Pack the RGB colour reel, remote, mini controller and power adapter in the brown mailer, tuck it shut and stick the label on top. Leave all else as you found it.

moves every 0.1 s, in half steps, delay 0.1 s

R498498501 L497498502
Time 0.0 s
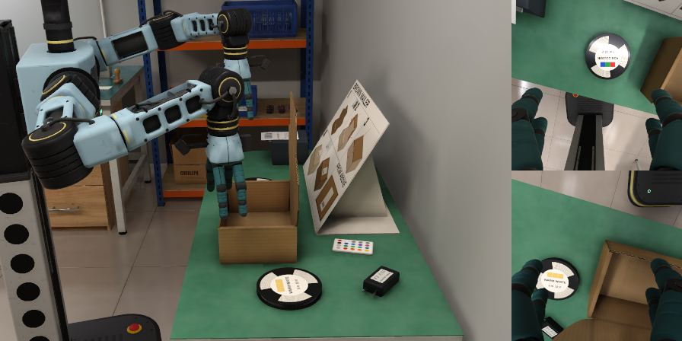C522 R484613497500600500475500597112t519434631i519566631m481566631r481434631e417577465 L487597601500600500526500403111t519566631i519434631m481434631r481566631e436554658

Lt500502499i500498499m500498499r500502499
Lt500510495i500490495m500490495r500510495
Lt500520489i500480489m500480489r500520489
Lt500524484i500476484m500476484r500524484
Lt500518487i500480486m500480486r500520486
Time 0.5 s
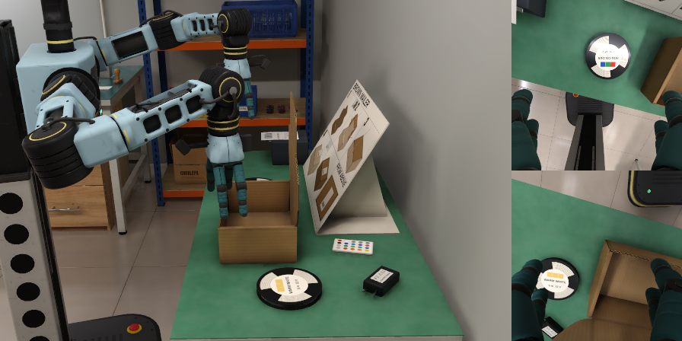C522 R484613497500600500475500597112t519434631i519566631m481566631r481434631e417577465 L487597601500600500526500403111t519581624i519421625m481421625r481579625e436554658

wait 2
Lt500501499
hold
L497500500497500500500
L494502492493500500500
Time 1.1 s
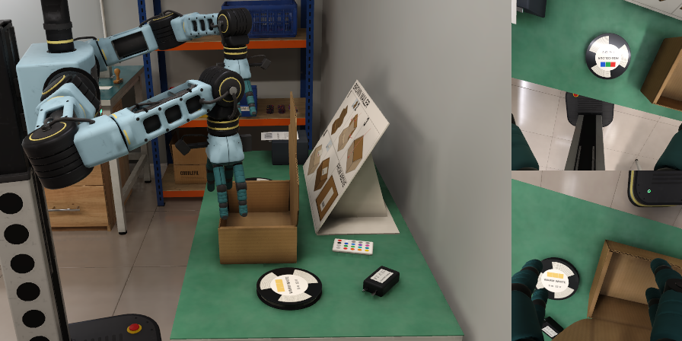C522 R484613497500600500475500597112t519434631i519566631m481566631r481434631e417577465 L487597601500600500526500403111t519594613i519405613m481405613r481595613e436554658

L492504479481500501500e498504511
L487504460466500504500e497506520
L480498441450498509500e497510527
L474488425432496511500e497516537
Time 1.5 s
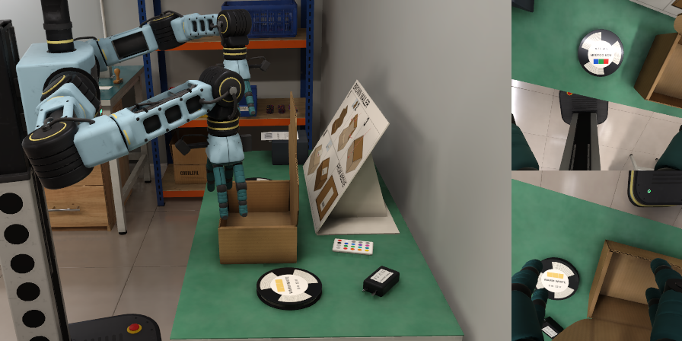C522 R484613497500600500475500597112t519434631i519566631m481566631r481434631e417577465 L486598598499600492526492404111t519594613i519405613m481405613r481595613e436554659

L469472412417490515500e491520550
L469448404402482521500e487528561
R497498502 L473418406391470526500e481530570
L486386422381458533500e477534575
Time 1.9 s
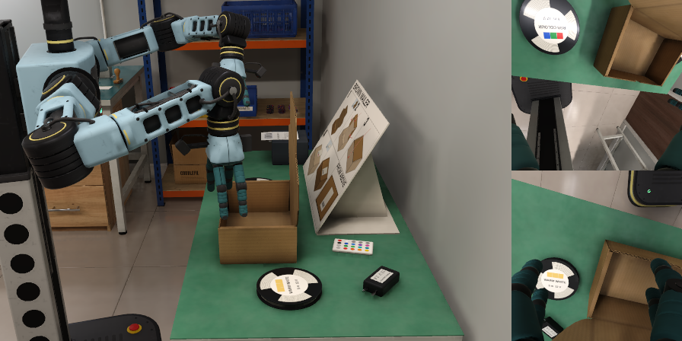C522 R484613497500600500475500597112t519434631i519566631m481566631r481434631e417577465 L481594583493588453532457415111t519594613i519405613m481405613r481595613e435557666

L507360448375444542500e471536580
L535344487373430553500e462542585
L566348534377416565500e457544584
L596374587383402578500e450546585
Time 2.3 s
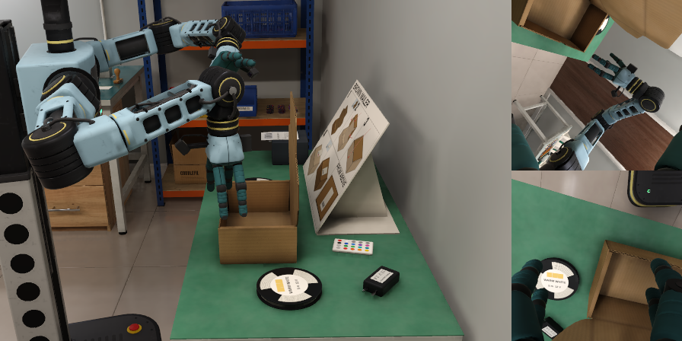C522 R484613497500600500475500597112t519434631i519566631m481566631r481434631e417577465 L481573571499539408561427469111t519594613i519405613m481405613r481595613e431561679

L616422636394392590500e443546582
L622486676408386602500e436546579
L605558703423384613500e429550577
L569630716442386622500e426546569
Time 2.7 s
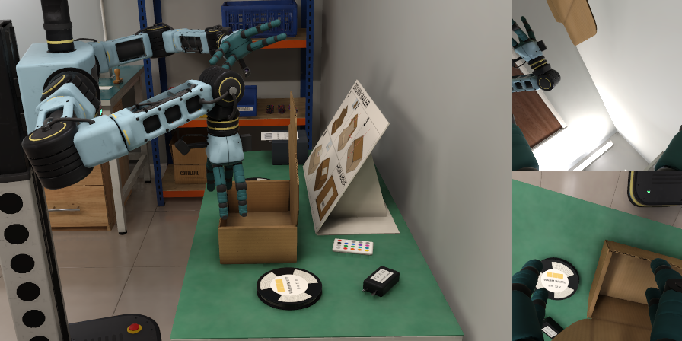C522 R484613497500600500475500597112t519434631i519566631m481566631r481434631e417577465 L500556588547492412582468547111t519594613i519405613m481405613r481595613e422567692

L518686713461392628500e422540563
L457716699481404629500e417528559
L398722678498418629500e417518552
L345712651514436627500e421514541
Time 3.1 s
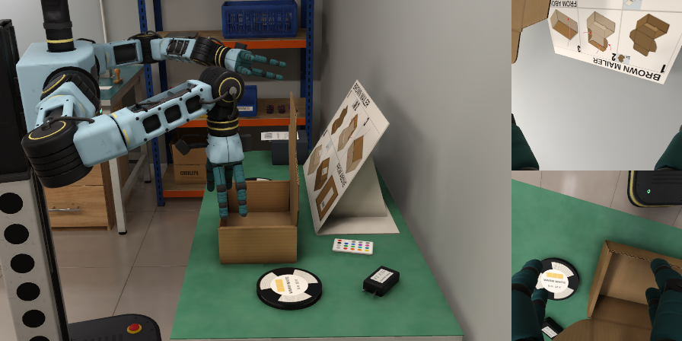C522 R484613497500600500475500597112t519434631i519566631m481566631r481434631e416577465 L508580622586522455538531587111t519594613i519405613m481405613r481595613e409574704

L307688625522454624500e427510532
L282658601526470619500e432506526
L275624581525482612500e441504520
L284588565523492601500
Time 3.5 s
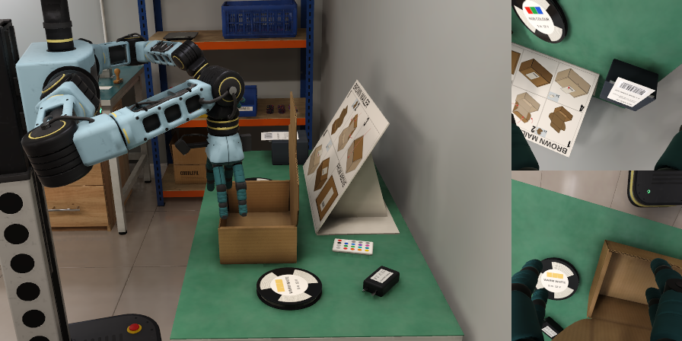C522 R484613497500600500475500597112t519434631i519566631m481566631r481434631e416576465 L482613646562577484487531594111t519594613i519405613m481405613r481595613e395576711

L305558550521498588500
L334534539518502573500
L369518529514504558500
L409508520510504542500
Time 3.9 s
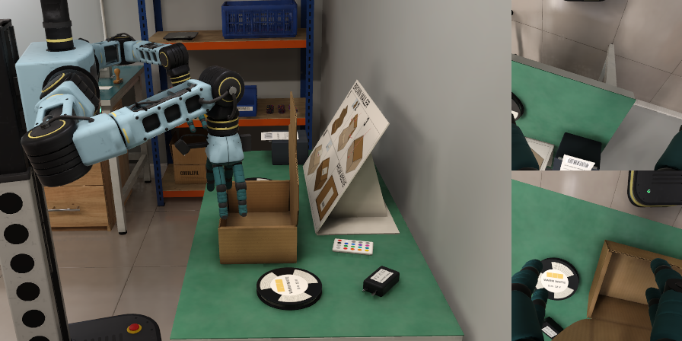C522 R484613497500600500475500597112t519434631i519566631m481566631r481434631e416576465 L449626655519598496473509596111t519594613i519405613m481405613r481595613e386576713

L445504512506502525500
hold
hold
hold
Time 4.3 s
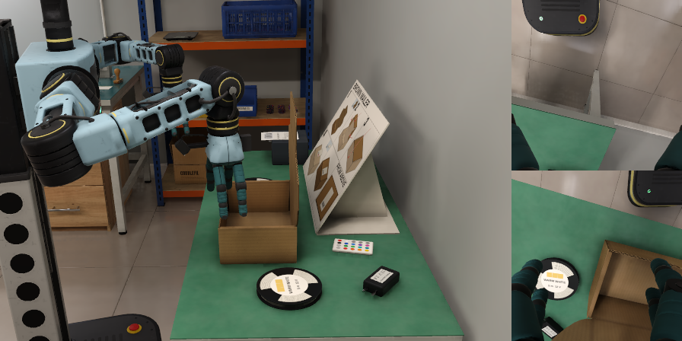C522 R484613497500600500475500597112t519434631i519566631m481566631r481434631e417576465 L437627658501600500474501597111t519594613i519405613m481405613r481595613e384575714

hold
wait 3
L496498501
hold
hold
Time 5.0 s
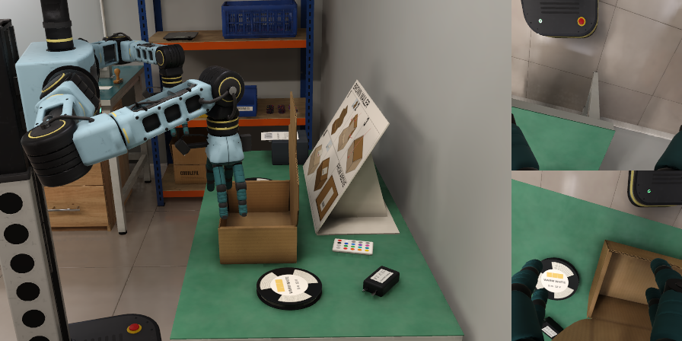C522 R484613497500600500475500597112t519434631i519566631m481566631r481434631e417576465 L436627658500600500474500597111t519594613i519405613m481405613r481595613e384576714

hold
hold
B502497498
B508490491
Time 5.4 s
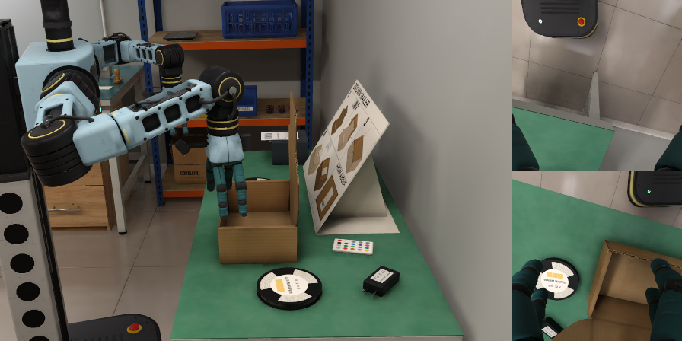C522 R484613497500600500475500597112t519434631i519566631m481566631r481434631e417576465 L436627658500600500474500597111t519594613i519405613m481405613r481595613e384575714

B517479483
B524469475
B530461468
B534455463
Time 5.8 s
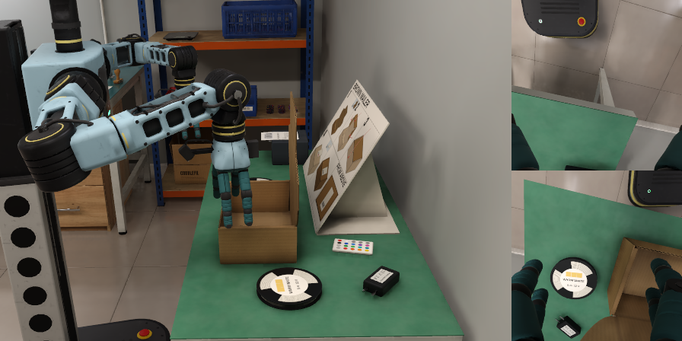C522 R488612483500600500480500598112t519434631i519566631m481566631r481434631e419576457 L450627647500600500480500598111t519594613i519405613m481405613r481595613e398575707

B537451461
B538450460
B537451460
B534455463
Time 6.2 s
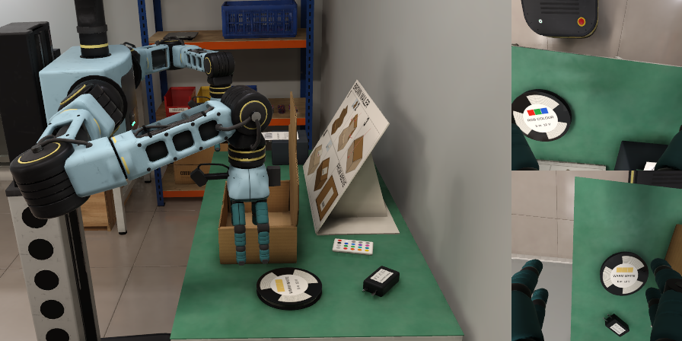C522 R496613452500600500492500600112t519434631i519566631m481566631r481434631e424576436 L478627619500600500491500600111t519594613i519405613m481405613r481595613e432575686

L497498502500500500500 B530461468
B524469474
B517478482
B509489491
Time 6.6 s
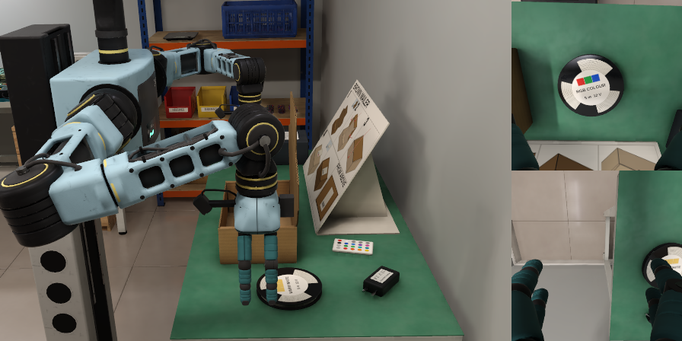C522 R499613429500600501501499600112t519434631i519566631m481566631r481434631e426577418 L496627597500600500500500600111t519594613i519405613m481405613r481595613e458575666

hold
hold
hold
L500500497
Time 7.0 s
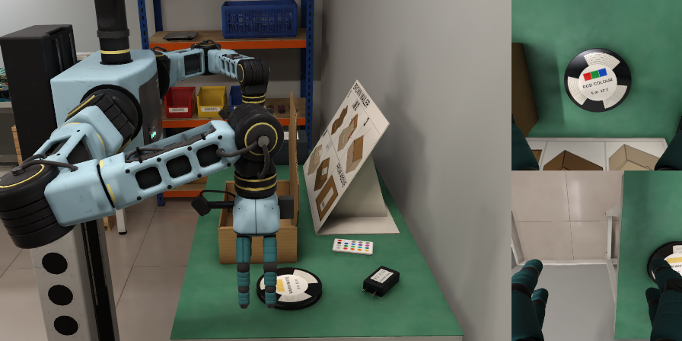C522 R499612427500600500502500600112t519434631i519566631m481566631r481434631e426576415 L497627596500600500501500600111t519594613i519405613m481405613r481595613e462575663

hold
hold
hold
hold
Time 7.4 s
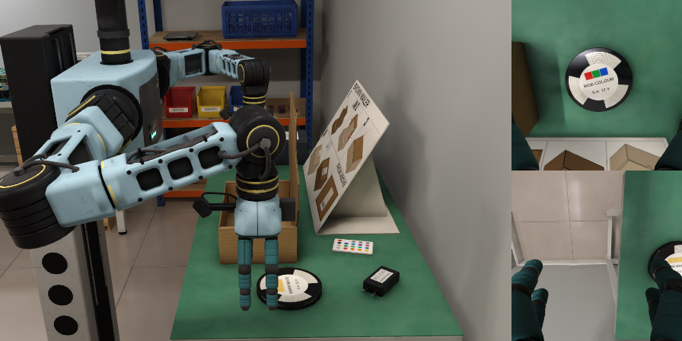C522 R499613427500600500502500600112t519434631i519566631m481566631r481434631e426576415 L498627595500600500501500600111t519594613i519405613m481405613r481595613e462575663

hold
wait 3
R498502501
R500504503503502500500
R501508504504504499500
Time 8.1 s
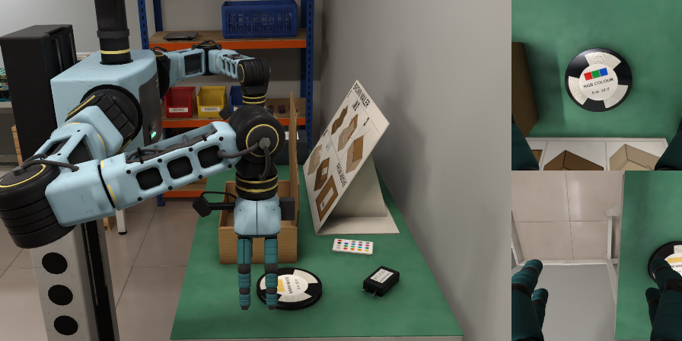C522 R499613427500600500502500600112t519434631i519566631m481566631r481434631e426576415 L498627595500600500501500600111t519594613i519405613m481405613r481595613e462575663

R502510506507504500500e501512502
R505514507510504500500e506516501
R507518510512506499500e507522503
R509522513512506499500e508518501
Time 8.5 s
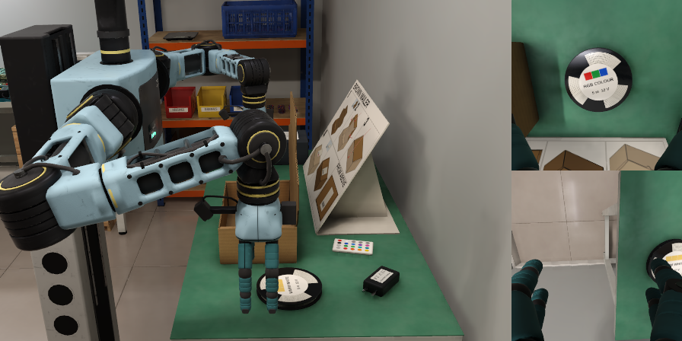C522 R500615428500600504504496600112t519434631i519566631m481566631r481434631e426578415 L498627595500600500501500600111t519594613i519405613m481405613r481595613e462576663

R513524518514506500500e511518502
R515526521514506500500e514522502
R518526526516506501500e520526503
R522528531517506500500e521530505
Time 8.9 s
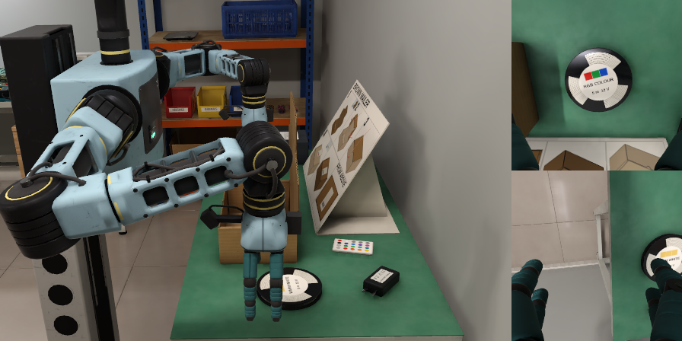C522 R502619430500599511507489599112t519434631i519566631m481566631r481434631e428581415 L498627595500600500501500600111t519594613i519405613m481405613r481595613e462576663

R525530536517504500500e526528506
R531530540517502500500e529526506
R534528545516502501500e536520506
R537524549516500501500e542518507
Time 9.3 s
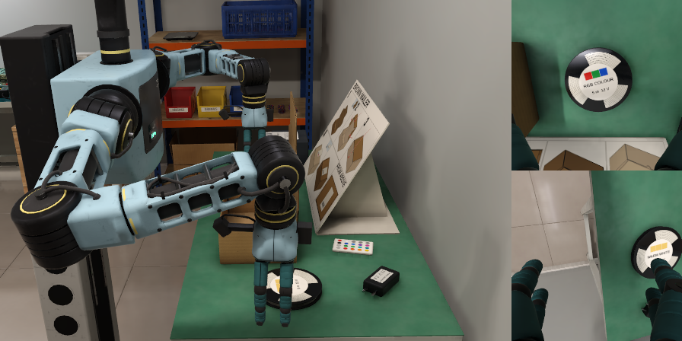C522 R506624435500598520510480597112t519434631i519566631m481566631r481434631e432585416 L498627595500600500501500600111t519594613i519405613m481405613r481595613e462575663

R540520553513500501500e546518509
R541518554511498502500e549512510
R541514554508496501500e550500509
R541510552506496501500e553494509
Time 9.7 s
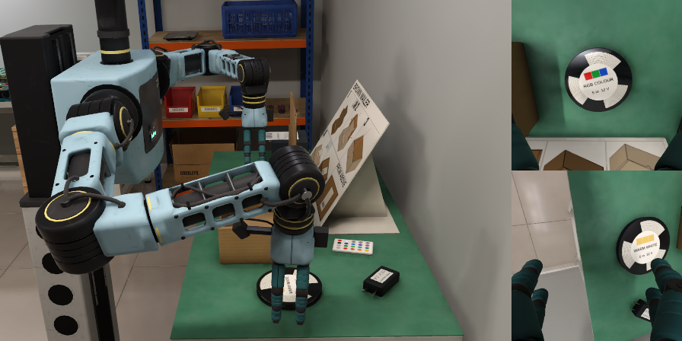C522 R513627443498596528511473596112t519434631i519566631m481566631r481434631e439588417 L498627595500600500501500600111t519594613i519405613m481405613r481595613e462575663

R541506547501496502500e553484509
R541502540498498501500e551480510
R539498534496498501500e549472510
R537494525493500500500e546466509
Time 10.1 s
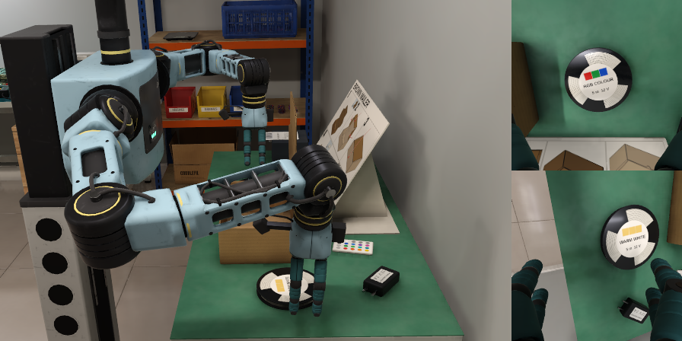C522 R520629451496596529509471595112t519434631i519566631m481566631r481434631e448586419 L498627595500600500501500600111t519594613i519405613m481405613r481595613e462575663

R534490513487500499500e543458509
R531488502484502499500e535456507
R528484495483504500500e533454508
R526482484482506498500e527454508
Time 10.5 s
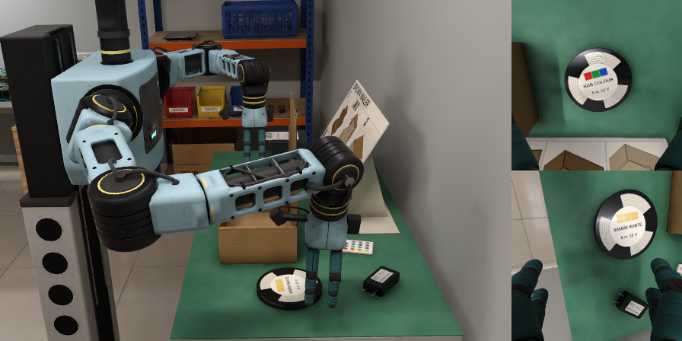C522 R526628454495597524509477597112t519434631i519566631m481566631r481434631e455580420 L498627595500600500501500600111t519594613i519405613m481405613r481595613e462575663

R524480475482508498500e521452505
R520478469483510497500e515452507 Le502498499
R516476464483510497500e510452507
R514476461483512497500e509456506
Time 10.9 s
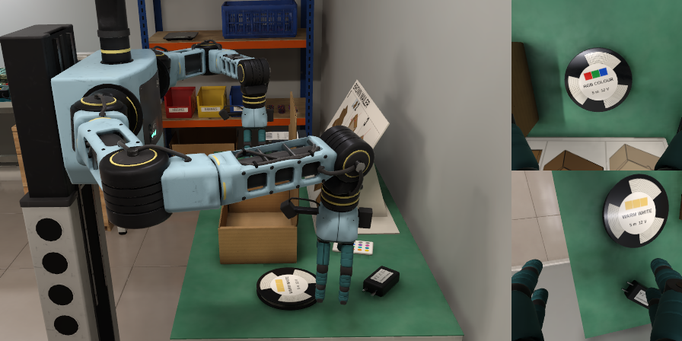C522 R530626450496599515513486598112t519434631i519566631m481566631r481434631e459573421 L498627595500600500501500600111t519594613i519405613m481405613r481595613e462575663

R511476460483512497500e503458505
R508476460485512496500e500466503
R506478464488510496500e497468502
R504480468489508498500e497474502
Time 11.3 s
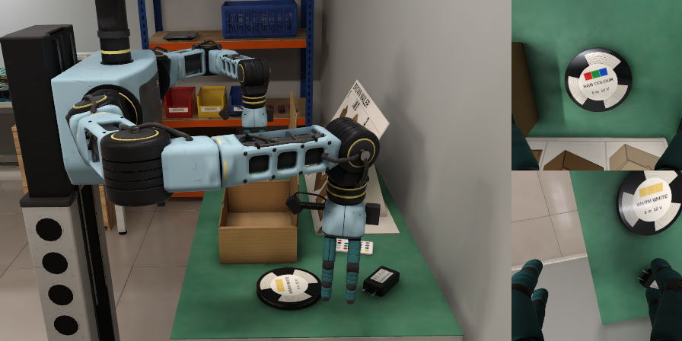C522 R533622444498600506519494598112t519434631i519566631m481566631r481434631e459566422 L498627595500600500501500600111t519594613i519405613m481405613r481595613e462576663

R501484474492506499500e500478503
R502488482493506497500e500482503
R499492488e501490502
R498494494497502500500
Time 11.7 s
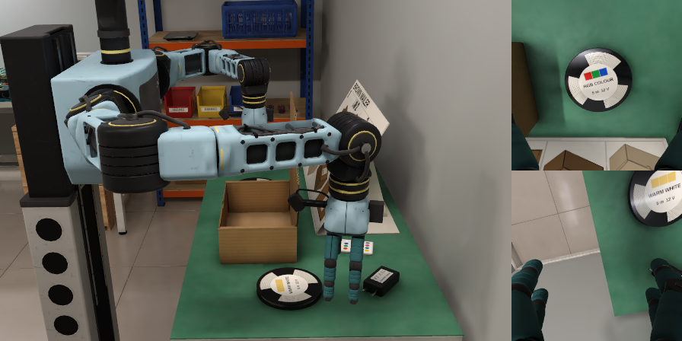C522 R533619439500600501523499597112t519434631i519566631m481566631r481434631e459562422 L498627595500600500501500600111t519594613i519405613m481405613r481595613e462575663

hold
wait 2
R498500501
hold
R497500502
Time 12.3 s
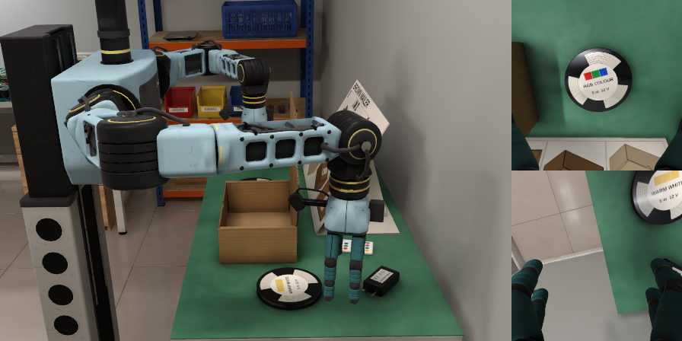C522 R534619438500600500524500597112t519434631i519566631m481566631r481434631e459561422 L498627595500600500501500600111t519594613i519405613m481405613r481595613e462575663

hold
R497498502
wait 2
L497516502t500491506i500510506m500510506r500491506
L497532502t500487509i500514509m500514509r500486509
L495548503t500488508i500512507m500512507r500488507
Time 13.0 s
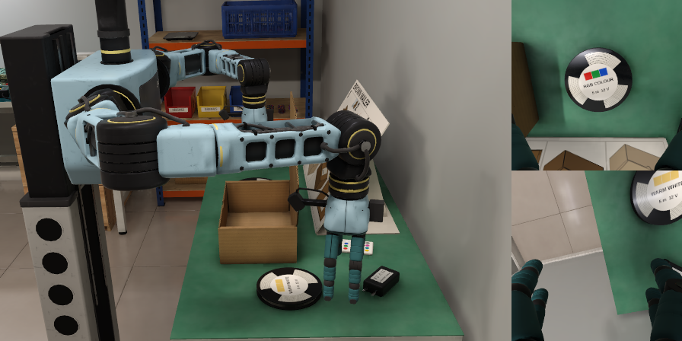C522 R533619438500600500524500597112t519434631i519566631m481566631r481434631e459561422 L498627595500600500501500600111t519592615i519407615m481407615r481593614e462576663

L496558505t500493504i500510506m500510506r500489506
L496562505i500504502m500504502r500496501
L496564505t500497502i500504503m500504503r500496503
L495566503t500496502i500504502m500504502r500497502
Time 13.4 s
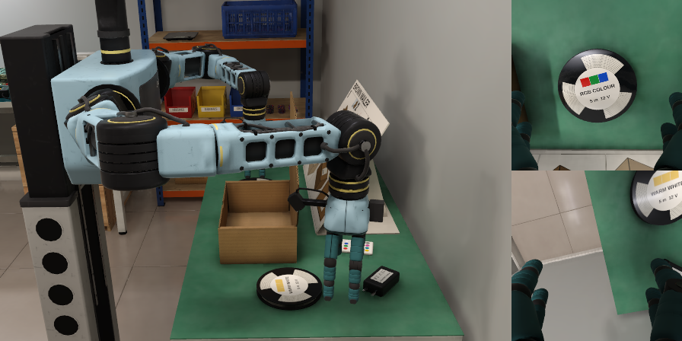C522 R533619438500600500524500597112t519434631i519566631m481566631r481434631e459561422 L497636596500600500501500600111t519580622i519421623m481421623r481579623e461578663

L497566502t500492504i500510505m500510505r500490505
L497558502t500497501i500504502m500504502r500498501
L497546502t500501499i500498499m500498499r500501499
Lt500503499
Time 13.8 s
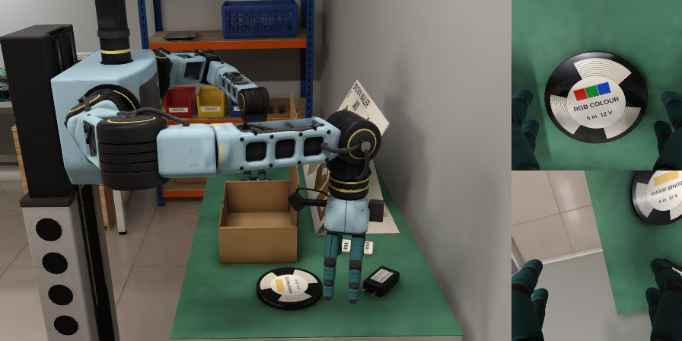C522 R533619438500600500524500597112t519434631i519566631m481566631r481434631e459561422 L497647596500600500501500600111t519574626i519427626m481427626r481573626e461582663

L497512500r500503499
L497504500
hold
hold
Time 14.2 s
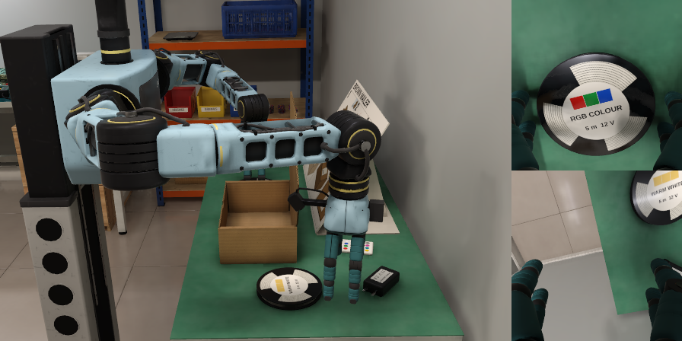C522 R533619438500600500524500597112t519434631i519566631m481566631r481434631e459561422 L497650596500600500501500600111t519577625i519423624m481423624r481577624e461583662

hold
L498500501t500495503i500504503m500504503r500495503
L500502500
Lt500495503i500505503m500505503r500495503
Lt500496503i500505503m500505503r500495503
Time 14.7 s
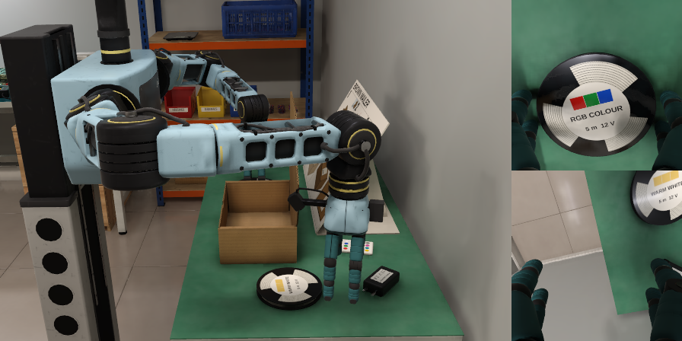C522 R533619438500600500524500597112t519434631i519566631m481566631r481434631e459561422 L497651596500600500501500600111t519573627i519426626m481426626r481574627e461583662

Lt500496503i500505503m500505503r500496503
Lt500495503i500505503m500505503r500496503
Lt500493502i500505503m500505503r500495503
Lt500498501i500501500m500501500r500493502
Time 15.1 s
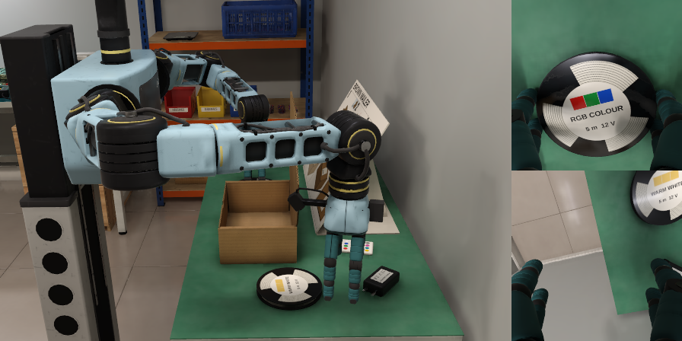C522 R533619438500600500524500597112t519434631i519566631m481566631r481434631e459561422 L497651596500600500501500600111t519568630i519431630m481431629r481569630e461583662

Lt500495502i500506502m500506502r500493502
L497500500t500488504i500517505m500517505r500484505
Lt500481505i500528507m500528507r500474506
Lt500479506i500530507m500531507r500470507
Lt500480505r500471506
hold
R500500510 L498494501
R504504529 L498482501
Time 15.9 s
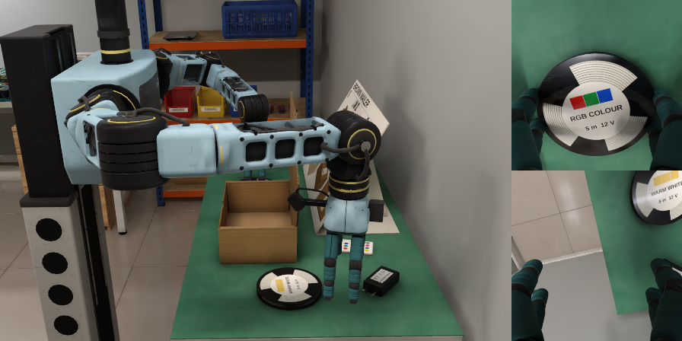C522 R533619438500600500524500597112t519434631i519566631m481566631r481434631e459561422 L497650596500600500501500600111t519566631i519433630m481432630r481566631e461583662

R512508558 L497456500
R518512588 L493424500
R524516610 L483398493
R527518625e564486545 L468382483
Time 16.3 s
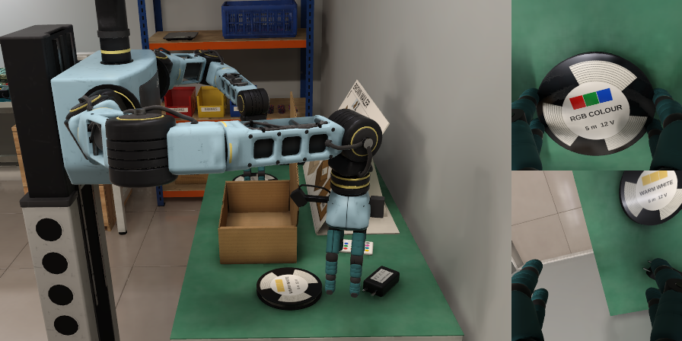C522 R535620446500600500524500597112t519434631i519566631m481566631r481434631e462561424 L497645596500600500501500600111t519566631i519433630m481432630r481566631e461581663

R528518630 L466388455e539468482
R529520631 L477412419e584476455
R529520631 L492442385e621492422
R529520631 L508468362e637502393
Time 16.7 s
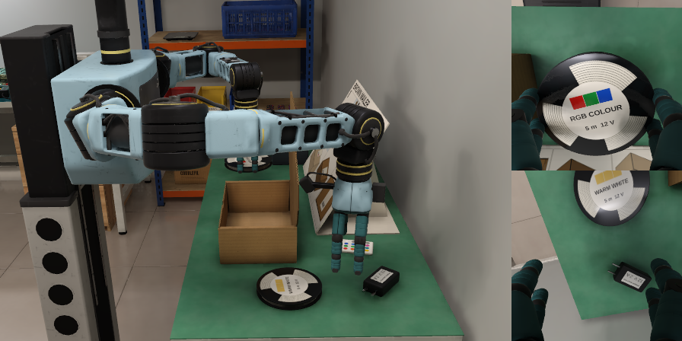C522 R540623466499600499524501597112t519434631i519566631m481566631r481434631e473559432 L492627590501600500501500600111t519566631i519433630m481432630r481566631e465576661

R529520631 L515484352e632506372
R528520632 L518494350e615506365
R521520627 L518498350e596506359
R514520617 L518498350e578500354
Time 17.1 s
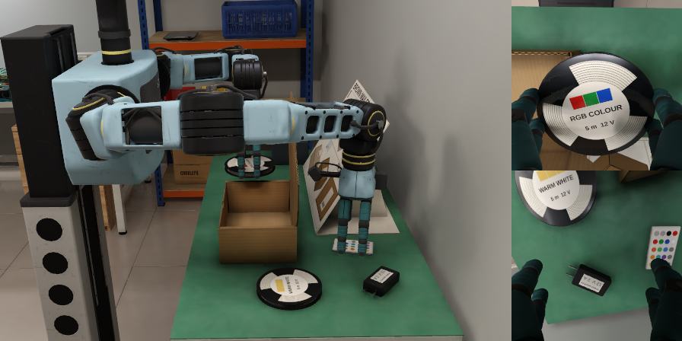C522 R546627487499600499524501597112t519434631i519566631m481566631r481434631e484558444 L495623567500600501501499600111t519566631i519433630m481432630r481566631e487577642

R508518597 L520508351e561502361
R503516577 L519520357t498481505i501530507r501473506
R500510552 L515550376
L510584410
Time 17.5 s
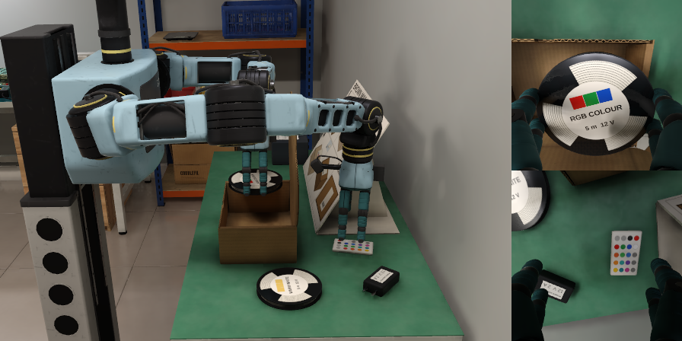C522 R548630504499600500524501597112t519434631i519566631m481566631r481434631e491560455 L498625544499600501501499600111t519566631i519432630m481432630r481566631e498577619

L503606446
L501608474
L499592491
L499570498
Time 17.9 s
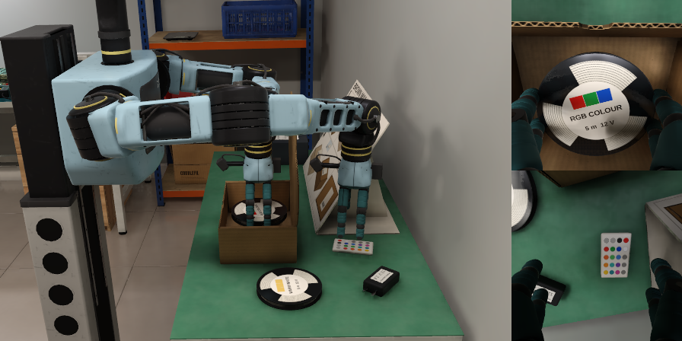C522 R548631507500600500524500597112t519434631i519566631m481566631r481434631e492560457 L500639532499600501501499600111t519566631i519432630m481432630r481566631e499584608

L498548501t500491503i500515505m500515505r500487504
Lt499500500i500500499m500499500r500499500
L498512501t500502499i500498499m500498499r500502499
Lt500504498i500497498m500497498r500504498
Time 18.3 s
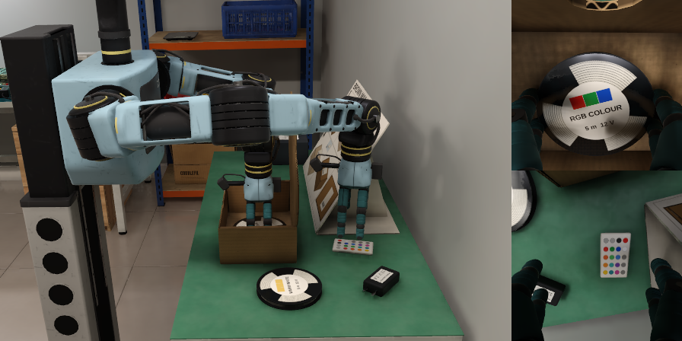C522 R548631507500600500524500597112t519434631i519566631m481566631r481434631e492560457 L500649531500600500501500600111t519566631i519431630m481431630r481567631e498588607

Lt500506496i500495497m500495496r500507496
Lm500495496r500506497
Lt500503498i500498499m500499499r500503498
Lt500501500
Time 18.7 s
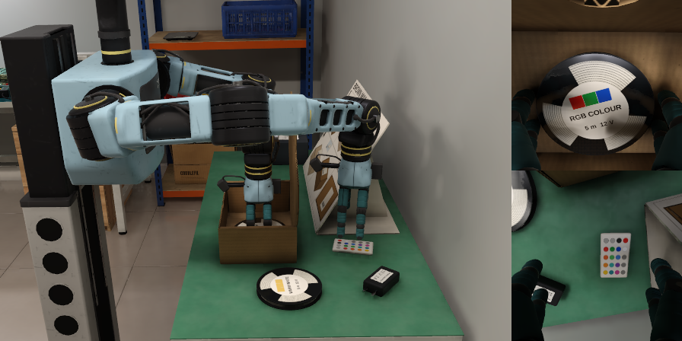C522 R548631507500600500524500597112t519434631i519566631m481566631r481434631e492560457 L500649532500600500501500600111t519572627i519427627m481426626r481572628e498589608

L498496501
L498476501i500501500
L498452501
L496418505e507458507
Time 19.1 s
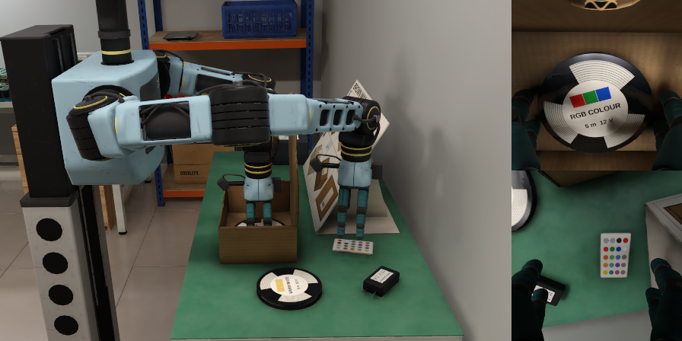C522 R548631507500600500524500597112t519434631i519566631m481566631r481434631e492560457 L500648532500600500501500600111t519573627i519427627m481427627r481573627e498588608

L495390511t500493504i500505503m500504503r500495503
L492378530500498500500t500487504i500510504m500510504r500489504
L491382553500494500500t500487503i500510504m500510504r500489504
L491414585501488502500t500489501i500510502m500510502r500490502
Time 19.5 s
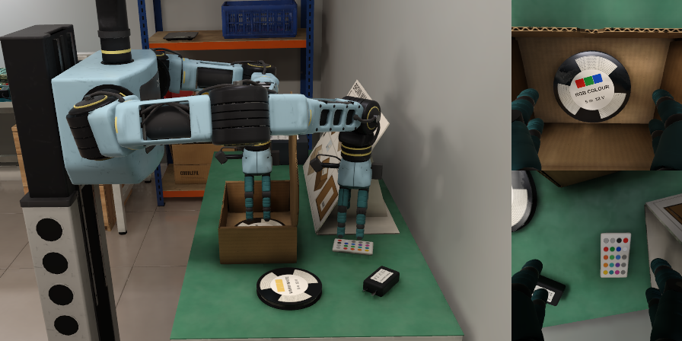C522 R548631507500600500524500597112t519434631i519566631m481566631r481434631e492560457 L499631534500600500501500600111t519564631i519433630m481433629r481567630e499581610

L492450613501482502500t500488500i500514501m500515501r500486501
L493478635501478502500t500488500i500513500m500513500r500488500
R500502503t500504500i500496500m500496500r500504500 L492492645503474500500t500489500i500512500m500512500r500489500
R499514506t500505502i500493503m500493503r500507503 L492498645503474500500t500488500i500511500m500512500r500489500
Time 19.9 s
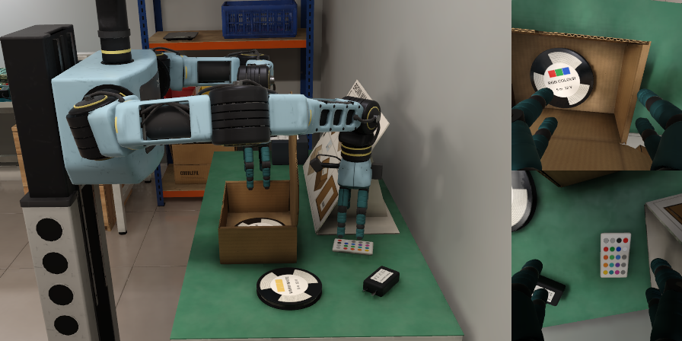C522 R548631507500600500524500597112t519434631i519566631m481566631r481434631e492560457 L499622552501600499491501600085t519549631i519448631m481448631r481552631e496577625

R500530507t500503500i500497500m500497500r500503500 L492500645503474500500t500488500i500512500m500512500r500488500
R500554510499500498500t500505501i500491502m500491502r500509502 L500500645501474502500t500489500i500512500m500512500r500489500e399492623
R503570510t500500499i500500499m500500499r500500499 L505500646501476502500t500488500i500512500m500512500r500489500e389488610
R501576509t500505501i500492502m500492502r500508502 L516500643501478502500t500488500i500512500m500512500r500488500e386488595
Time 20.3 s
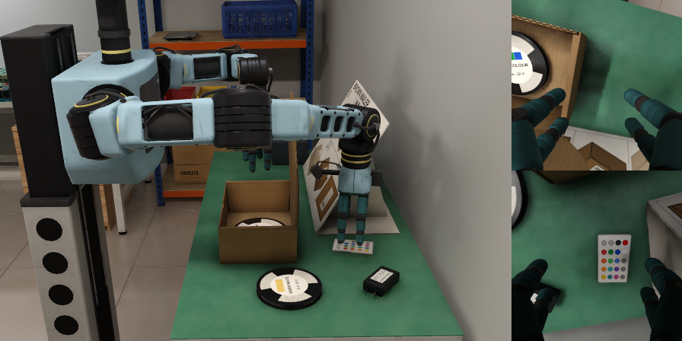C522 R549637509500600500524500597102t519440632i519558633m481558633r481442633e493562458 L498622575501600499477501597058t519535631i519461631m481461631r481540631e483577647

R500568507t500499499i500503499m500503499r500497499 L525500642503478500500t500489500i500512500m500512500r500488500e389486579
R498554501t500498499i500504498m500504498r500496498 L535500639503480500500t500494500i500512500m500512500r500488500
R497540500t500503499i500500498m500500498r500500498 L542500639503482500500t500497499i500503499m500503499r500497499
R497524500t500511500i500492499m500492499r500508499 L548500637503484500500t500491497i500511497m500511497r500488497
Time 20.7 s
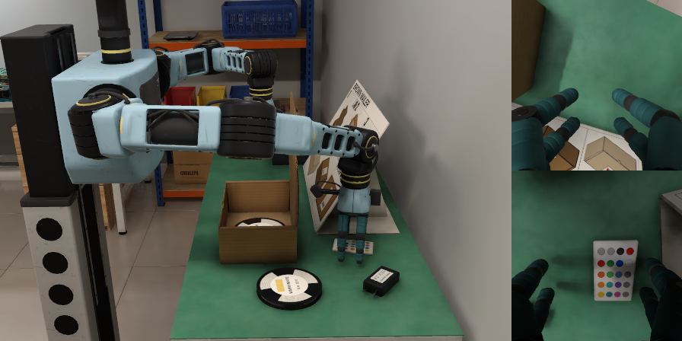C522 R549647510500600499524501597104t519440631i519560632m481560632r481440632e495568461 L503622598500600499466501594033t519523631i519474631m481474631r481527631e465575662

Ri500490499m500490499r500510499 L551500638503484500500t500497499i500504499m500504499r500496499
R499504498t500511499i500490499m500490499r500510499 L553500637503484500500t500493498i500512497m500512497r500488497
Rt500510500i500489500m500489500r500511500 L553500637503484500500t500503501i500498501m500498501r500502501
Rt500511500i500488500m500488500r500512500 L552500635502484499500t500504502i500498502m500497502r500502502
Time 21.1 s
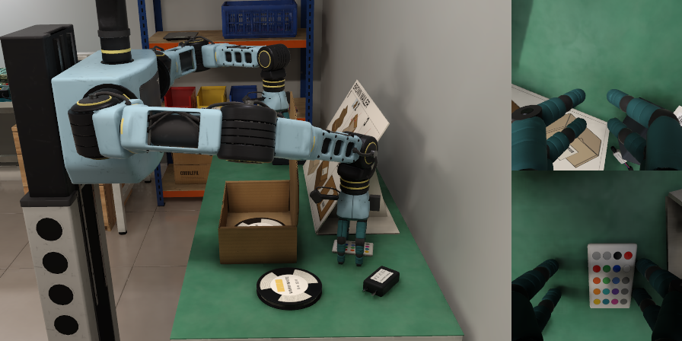C522 R549650510500600500524500597079t519453631i519549631m481549631r481451631e495569462 L512622619500600499458501591018t519517629i519482629m481482629r481518629e453573667

Rt500503500i500495500m500495500r500505500 L552500635502484499500t500505502r500504502
Rt500508499i500487499m500487499r500513499 L552500635503484498500i500498501
Rt500502500i500497500m500497500r500503500 L553500634503484498500
Rt500510499i500486499m500486499r500513499 L561502628504480499500
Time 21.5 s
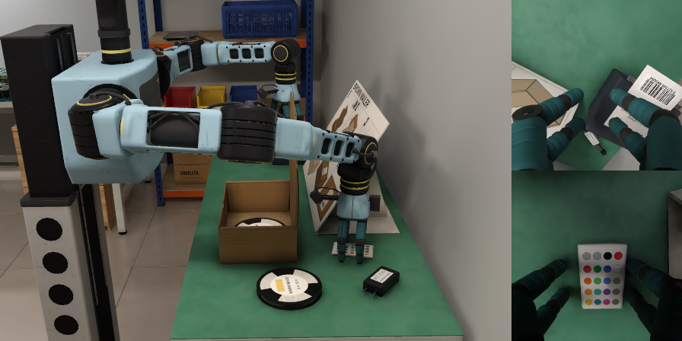C522 R549650510500600500524500597059t519463631i519538631m481538631r481463631e495569461 L521622641500600499450501587027t519522631i519478631m481478631r481522631e449573668

Rt500499500i500501500m500501500r500498500 L575508616503476500500
L595520582503470500500e580508471
Rm500505500 L610530545503464498500
L612536506505462497500
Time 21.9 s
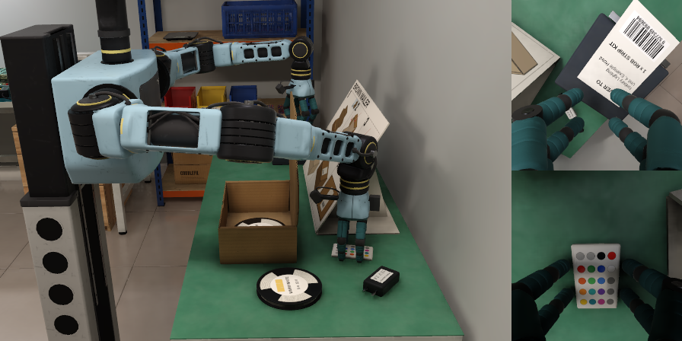C522 R549650510500600499524500597056t519464631i519536631m481536631r481464631e495569461 L534624658499600498439501579027t519522631i519478631m481478631r481522631e456574665

Rr500499500 L603534479505464497500
L581530469503470498500
L558522471503478498500
L533514481
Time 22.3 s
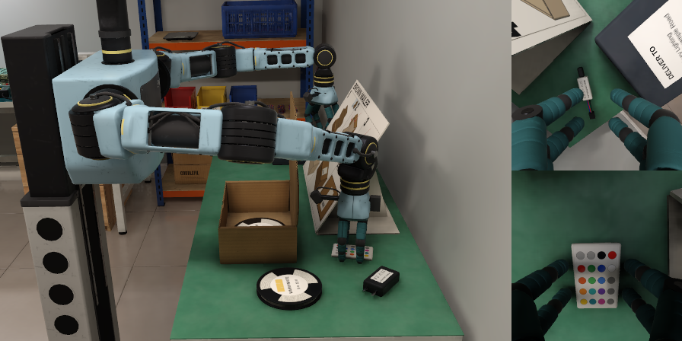C522 R549650510500600500524500597058t519463631i519537631m481537631r481463631e495569461 L550630656499600499425500566027t519522631i519478631m481478631r481522631e472576657

hold
L505502497
L500500497502498499500
hold
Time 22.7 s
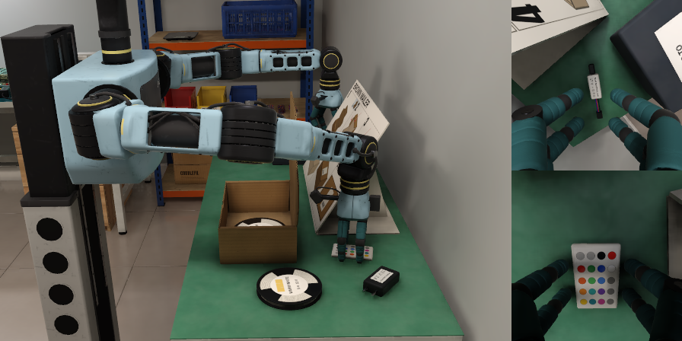C522 R549650510500600500524500597058t519463631i519537631m481537631r481463631e495569461 L554631654500600500423500563027t519522631i519478631m481478631r481522631e477577653

hold
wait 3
R498498497 L497496495
hold
hold
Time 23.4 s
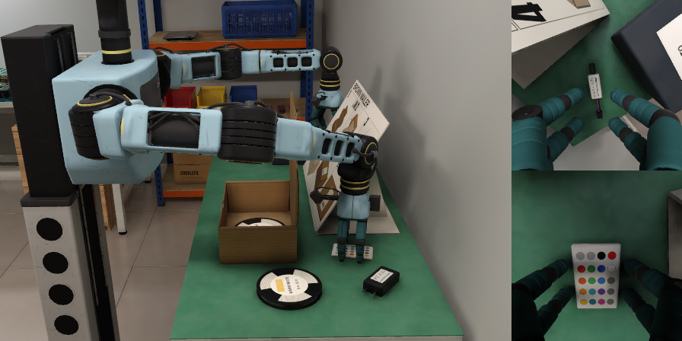C522 R549650510500600500524500597058t519463631i519537631m481537631r481463631e495569461 L554631654500600500422500563027t519522631i519478631m481478631r481522631e477577653

R498498497
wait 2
R499504498t500505500i500495500m500495500r500505500
R499508498
Rt500505500i500495500m500495500r500505500
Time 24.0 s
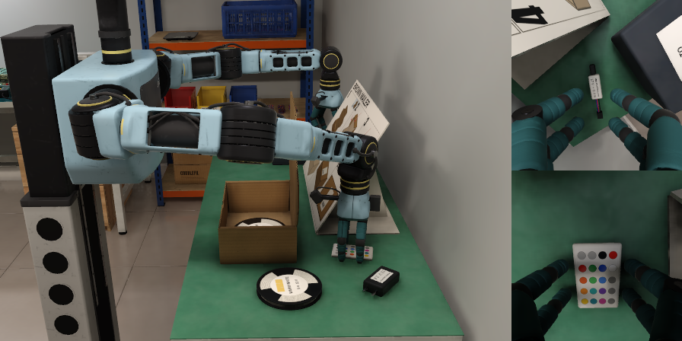C522 R549650509500600500524500597057t519464631i519536631m481537631r481463631e495569461 L554631654500600500422500563027t519522631i519478631m481478631r481522631e477577653

Rt500505500i500495500m500495500r500505500
Rt500505500m500495500r500505500
Rt500500501i500495500m500500501r500501500
Rt500501500i500498500m500497500r500502500
Rt500504499i500494499m500493499r500507499
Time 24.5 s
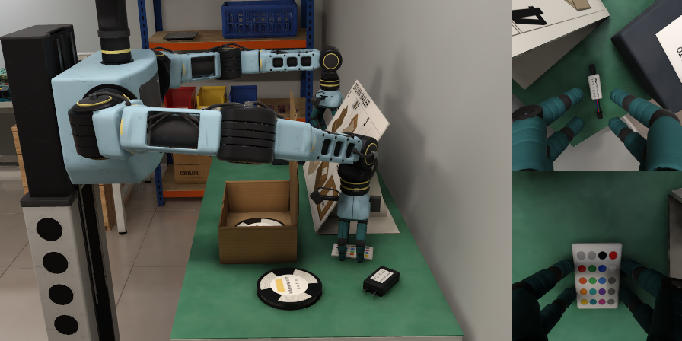C522 R549650510500600500524500597049t519468631i519533631m481533631r481468631e495570461 L553631654500600500422500563027t519522631i519478631m481478631r481522631e477577653

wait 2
R498492497
R497476495
R497444492
R497416482e489458481
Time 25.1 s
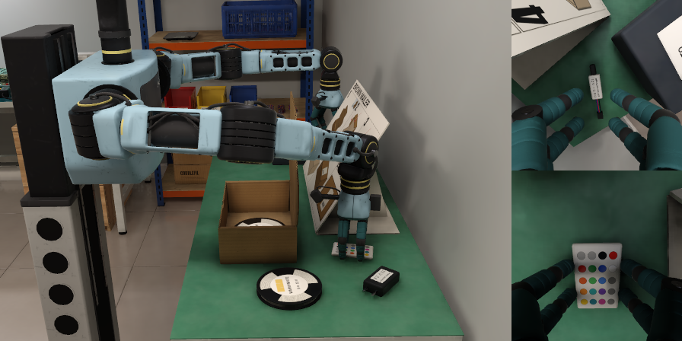C522 R549648509500600500524500597048t519469631i519533631m481533631r481469631e495569461 L554631654500600500422500563027t519522631i519478631m481478631r481522631e477577653

R496408449e481452462
R498418414
R496440380
R496458363
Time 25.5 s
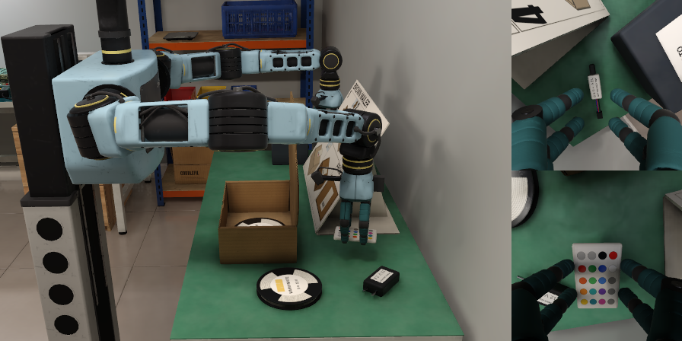C522 R549635501501600500524500597048t519469631i519533631m481533631r481469631e491562455 L553631654500600500422500563027t519522631i519478631m481478631r481522631e477577653

R490468355
R480472355500498500500e441494420
R456474362500496500500e428492416
R431474375500492500500
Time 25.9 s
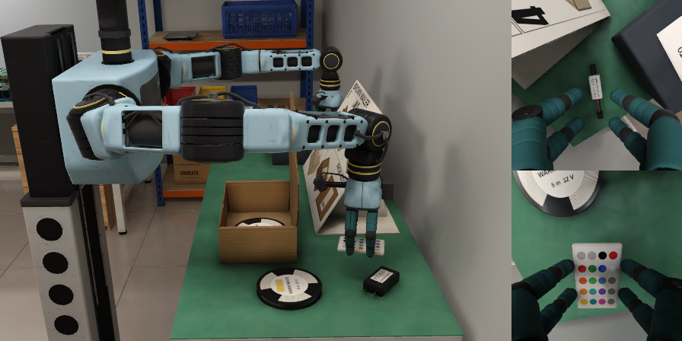C522 R547629478501600500523500597048t519469631i519533631m481533631r481469631e483561441 L554631654500600500422500563027t519522631i519478631m481478631r481522631e477577653

R401478398498488501500
R378480422500484503500
R364484449500482503500
R355486472500482503500
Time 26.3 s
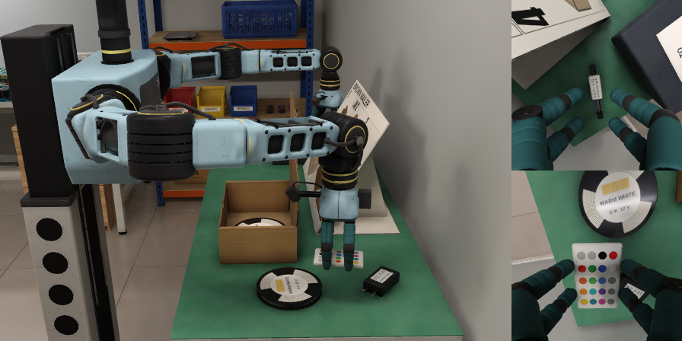C522 R532626462502600500516500599048t519469631i519533631m481533631r481469631e467561426 L553631654500600500422500563027t519522631i519478631m481478631r481522631e477577653

R354486501500482503500
R359488529500482503500
R377490565500484503500
R402492597500486503500e497490500
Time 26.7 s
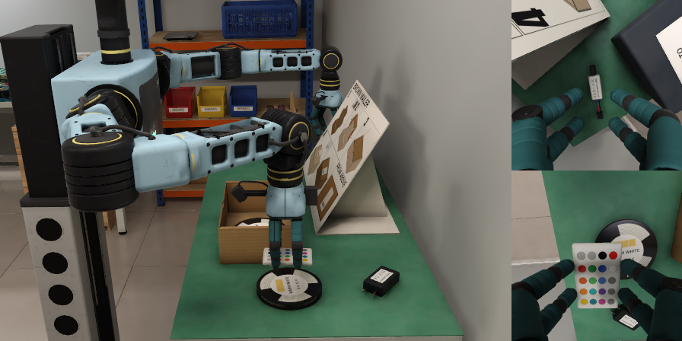C522 R509624463502600500506500600048t519469631i519533631m481533631r481469631e448566417 L553631654500600500422500563027t519522631i519478631m481478631r481522631e477577653

R435494622
R461496638
R478500645
R488500649
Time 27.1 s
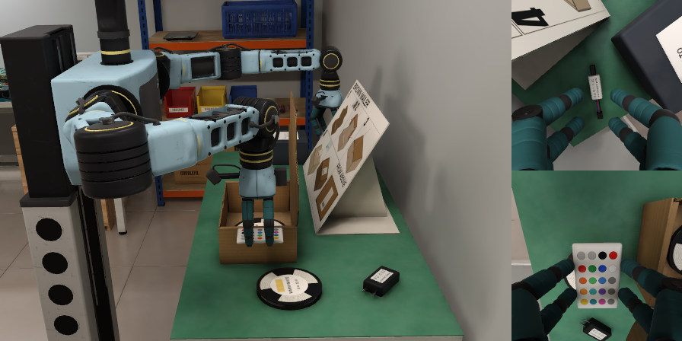C522 R499623482501600499502501600048t519469631i519533631m481533631r481469631e452563419 L553631654500600500422500563027t519522631i519478631m481478631r481522631e477577653

R494500651e626450595
R495500653e620454611
R495500653e610464621
R495502653e597474627
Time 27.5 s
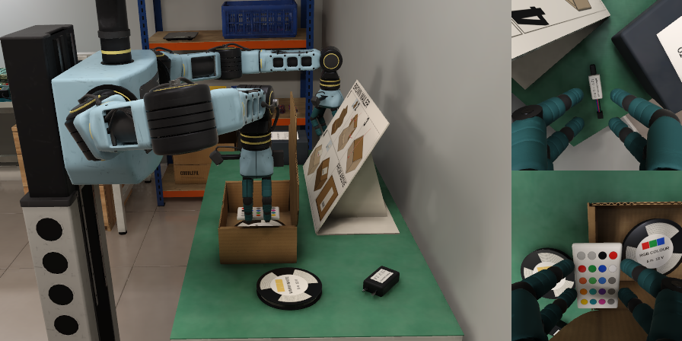C522 R499623506501600498502502600048t519469631i519533631m481533631r481469631e473554433 L554631654500600500422500563027t519522631i519478631m481478631r481522631e477577653

R496506650e585486634
R497516644e572498633 L499500498
R498550622e559518618 L499512498
R499584592e547538597 L500530497499498498500
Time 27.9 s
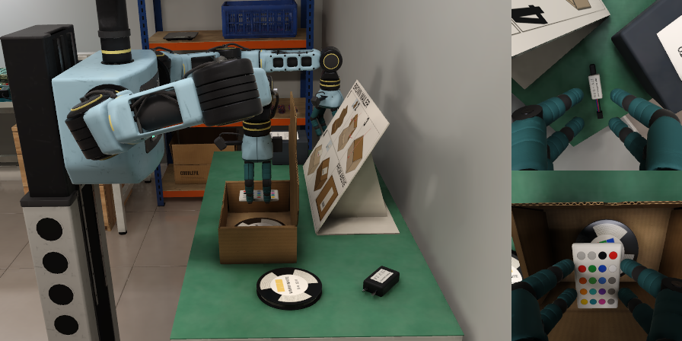C522 R500624530500600498502502600048t519469631i519533631m481533631r481469631e488550454 L554631654500600500422500563027t519522631i519478631m481478631r481522631e477577653

R498602556e533546565 L500554497499496498500
R498600528 L500570497
R498580511 L499574498500496500500
R497558502t500502500i500496500m500495499r500504499 L499568498
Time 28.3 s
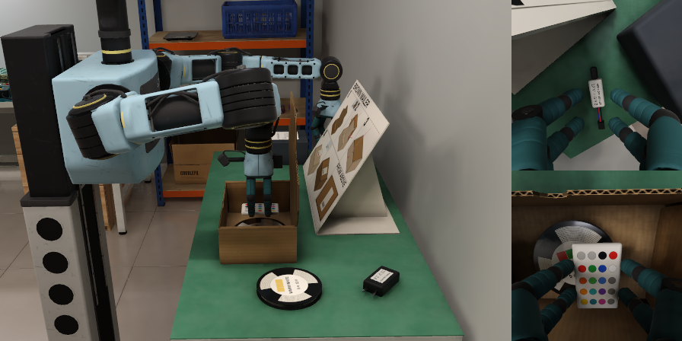C522 R500639539500600499502501600048t519469631i519533631m481533631r481469631e495556468 L554640654500600500421500561027t519522631i519478631m481478631r481522631e477580652

R497536500t500501500i500499500m500498500r500501500 L498554497
Rt500499500i500501500m500501500r500499500 L496540498
Rt500497500i500503500m500503500r500497500
Rt500495500i500505500m500505500r500495500 L497510500
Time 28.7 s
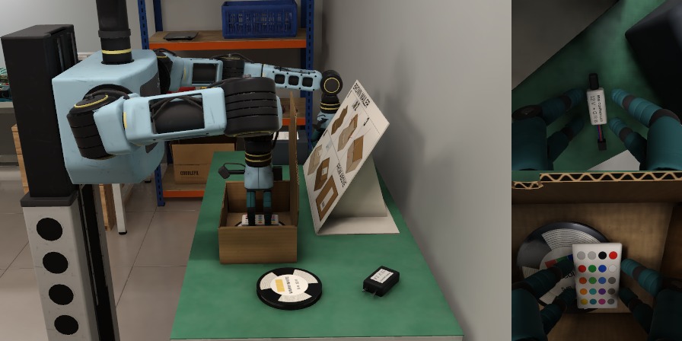C522 R500645540500600500502500600050t519468631i519534631m481534631r481468631e496560469 L554649654500600500421500561027t519522631i519478631m481478631r481522631e478583651

Ri500503500m500503500r500495500
Rt500497500m500502500
Rm500501500
hold
R499488498 Lt500495500i500505500m500506500r500495500
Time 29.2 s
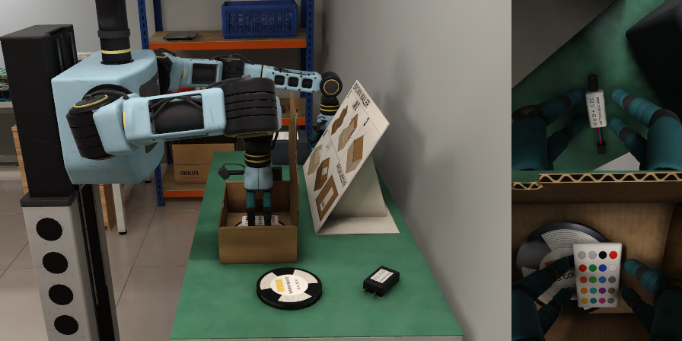C522 R500645540500600500502500600058t519463631i519537631m481537631r481463631e496561469 L554650654500600500421500561027t519522631i519478631m481478631r481522631e478584651

R499466498 L499502498
R497434495 Lt500495500i500505500r500495500
R495402489e483452473 Lt500495500i500505500m500506500r500495500
R494390467500498500500t500503500i500496500m500496500r500504500e473446455 Lt500495500i500505500m500506500r500495500
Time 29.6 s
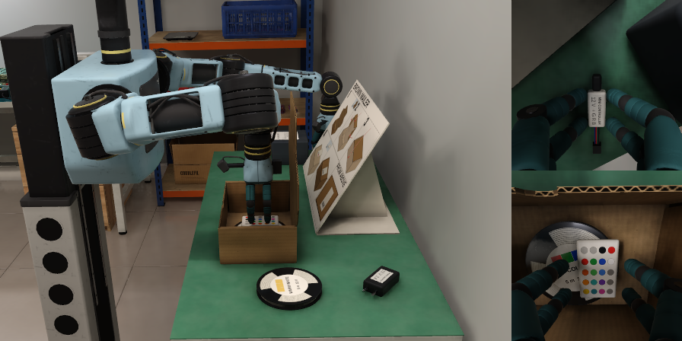C522 R500639539501600500502500600058t519463631i519537631m481537631r481463631e495559468 L554650654500600500421500561019t519518631i519483631m481482631r481518631e478584651

R492396437500494500500t500507499i500490499m500490499r500510499 Lt500499500i500501500m500503500r500499500
R492422405498488501500t500503500i500496500m500496500r500504500 Lt500496498i500507497m500507497r500493497
R492452378498486501500t500499500i500501500m500501500r500499500 Lt500492496i500513494m500513494r500487494
R493478363498482501500t500497501 Lt500488495i500518492m500518492r500483492
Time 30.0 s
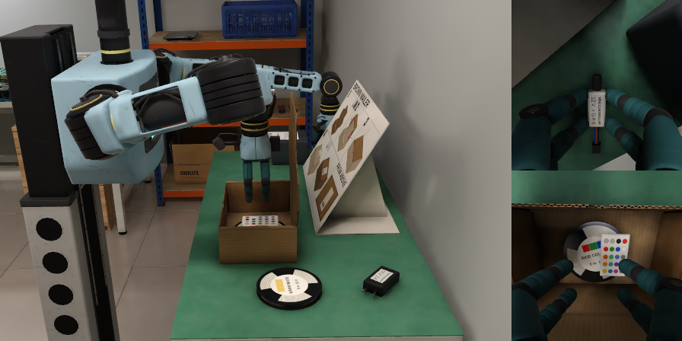C522 R499624529501600501498499600048t519467630i519531631m481531631r481469631e490551457 L554650654500600500421500561016t519516631i519484631m481484631r481516631e478584651

R493494355498482501500e413520370 Lt500489496i500517493m500517493r500484494
R492498354498482501500e401526377
R492500354498482501500e390532389
R491500352498482501500
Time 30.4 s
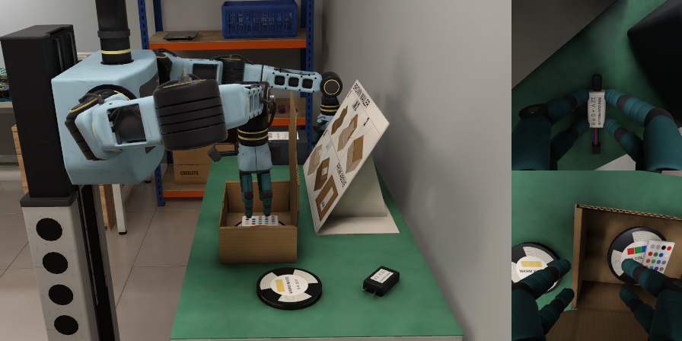C522 R498622506501600501488499599053t519465631i519534631m481534631r481466631e476553436 L554650654500600500421500561014t519515631i519485631m481484631r481515631e478584651

R494500353497480502500
R505500354497478502500
R523502359496474501500
R553502374496470501500
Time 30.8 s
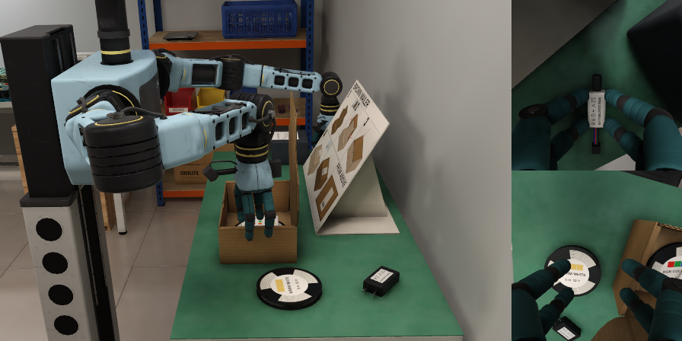C522 R498622483501600502477498597053t519465631i519534631m481535631r481465631e456561421 L554650654500600500421500561014t519515631i519485631m481484631r481515631e478584651

R584502397496464501500
R612502426497460500500e538484515
R630502452497460500500
R639504478497460500500
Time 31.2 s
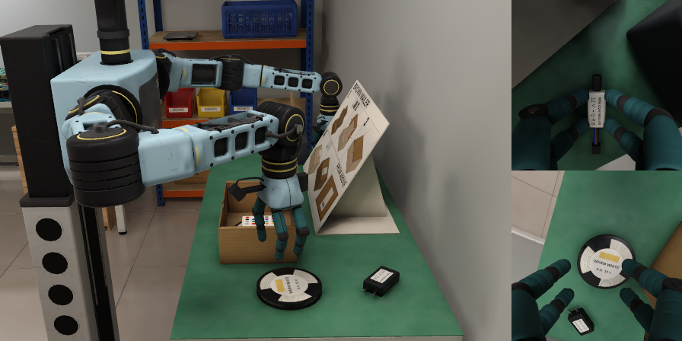C522 R511622467500600502458498591053t519465631i519534631m481535631r481465631e450565418 L554650654500600500420500561014t519515631i519485631m481484631r481515631e478584650

R642510503498462497500
R639516527498464497500
R636520546499466496500e616488587
R627522555499468496500
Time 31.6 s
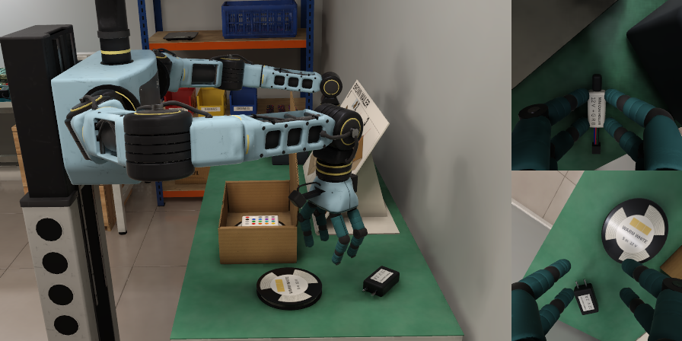C522 R534624467499600501440499580053t519465631i519534631m481535631r481465631e466561426 L554650654500600500421500561014t519515631i519485631m481485631r481515631e478584651

R618522556499472496500
R599520550499476496500
R575516540499482496500
R551512527499488496500
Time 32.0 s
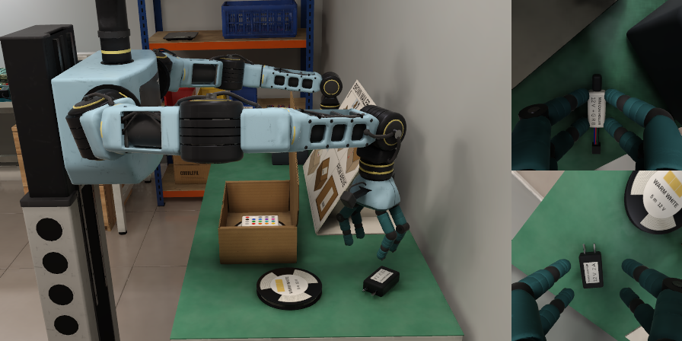C522 R552627475499600501428499570053t519465631i519534631m481535631r481465631e483561441 L554650654500600500421500561014t519515631i519485631m481485631r481515631e478584651

hold
R512502506
hold
hold
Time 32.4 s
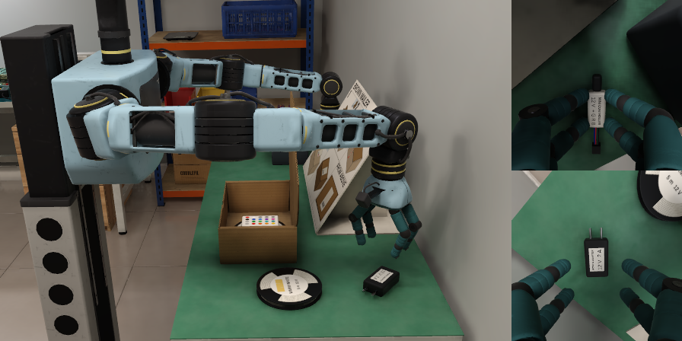C522 R557628477500600500426500567053t519465631i519534631m481535631r481465631e487563447 L554650654500600500421500561014t519515631i519485631m481485631r481515631e478584651

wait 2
L499488498
L497472500
L499438498
L494408499
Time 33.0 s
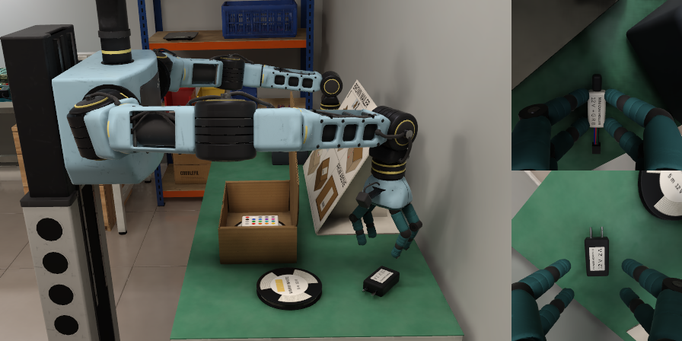C522 R558628478500600500426500567053t519465631i519534631m481535631r481465631e487563447 L554649654500600500421500561014t519515631i519485631m481485631r481515631e478583651

L476390497500506500500e477460523
L450388496500514500500e459456539
L412412494500526500500
L380440490500536500500
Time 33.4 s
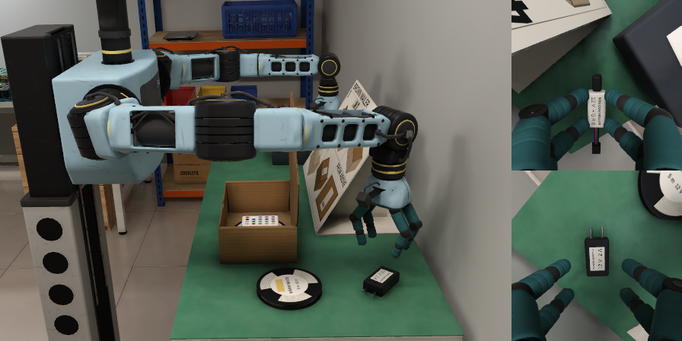C522 R558628477500600500426500567053t519465631i519534631m481535631r481465631e487562447 L552633654501600500422501563014t519515631i519485631m481485631r481515631e474578655

L360464482500542503500
L354476471500544503500
L365482444498546504500
L381486418498544504500
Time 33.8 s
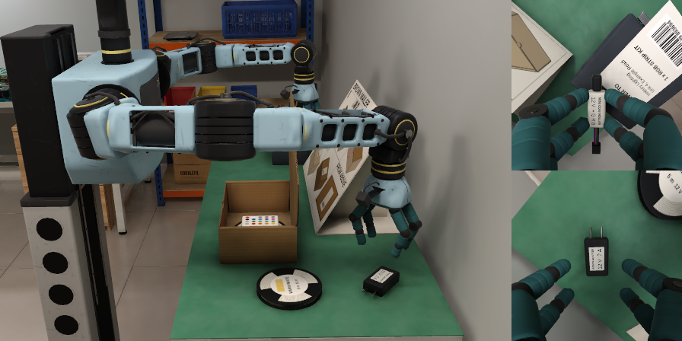C522 R558628478500600500426500567053t519465631i519534631m481535631r481465631e487563447 L532625652502600501437501578014t519515631i519485631m481485631r481515631e456574666

L405490391498542504500
L426494371498538504500
L444498358498534504500
L453498354500532503500
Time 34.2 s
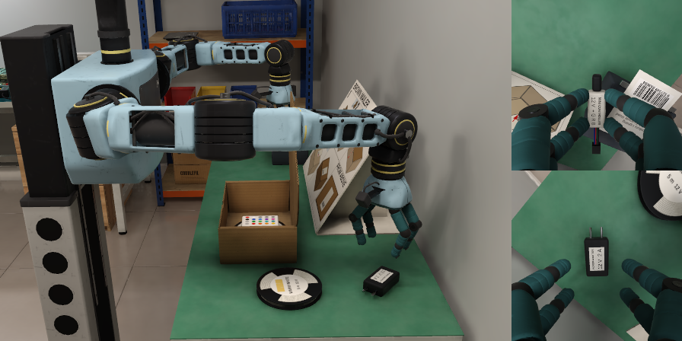C522 R558628477500600500426500567053t519465631i519534631m481535631r481465631e487563447 L515623637501600500457500590014t519515631i519485631m481485631r481515631e445573669

L456500352498532501500
L459500352498530501500e576510476
L458500351497530502500e587508468
L459500352497530502500
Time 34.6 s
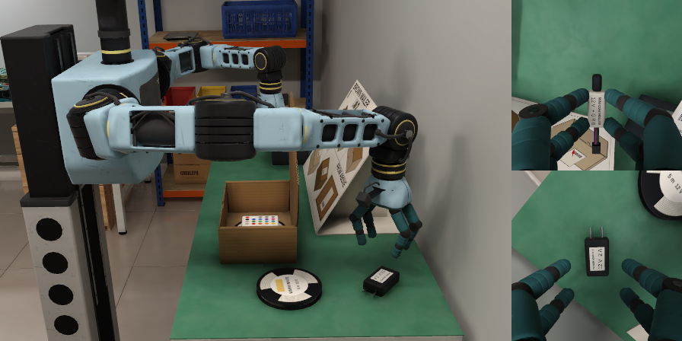C522 R558628477500600500426500567053t519465631i519534631m481535631r481465631e487562447 L508623613501600501473500596014t519515631i519485631m481485631r481515631e453574667

L461500351498530501500
L461498351498530501500
L464500349498526501500
L467500349498522501500e615510399
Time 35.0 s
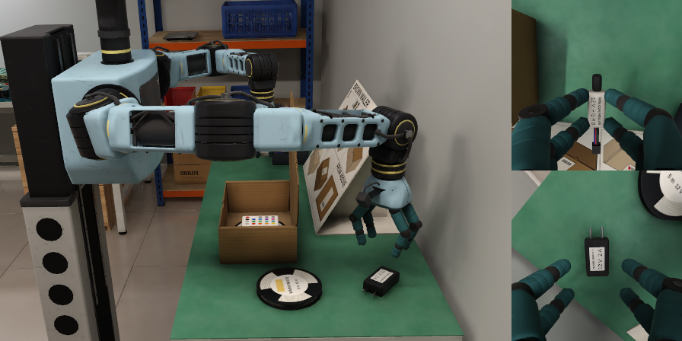C522 R558628477501600500426500567053t519465631i519534631m481535631r481465631e487562447 L502623590500600501489499599014t519515631i519485631m481485631r481515631e470576658

L471500349497516500500e609504384
L476500348497512500500
L479500349
R498502501 L482508351
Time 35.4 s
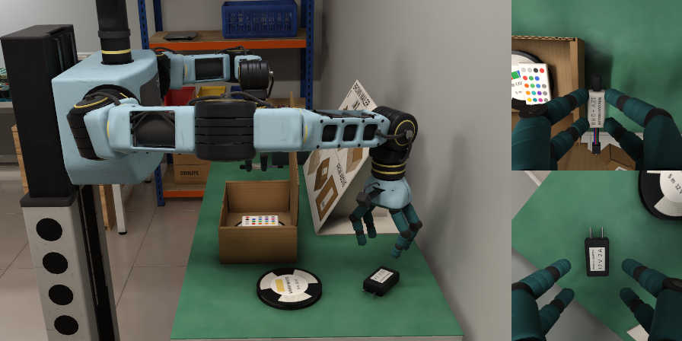C522 R558628477501600500426500567053t519465631i519534631m481535631r481465631e487563447 L498623566500600501500499600014t519515631i519485631m481485631r481515631e488577641

R498514501 L486538370
R500532503500498500500 L492572395
R499556506e512520514 L495592430
R500574507500496500500 L497594461
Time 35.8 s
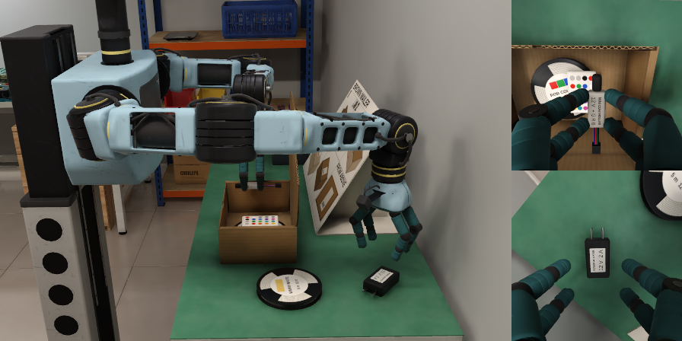C522 R558630477501600500426500567053t519465631i519534631m481535631r481465631e488564447 L496628544500600501501499600014t519515631i519485631m481485631r481515631e497580620

R500578507 L497578482
R499574506500498500500 L497558495t500493497i500512495m500512495r500488495
R498558504 L497536500t500498500i500504499m500504499r500496499
R497542502 Lt500501500i500499500m500499500r500501500
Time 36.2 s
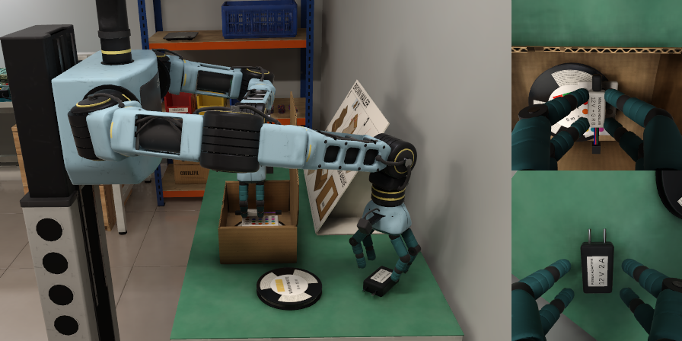C522 R558643478500600500424500566053t519465631i519534631m481535631r481465631e489568449 L496641539500600500501500600014t519515631i519484631m481484631r481515631e497586616

R498524501 Lt500503500i500497500m500497500r500503500
L498502501t500505500i500495500m500495500r500505500
Lt500506500i500494500m500494500r500506500
Lt500504500
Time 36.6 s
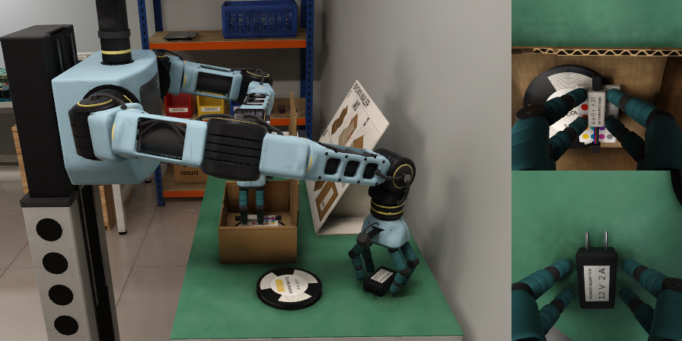C522 R558648478500600501424499565053t519465631i519534631m481535631r481465631e490571450 L496644539500600500501500600021t519519631i519481631m481481631r481519631e497587616

Lm500498500
Li500499500r500501500
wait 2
R497498502 L500500503
R498498504
hold
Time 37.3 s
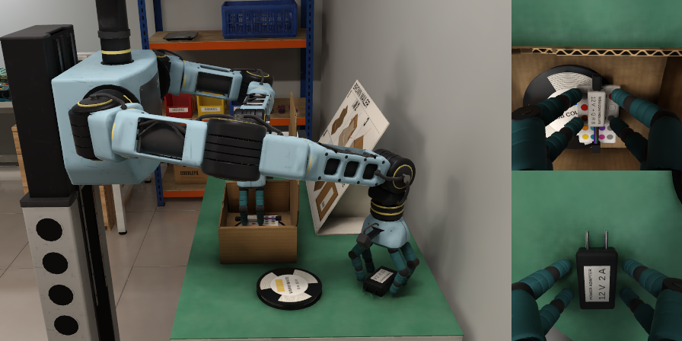C522 R558648478500600501424500565053t519465631i519534631m481535631r481465631e490571450 L496644539500600500501500600029t519523631i519477631m481477631r481523631e497587616

hold
hold
hold
Rt500505500i500495500m500495500r500505500 L497476502
L496450505
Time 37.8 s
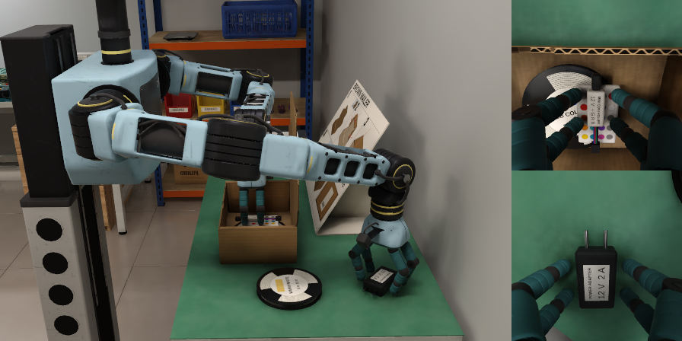C522 R558648478500600501424500565053t519465631i519534631m481535631r481466631e490571450 L496644540500600500501500600029t519523631i519477631m481477631r481523631e497587616

R497500500t500505500m500495500r500505500 L496414512
Rt500505500i500495500m500495500r500505500 L493392525i500501500m500501500r500499500e503448522
Rt500505500i500495500m500495500r500505500 L499392554t500496499i500507498m500507498r500493498
Rt500505500m500495500r500505500 L502410586t500500501i500501500m500501500r500499500
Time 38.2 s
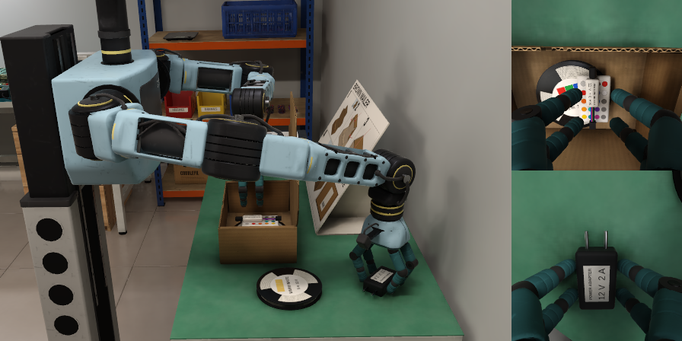C522 R558649478500600501424500565041t519472631i519529631m481529631r481471631e490571450 L495631542500600499501501600029t519523631i519477631m481478631r481523631e498582618

Rt500501500i500500501m500499500r500501500 L512438617t500496499i500507498m500507498r500493498
Rt500505498i500492498m500492498r500508498 L514462634t500500501i500499501m500498501r500501501
Rt500510497i500484496m500484496r500515496 L519476644
Rt500514496i500479494m500479494r500520494 L518482647i500497501m500497501r500503501
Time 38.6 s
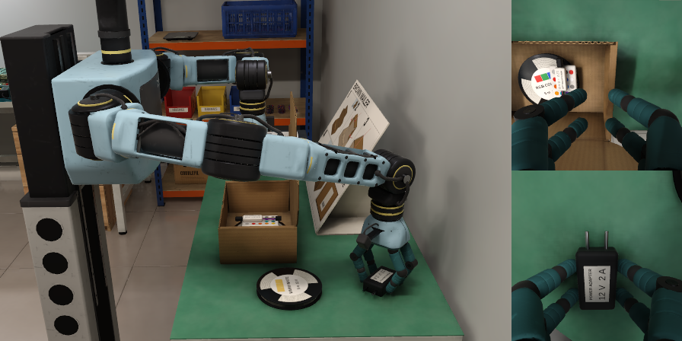C522 R558649478500600501424500565038t519473631i519528631m481527631r481473631e490571450 L498620560501600498501502600022t519520631i519481630m481481630r481519630e492577633

Ri500480494 L519482648
L518484647
L517486638
L515486624
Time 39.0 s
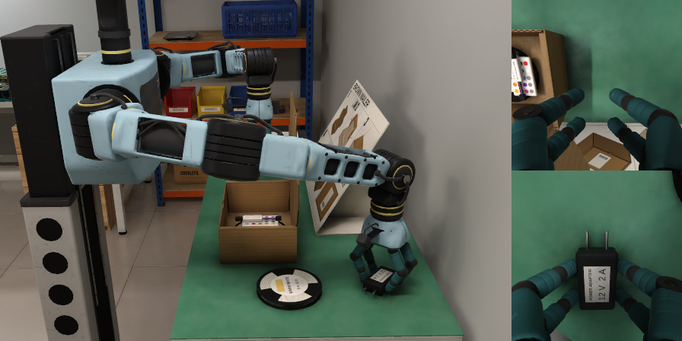C522 R558649478500600500424500565037t519474631i519527631m481527631r481474631e490571450 L501618583500600498501502600025t519521632i519479631m481479631r481521631e477576653

L510490601
L509492575
L505496545
hold
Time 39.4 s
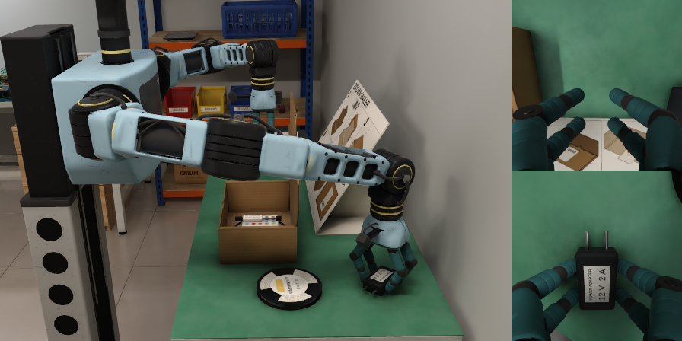C522 R558649479500600500424500565037t519474631i519527631m481527631r481474631e490571450 L504616599500600499501501600025t519521632i519479631m481479631r481521631e463574662

L499498508
hold
hold
hold
R498484501
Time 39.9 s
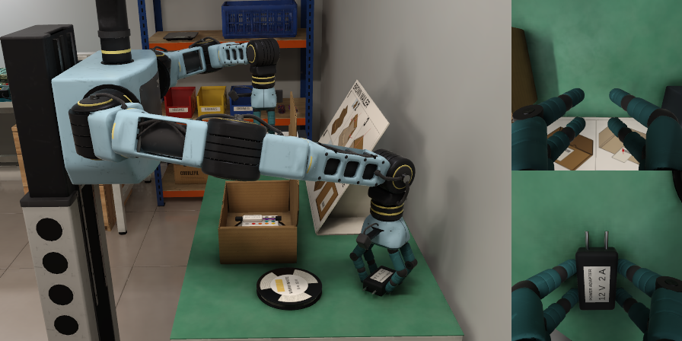C522 R558649478500600500424500565037t519474631i519527631m481526631r481474631e490571450 L504616601500600499501501600025t519521632i519479631m481479631r481521631e461574663

R494470499
R481446494500506500500
R461430486500516500500e474460460
R429430472500532500500e450450433
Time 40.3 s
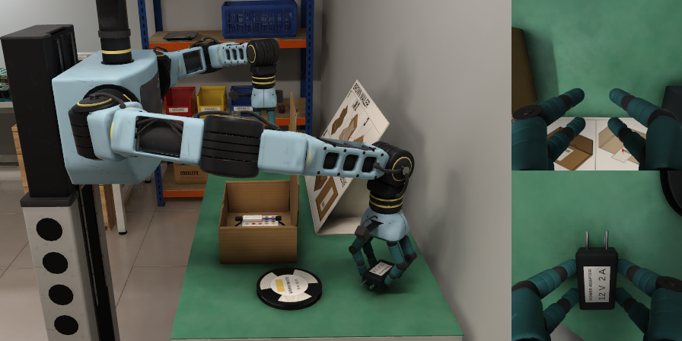C522 R557643478500600500425500567037t519474631i519527631m481526631r481474631e489570449 L504616601500600499501501600025t519521632i519479631m481479631r481521631e462574663

R398440460500544500500
R375452451501554502500
R363460448501558502500
R360462447500560503500
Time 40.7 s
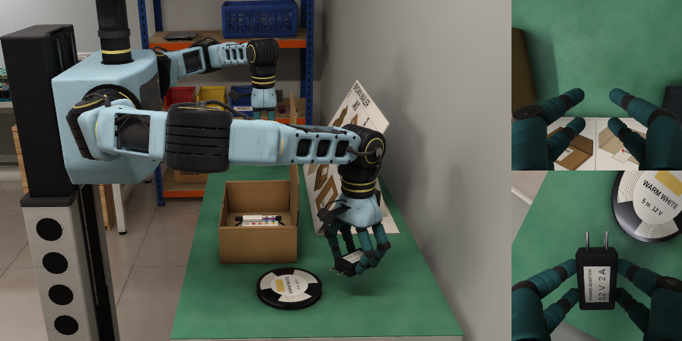C522 R542634472502600500443501582036t519474631i519527631m481526631r481474631e478562436 L504616601500600499501501600025t519521632i519479631m481479631r481521631e461574663

R360464447501562504500
R360464452501562504500
R361464463502560503500
R369468502500556503500
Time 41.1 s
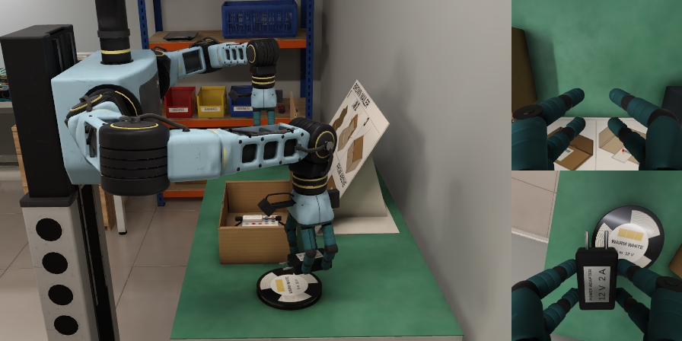C522 R519628464501600500474500597036t519474631i519527631m481526631r481474631e459563422 L504616600500600499501501600025t519521632i519479631m481479631r481521631e462574663

R386472547500548503500
R418480592500534503500e508482504
R449488622 Le503496498
R472496640
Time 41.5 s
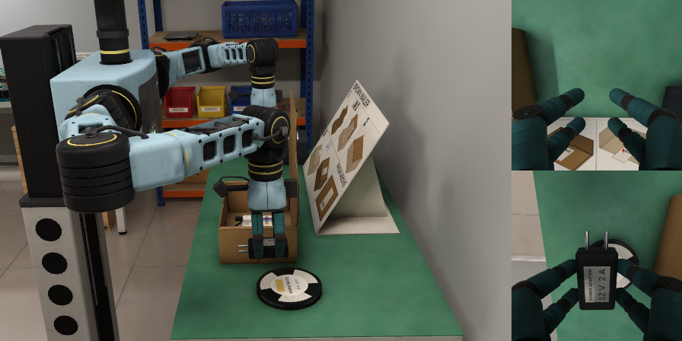C522 R503624472502600500499500600036t519474631i519527631m481526631r481474631e447566417 L504616600500600500501500600025t519521632i519479631m481479631r481521631e462574663

R482498648
R484500651
R484500651
R485502652e614462608
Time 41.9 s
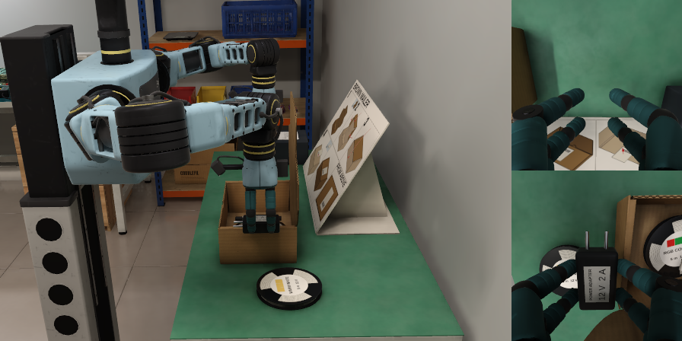C522 R500623495501600499501501600036t519474631i519527631m481526631r481474631e464557426 L504616600500600500501500600025t519521632i519479631m481479631r481521631e462573663

R488508649e603470618
R491540629e590492613
R492572603e574518597
R496594567e555536571
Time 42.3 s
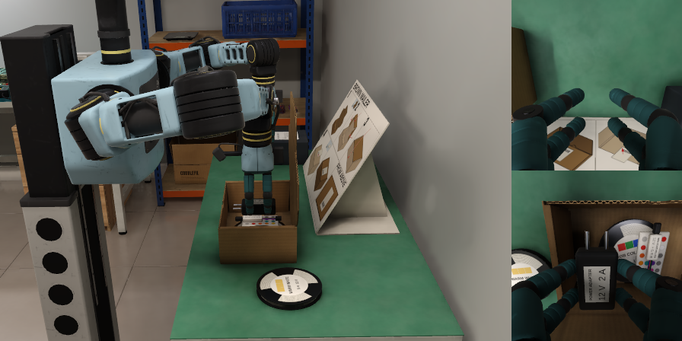C522 R499627517500600498501502600036t519474631i519527631m481526631r481474631e482552444 L504616601500600500501500600025t519521632i519479631m481479631r481521631e462573663

R497596537e538542547
R496578515
R496556505t500509498i500485496m500485496r500515496
R496534501t500503499i500495499m500495499r500505499
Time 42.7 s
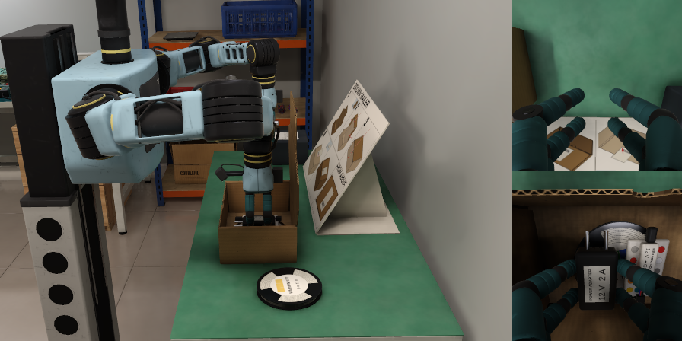C522 R499641524500600499501501600037t519474631i519527631m481526631r481474631e490557453 L504616601500600499501501600025t519521632i519479631m481479631r481521631e462573663

R497518500t500499500i500501500m500501500r500499500
Rt500497500i500503500m500503500r500497500
R499500498t500495500i500505500m500505500r500495500
R499484498t500494500i500505500m500505500r500494500
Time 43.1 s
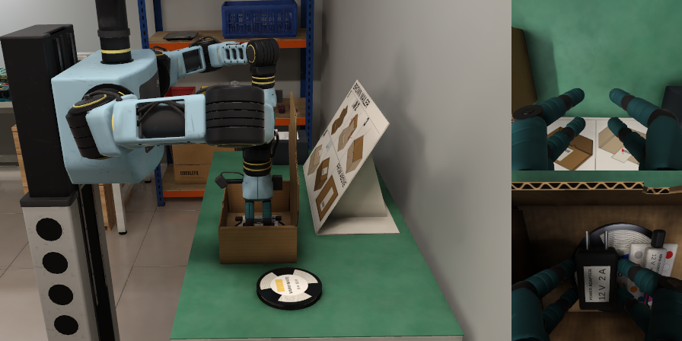C522 R499644524500600500501500600042t519471631i519529631m481529631r481471631e491560454 L504616601500600499501501600025t519521632i519479631m481479631r481521631e461573663

R499466498t500496500r500496500
R497442495i500502500m500502500
R495424489
R494418485
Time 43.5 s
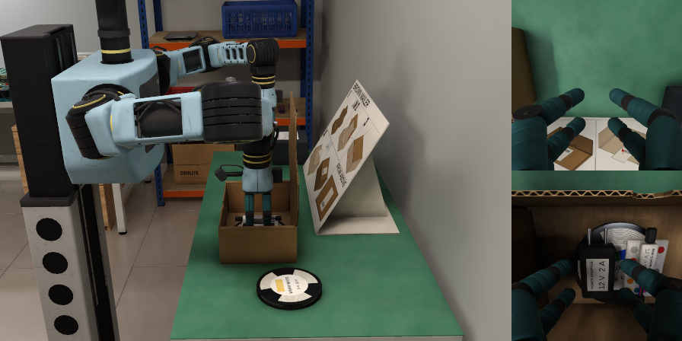C522 R499638524500600500501500600050t519467631i519533631m481533631r481467631e490558453 L504616601500600499501501600025t519521632i519479631m481479631r481521631e461573663

R493424483e475464476
R493438483
R494452487
R496472491
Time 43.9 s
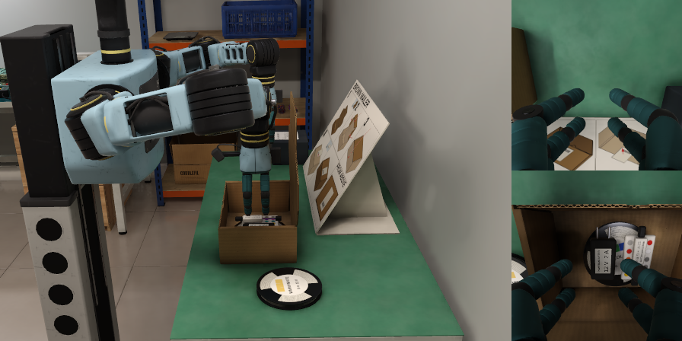C522 R498626521501600500501500600050t519467631i519533631m481533631r481467631e486552449 L504616601500600499501501600025t519521632i519479631m481479631r481521631e461573663

hold
hold
R499498498
hold
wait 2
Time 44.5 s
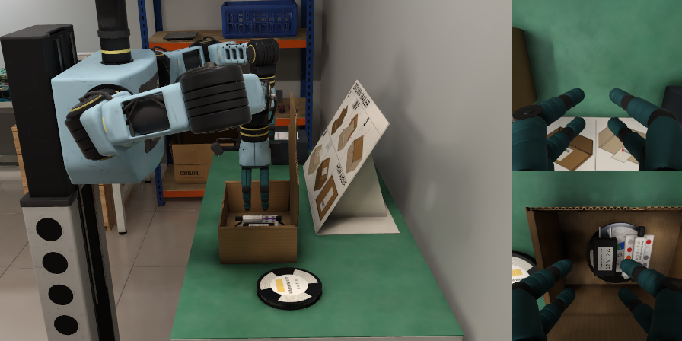C522 R498624521500600500501500600050t519467631i519533631m481533631r481467631e484551447 L504616601500600499501501600025t519521632i519479631m481479631r481521631e462573663

hold
R499500498
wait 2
B497500500
B487501500
B472501500
B459502501
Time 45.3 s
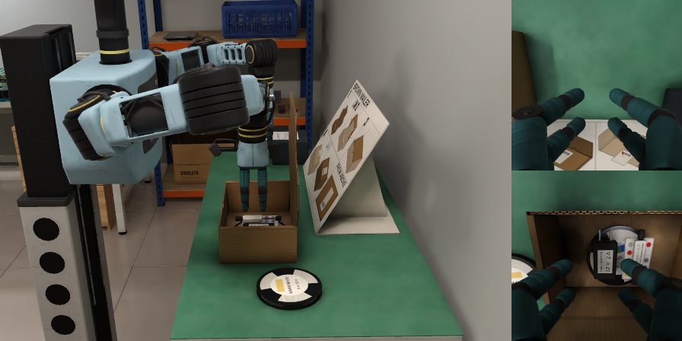C522 R496625521500600500501500600050t519467631i519533631m481533631r481467631e482551448 L502616601499600500501500600025t519521632i519479631m481479631r481521631e459573663

B449502501
B442502501
B440502500
B442503500
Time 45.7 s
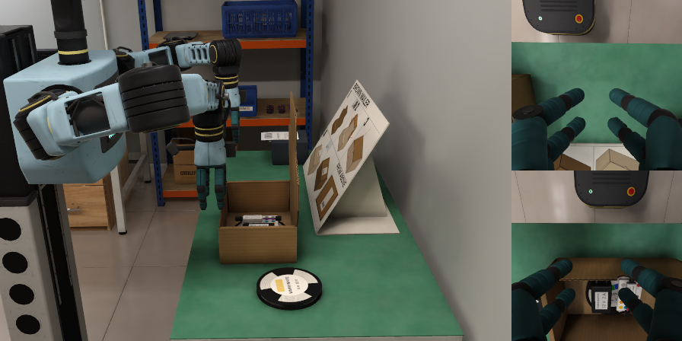C522 R472624522500600500500500600050t519467631i519533631m481533631r481467631e462551449 L477616602500600499501501600025t519521632i519479631m481479631r481521631e438573665

B448503501
B458502501
B470501500
B484501500
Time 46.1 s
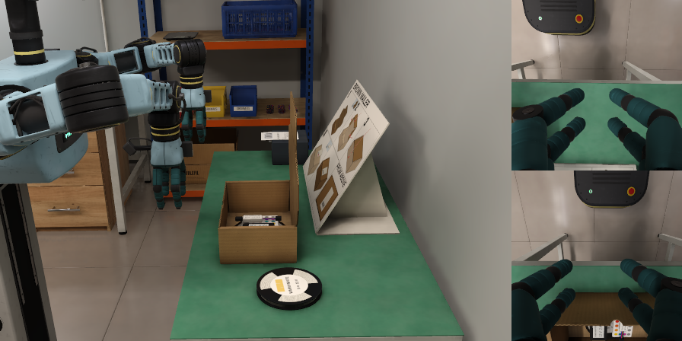C522 R451624524501600500500500600050t519467631i519533631m481533631r481467631e440551450 L456616604500600499501501600025t519521632i519479631m481479631r481521631e416573666

R505502497
hold
hold
hold
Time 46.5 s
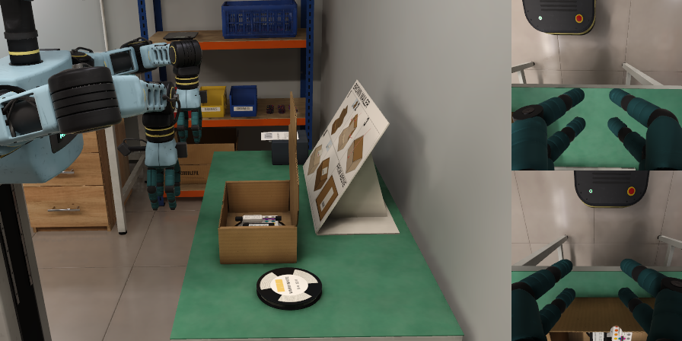C522 R450624524500600500500500600050t519467631i519533631m481533631r481467631e435551451 L455616604500600499501501600025t519521632i519479631m481479631r481521631e412573666

hold
hold
hold
R503498498500498500500t500501500i500499500m500499500r500501500 L502498499500502500500t500499500i500501500m500501500r500499500
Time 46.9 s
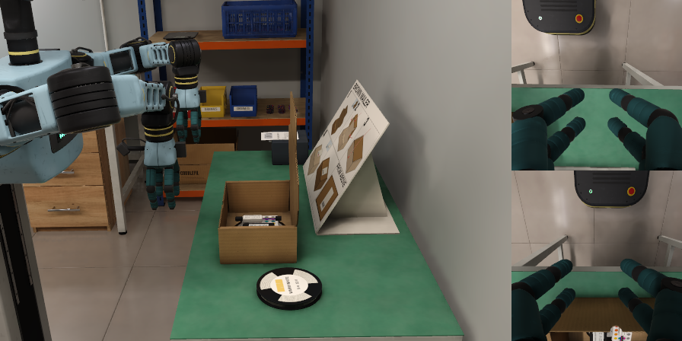C522 R449624524500600500500500600050t519467631i519533631m481533631r481467631e435551451 L454616604500600499501501600025t519521632i519479631m481479631r481521631e412573666

R514488488502488499500t500512500i500488500m500488500r500512500 L514490495497508495500
R530474476503476498500 L527480490490518490500
R556456458505456497500t500505500i500495500m500495500r500505500 L554468483483532483500
R577442443504440495500t500504499i500493498m500493498r500507498 L575458478477544477500
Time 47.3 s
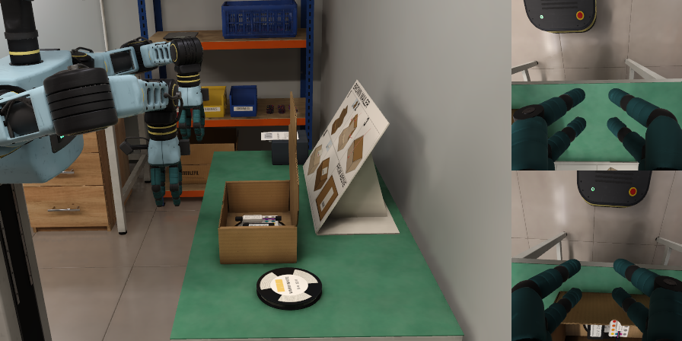C522 R452622522501600501492499600031t519477631i519524631m481524631r481476631e434551449 L457614603503600496507504600024t519520632i519480631m481480631r481520631e412573666

R593432431505430494500t500503500i500496500m500496500r500503500 L592450474472554471500
R600428427505426494500t500505499i500493498m500492498r500507498 L598446472470558468500
R603424424505424494500t500508498i500487496m500487496r500513496e476500473 L601444473469560466500
R603424424507422493500t500501500i500498500m500498500r500502500e485496486 L602444472469560466500
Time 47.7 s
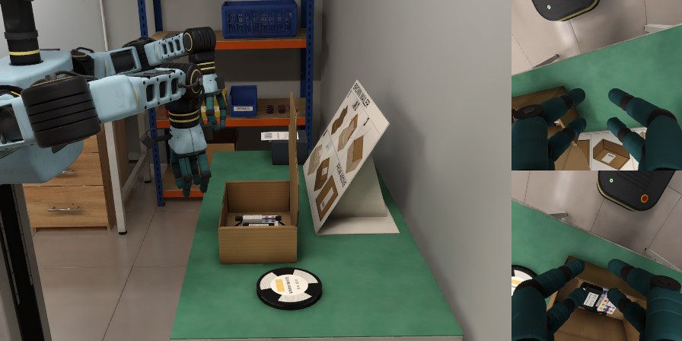C522 R467611511502600506456496589022t519481630i519519630m481518630r481481630e429553442 L472606599513597478536515592024t519520632i519480631m481480631r481520631e414573665

R603422424507420493500t500504499i500494499m500494499r500506499 L604444473469560466500
R603424424506420491500t500496502i500507503m500507503r500494503 L605444472467560464500
R603422424506422491500i500506502m500506502 L604446473467560464500
R606426428506422491500r500494502 L603452476466560465500e556510458
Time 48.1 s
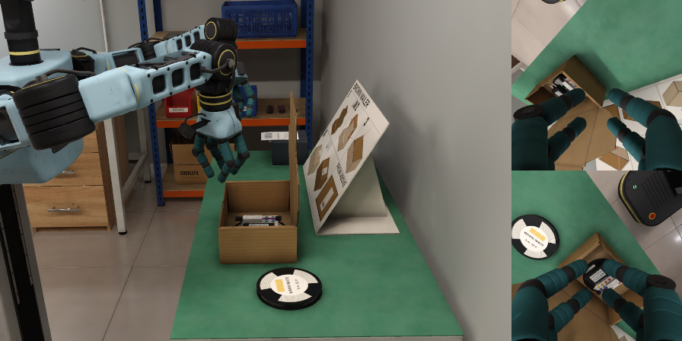C522 R484599499502599511421495561017t519482630i519516630m481515630r481485630e427552440 L489597593518588456568521570024t519520632i519480631m481480631r481520631e420574662

R613434437506422491500 L598470479466560465500e555514453
R619448450506424491500 L593488483466560465500
R620474476504434492500 L586514490469558466500
R613500501503446493500 L580532495469558466500
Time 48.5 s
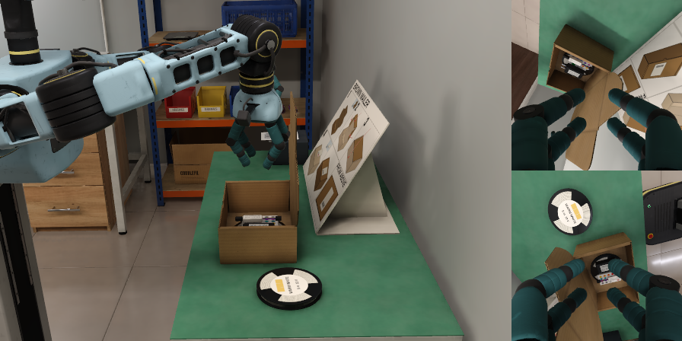C522 R503588489500599516403497523024t519480631i519520631m481520631r481480631e433551447 L505592590513575435590518539024t519520632i519480631m481480631r481520631e429576654

R590514517501462494500 L569544497471552469500
R564518521501474494500 L559546500473546472500
R535514515 L543540499479536478500
L528528498486526483500
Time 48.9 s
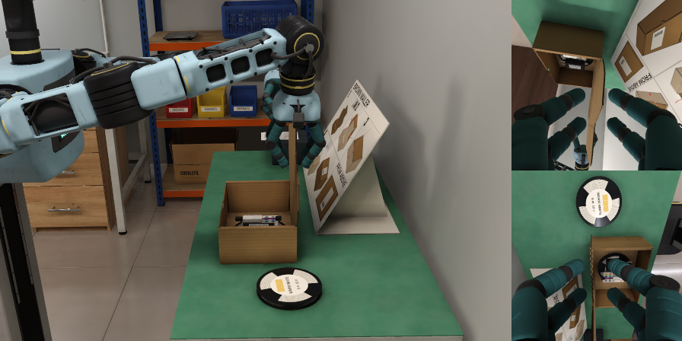C522 R518590490498598518400498501024t519480631i519520631m481520631r481480631e444553466 L517599589503561421599507509024t519520632i519480631m481480631r481520631e439580642

L512518496492516489500
hold
hold
hold
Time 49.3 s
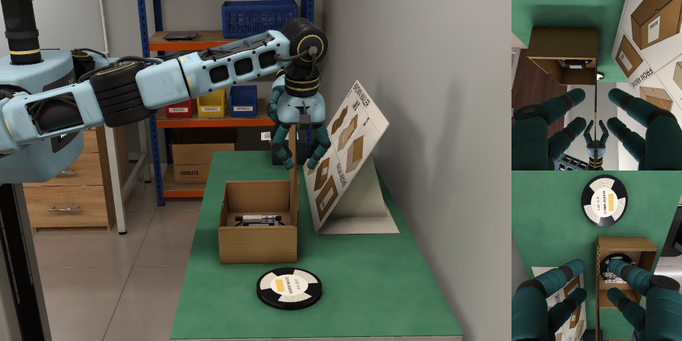C522 R519591491499598518400499499024t519480631i519520631m481520631r481480631e445554470 L520602589499557418600501499024t519520632i519480631m481480631r481520631e444580634

hold
R496500501
hold
L496498498
L495498496
hold
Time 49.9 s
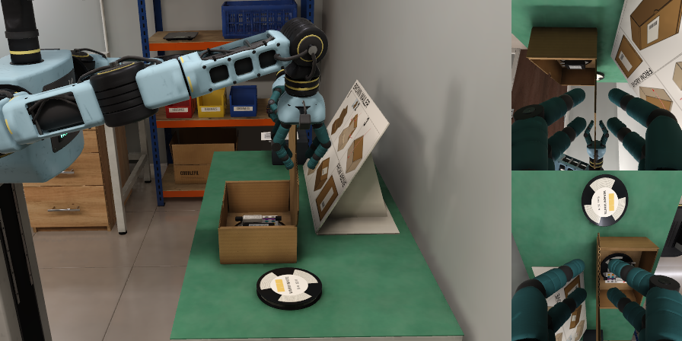C522 R519591491499598517400499499024t519480631i519520631m481520631r481480631e445554471 L520602589499557418600500499024t519520632i519480631m481480631r481520631e444580634

hold
hold
R490514500t500504500i500496500m500496500r500504500 L497506485500504500500
R486530498500502500500t500504499i500495499m500495499r500505499 L496514471500508500500t500496500i500504500m500504500r500496500
R486548500t500503500i500497500m500497500r500503500 L496528449t500495499i500505499m500505499r500495499
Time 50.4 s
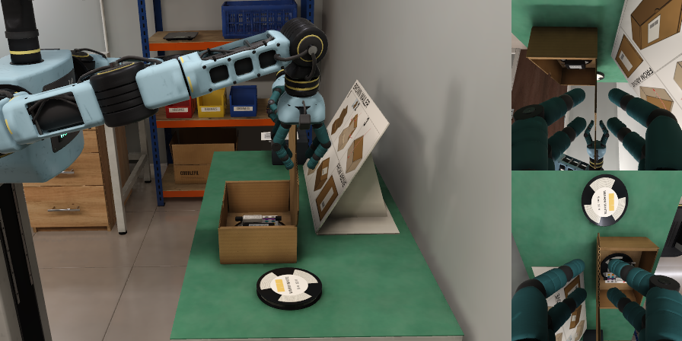C522 R519591491499598517400499499023t519480631i519519631m481519631r481481631e445554470 L520602588499557418600500499024t519520632i519480631m481480631r481520631e444580633

R490558503t500504499i500495499m500495499r500505499 L495538437t500497499i500503500m500503500r500497500
R492554506t500499500i500501500m500501500r500499500e500520486 L494542433t500496499i500505499m500505499r500495499
R493542507t500500501i500500501m500501500r500499500 L494540440t500500501i500500501m500500501r500500501
R493526505t500499501i500501501 L494530453500500500500t500501500
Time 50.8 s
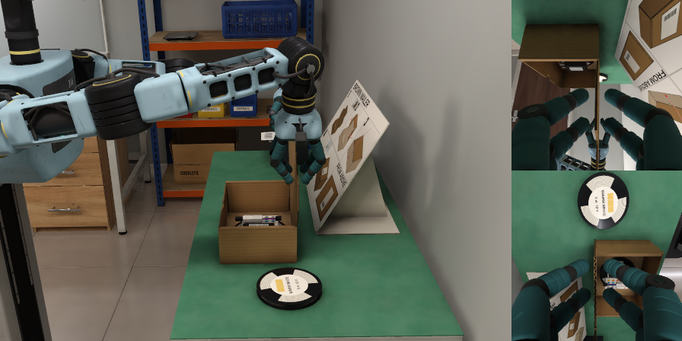C522 R518599491499598517400499500014t519485631i519515630m481515630r481485630e444557464 L519607579496557418600501495015t519515631i519484631m481485631r481516631e445583630

R494514502t500505500i500496500m500496500r500504500 L493522466t500496500i500504500m500504500r500496500
R497504500t500506500i500495500 L495514479t500495500i500505500m500505500r500495500
Rt500506500i500495500 Li500505500m500505500r500494500
Rt500506500i500495500m500496500r500504500 Lt500495500i500505500m500505500r500495500
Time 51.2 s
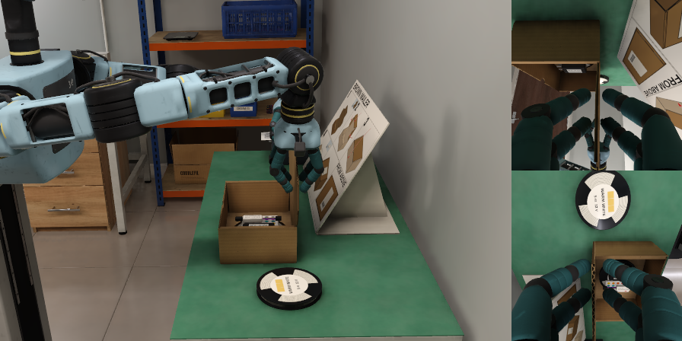C522 R518603492499598517400499500010t519487631i519513631m481513631r481486631e444558463 L519612573496557418600501495009t519512631i519487631m481487631r481513631e445586628

R497498502t500506499i500495500m500496500r500504500 Lt500495500i500505500m500505500r500495500
Rt500506499i500495500r500504500 Lt500495500i500505500m500505500r500495500
Rt500500499i500499500m500496501r500504501 Lt500499499i500501499m500501499r500499499
Rm500496501r500504501 Lt500496497i500507496m500507496r500493496
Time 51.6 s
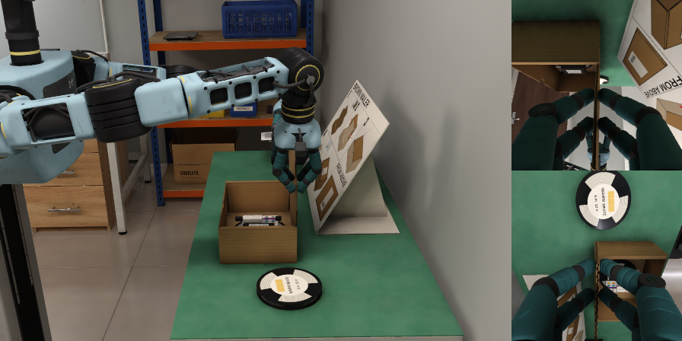C522 R518603492499598517400499500000t519493631i519509632m481509631r481490631e444558463 L519612572496557418600501495000t519508632i519491632m481491632r481508632e445586628

Ri500500499m500496500r500499500 Lt500492495i500513493m500513493r500487493
Rt500505498i500492497m500496497r500505497 Lt500490495i500516492m500517492r500484492
Rt500509497i500487494m500490494r500512494 Lr500485493
Rt500512495i500483492m500486492r500518491 Lm500515493
hold
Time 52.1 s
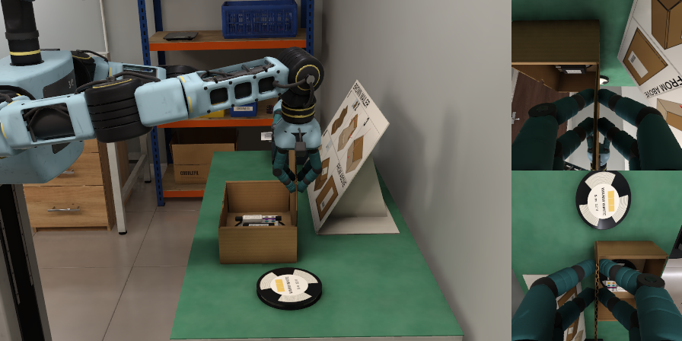C522 R518603492499598517400499500000t519494630i519508631m481507630r481492631e444558463 L519612572496557418600501495000t519507630i519493630m481493631r481507630e445586628

R493498500r500516492 L497496502
Rt500510496i500483492m500486493r500515492
hold
hold
hold
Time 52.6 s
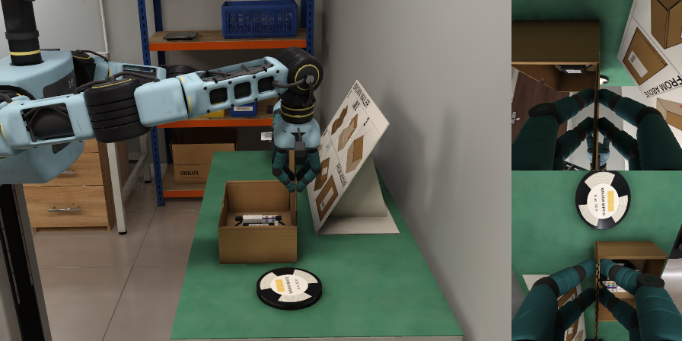C522 R517603492499598517400499500000t519494631i519508631m481507630r481493631e444558463 L519612572496557418600501495000t519507630i519493630m481493631r481506630e445586628

R491498501500508497500 L491498501500492497500e489504525
R486498500500516497500 L485498503500484497500
R478498501501528494500 L475498503501470494500
R472498502501538494500 L468498500500460493500
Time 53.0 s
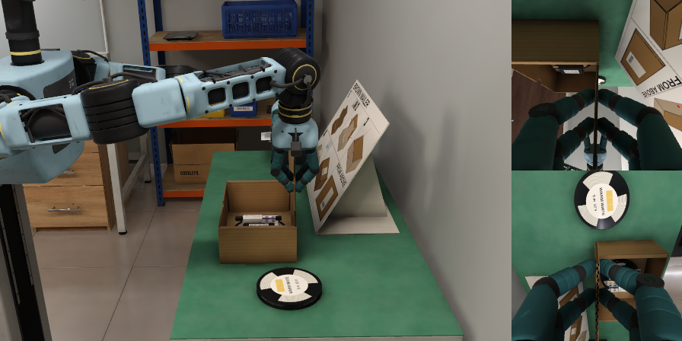C522 R517603492501599517400500506000t519494631i519508631m481507630r481493631e443558461 L519612572501558418600499500000t519507630i519493630m481493631r481506630e444587631

R468500503503546493500 L464500498500450493500
R466500504504554492500 L460500496497444492500
R467500506504558492500e469492453 L458500493495440493500
R469500508505560494500e473488462 L457500488495438493500
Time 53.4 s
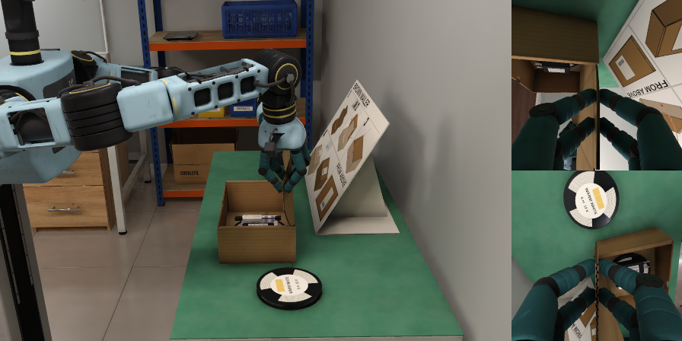C522 R512603493510598516405505531000t519494631i519507631m481507631r481493630e438557452 L514613572526557422596495528000t519507630i519493630m481493631r481506630e433591646

R471500511504560495500 L460502484495438496500
R472500512505560497500 L462502481493440497500t500490496i500513494m500516492r500486493
R475500513506560498500 L464502477493440497500
R479500515506560498500 L467502474493442497500
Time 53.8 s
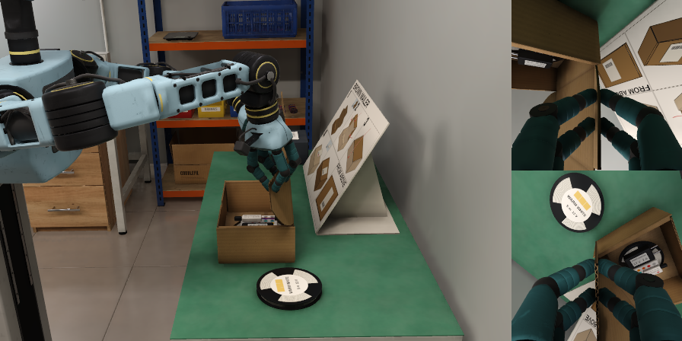C522 R508603495518597513421507561000t519493631i519507631m481508631r481494630e434556446 L509613570552555435580494559000t518508631i519494630m481493631r481507631e424590656

R480500517506560498500 L470500472493442497500
R481500518506560498500 L475500471493440497500
R481502518507560495500i500485493m500484492r500513494e496486501 L478500472492440496500
R479502519507558493500 L479502471491440491500
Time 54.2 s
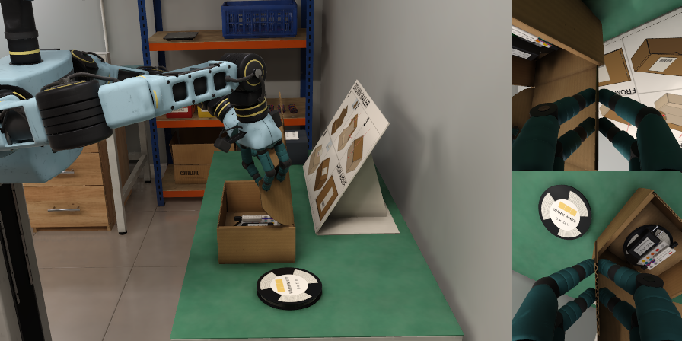C522 R505604497523597509445505584000t519493631i519507631m481508631r481494630e433555445 L506614567571553453557495582000t518507631i519493631m481494630r481507631e423592656

R476504522509558489500 L478506472491440487500
R473508521510558483500 L476508470492440481500e534562427
R471510521511554480500 L476512470489442478500
R469514519510550476500 L476514470490446475500
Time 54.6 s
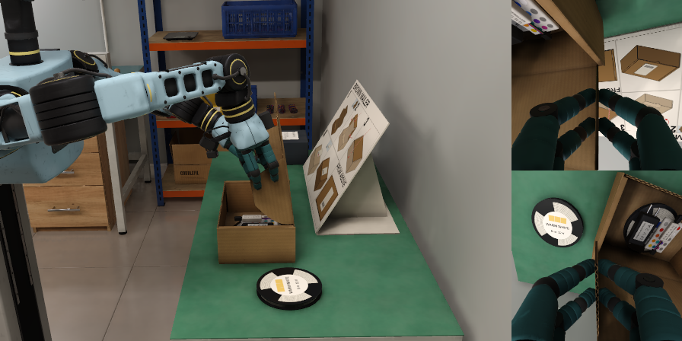C522 R502605501532595504475504597000t519493631i519507631m481508631r481494631e431553444 L503615563586545477528496596000t518507631i519493631m481494630r481507631e427601647

R467518519512546472500 L476518473489452471500
R464522515513540466500 L475522476489458466500
R462528512512530462500 L474526481489468461500
R461532508510520459500e481510477 L474530487492478457500
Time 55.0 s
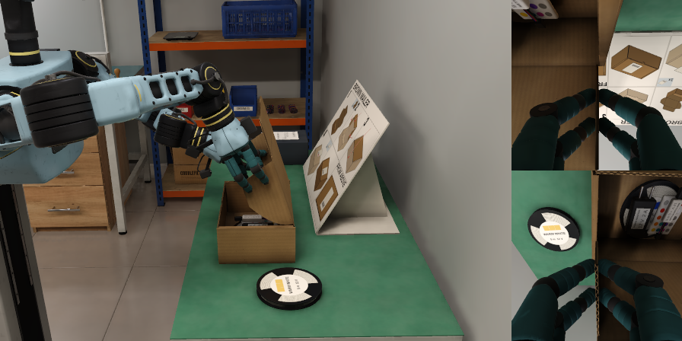C522 R497608503547588499500501600000t519493631i519507631m481508631r481494631e429553441 L500617560595530498502500600000t518507631i519493631m481493630r481507631e430611635

R465532505507512461500 L477530492496490459500
R470530502503504463500 L479528495498496462500
R477524502502500472500 L484524499501500470500
R483518500499498478500t500508496i500488494m500488494r500510495 L487520499501502477500
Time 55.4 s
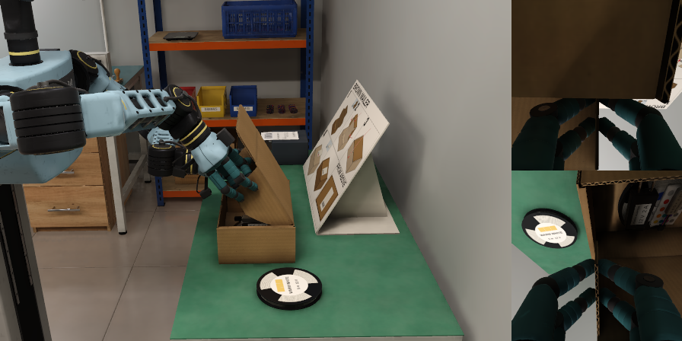C522 R493613504565576498506497600000t519493631i519507631m481508631r481494631e426555438 L497621559600508504495503600000t518507631i519493631m481493630r481507631e427617631

R487510499t500503499i500496498m500496498r500503498
R493504500500500493500t500499500i500501500m500501500r500499500
R496502501t500497500i500503500m500503500r500497500
Rt500495500i500505500m500505500r500495500
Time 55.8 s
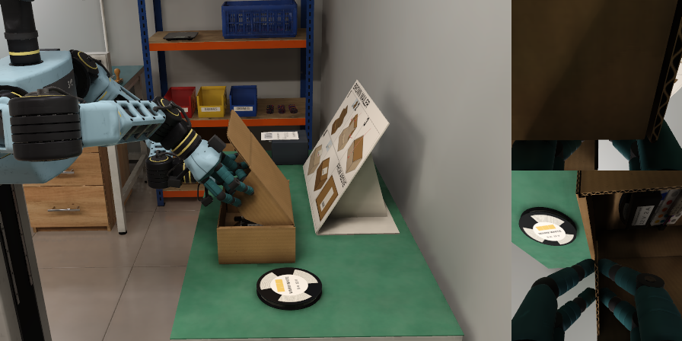C522 R491614504570571498505497600001t519492631i519508631m481509631r481492631e425557436 L496623559600501504496503600000t518507631i519493631m481493630r481507631e425618632

Rt500487500i500512500m500513500r500487500
Rt500487499i500510500m500510500r500489500
Rm500506500r500493500
Rt500498500
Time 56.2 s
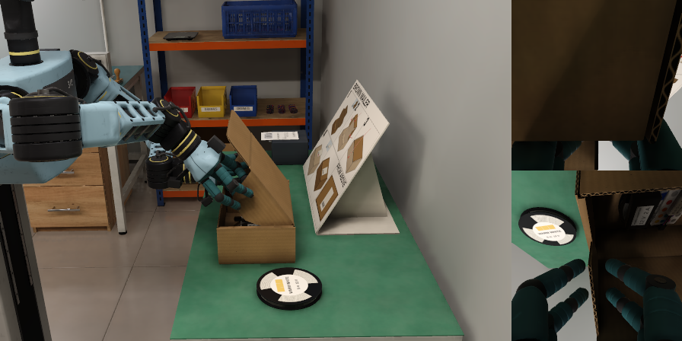C522 R491615504571571498505497600023t519479631i519518631m481519631r481481631e425557436 L496623559600501503497503600000t518507631i519493631m481493630r481507631e425618632

Rt500502500
hold
Rt500502500
hold
Lm500514493r500484492
R500498500
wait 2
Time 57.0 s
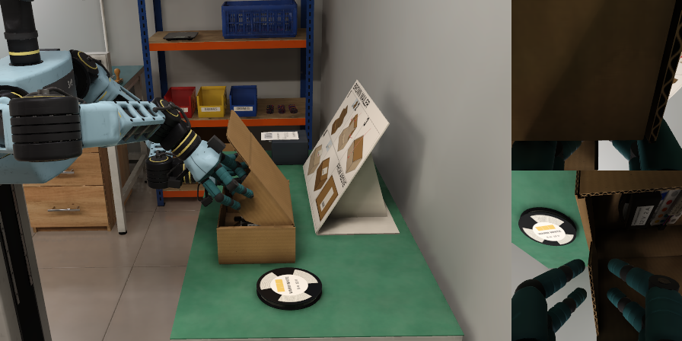C522 R491615504571571498506497600024t519480631i519520631m481520631r481480631e425557436 L496623559600501503497503600000t518507631i519493631m481493630r481507631e425618632

hold
R482484498
R463464499500498500500t500494500i500506500m500506500r500494500
R436438503497492502500t500482500i500518500m500518500r500482500
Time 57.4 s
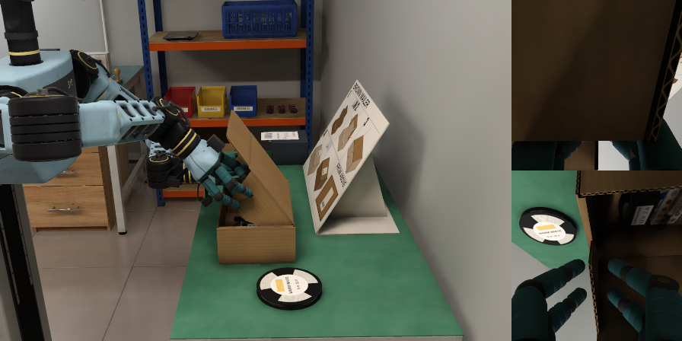C522 R490613504570571498506497600024t519480631i519520631m481520631r481480631e425557436 L496623559600501503497503600000t518507631i519493631m481493630r481507631e425618632

R418418509493484505500t500481500i500519500m500519500r500481500
R409410518485464513500
R414412524476446522500
R434418532471430528500
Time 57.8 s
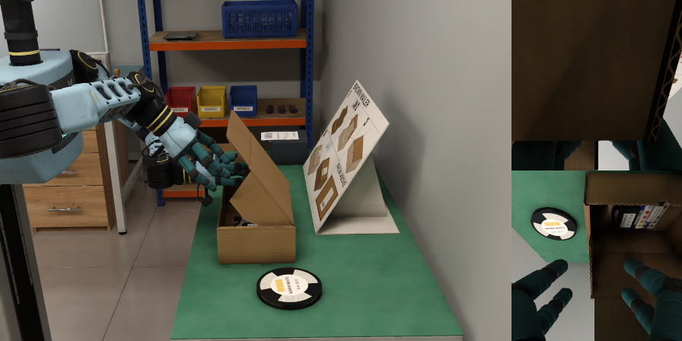C522 R478601506568574503494501600061t519461631i519538631m481538631r481462631e419553432 L496623559600501503497503600000t518507631i519493631m481493630r481507631e425618632

R459422536469424532500r500498500e490460510
R492426540467420533500e514458527
R518428543467418533500e535456546
R536430543469418532500
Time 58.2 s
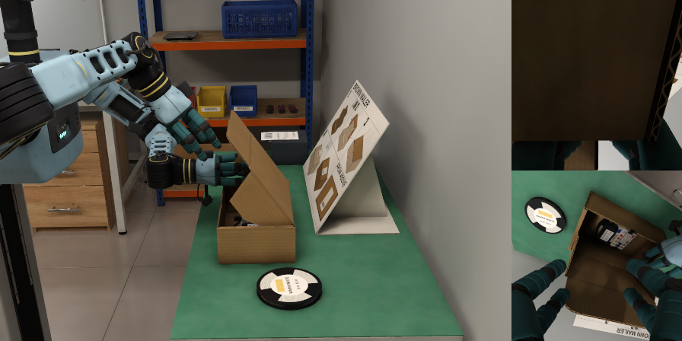C522 R472589512550586513453514587063t519460631i519539631m481539631r481460631e416547433 L496623559600501504496503600000t518507631i519493631m481493630r481507631e425618632

R544432545469418532500
R548434544469420532500
R554444548470420531500
R569468556471424528500
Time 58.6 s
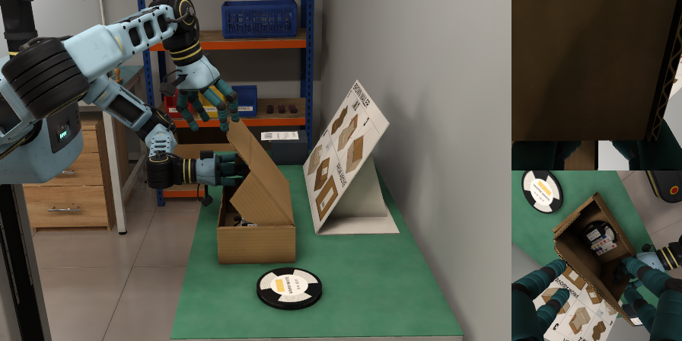C522 R479579518526596514417514555063t519460631i519539631m481540631r481460631e425541444 L496623559600501504496503600000t518507631i519493631m481493631r481507631e425618632

R587496564472430527500e578498648
R599522567475438523500e572512664
R598540565478448518500e559526666
R566548551484460509500
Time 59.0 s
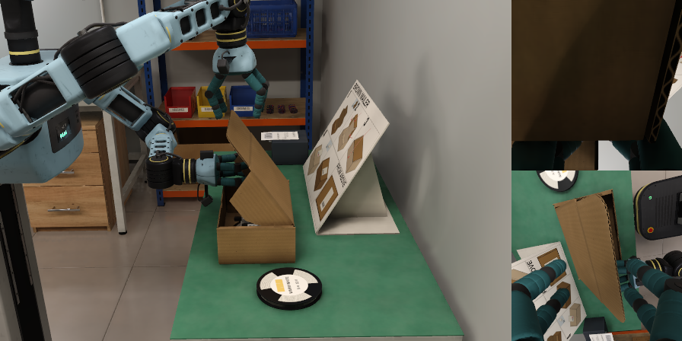C522 R493578528505600506402504517063t519460631i519540631m481540631r481460631e438540466 L496623559600501504496503600000t518507631i519493631m481493631r481507631e425618632

R528550536488472501500
R488546518494486487500
R463544507495494476500
R448544500499498464500
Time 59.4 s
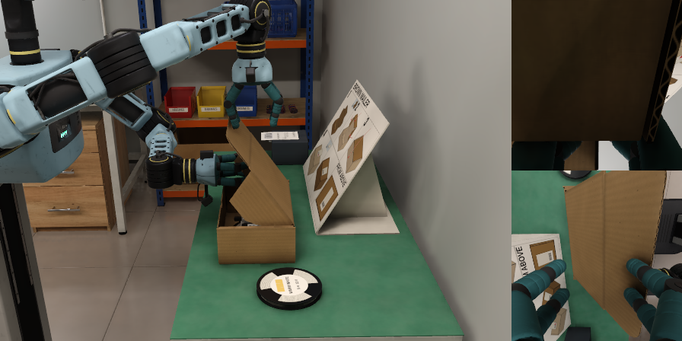C522 R498585534504600500400504502063t519460631i519539631m481539631r481460631e443544480 L496623559600501503497503600000t518507631i519493631m481493631r481507631e425618632

R447548498500500458500i500501500m500501500e477486423
R454558498501500460500i500502500
R470566499500500466500i500503500m500504500
R487572499500498476500 L500496500500500500500
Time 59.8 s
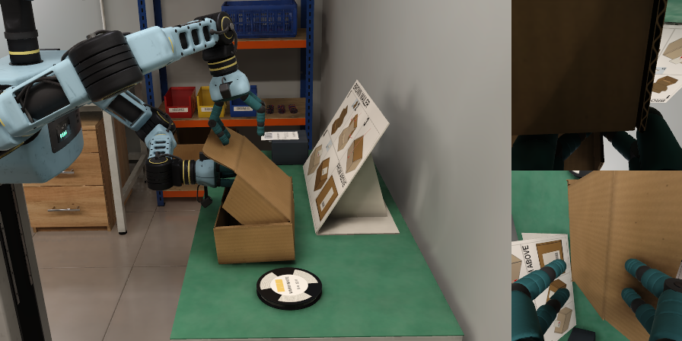C522 R491593534526597500403526501062t519460631i519538631m481536631r481460631e440542468 L495624559600500503497503600000t519508631i519493631m481493631r481506630e425618632

R503572500500498486500i500504500m500506500 Lt500492496i500510495m500511495r500489495
R516566501i500505500m500507501 L500494503t500497499i500503499m500504499r500496499
R520558501i500506500m500508501 Lt501501500i500499500m500499500r500501500
R516540498m500509501 Lt501503500i500497500m500497500r500503500
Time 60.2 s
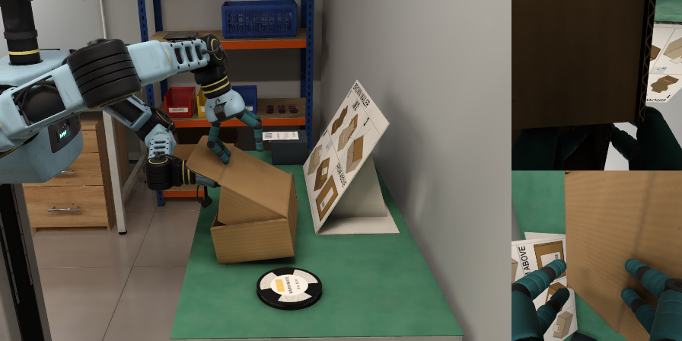C522 R491603534533594500406533501062t519460631i519538631m481537631r481460631e440544465 L495624559600500503497503600000t518508631i519493631m481491631r481507631e425618632

Ri500505501m500509501 Lt500505500i500495500m500496500r500505500
Lt501512500i500488500m500488500r500512500
Rm500510501 Lt501513500i500490500m500486500r500510500
Rm500508500 L500498500t501510500m500487500
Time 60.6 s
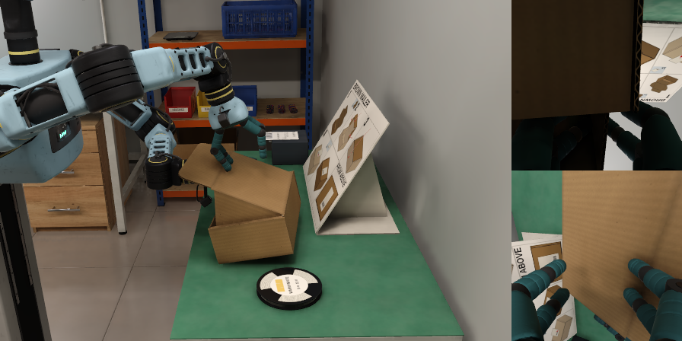C522 R493606534533594500406533501066t519460631i519542631m481540631r481460631e441546466 L495623559600500503497503600015t518516631i519485631m481485631r481514631e425618632

R502504499i500498500 Lt500502500i500498500m500491500
Lt500498500m500492501
Ri500497500m500503500 L496498498
hold
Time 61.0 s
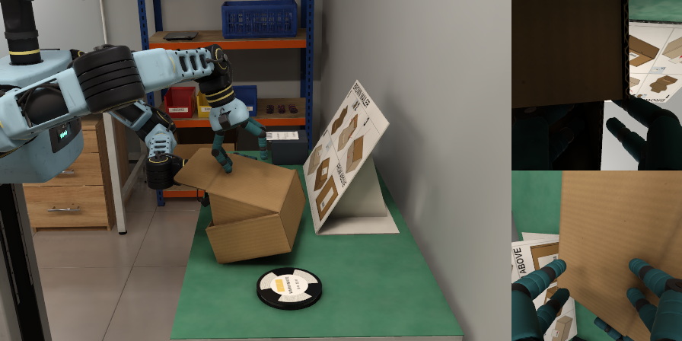C522 R493606534533594500406533501066t519460631i519542632m481543631r481460631e441547466 L495623559600500503497503600023t519520631i519481631m481478630r481519631e425618632

Rm500502500 Lm500496501
Lm500497502
Rm500501500 L493498497m500498502
L474498499
Rm500501500 L448498500m500499501
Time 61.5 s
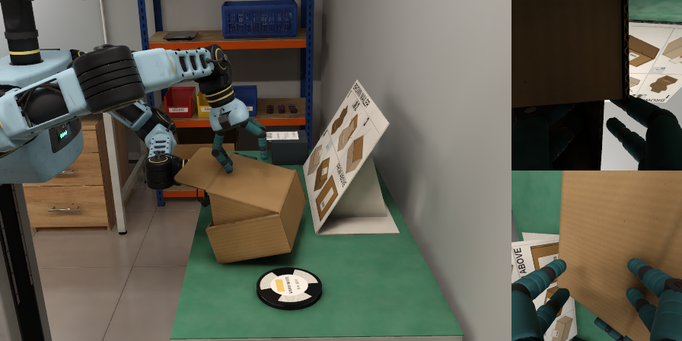C522 R493606534533594500406533500065t519460631i519541632m481542631r481460631e441547466 L495623559600500503497503600022t519519631i519481631m481477631r481519631e425618632

Rm500501500 L416498506504500499500m500500501e479510515
R499502498t500505500i500496499m500496500r500505500 L396498520512500499500m500503500e474506528
R496512501500500503500m500496500e501500504 L395496552530500501500m500504499
R493522500t500505500i500496500m500495500r500505500 L413494588547500501500m500504499
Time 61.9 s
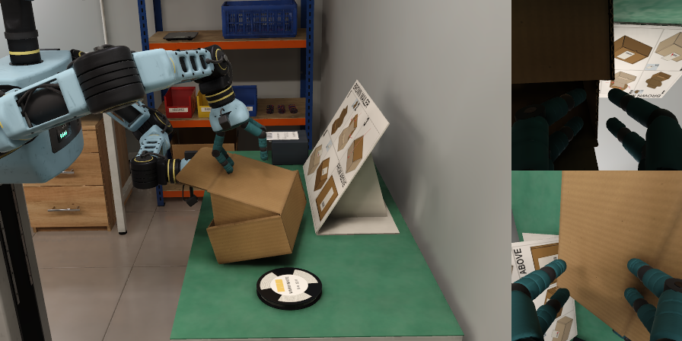C522 R493607534534594500406534501063t519461631i519540631m481539631r481461631e441547466 L484623560600500503497501600022t519519631i519481631m481477632r481519631e422619634

R490528500500500490500t500503500i500495500m500497500r500504500 L441496618560500502500
R487530499500502476500t500504500i500494500m500495500r500505500 L467500634563500499500
R484532499501502463500t500508499i500489498m500490498r500512498 L493502639562500500500
R483532500499500457500t500512498i500484497m500484497r500518497 L515504642559500500500
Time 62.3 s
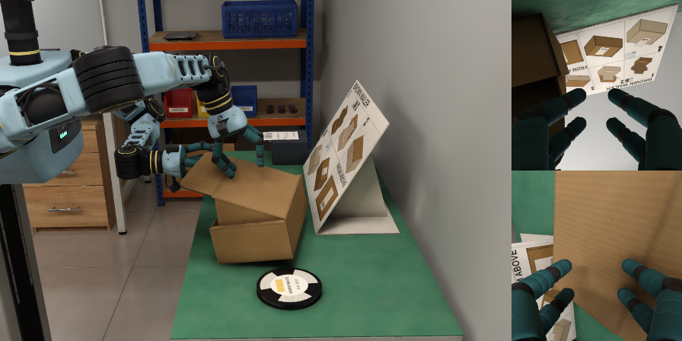C522 R492611534537593500407537501051t519466631i519533631m481531631r481466631e441547465 L473623576600500502499473596022t519519631i519481631m481480631r481519631e414612650

R480534499500498456500t500512498i500485497m500487497r500517496 L528506640557500501500
R478536501500498456500t500500501i500502502m500505502r500499501 L533506641556500502500
R477540499501500460500t500494501i500511503m500514503r500491502 L535506639556500502500
R476542500501500470500t500493502i500513503m500518504 L535506639556500502500
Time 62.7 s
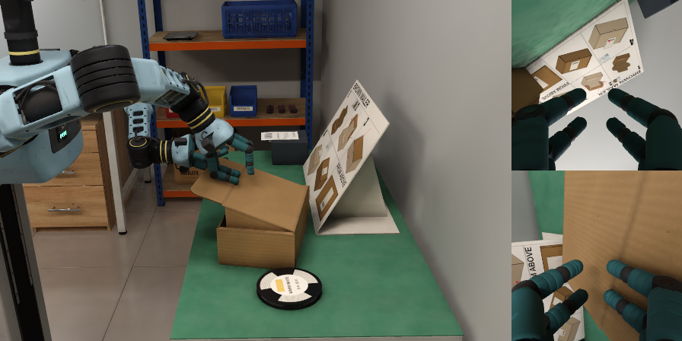C522 R490616534559581499419559501024t519478630i519518629m481516628r481482629e440547464 L477624599600500501499443582022t519519631i519481631m481481631r481519631e403595666

R476538500i500511501m500515502e509510516 L532506639554500501500
R477532499t500499500i500508501m500512501 L532506639554502501500
R483520497500500500500 L532508639556502502500
Ri500503501m500506501 L534510638556500502500
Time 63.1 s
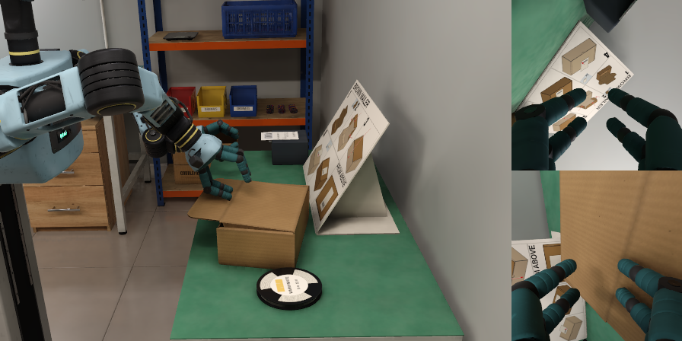C522 R487622534569573499427569501044t519471631i519531631m481531631r481472631e442548466 L483625621600500500500421561022t519519631i519481631m481481631r481519631e391581672

Ri500501500m500504501 L532514635560500502500
Ri500499500m500502501 L527522628563500502500
R499502498 L521530610563500502500
Ri500498499m500502500 L515534587558500503500
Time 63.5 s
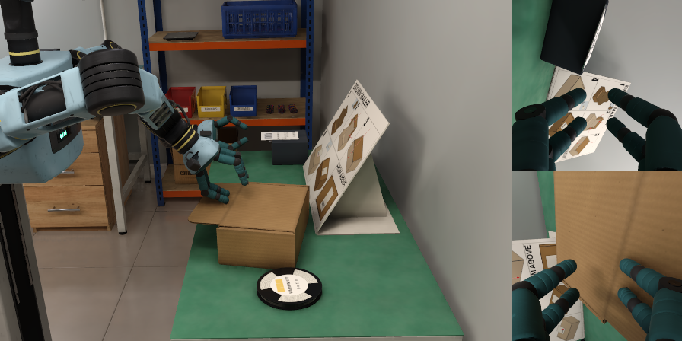C522 R486623534568573499427568501045t519471631i519532632m481532632r481472631e442549466 L489628643600500499501405532022t519519631i519481631m481481631r481519631e386575673

Ri500497499m500501500 L510532562547500504500
Rm500501500 L506526543534500503500
Rm500501500 L502514523520500501500
Ri500499500m500501500
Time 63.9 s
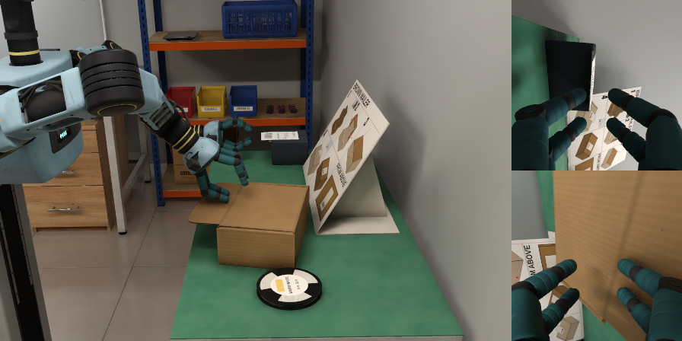C522 R486623534568573499427568501042t519471631i519530631m481531631r481472631e442549466 L492633655600502498502400504022t519519631i519481631m481481631r481519631e387576673

Rm500499500
hold
Rm500499500 L499498498
Rm500499500
Rm500498500
L499498498
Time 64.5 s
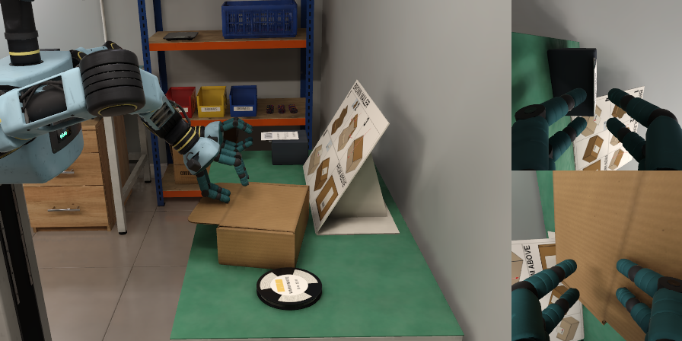C522 R486623534568573499427568501041t519471631i519529631m481530631r481472631e442549467 L492634657600502499502400500022t519519631i519481631m481481631r481519631e387577673

R498498497 L502498496
hold
hold
hold
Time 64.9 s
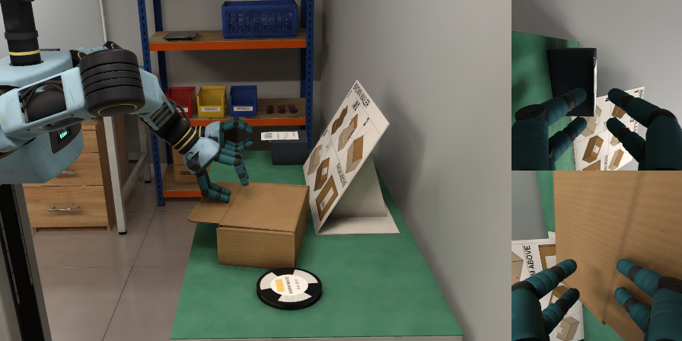C522 R486623534568573499427568501041t519471631i519529631m481529631r481472631e442549466 L492634657600502499502400500022t519519631i519481631m481481631r481519631e387577673

R496498498500500497500t500501500i500499500
R488488496500508493500
R476476497500516486500
R459464497498524477500
R442462497498528472500
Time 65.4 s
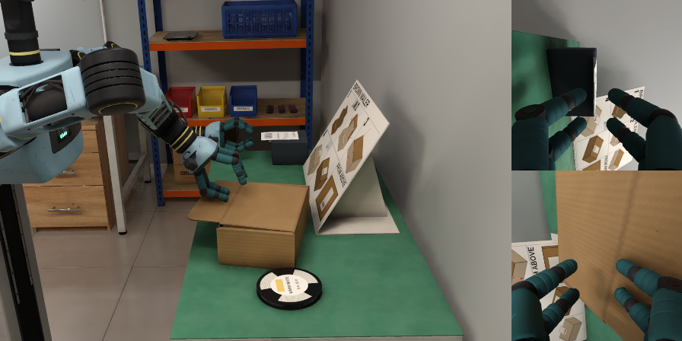C522 R485622534570571497429570503040t519472631i519528631m481528631r481472631e442548468 L492634657600502499502400500022t519519631i519481631m481481631r481519631e387577673

R418476495496524471500
R398498491497518475500
R390516490498510480500
R393526487498506484500e509508582
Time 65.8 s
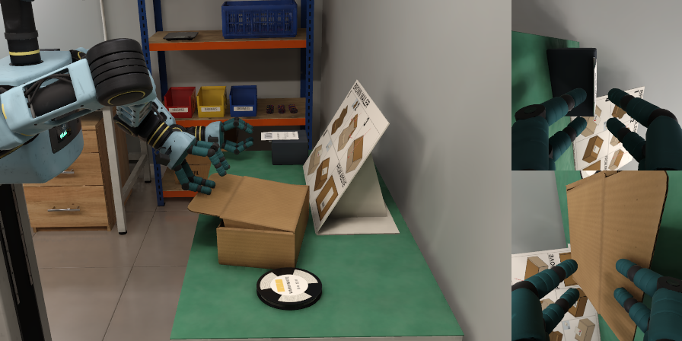C522 R473618533579560486441580511040t519472631i519528631m481527631r481472631e443546476 L492634657600502499502400500022t519519631i519481631m481481631r481519631e387577673

R411526489498502487500e502494582
R434520490e492482575
R459512494
R479506495
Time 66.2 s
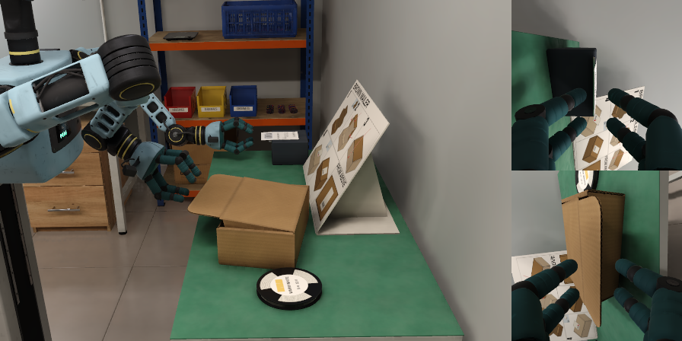C522 R458621532583553484448585511039t519472631i519528631m481528631r481472631e444546489 L492634657600502499502400500022t519519631i519481631m481481631r481519631e387577673

hold
hold
hold
hold
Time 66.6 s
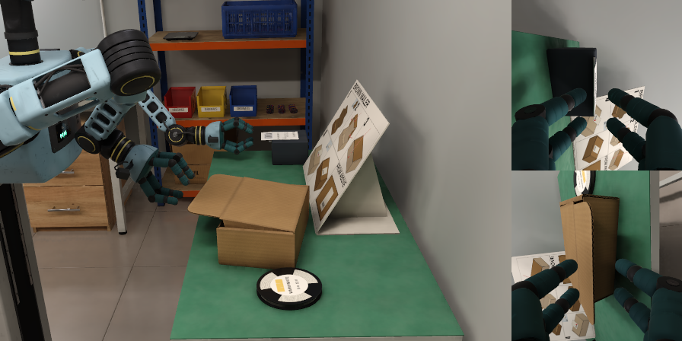C522 R456622532583553483448585511039t519472631i519528631m481528631r481472631e444545491 L492634657600502499502400500022t519519631i519481631m481481631r481519631e387577673

R513510498t500510500i500490500m500494500r500510500
R528518498 L498498494t500501500i500499500m500499500r500501500
R544526496t500505500i500496500r500505500 L497494475493500500500
R550524494t500503500i500497500m500494500r500504500 L494490450482502503500
R551518493t500501500i500498500m500497499 L491482415470502502500
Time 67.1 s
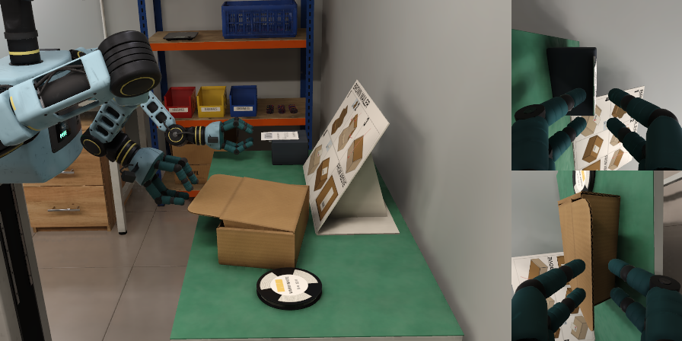C522 R460624532583553483448585511023t519481631i519520631m481523631r481480631e444546491 L492634656600502499502400501023t519520631i519481631m481480631r481520631e387577673

R552508490t500505499i500492498m500493498r500508498 L489476388458504503500
R548498488t500502499i500498499m500496499r500503499 L487472367451506503500
R545490488t500505499i500493498m500491498r500507498 L485470358449506504500
R533478491t500498501i500502501m500501501r500497501 L486470356445506505500
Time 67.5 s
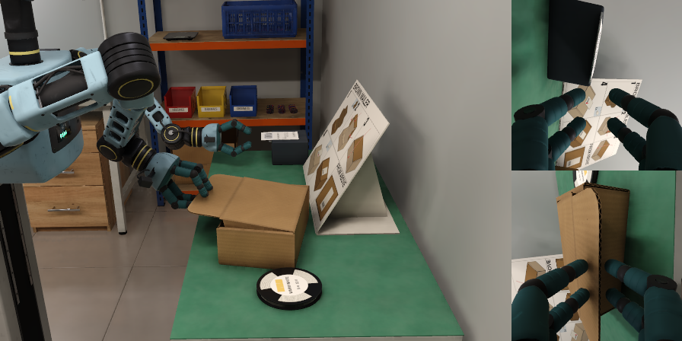C522 R469627530583553483448585511016t519484630i519516630m481517630r481485630e444546487 L491631640600503497504402521024t519520631i519480631m481480631r481520631e388578673

R521464495 L485474354440508506500e540532491
R512448496 L483476355433508506500
R511438495r500498501 L483480358427510505500
R515424494 L482484363421510507500
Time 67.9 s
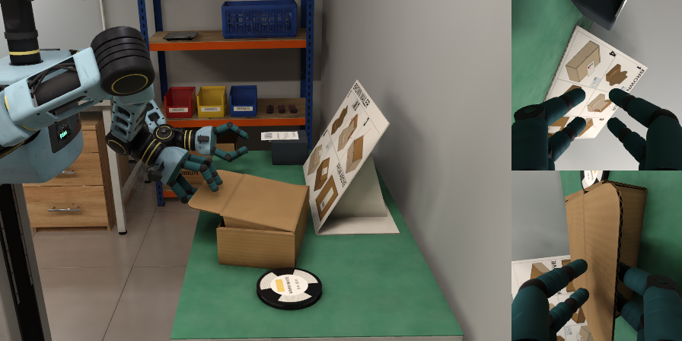C522 R473622529583553483448585511018t519482631i519517631m481517631r481483631e443542483 L489627617600505492508415552024t519520631i519480631m481480631r481520631e394583671

R524412493 L481488369419510506500
R533404491 L479490373417510507500
R542404490501502504500 L480492375417510507500e558566457
R550410487502502516500 L479492373419508506500e561570447
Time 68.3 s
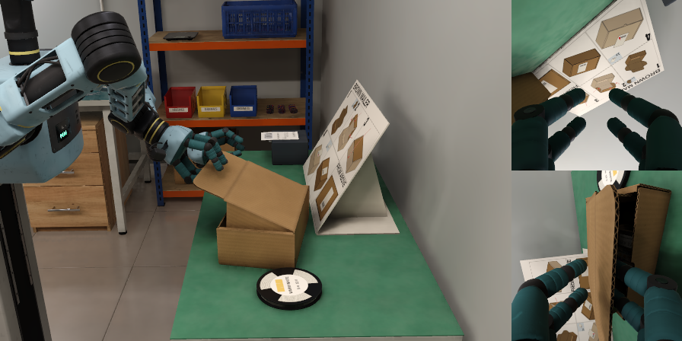C522 R477609529583553484448585511019t519482631i519517631m481518631r481482631e438535476 L486625595599504485514446583024t519520631i519480631m481480631r481520631e403592667

R555418488505500528500 L482492371423508506500e563576436
R555430488508500536500 L484494374439506504500e558576427
R552442487509500537500 L487498382456506504500
R545454490508500531500 L489498402474504501500
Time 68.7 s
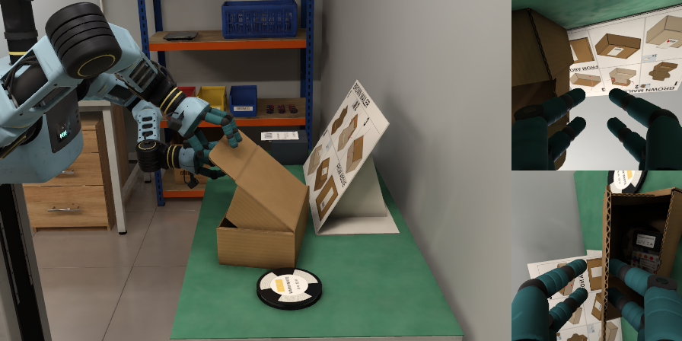C522 R485596527575564484437577513020t519482631i519518631m481518631r481482631e432532466 L483624575598500481519487597024t519520631i519480631m481480631r481520631e412604657

R536464492506498525500 L492500427484504502500
R522476497 L493500456
R510488497503498508500
hold
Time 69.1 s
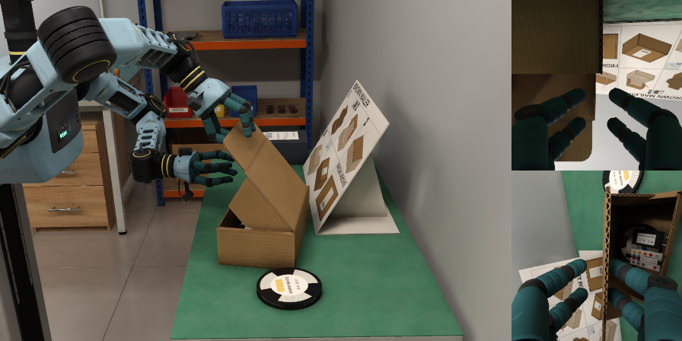C522 R492590525564576487426565515020t519482631i519518631m481518631r481482631e432533462 L482624561598498479521499598024t519520631i519480631m481480631r481520631e417612647

L499498498500500500500
hold
hold
R501494502500502503500 L519500496
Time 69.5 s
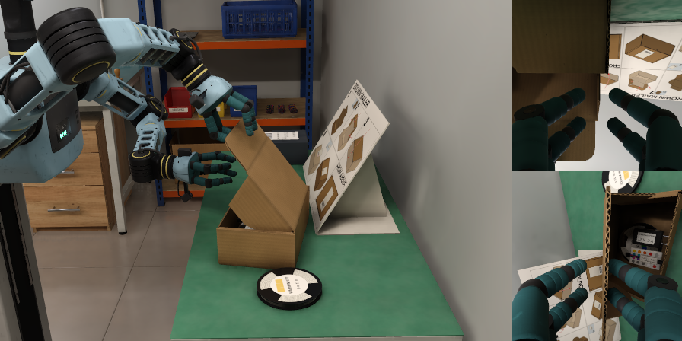C522 R492589525563577488425564515020t519482631i519518631m481518631r481482631e432533462 L481624560598499479521499598024t519520631i519480631m481480631r481520631e418612647

R504492502501504504500 L543500494t500496500i500504500m500504500r500496500
L571500489t500495498i500508497m500509497r500493498
L586500486t500496500i500503500m500504500r500497500e538490473
L592498481t500494498i500509497m500510497r500491497
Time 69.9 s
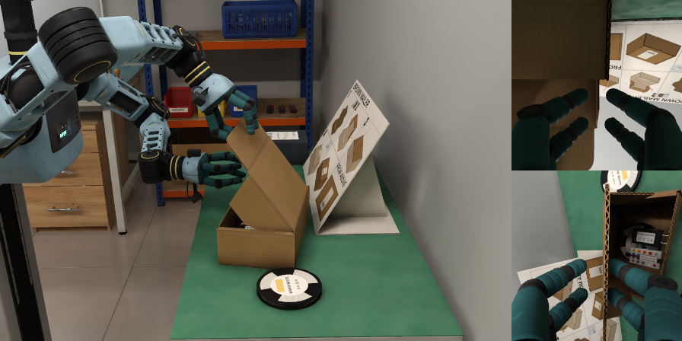C522 R493588526561578487424563517020t519482631i519518631m481518631r481482631e432533462 L489624559598498479521499598015t519517630i519485630m481485630r481516630e420612645

L591498482t500500501i500499501m500499501r500501501
L576496486t500496499i500507498m500507498r500493498
Ri500499500 L556498490t500498502i500501502m500502502r500499502
L534498493t500497501m500502501
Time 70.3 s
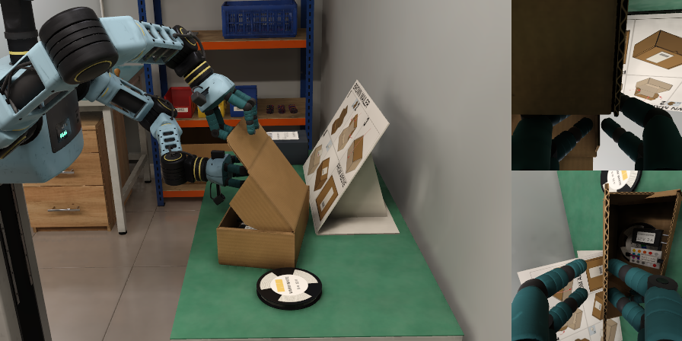C522 R493588526561578487424563517020t519482631i519518631m481518631r481482631e432533463 L503624556598498479521499598008t519513630i519489629m481489630r481512629e426611640

L517498496t500497501i500501502m500502502r500499502
Lt500495500i500504501m500504501r500497501
Lt500495500i500505500m500505500r500495500
Lt499500500i500506500r500495500
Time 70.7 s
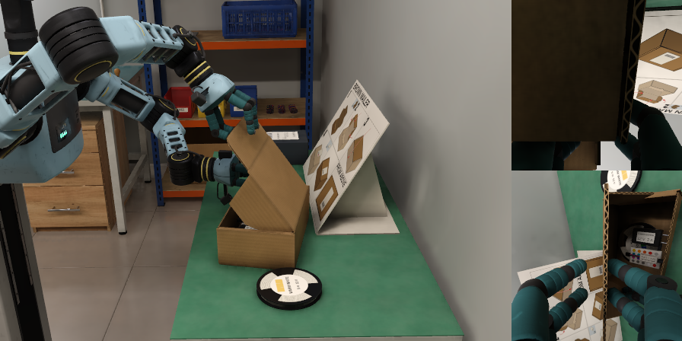C522 R493588526561578487424563517020t519482631i519518631m481518631r481482631e432533463 L506624556598498479521499598002t519509631i519491631m481492632r481510631e427611638

Ri500501500 Lt500498499i500502499r500498499
Ri500501500 Lt500490496i500513494m500515493r500487494
Ri500501500 Lt500482491i500523486m500525485r500477486
Ri500499500 Lt500478487i500529480m500531478r500470480
Ri500499500 Lt500479488m500530479r500471481
Li500528481
Lt500480489
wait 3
L496500501
hold
hold
R487482502501500504500t500488500i500513500m500512500r500488500
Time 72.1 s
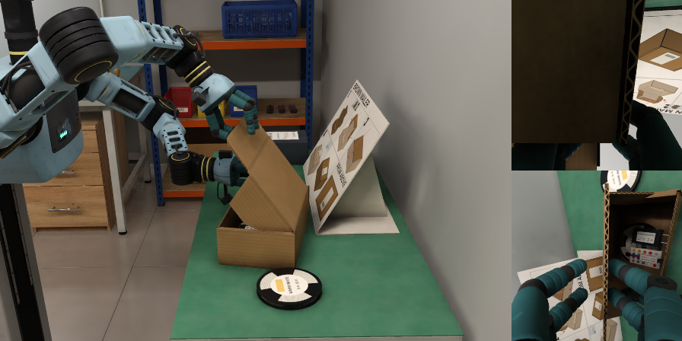C522 R493588526561578487424563517020t519482631i519518631m481518631r481482631e432533463 L506624556598498479521499598000t519507631i519495631m481494631r481507631e427611638

R473466504501500509500t500478500i500526499m500525499r500478500e488486501
R460450506503500515500i500522500m500521500e483480500
R457442508504498519500i500512499m500512499
R484444509506498530500i500503500m500504500
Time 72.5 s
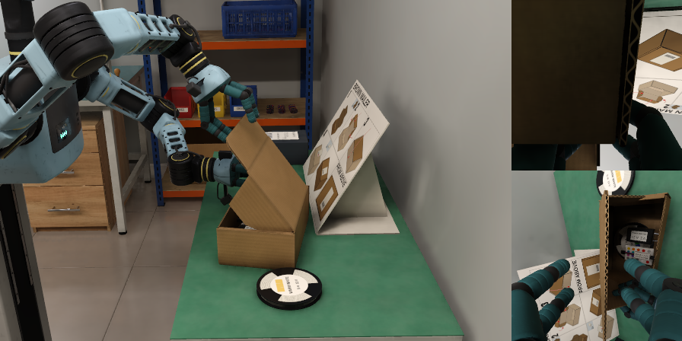C522 R489583526557581488421559517061t519462631i519539631m481538631r481463632e430531462 L506624556598498479521499598000t519507631i519495631m481494631r481507630e427611638

R519450509506500540500
R554460511509500550500
R570474512511500554500
R569502510511500551500
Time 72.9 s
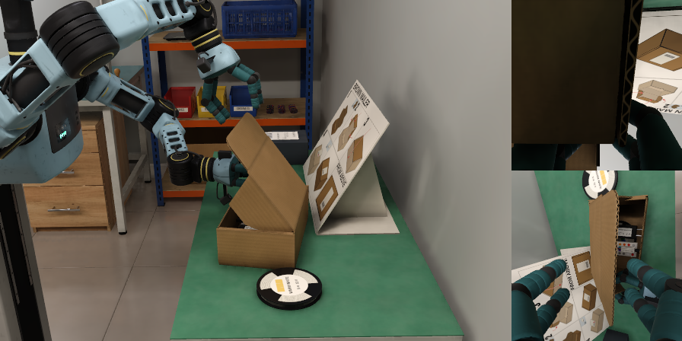C522 R492576528537592491410538519064t519460631i519540631m481540631r481460631e432531466 L506624556598498479521499598000t519507631i519495631m481494631r481507630e427611638

R562530508510500545500
R548550505509500537500
R533558506506500530500
R509554506e518530522
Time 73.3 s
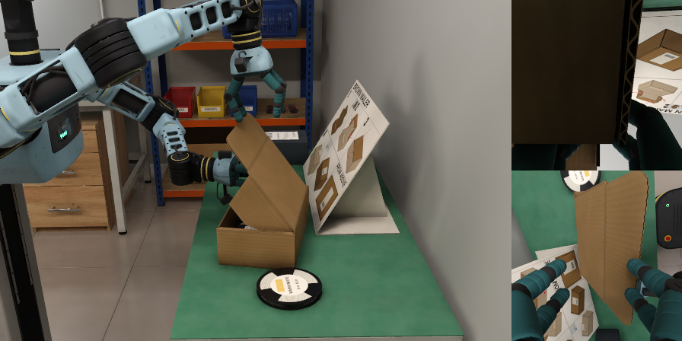C522 R502580529512599497403512521064t519460631i519540631m481540631r481460631e440539477 L506624556598498479521499598000t519507631i519495631m481494631r481507630e427611638

R487544506500500503500e503510493
R470536506497500490500
R463534504496500481500 L500498500
R463532504495500476500
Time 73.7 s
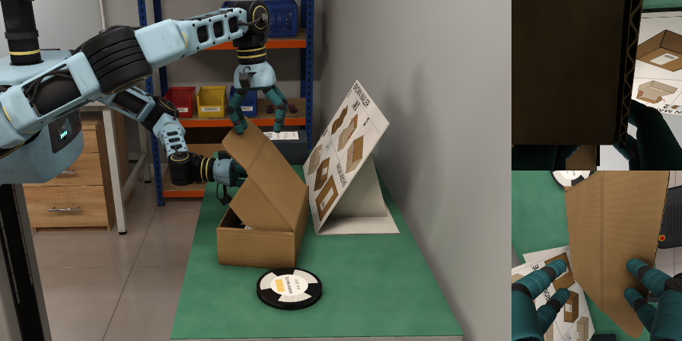C522 R500587531510599497403511521063t519460631i519539631m481539631r481460631e442542478 L506624556598498479521499598000t519507631i519494631m481494631r481507630e427611638

R466528504497500478500
R473522504498500484500i500502500
Rm500503500
Ri500503500m500504500
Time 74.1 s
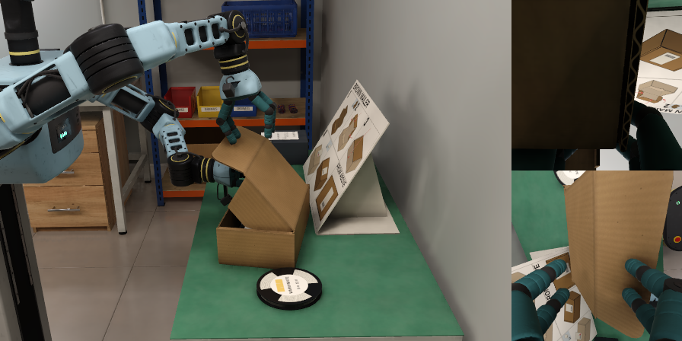C522 R496591531521598496405522521062t519460631i519538631m481537631r481460631e440540472 L506624556598498479521499598000t519507631i519494631m481494631r481506630e427611638

Ri500504500m500505500
Ri500505500 Lr500473483
Rm500506500
R494508502498498497500t500503500i500497500m500498500r500504500 Lt500475484i500535473m500537472r500466475
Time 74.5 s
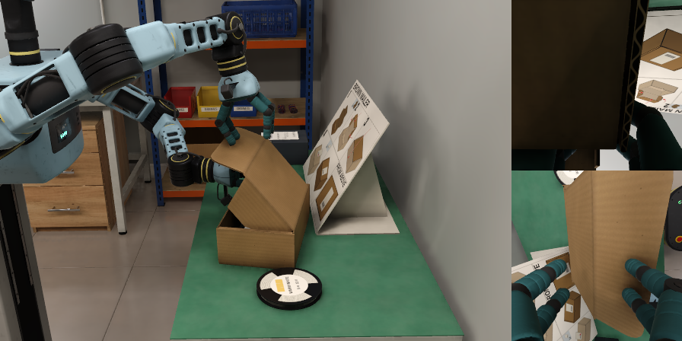C522 R496592531522597496405522521062t519460631i519538631m481537631r481460631e439540471 L506624556598497479521499598000t519507631i519494631m481494631r481506630e427611638

R487520502497498492500t500506499i500491499m500491499r500509499 Lt500474483i500536471m500538470r500465473
R485534503496500488500t500511499i500483498m500483498r500516498 Lt500474482i500536470m500538469r500464472
R486546500497500485500t500501500i500502500m500502501r500501500
R493552500497500485500m500509502r500496501e500504493
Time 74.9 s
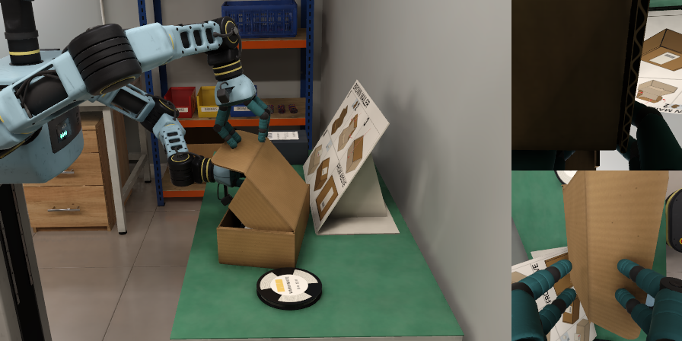C522 R494595532526596494406526520043t519468630i519527630m481526629r481470630e439540470 L506624556598497479521499598000t519507630i519495631m481494631r481506630e427611638

R499554498497500485500i500513502m500515502r500493501
R506550498i500512501m500515501
R510544497497500492500t500499500i500505501m500515501
R512534496i500499500m500512501
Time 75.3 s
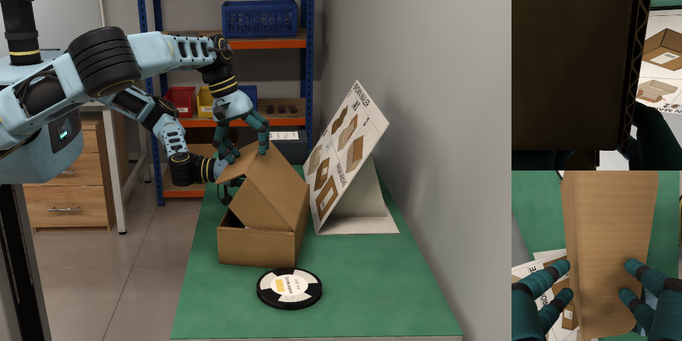C522 R495603532532594493408533520058t519464631i519539631m481536631r481464631e439541469 L506624556598497479521499598000t519507630i519495631m481494631r481506630e427611638

hold
Rm500503500
Rm500495500
Ri500499500m500493500
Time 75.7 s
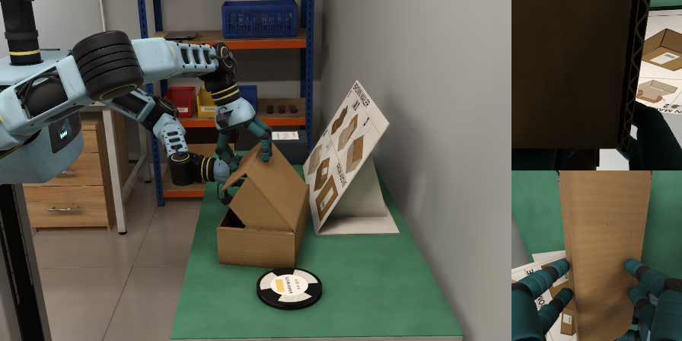C522 R496606532533594492408534519057t519464631i519537631m481544631r481464631e440542470 L506624556598498479521499598000t519507630i519495631m481494631r481506630e427611638

Rm500493500
Rt500502500i500497500r500502500 Lt500475484i500535471m500537471r500466474
R503506498501500502500i500498500m500496500 Lt500477486i500533474m500535474r500468477
R508510497m500495500r500500499 Lt500478487i500532476m500534476r500469478
R509514496501500502500t500506499i500491499m500491499r500509499 Lt500479488i500531478m500533477r500470480
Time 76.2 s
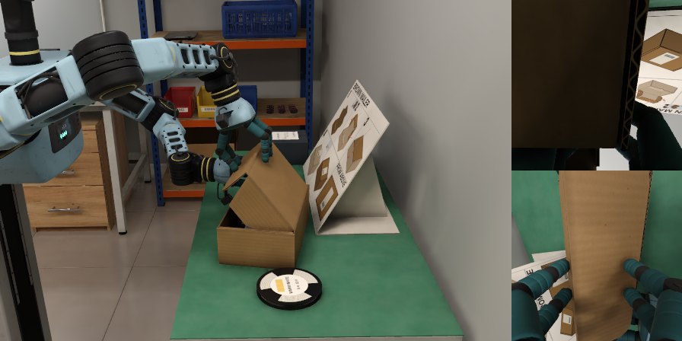C522 R496606532533594492408534519056t519464631i519536631m481539631r481464631e440542470 L506624556598498479521499598000t519507630i519495631m481494631r481506630e427611638

R511514495t500512498i500482497m500483497r500518497 Li500530478m500532478r500471480
Rt500514498i500478496m500479496r500522496 Lt500480488i500530479m500531478r500471481
Rt500507499i500488498m500490499r500513498 Lt500484492i500523486m500524486r500478487
Rt500499501i500500501m500504501r500502500 Lt500494497i500508496m500509496r500492496
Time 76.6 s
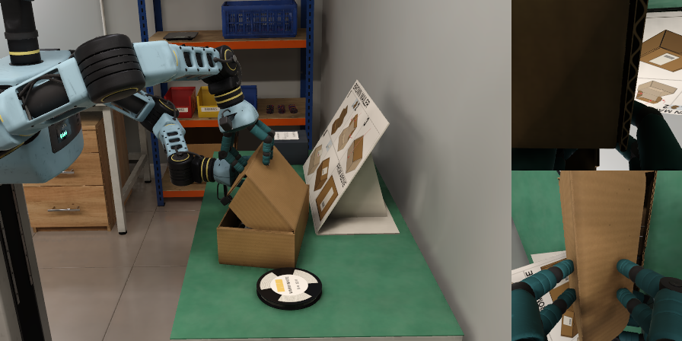C522 R498607531533594493408533520041t519471630i519527630m481528630r481470630e441543470 L506624556598498479521499598000t519507630i519495631m481494631r481507630e427611638

Rr500502500 L494496499t500501500i500499500m500499500r500501500
Rt500498501i500502501m500506501r500501500 L484496502t500503500i500497500m500497500r500503500
Rt500498500i500503500m500506500r500499500 L469496505t500504500i500495500m500495500r500505500
Rt500498500i500503501r500498501 L441498510t500511500i500488500m500488500r500511500
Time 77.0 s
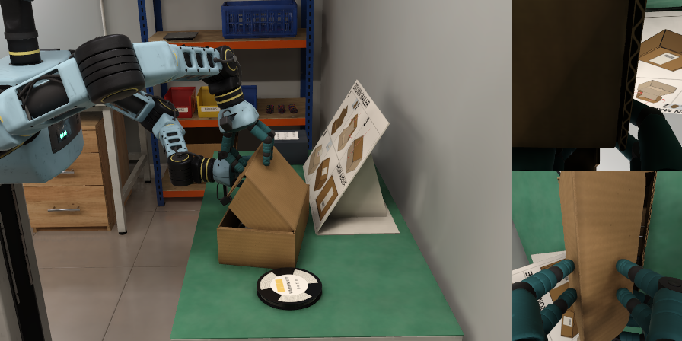C522 R497607531532594493408533520044t519469631i519529630m481531631r481470630e441544470 L506624556598498479521499598001t519510631i519492631m481492631r481509631e427611638

R503508498t500498500 L414498517t500509500m500487499r500509500e470500534
R503514498498500494500i500500501m500500501 L396500520t500505500i500493500m500487499e463500538
R502522499499500488500t500501500i500498501m500496501 L394498526501500502500m500491499e460498541
R500528500498500480500t500504500i500494500m500493500r500506499 L414496544510500500500e458484552
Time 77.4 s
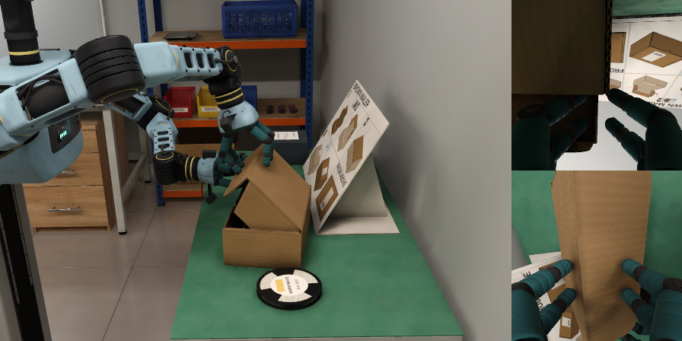C522 R497608531532595493407532519051t519467631i519534630m481537630r481468631e441544470 L494624558598498479521499598021t519519631i519482631m481480631r481518631e423612643

R497532500495500472500t500508499i500488499m500488499r500512498 L439492566520498498500m500497500
R494530499492500464500t500505499i500491499m500491499r500509498 L459494578528496498500m500502501
R490530500492500461500t500505499i500491499m500491499r500507499 L471494577529496496500m500505501
R490526500493500463500i500494499e496486515 L482496554m500505501
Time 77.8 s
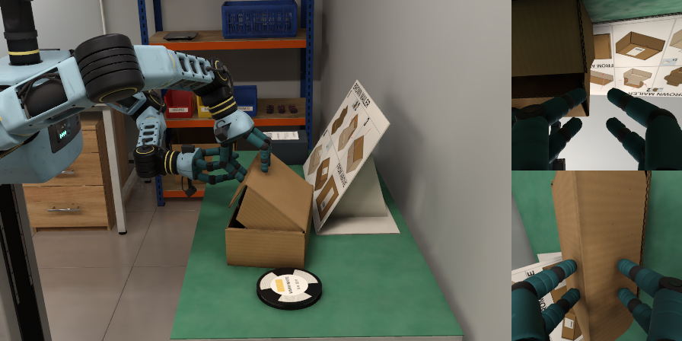C522 R497612531544589490413545518040t519472630i519529631m481531631r481474630e441543470 L482623567598500479521490597021t519519631i519481631m481476630r481519631e416608652

R491522501496500471500t500502500 L491498529512498499500
R494514499496500481500 Lm500502500
Rt500501500i500496499m500496499r500502500
Rt500499500i500499500m500498500r500501500
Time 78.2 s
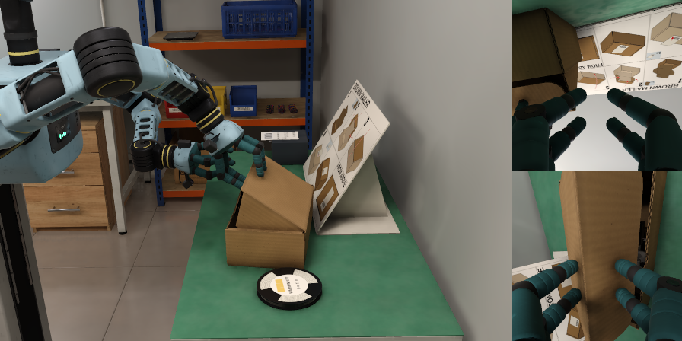C522 R496616531559580488422560517037t519474630i519527630m481530630r481475630e440541472 L480623574598501480520481596021t519519631i519481631m481480631r481519631e412604658

Ri500500501m500499500r500499500
R502500499500500500500t500498501i500501501m500501501r500498501
Ri500501500
Ri500502500m500501500
Rt500498500i500503500r500496500
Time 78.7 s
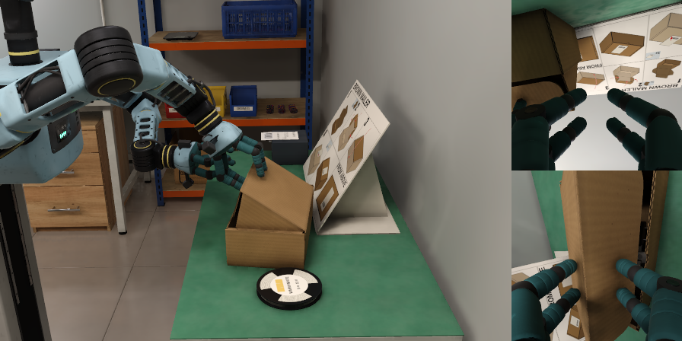C522 R496616532560579487423561516041t519471631i519528631m481531631r481473631e440541472 L480623574598501480519481596021t519519631i519481631m481481631r481519631e412604658

Rt500498500i500503500
hold
Ri500502501m500499501 L502500499
Rm500498501
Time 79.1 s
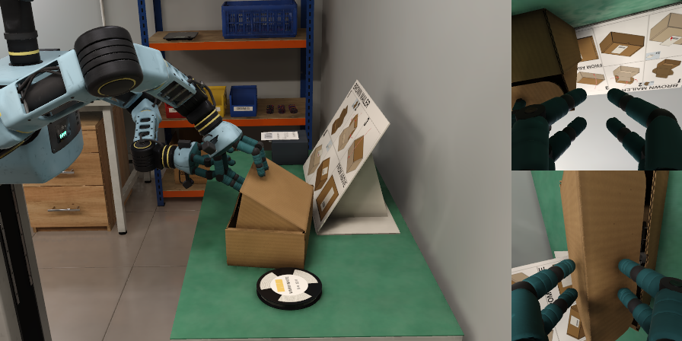C522 R496616532560579487422561516045t519470631i519531631m481532631r481469631e440541472 L480623574598501480519481596021t519519631i519481631m481481631r481519631e412604658

hold
Rm500497500
hold
R502500499t500505500m500499500r500505500
R500502497
R499504498500500497500m500500499r500505500
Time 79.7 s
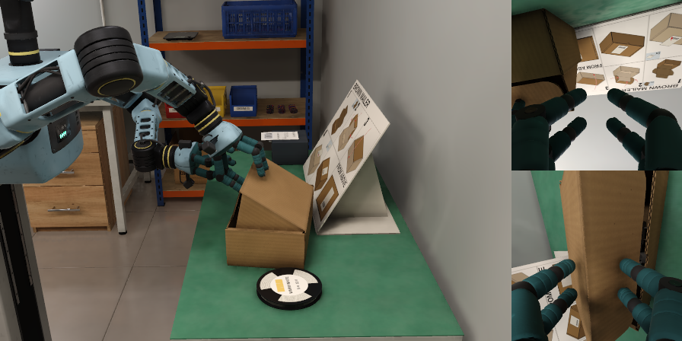C522 R496616532560579487422561516046t519470631i519532632m481532631r481470631e440541472 L481623574598501480519481596021t519519631i519481631m481481631r481519631e412604658

R496506498499500496500i500495499m500495499
R494510499500500493500t500503499i500490498m500490499r500506499
R493512500497500490500t500503499
R493516500498502487500t500506499i500491499m500491499r500507498
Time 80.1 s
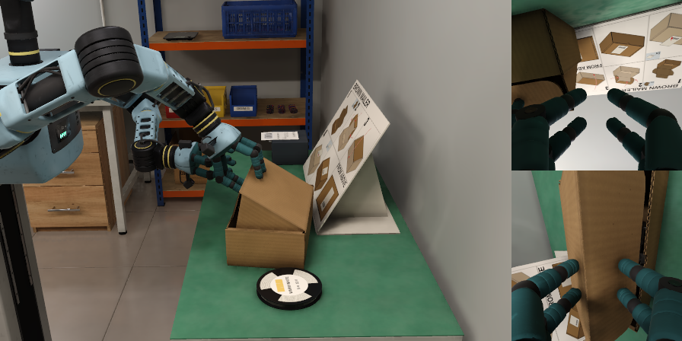C522 R495617532561578488423562516040t519474631i519530631m481531631r481474631e440541472 L481623574598501480519481596021t519519631i519481631m481481631r481519631e412604658

R490520500497502485500i500495499
R490520500497500482500
R490520500498500484500
R493516500498500487500
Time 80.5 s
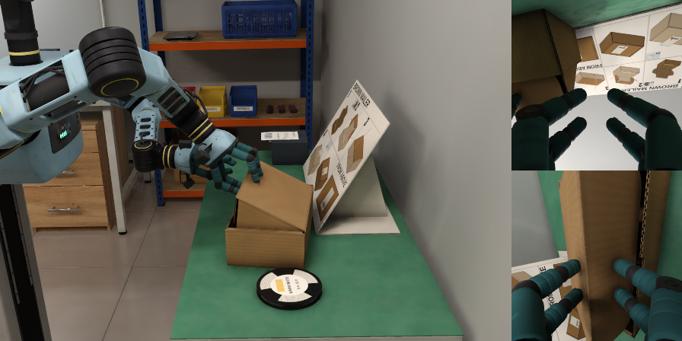C522 R494620532567573486429568515033t519476631i519526630m481528631r481477630e441542475 L481623574598501480519481596021t519519631i519481631m481481631r481519631e412604658

hold
Ri500497500
hold
hold
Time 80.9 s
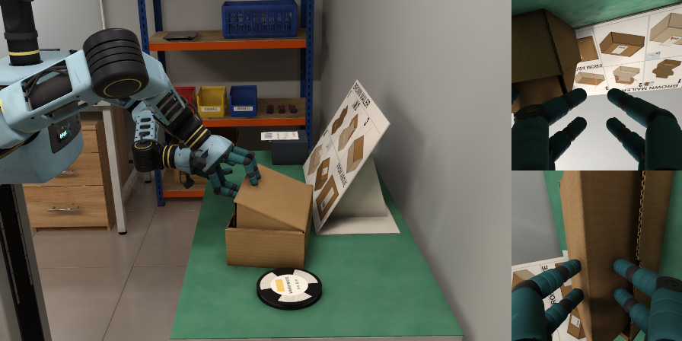C522 R493622532571569485433572515033t519477631i519526630m481528631r481477630e442543476 L481623574598501480519481596021t519519631i519481631m481481631r481519631e412604658

R494504499503498508500t500502499m500495499r500503499 L498500518512500499500i500501500
R490510500503496518500t500501500i500499500m500498500r500501500 L500504542523498498500t500496499i500506498m500507498r500495499
R483516500505494528500t500499500i500501500m500501500r500499500 L502508572538496495500t500498500i500501500m500502500r500498500
R481518501505494535500t500497500i500503500m500504500r500497500 L504510595550494494500t500496499i500507498m500507498r500494499
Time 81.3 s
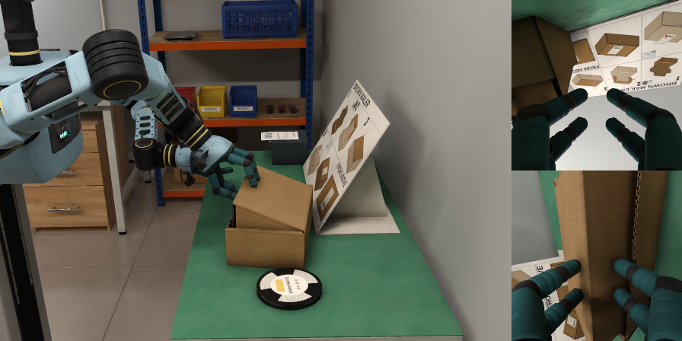C522 R492623532567573487428568514034t519476631i519526631m481528631r481476630e442543475 L481623578598502481519474595016t519517630i519484630m481483630r481517630e411602659

R480518502506496540500t500495500i500505500m500506500r500495500 L504512610559494493500t500501501i500499501m500499501r500501501
R481518501506496543500t500483500i500514500m500514500r500483500 L504512617561494493500r500501501
R482518503508498543500t500483500m500510500r500482500e504516485 L506512619563492495500i500497501
R484520502508498543500t500485499r500483500 L507512620563492495500
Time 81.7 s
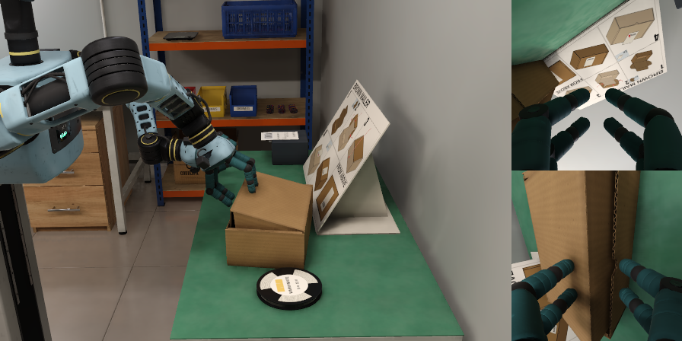C522 R489626533550586491415551514054t519464631i519534631m481536631r481466631e442545472 L482626596599503485515445582016t519517631i519484631m481484631r481516631e402592667

R488522501508500539500t500494500i500504500r500489500 L508514622563492495500
R490526500506500533500t500499500 L510516625563492495500
R493526497505500524500i500498500m500498500r500499500 L511516627561492493500
R493522497502500516500t500507500i500493500m500493500r500510500 L515518629561492493500
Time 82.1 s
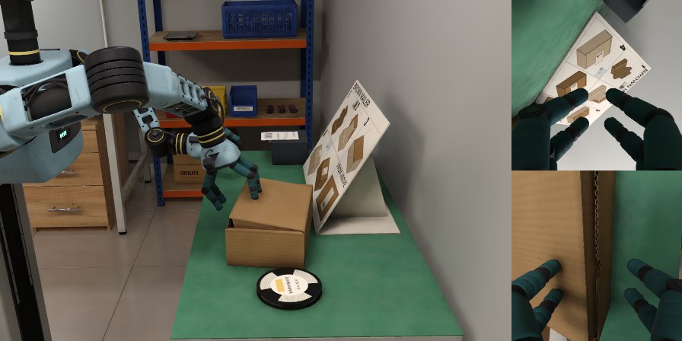C522 R487630533531595495407532516070t519454630i519540631m481540631r481452630e443548470 L484628616599504490509420559017t519517631i519483631m481483631r481517631e393583671

R498500497t500511501i500489500m500489500r500516501 L519518631561494493500
R500472493502500506500t500511500i500487499m500487499r500517500 L523520633560494494500
R518454470501500509500t500511499i500487498m500487498r500517499 L522518631558492496500
R539446441502500513500t500512498i500485497m500486497r500516497 L520518625555492495500
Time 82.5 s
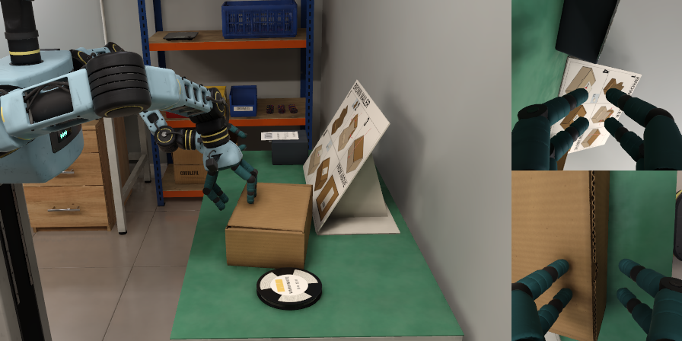C522 R487629533526597495405526516049t519464631i519529631m481529630r481466631e444550470 L488632638600503494504404529017t519517631i519483631m481483631r481517631e388577673

R558452415503500518500t500512498i500485497m500485497r500515497e486502456 L522516607547494496500
R569460400503500522500t500507501i500494502m500495502r500506501 L527514584537494496500
R574466394503500522500t500509502i500493503m500494503r500508502 L534510552524496495500
R574468394503500522500t500509502i500495503m500494503r500507503 L540506525
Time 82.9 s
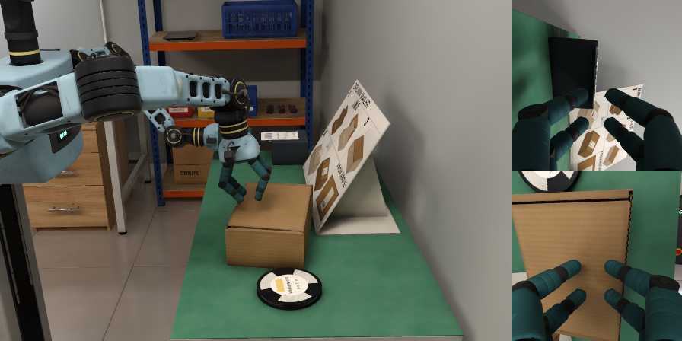C522 R496622520516599497403516516024t519476630i519516629m481517629r481480629e441550463 L492634655600501498501400504017t519517631i519483631m481483631r481517631e387577673

R569472400502500520500t500511501i500497501m500498501r500509501 L539504509
R560476411503500518500t500505500i500497500m500496500r500504500 L536500502
R539484438t500504499m500499499r500502499 L524498500
Rt500507497i500488495m500488496r500511496
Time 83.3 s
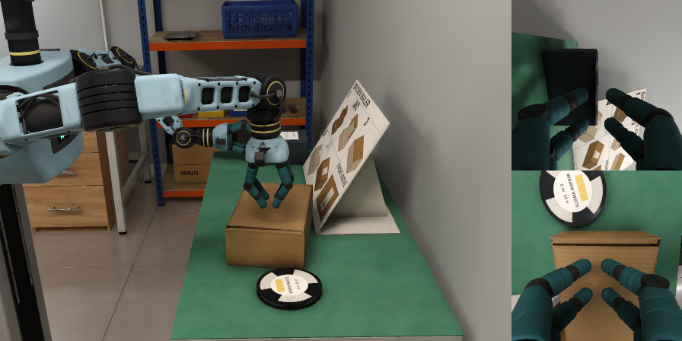C522 R507617504504600499401504516009t519487631i519512631m481512631r481487631e442554460 L499635657600500498500400500017t519517631i519483631m481483631r481517631e391581672

Rt500501500i500498500m500499500r500502500
Rt500505498i500492496m500492497r500508497
Rt500498501i500503501m500502501r500498501 L499498498
R499500498500500500500t500499501i500504501m500503501r500497501 L499498498
R503498490501500502500m500504502 L503498498
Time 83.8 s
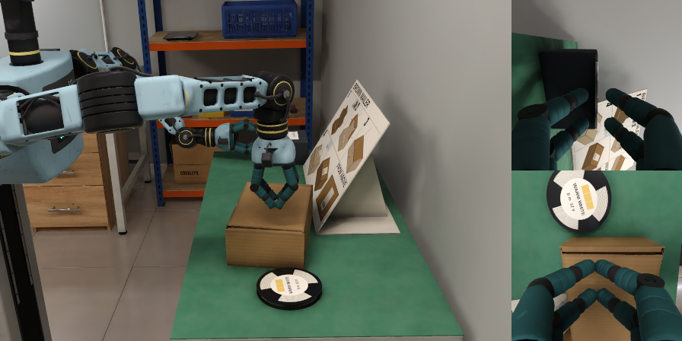C522 R508617502503600499401503516000t519491630i519506629m481507629r481493629e442555461 L500635657600500499500400500017t519517631i519483631m481483631r481517631e392581672

R511494480501500504500r500498501 L512496496
R511494477502500506500i500502501 L514496495
R508496484
R503498490 L503498498
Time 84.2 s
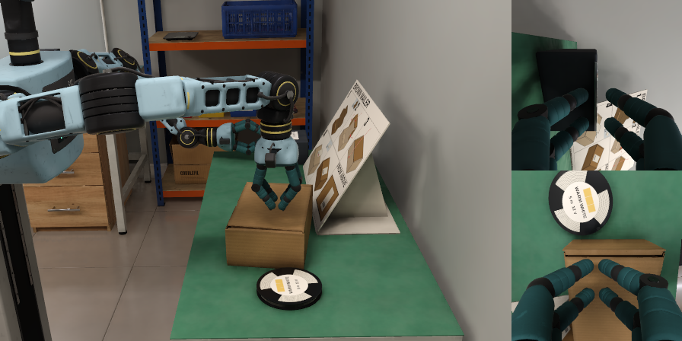C522 R509616500501600500401501516004t519489631i519510630m481510631r481490631e442556461 L501635657600500499500400500017t519517631i519483631m481483631r481517631e393582672

hold
hold
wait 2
Lt500498500i500501500m500502500r500499500
L500498497t500494500i500505500m500505500r500495500
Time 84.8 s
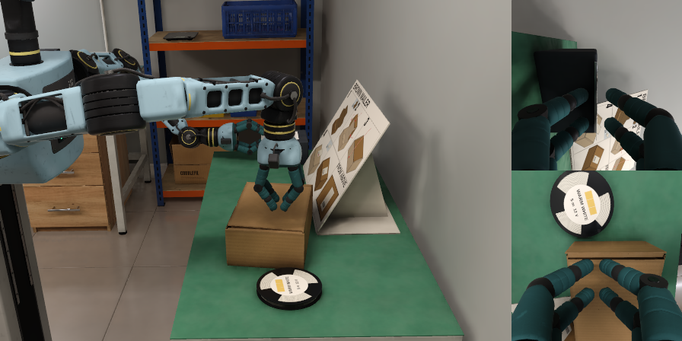C522 R510616499500600500401500516005t519489631i519511631m481510631r481489631e443556462 L502635657600500499500400500017t519517631i519483631m481483631r481517631e393582672

Lm500505500
Lt500494500i500505500m500505500r500495500
Lt500494500i500505500m500505500r500495500
L499498498t500494500i500505500m500505500r500495500
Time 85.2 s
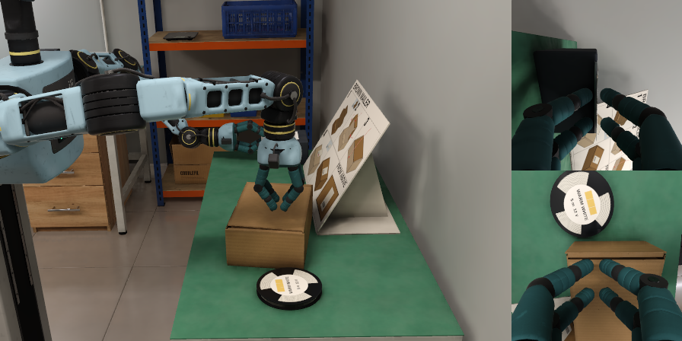C522 R510616499500600500401500516005t519489631i519511631m481510631r481489631e443556462 L502635657600500499500400500006t519510631i519488631m481489631r481512631e393582671

Lt500495500i500505500m500506500r500495500
Lt500499500i500505500m500505500r500495500
L499496498t500497498i500503498m500503498r500497498
L499484498t500493496i500507496m500507496r500493496
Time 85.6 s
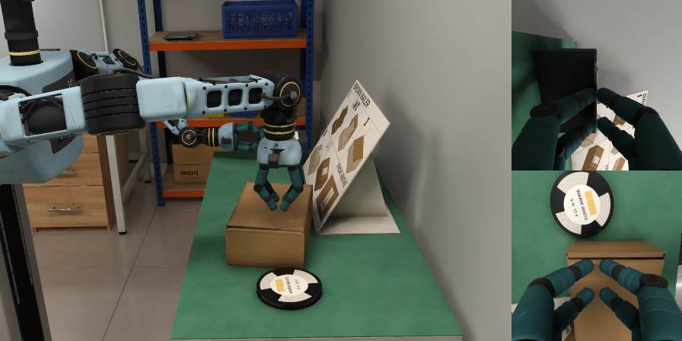C522 R510616499500600500401500516005t519489631i519511631m481510631r481489631e443556462 L502635657600500499500400500000t519507632i519493632m481493632r481508632e393582671

L499468498t500490495i500511494m500512493r500488494
L503448498i500512494
L508430497
L515420490
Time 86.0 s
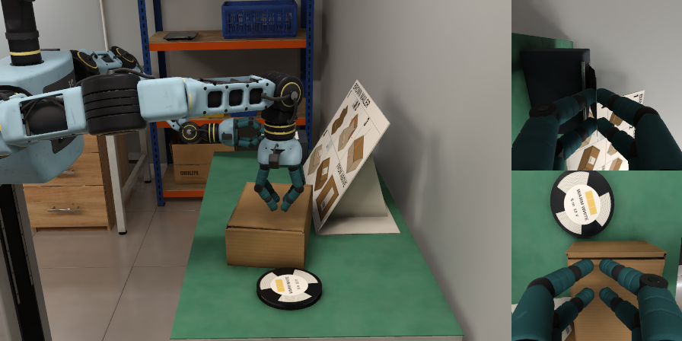C522 R510616499500600500401500516005t519489631i519511631m481510631r481489631e443556462 L503630657600500499500400500000t519505631i519493630m481494630r481506630e392580672

L519418472501502502500
L516434430502506506500
L508454387503510510500
L501472350502512513500
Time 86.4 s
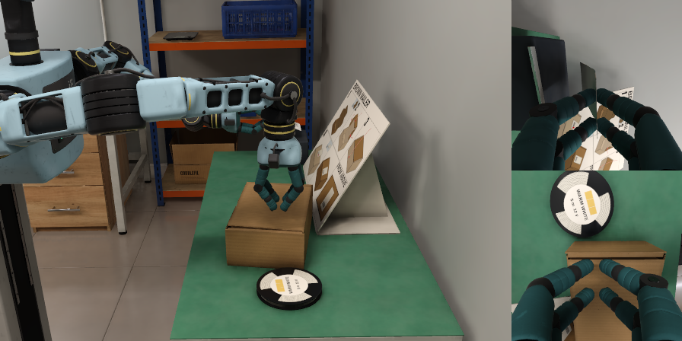C522 R510616499500600500401500516005t519489631i519511631m481510631r481489631e443556462 L506618651600502498502400500000t519505631i519493630m481494630r481506630e389576673

L499478332500514514500
L497480326500514514500
L498482325502516516500
L497482323502514516500e580538475
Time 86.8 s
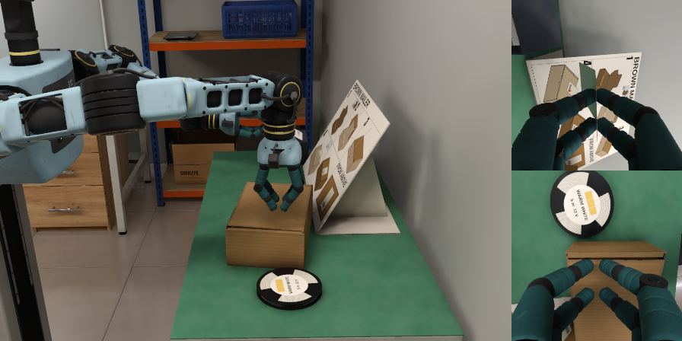C522 R510616499500600500401500516005t519489631i519511631m481510631r481489631e443556462 L506615624599510491510400499000t519505630i519493630m481494630r481506630e393579672

L494484323502512516500e592542467
L492486322504510517500
L490490323504508517500
L489492322503504518500
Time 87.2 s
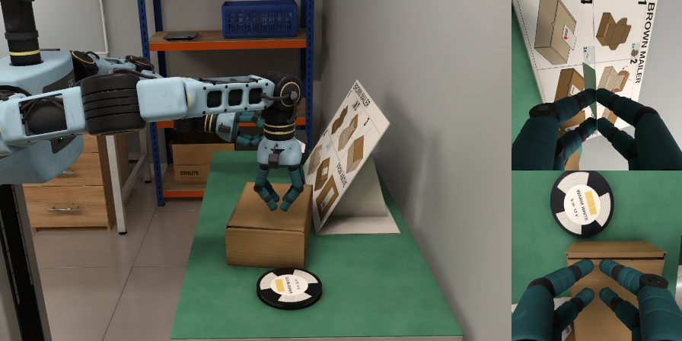C522 R510616499500600500401500516005t519489631i519511631m481510631r481489631e443556462 L505613596597519485519402497000t519505630i519493630m481494630r481506630e407586667

L487494323503502518500
L487494323503502518500
L486492324503502518500
L486492324503500518500e603522351
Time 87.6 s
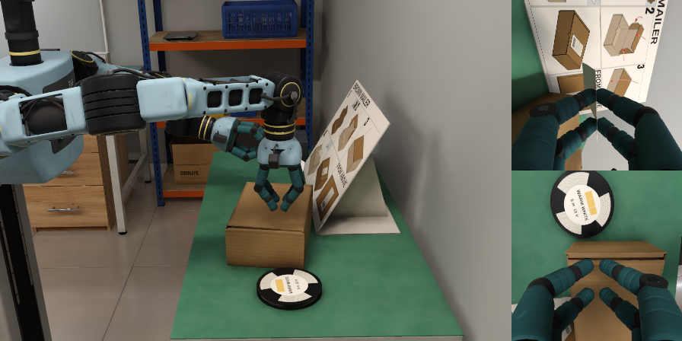C522 R510616498500600500401500516005t519489631i519511631m481510631r481489631e443556462 L504612567595528485528404495000t519505630i519493630m481494630r481506630e427595652

L483494328504500517500
L482500343503502515500
L483504365502502513500
L486506397
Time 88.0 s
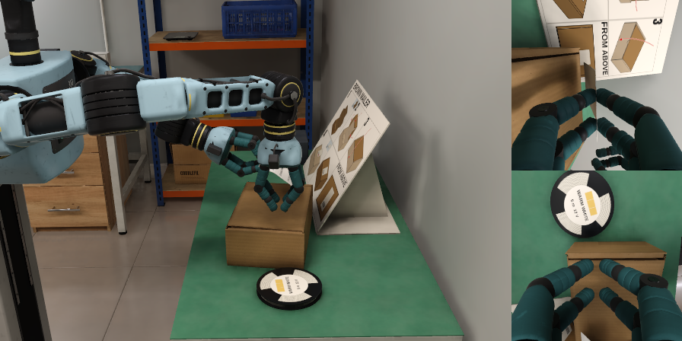C522 R510616498500600500401500516005t519489631i519511631m481510631r481489631e443556462 L502612540592537485537407493000t519505630i519493630m481494630r481506630e442598627

L487506426499500506500
L492504457500500503500
hold
Lt500493497r500489494
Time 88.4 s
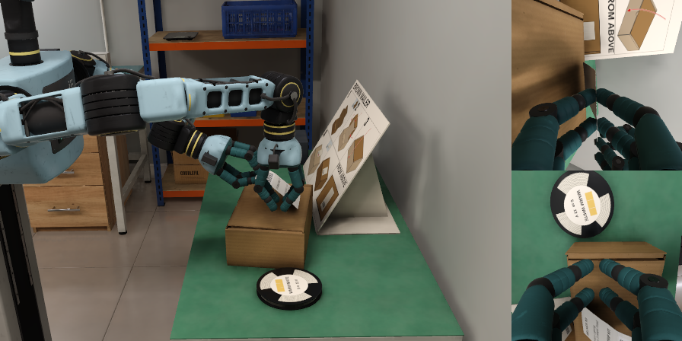C522 R510616498500600500401500516005t519489631i519511631m481510631r481489631e443556462 L500614528590541486540409493000t519505630i519493630m481494630r481506630e445599613

hold
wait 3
L498498504
hold
hold
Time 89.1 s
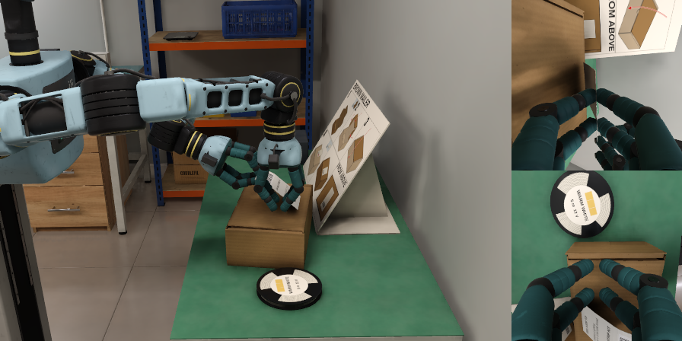C522 R510616498500600500401500516005t519489631i519511631m481510631r481489631e443556462 L500614528590541485540409493000t519505631i519493630m481494630r481506630e445599612

L497498502
hold
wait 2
L500514503501500504500
R498498504 L501528504501500509500
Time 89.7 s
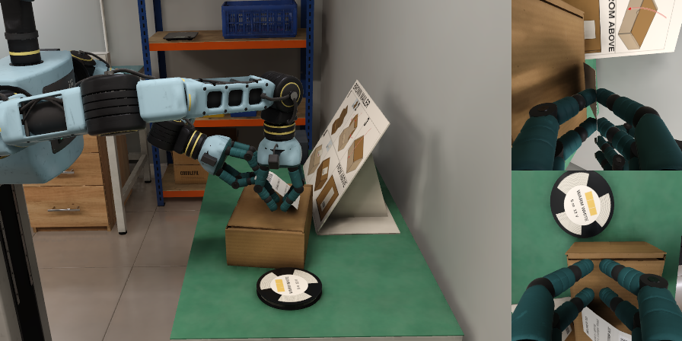C522 R510616498500600500401500516005t519489631i519511631m481510631r481489631e443556462 L500614528590541485540409493000t519505631i519493630m481494630r481506630e445599612

R502502520 L493536505502500513500
R510508542 L486538505503500518500
R519518572 L482538506504500527500
R525524598499500498500 L482538506505500531500
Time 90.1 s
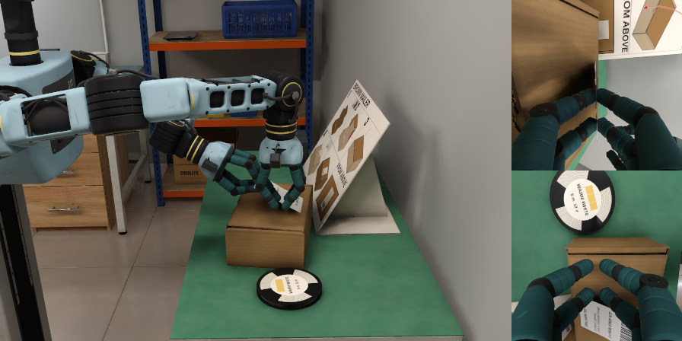C522 R511617502500600500401500516005t519489631i519511631m481510631r481489631e444556464 L499619529587548486547412492000t519505631i519493630m481494630r481506630e444600612

R527528608 L485532503503500532500
R524532606 L490526503504500529500
R515536587
R506540567 L494506502
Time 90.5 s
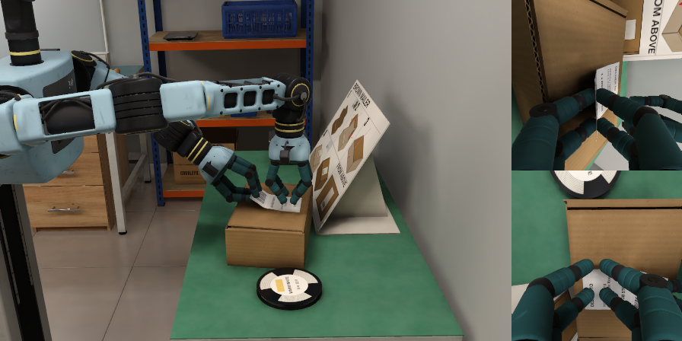C522 R516622518499600500401499516005t519489631i519511631m481511631r481489631e448561480 L497625529577562487561422490000t519505631i519493630m481494630r481506630e444601611

R498536543
R496532522 Lt500495498i500510496m500508497r500492497
R495528511e499514513 Lt500498499i500503499m500503499r500497499
R497524502e500508510 L497496500t500501500i500499500m500499500r500501500
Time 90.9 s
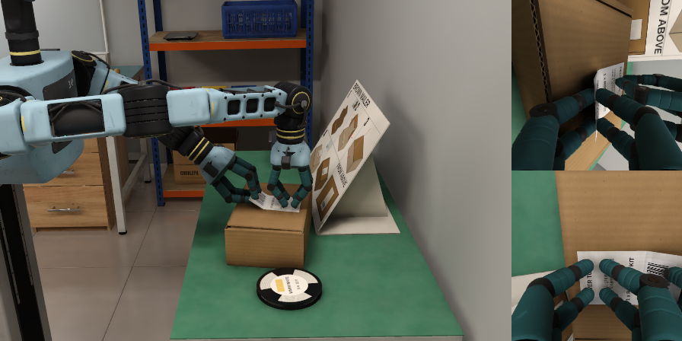C522 R517628525500600500401500516005t519489631i519511631m481510631r481489631e449566489 L496626529576564488563423489000t519505631i519493631m481494630r481506630e444601611

R496520501 Lt500503500i500497500m500497500r500503500
Lt500505500i500495500m500495500r500505500
Lt500509500i500492500m500492500r500508500
L500500500500502503500t500507500i500495500m500491499r500506500
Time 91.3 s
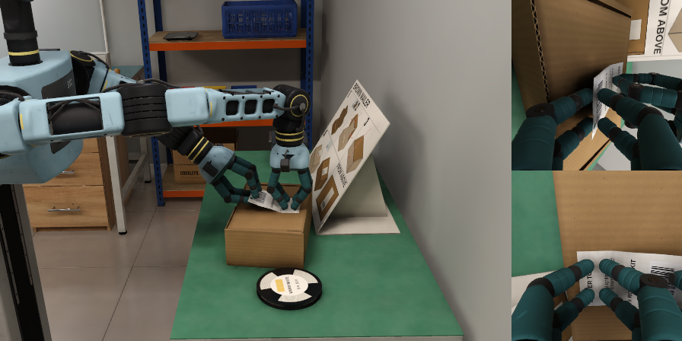C522 R517629525501600500401501517005t519490631i519510631m481510631r481490630e449566489 L496626529576564488563423489004t519509631i519489631m481490631r481510630e444601611

L498498501503502510500m500492499
Rr500499501 L497498500504502519500r500501501
Rt500499501 L497496500505500528500r500501501
L497496500505500535500m500497500
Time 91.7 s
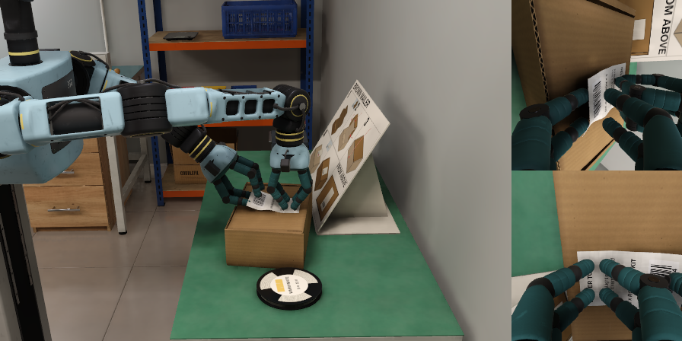C522 R517629525501600500401501517005t519490630i519511631m481511631r481490630e449566489 L497626530572569489568427488014t519515631i519485631m481483630r481515631e445600611

L497496500505500538500
Rr500499502 L496496498504500541500m500498501
Rt500499502i500500501 L497496500506500540500m500502501
L497496500506500540500m500503500
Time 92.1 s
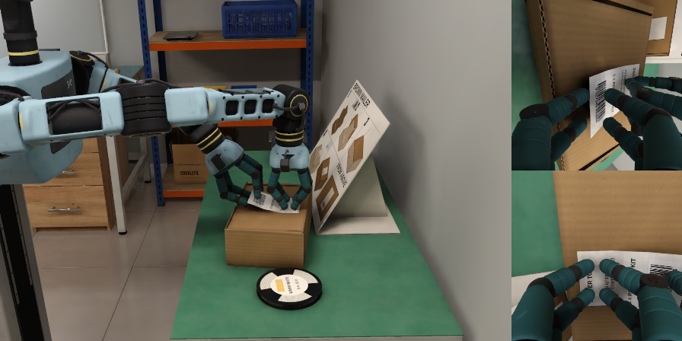C522 R517629525501600500401501517004t519490631i519511631m481511631r481490631e449566490 L496626529556582491581443486014t519515631i519485631m481481631r481515631e446598607

Rr500498502 L494496502505502538500m500503500
Rt500498501 L491494501504502537500m500502500
R496516501t500497501 L486490500504500529500
Rr500497501 L481488504503500522500
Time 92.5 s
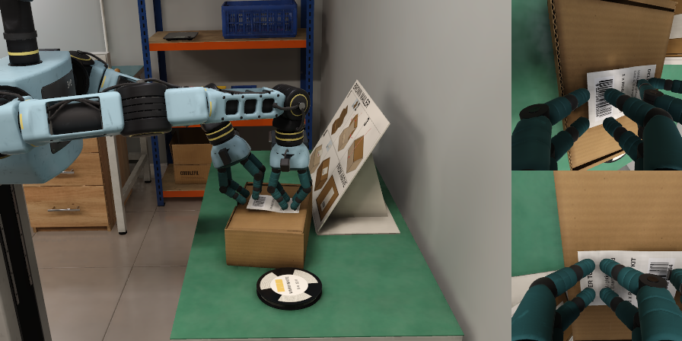C522 R517629525501600500401502517004t519491631i519511632m481511631r481491631e449566490 L494625530537593494591462484014t519515631i519485631m481484631r481515631e447595602

L476486505
Rt500497501r500497501 L477486506
Ri500500499r500497501 L483490504
Rt500497501
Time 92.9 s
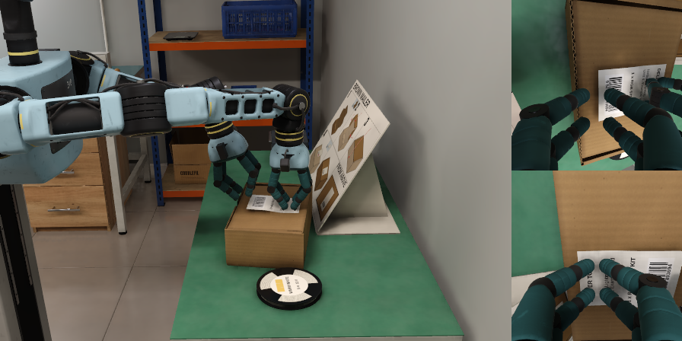C522 R517629525501600500401501517004t519490631i519510631m481511631r481490631e449566490 L491623530531595495594469484014t519515631i519485631m481485631r481515631e447594601

hold
hold
Rt500497501r500497502
hold
Rt500496501r500496502
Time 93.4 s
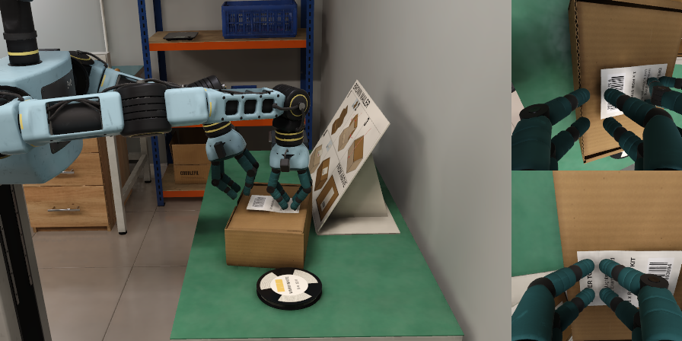C522 R517629525501600500401501517004t519490631i519510631m481511631r481490631e449566490 L490623530530595495594469484014t519515631i519485631m481485631r481515631e447594601

hold
L502502499
hold
hold
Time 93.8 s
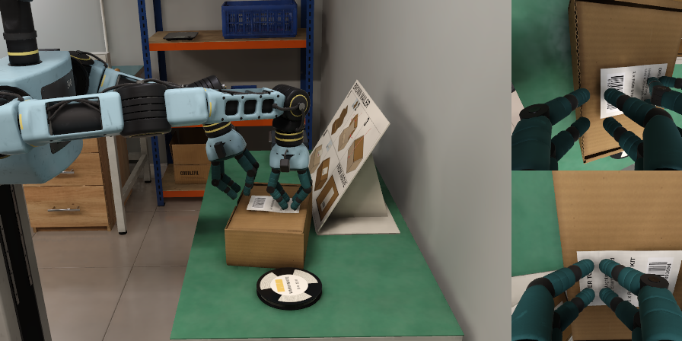C522 R517629525501600500401501517005t519490631i519510631m481511631r481490631e449566489 L490623530530595495594469484014t519515631i519485631m481485631r481515631e447594601

hold
Rt500496502 L495492521499500498500
R497512500 L490482544t500506500i500494500m500494500r500506500
R497502500 L486468576499500496500t500518500i500482500m500482500r500518500e500492576
R496488501t500489502i500507501m500507500r500488502 L488458601499500496500t500522500i500478500m500478500r500522500e497480600
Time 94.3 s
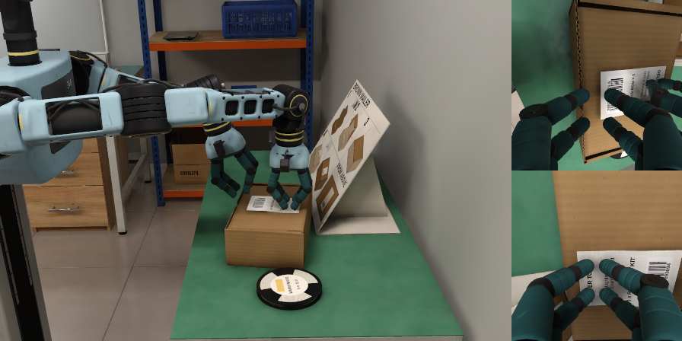C522 R517629525501600500401501517005t519490631i519510631m481511631r481490631e449566489 L489622533531595495594468484016t519516631i519484631m481484631r481516631e447594604

R485476503t500481501i500513501m500513500r500480501 L506452619t500516500e494462612
R471466504t500481500r500480500 L524450628e489454609
R455464505t500494499m500507500r500493499 L537450628502500503500e483456598
R443472506t500503499r500502499 L545450625e482462579
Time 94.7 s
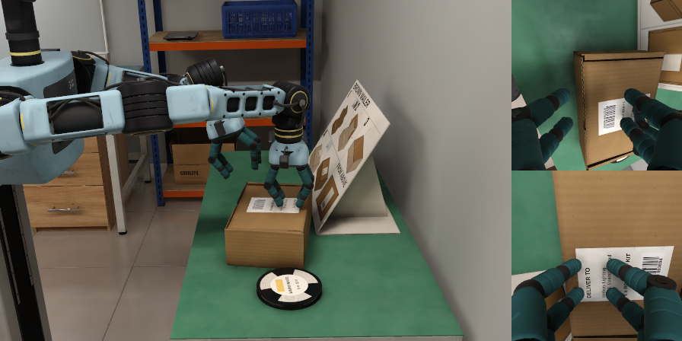C522 R516626526500600500401501517031t519473632i519520632m481520631r481474632e449564487 L490615550533594494593466484057t519537631i519464631m481463631r481536631e447590620

R439484507t500506499r500505499 L546456617501500504500e482468564
R439496507 L544460606501500504500
R449510507 L534468586
R461520503 L525476563
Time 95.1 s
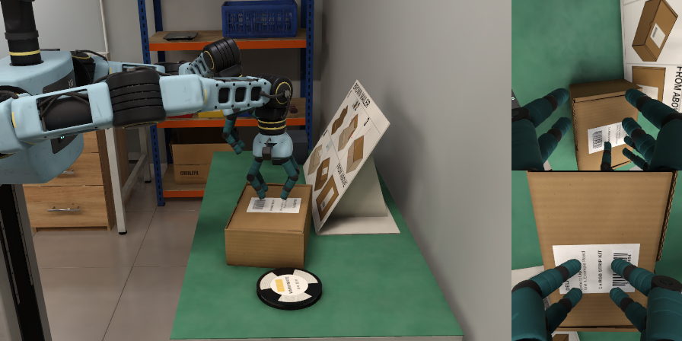C522 R507623527501600500401501517031t519476631i519523632m481523631r481476631e447558478 L498608569531595494593468484059t519538631i519462631m481462631r481538631e444584633

R474528501r500501500 L514486537
R487530499
R494528499
R497524500 L498498501
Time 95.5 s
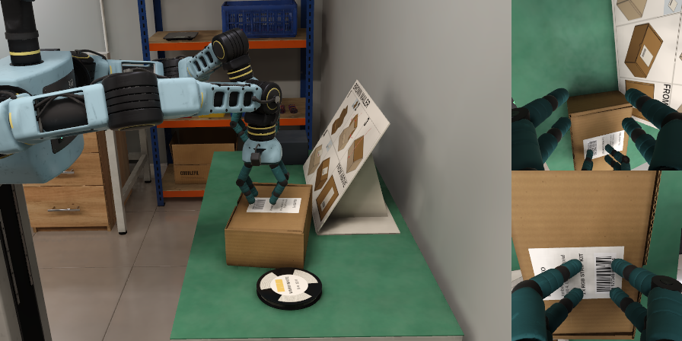C522 R502627528501600500401501516030t519477631i519523632m481523631r481477631e447559475 L501605577530595494594469483059t519538631i519462631m481462631r481538631e442582636

R497516500
R497506500
R494486499
R493464493t500494501i500506500m500507500r500493501
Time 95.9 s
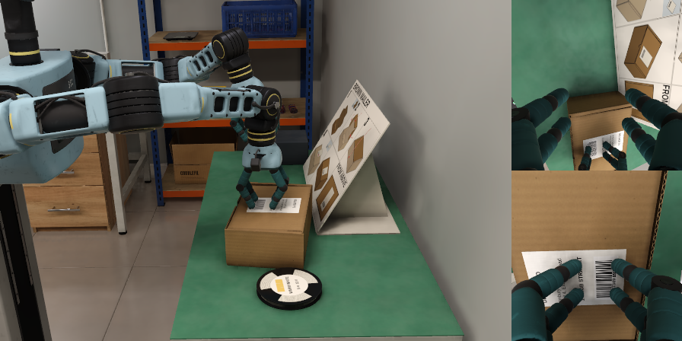C522 R502629528501600500401501517031t519477631i519523632m481523631r481477631e447560475 L501605578531595495594469484059t519538631i519462631m481462631r481538631e442582636

R485444469t500485500i500515499m500515500r500484500
R472434436r500486500e476458439 L497498500
R462434405
R453436386i500504500
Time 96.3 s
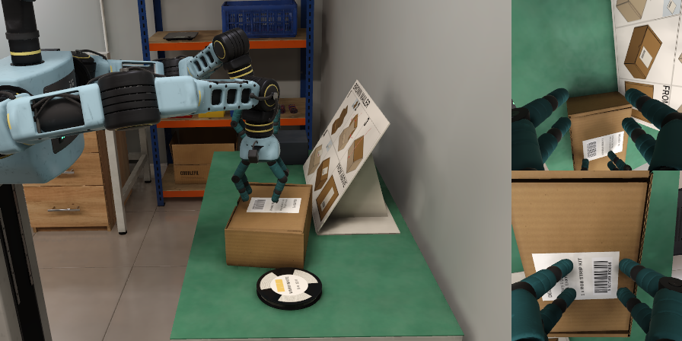C522 R500622524501600500401501516053t519465631i519534631m481534631r481465631e446556470 L502605578531595494594469484059t519538631i519462631m481462631r481538631e442582637

R451436375
R449438372e435476394
R450440378
R454446390
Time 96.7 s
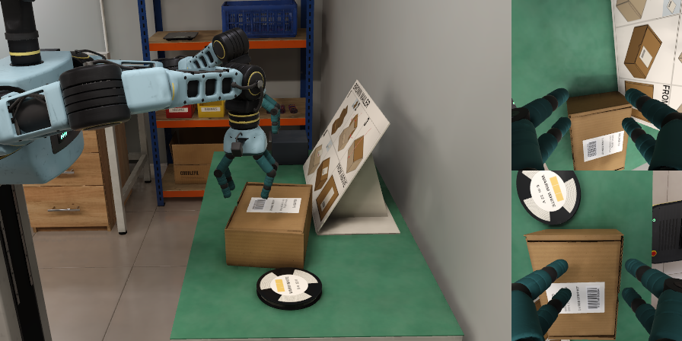C522 R493612505501600500401501516060t519462631i519538631m481537631r481462631e436550453 L502605577531595494594469484059t519538631i519462631m481462631r481538631e442582636

R462456412
R471468435
R482480461
hold
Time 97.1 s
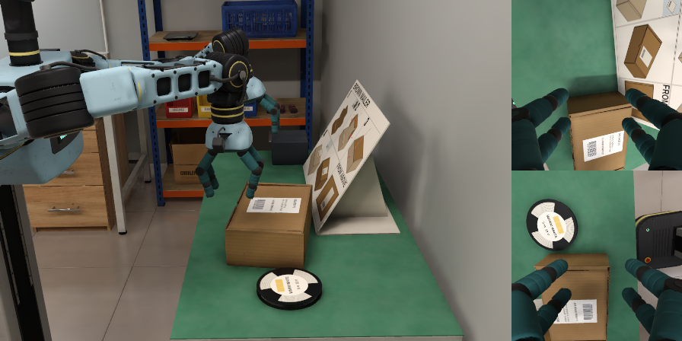C522 R487605490501600501401501516060t519462631i519538631m481537631r481462631e427549441 L502605577531595495594469484059t519538631i519462631m481462631r481538631e442582636

R495496493
hold
hold
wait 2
L496498501
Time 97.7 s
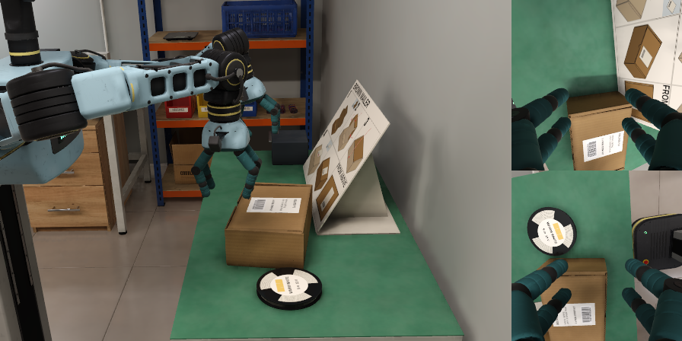C522 R485603487500600500401500516060t519462631i519538631m481537631r481462631e425549439 L502605577531595495594469484059t519538631i519462631m481462631r481538631e442582636

R497498502
hold
hold
hold
hold
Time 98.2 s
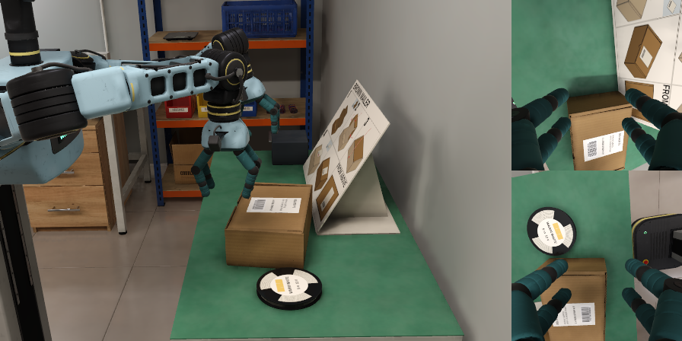C522 R485603488500600500401500516060t519462631i519538631m481537631r481462631e425549439 L501605577531595495594469484059t519538631i519462631m481462631r481538631e442582637

hold
hold
hold
hold
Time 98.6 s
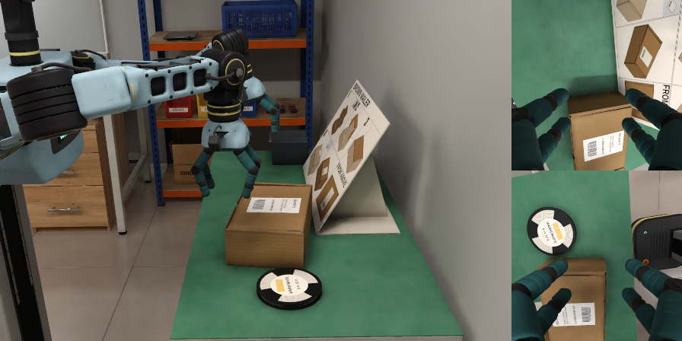C522 R485603488500600500401500516060t519462631i519538631m481537631r481462631e425549439 L501605577531595495594469484059t519538631i519462631m481462631r481538631e442582637

done
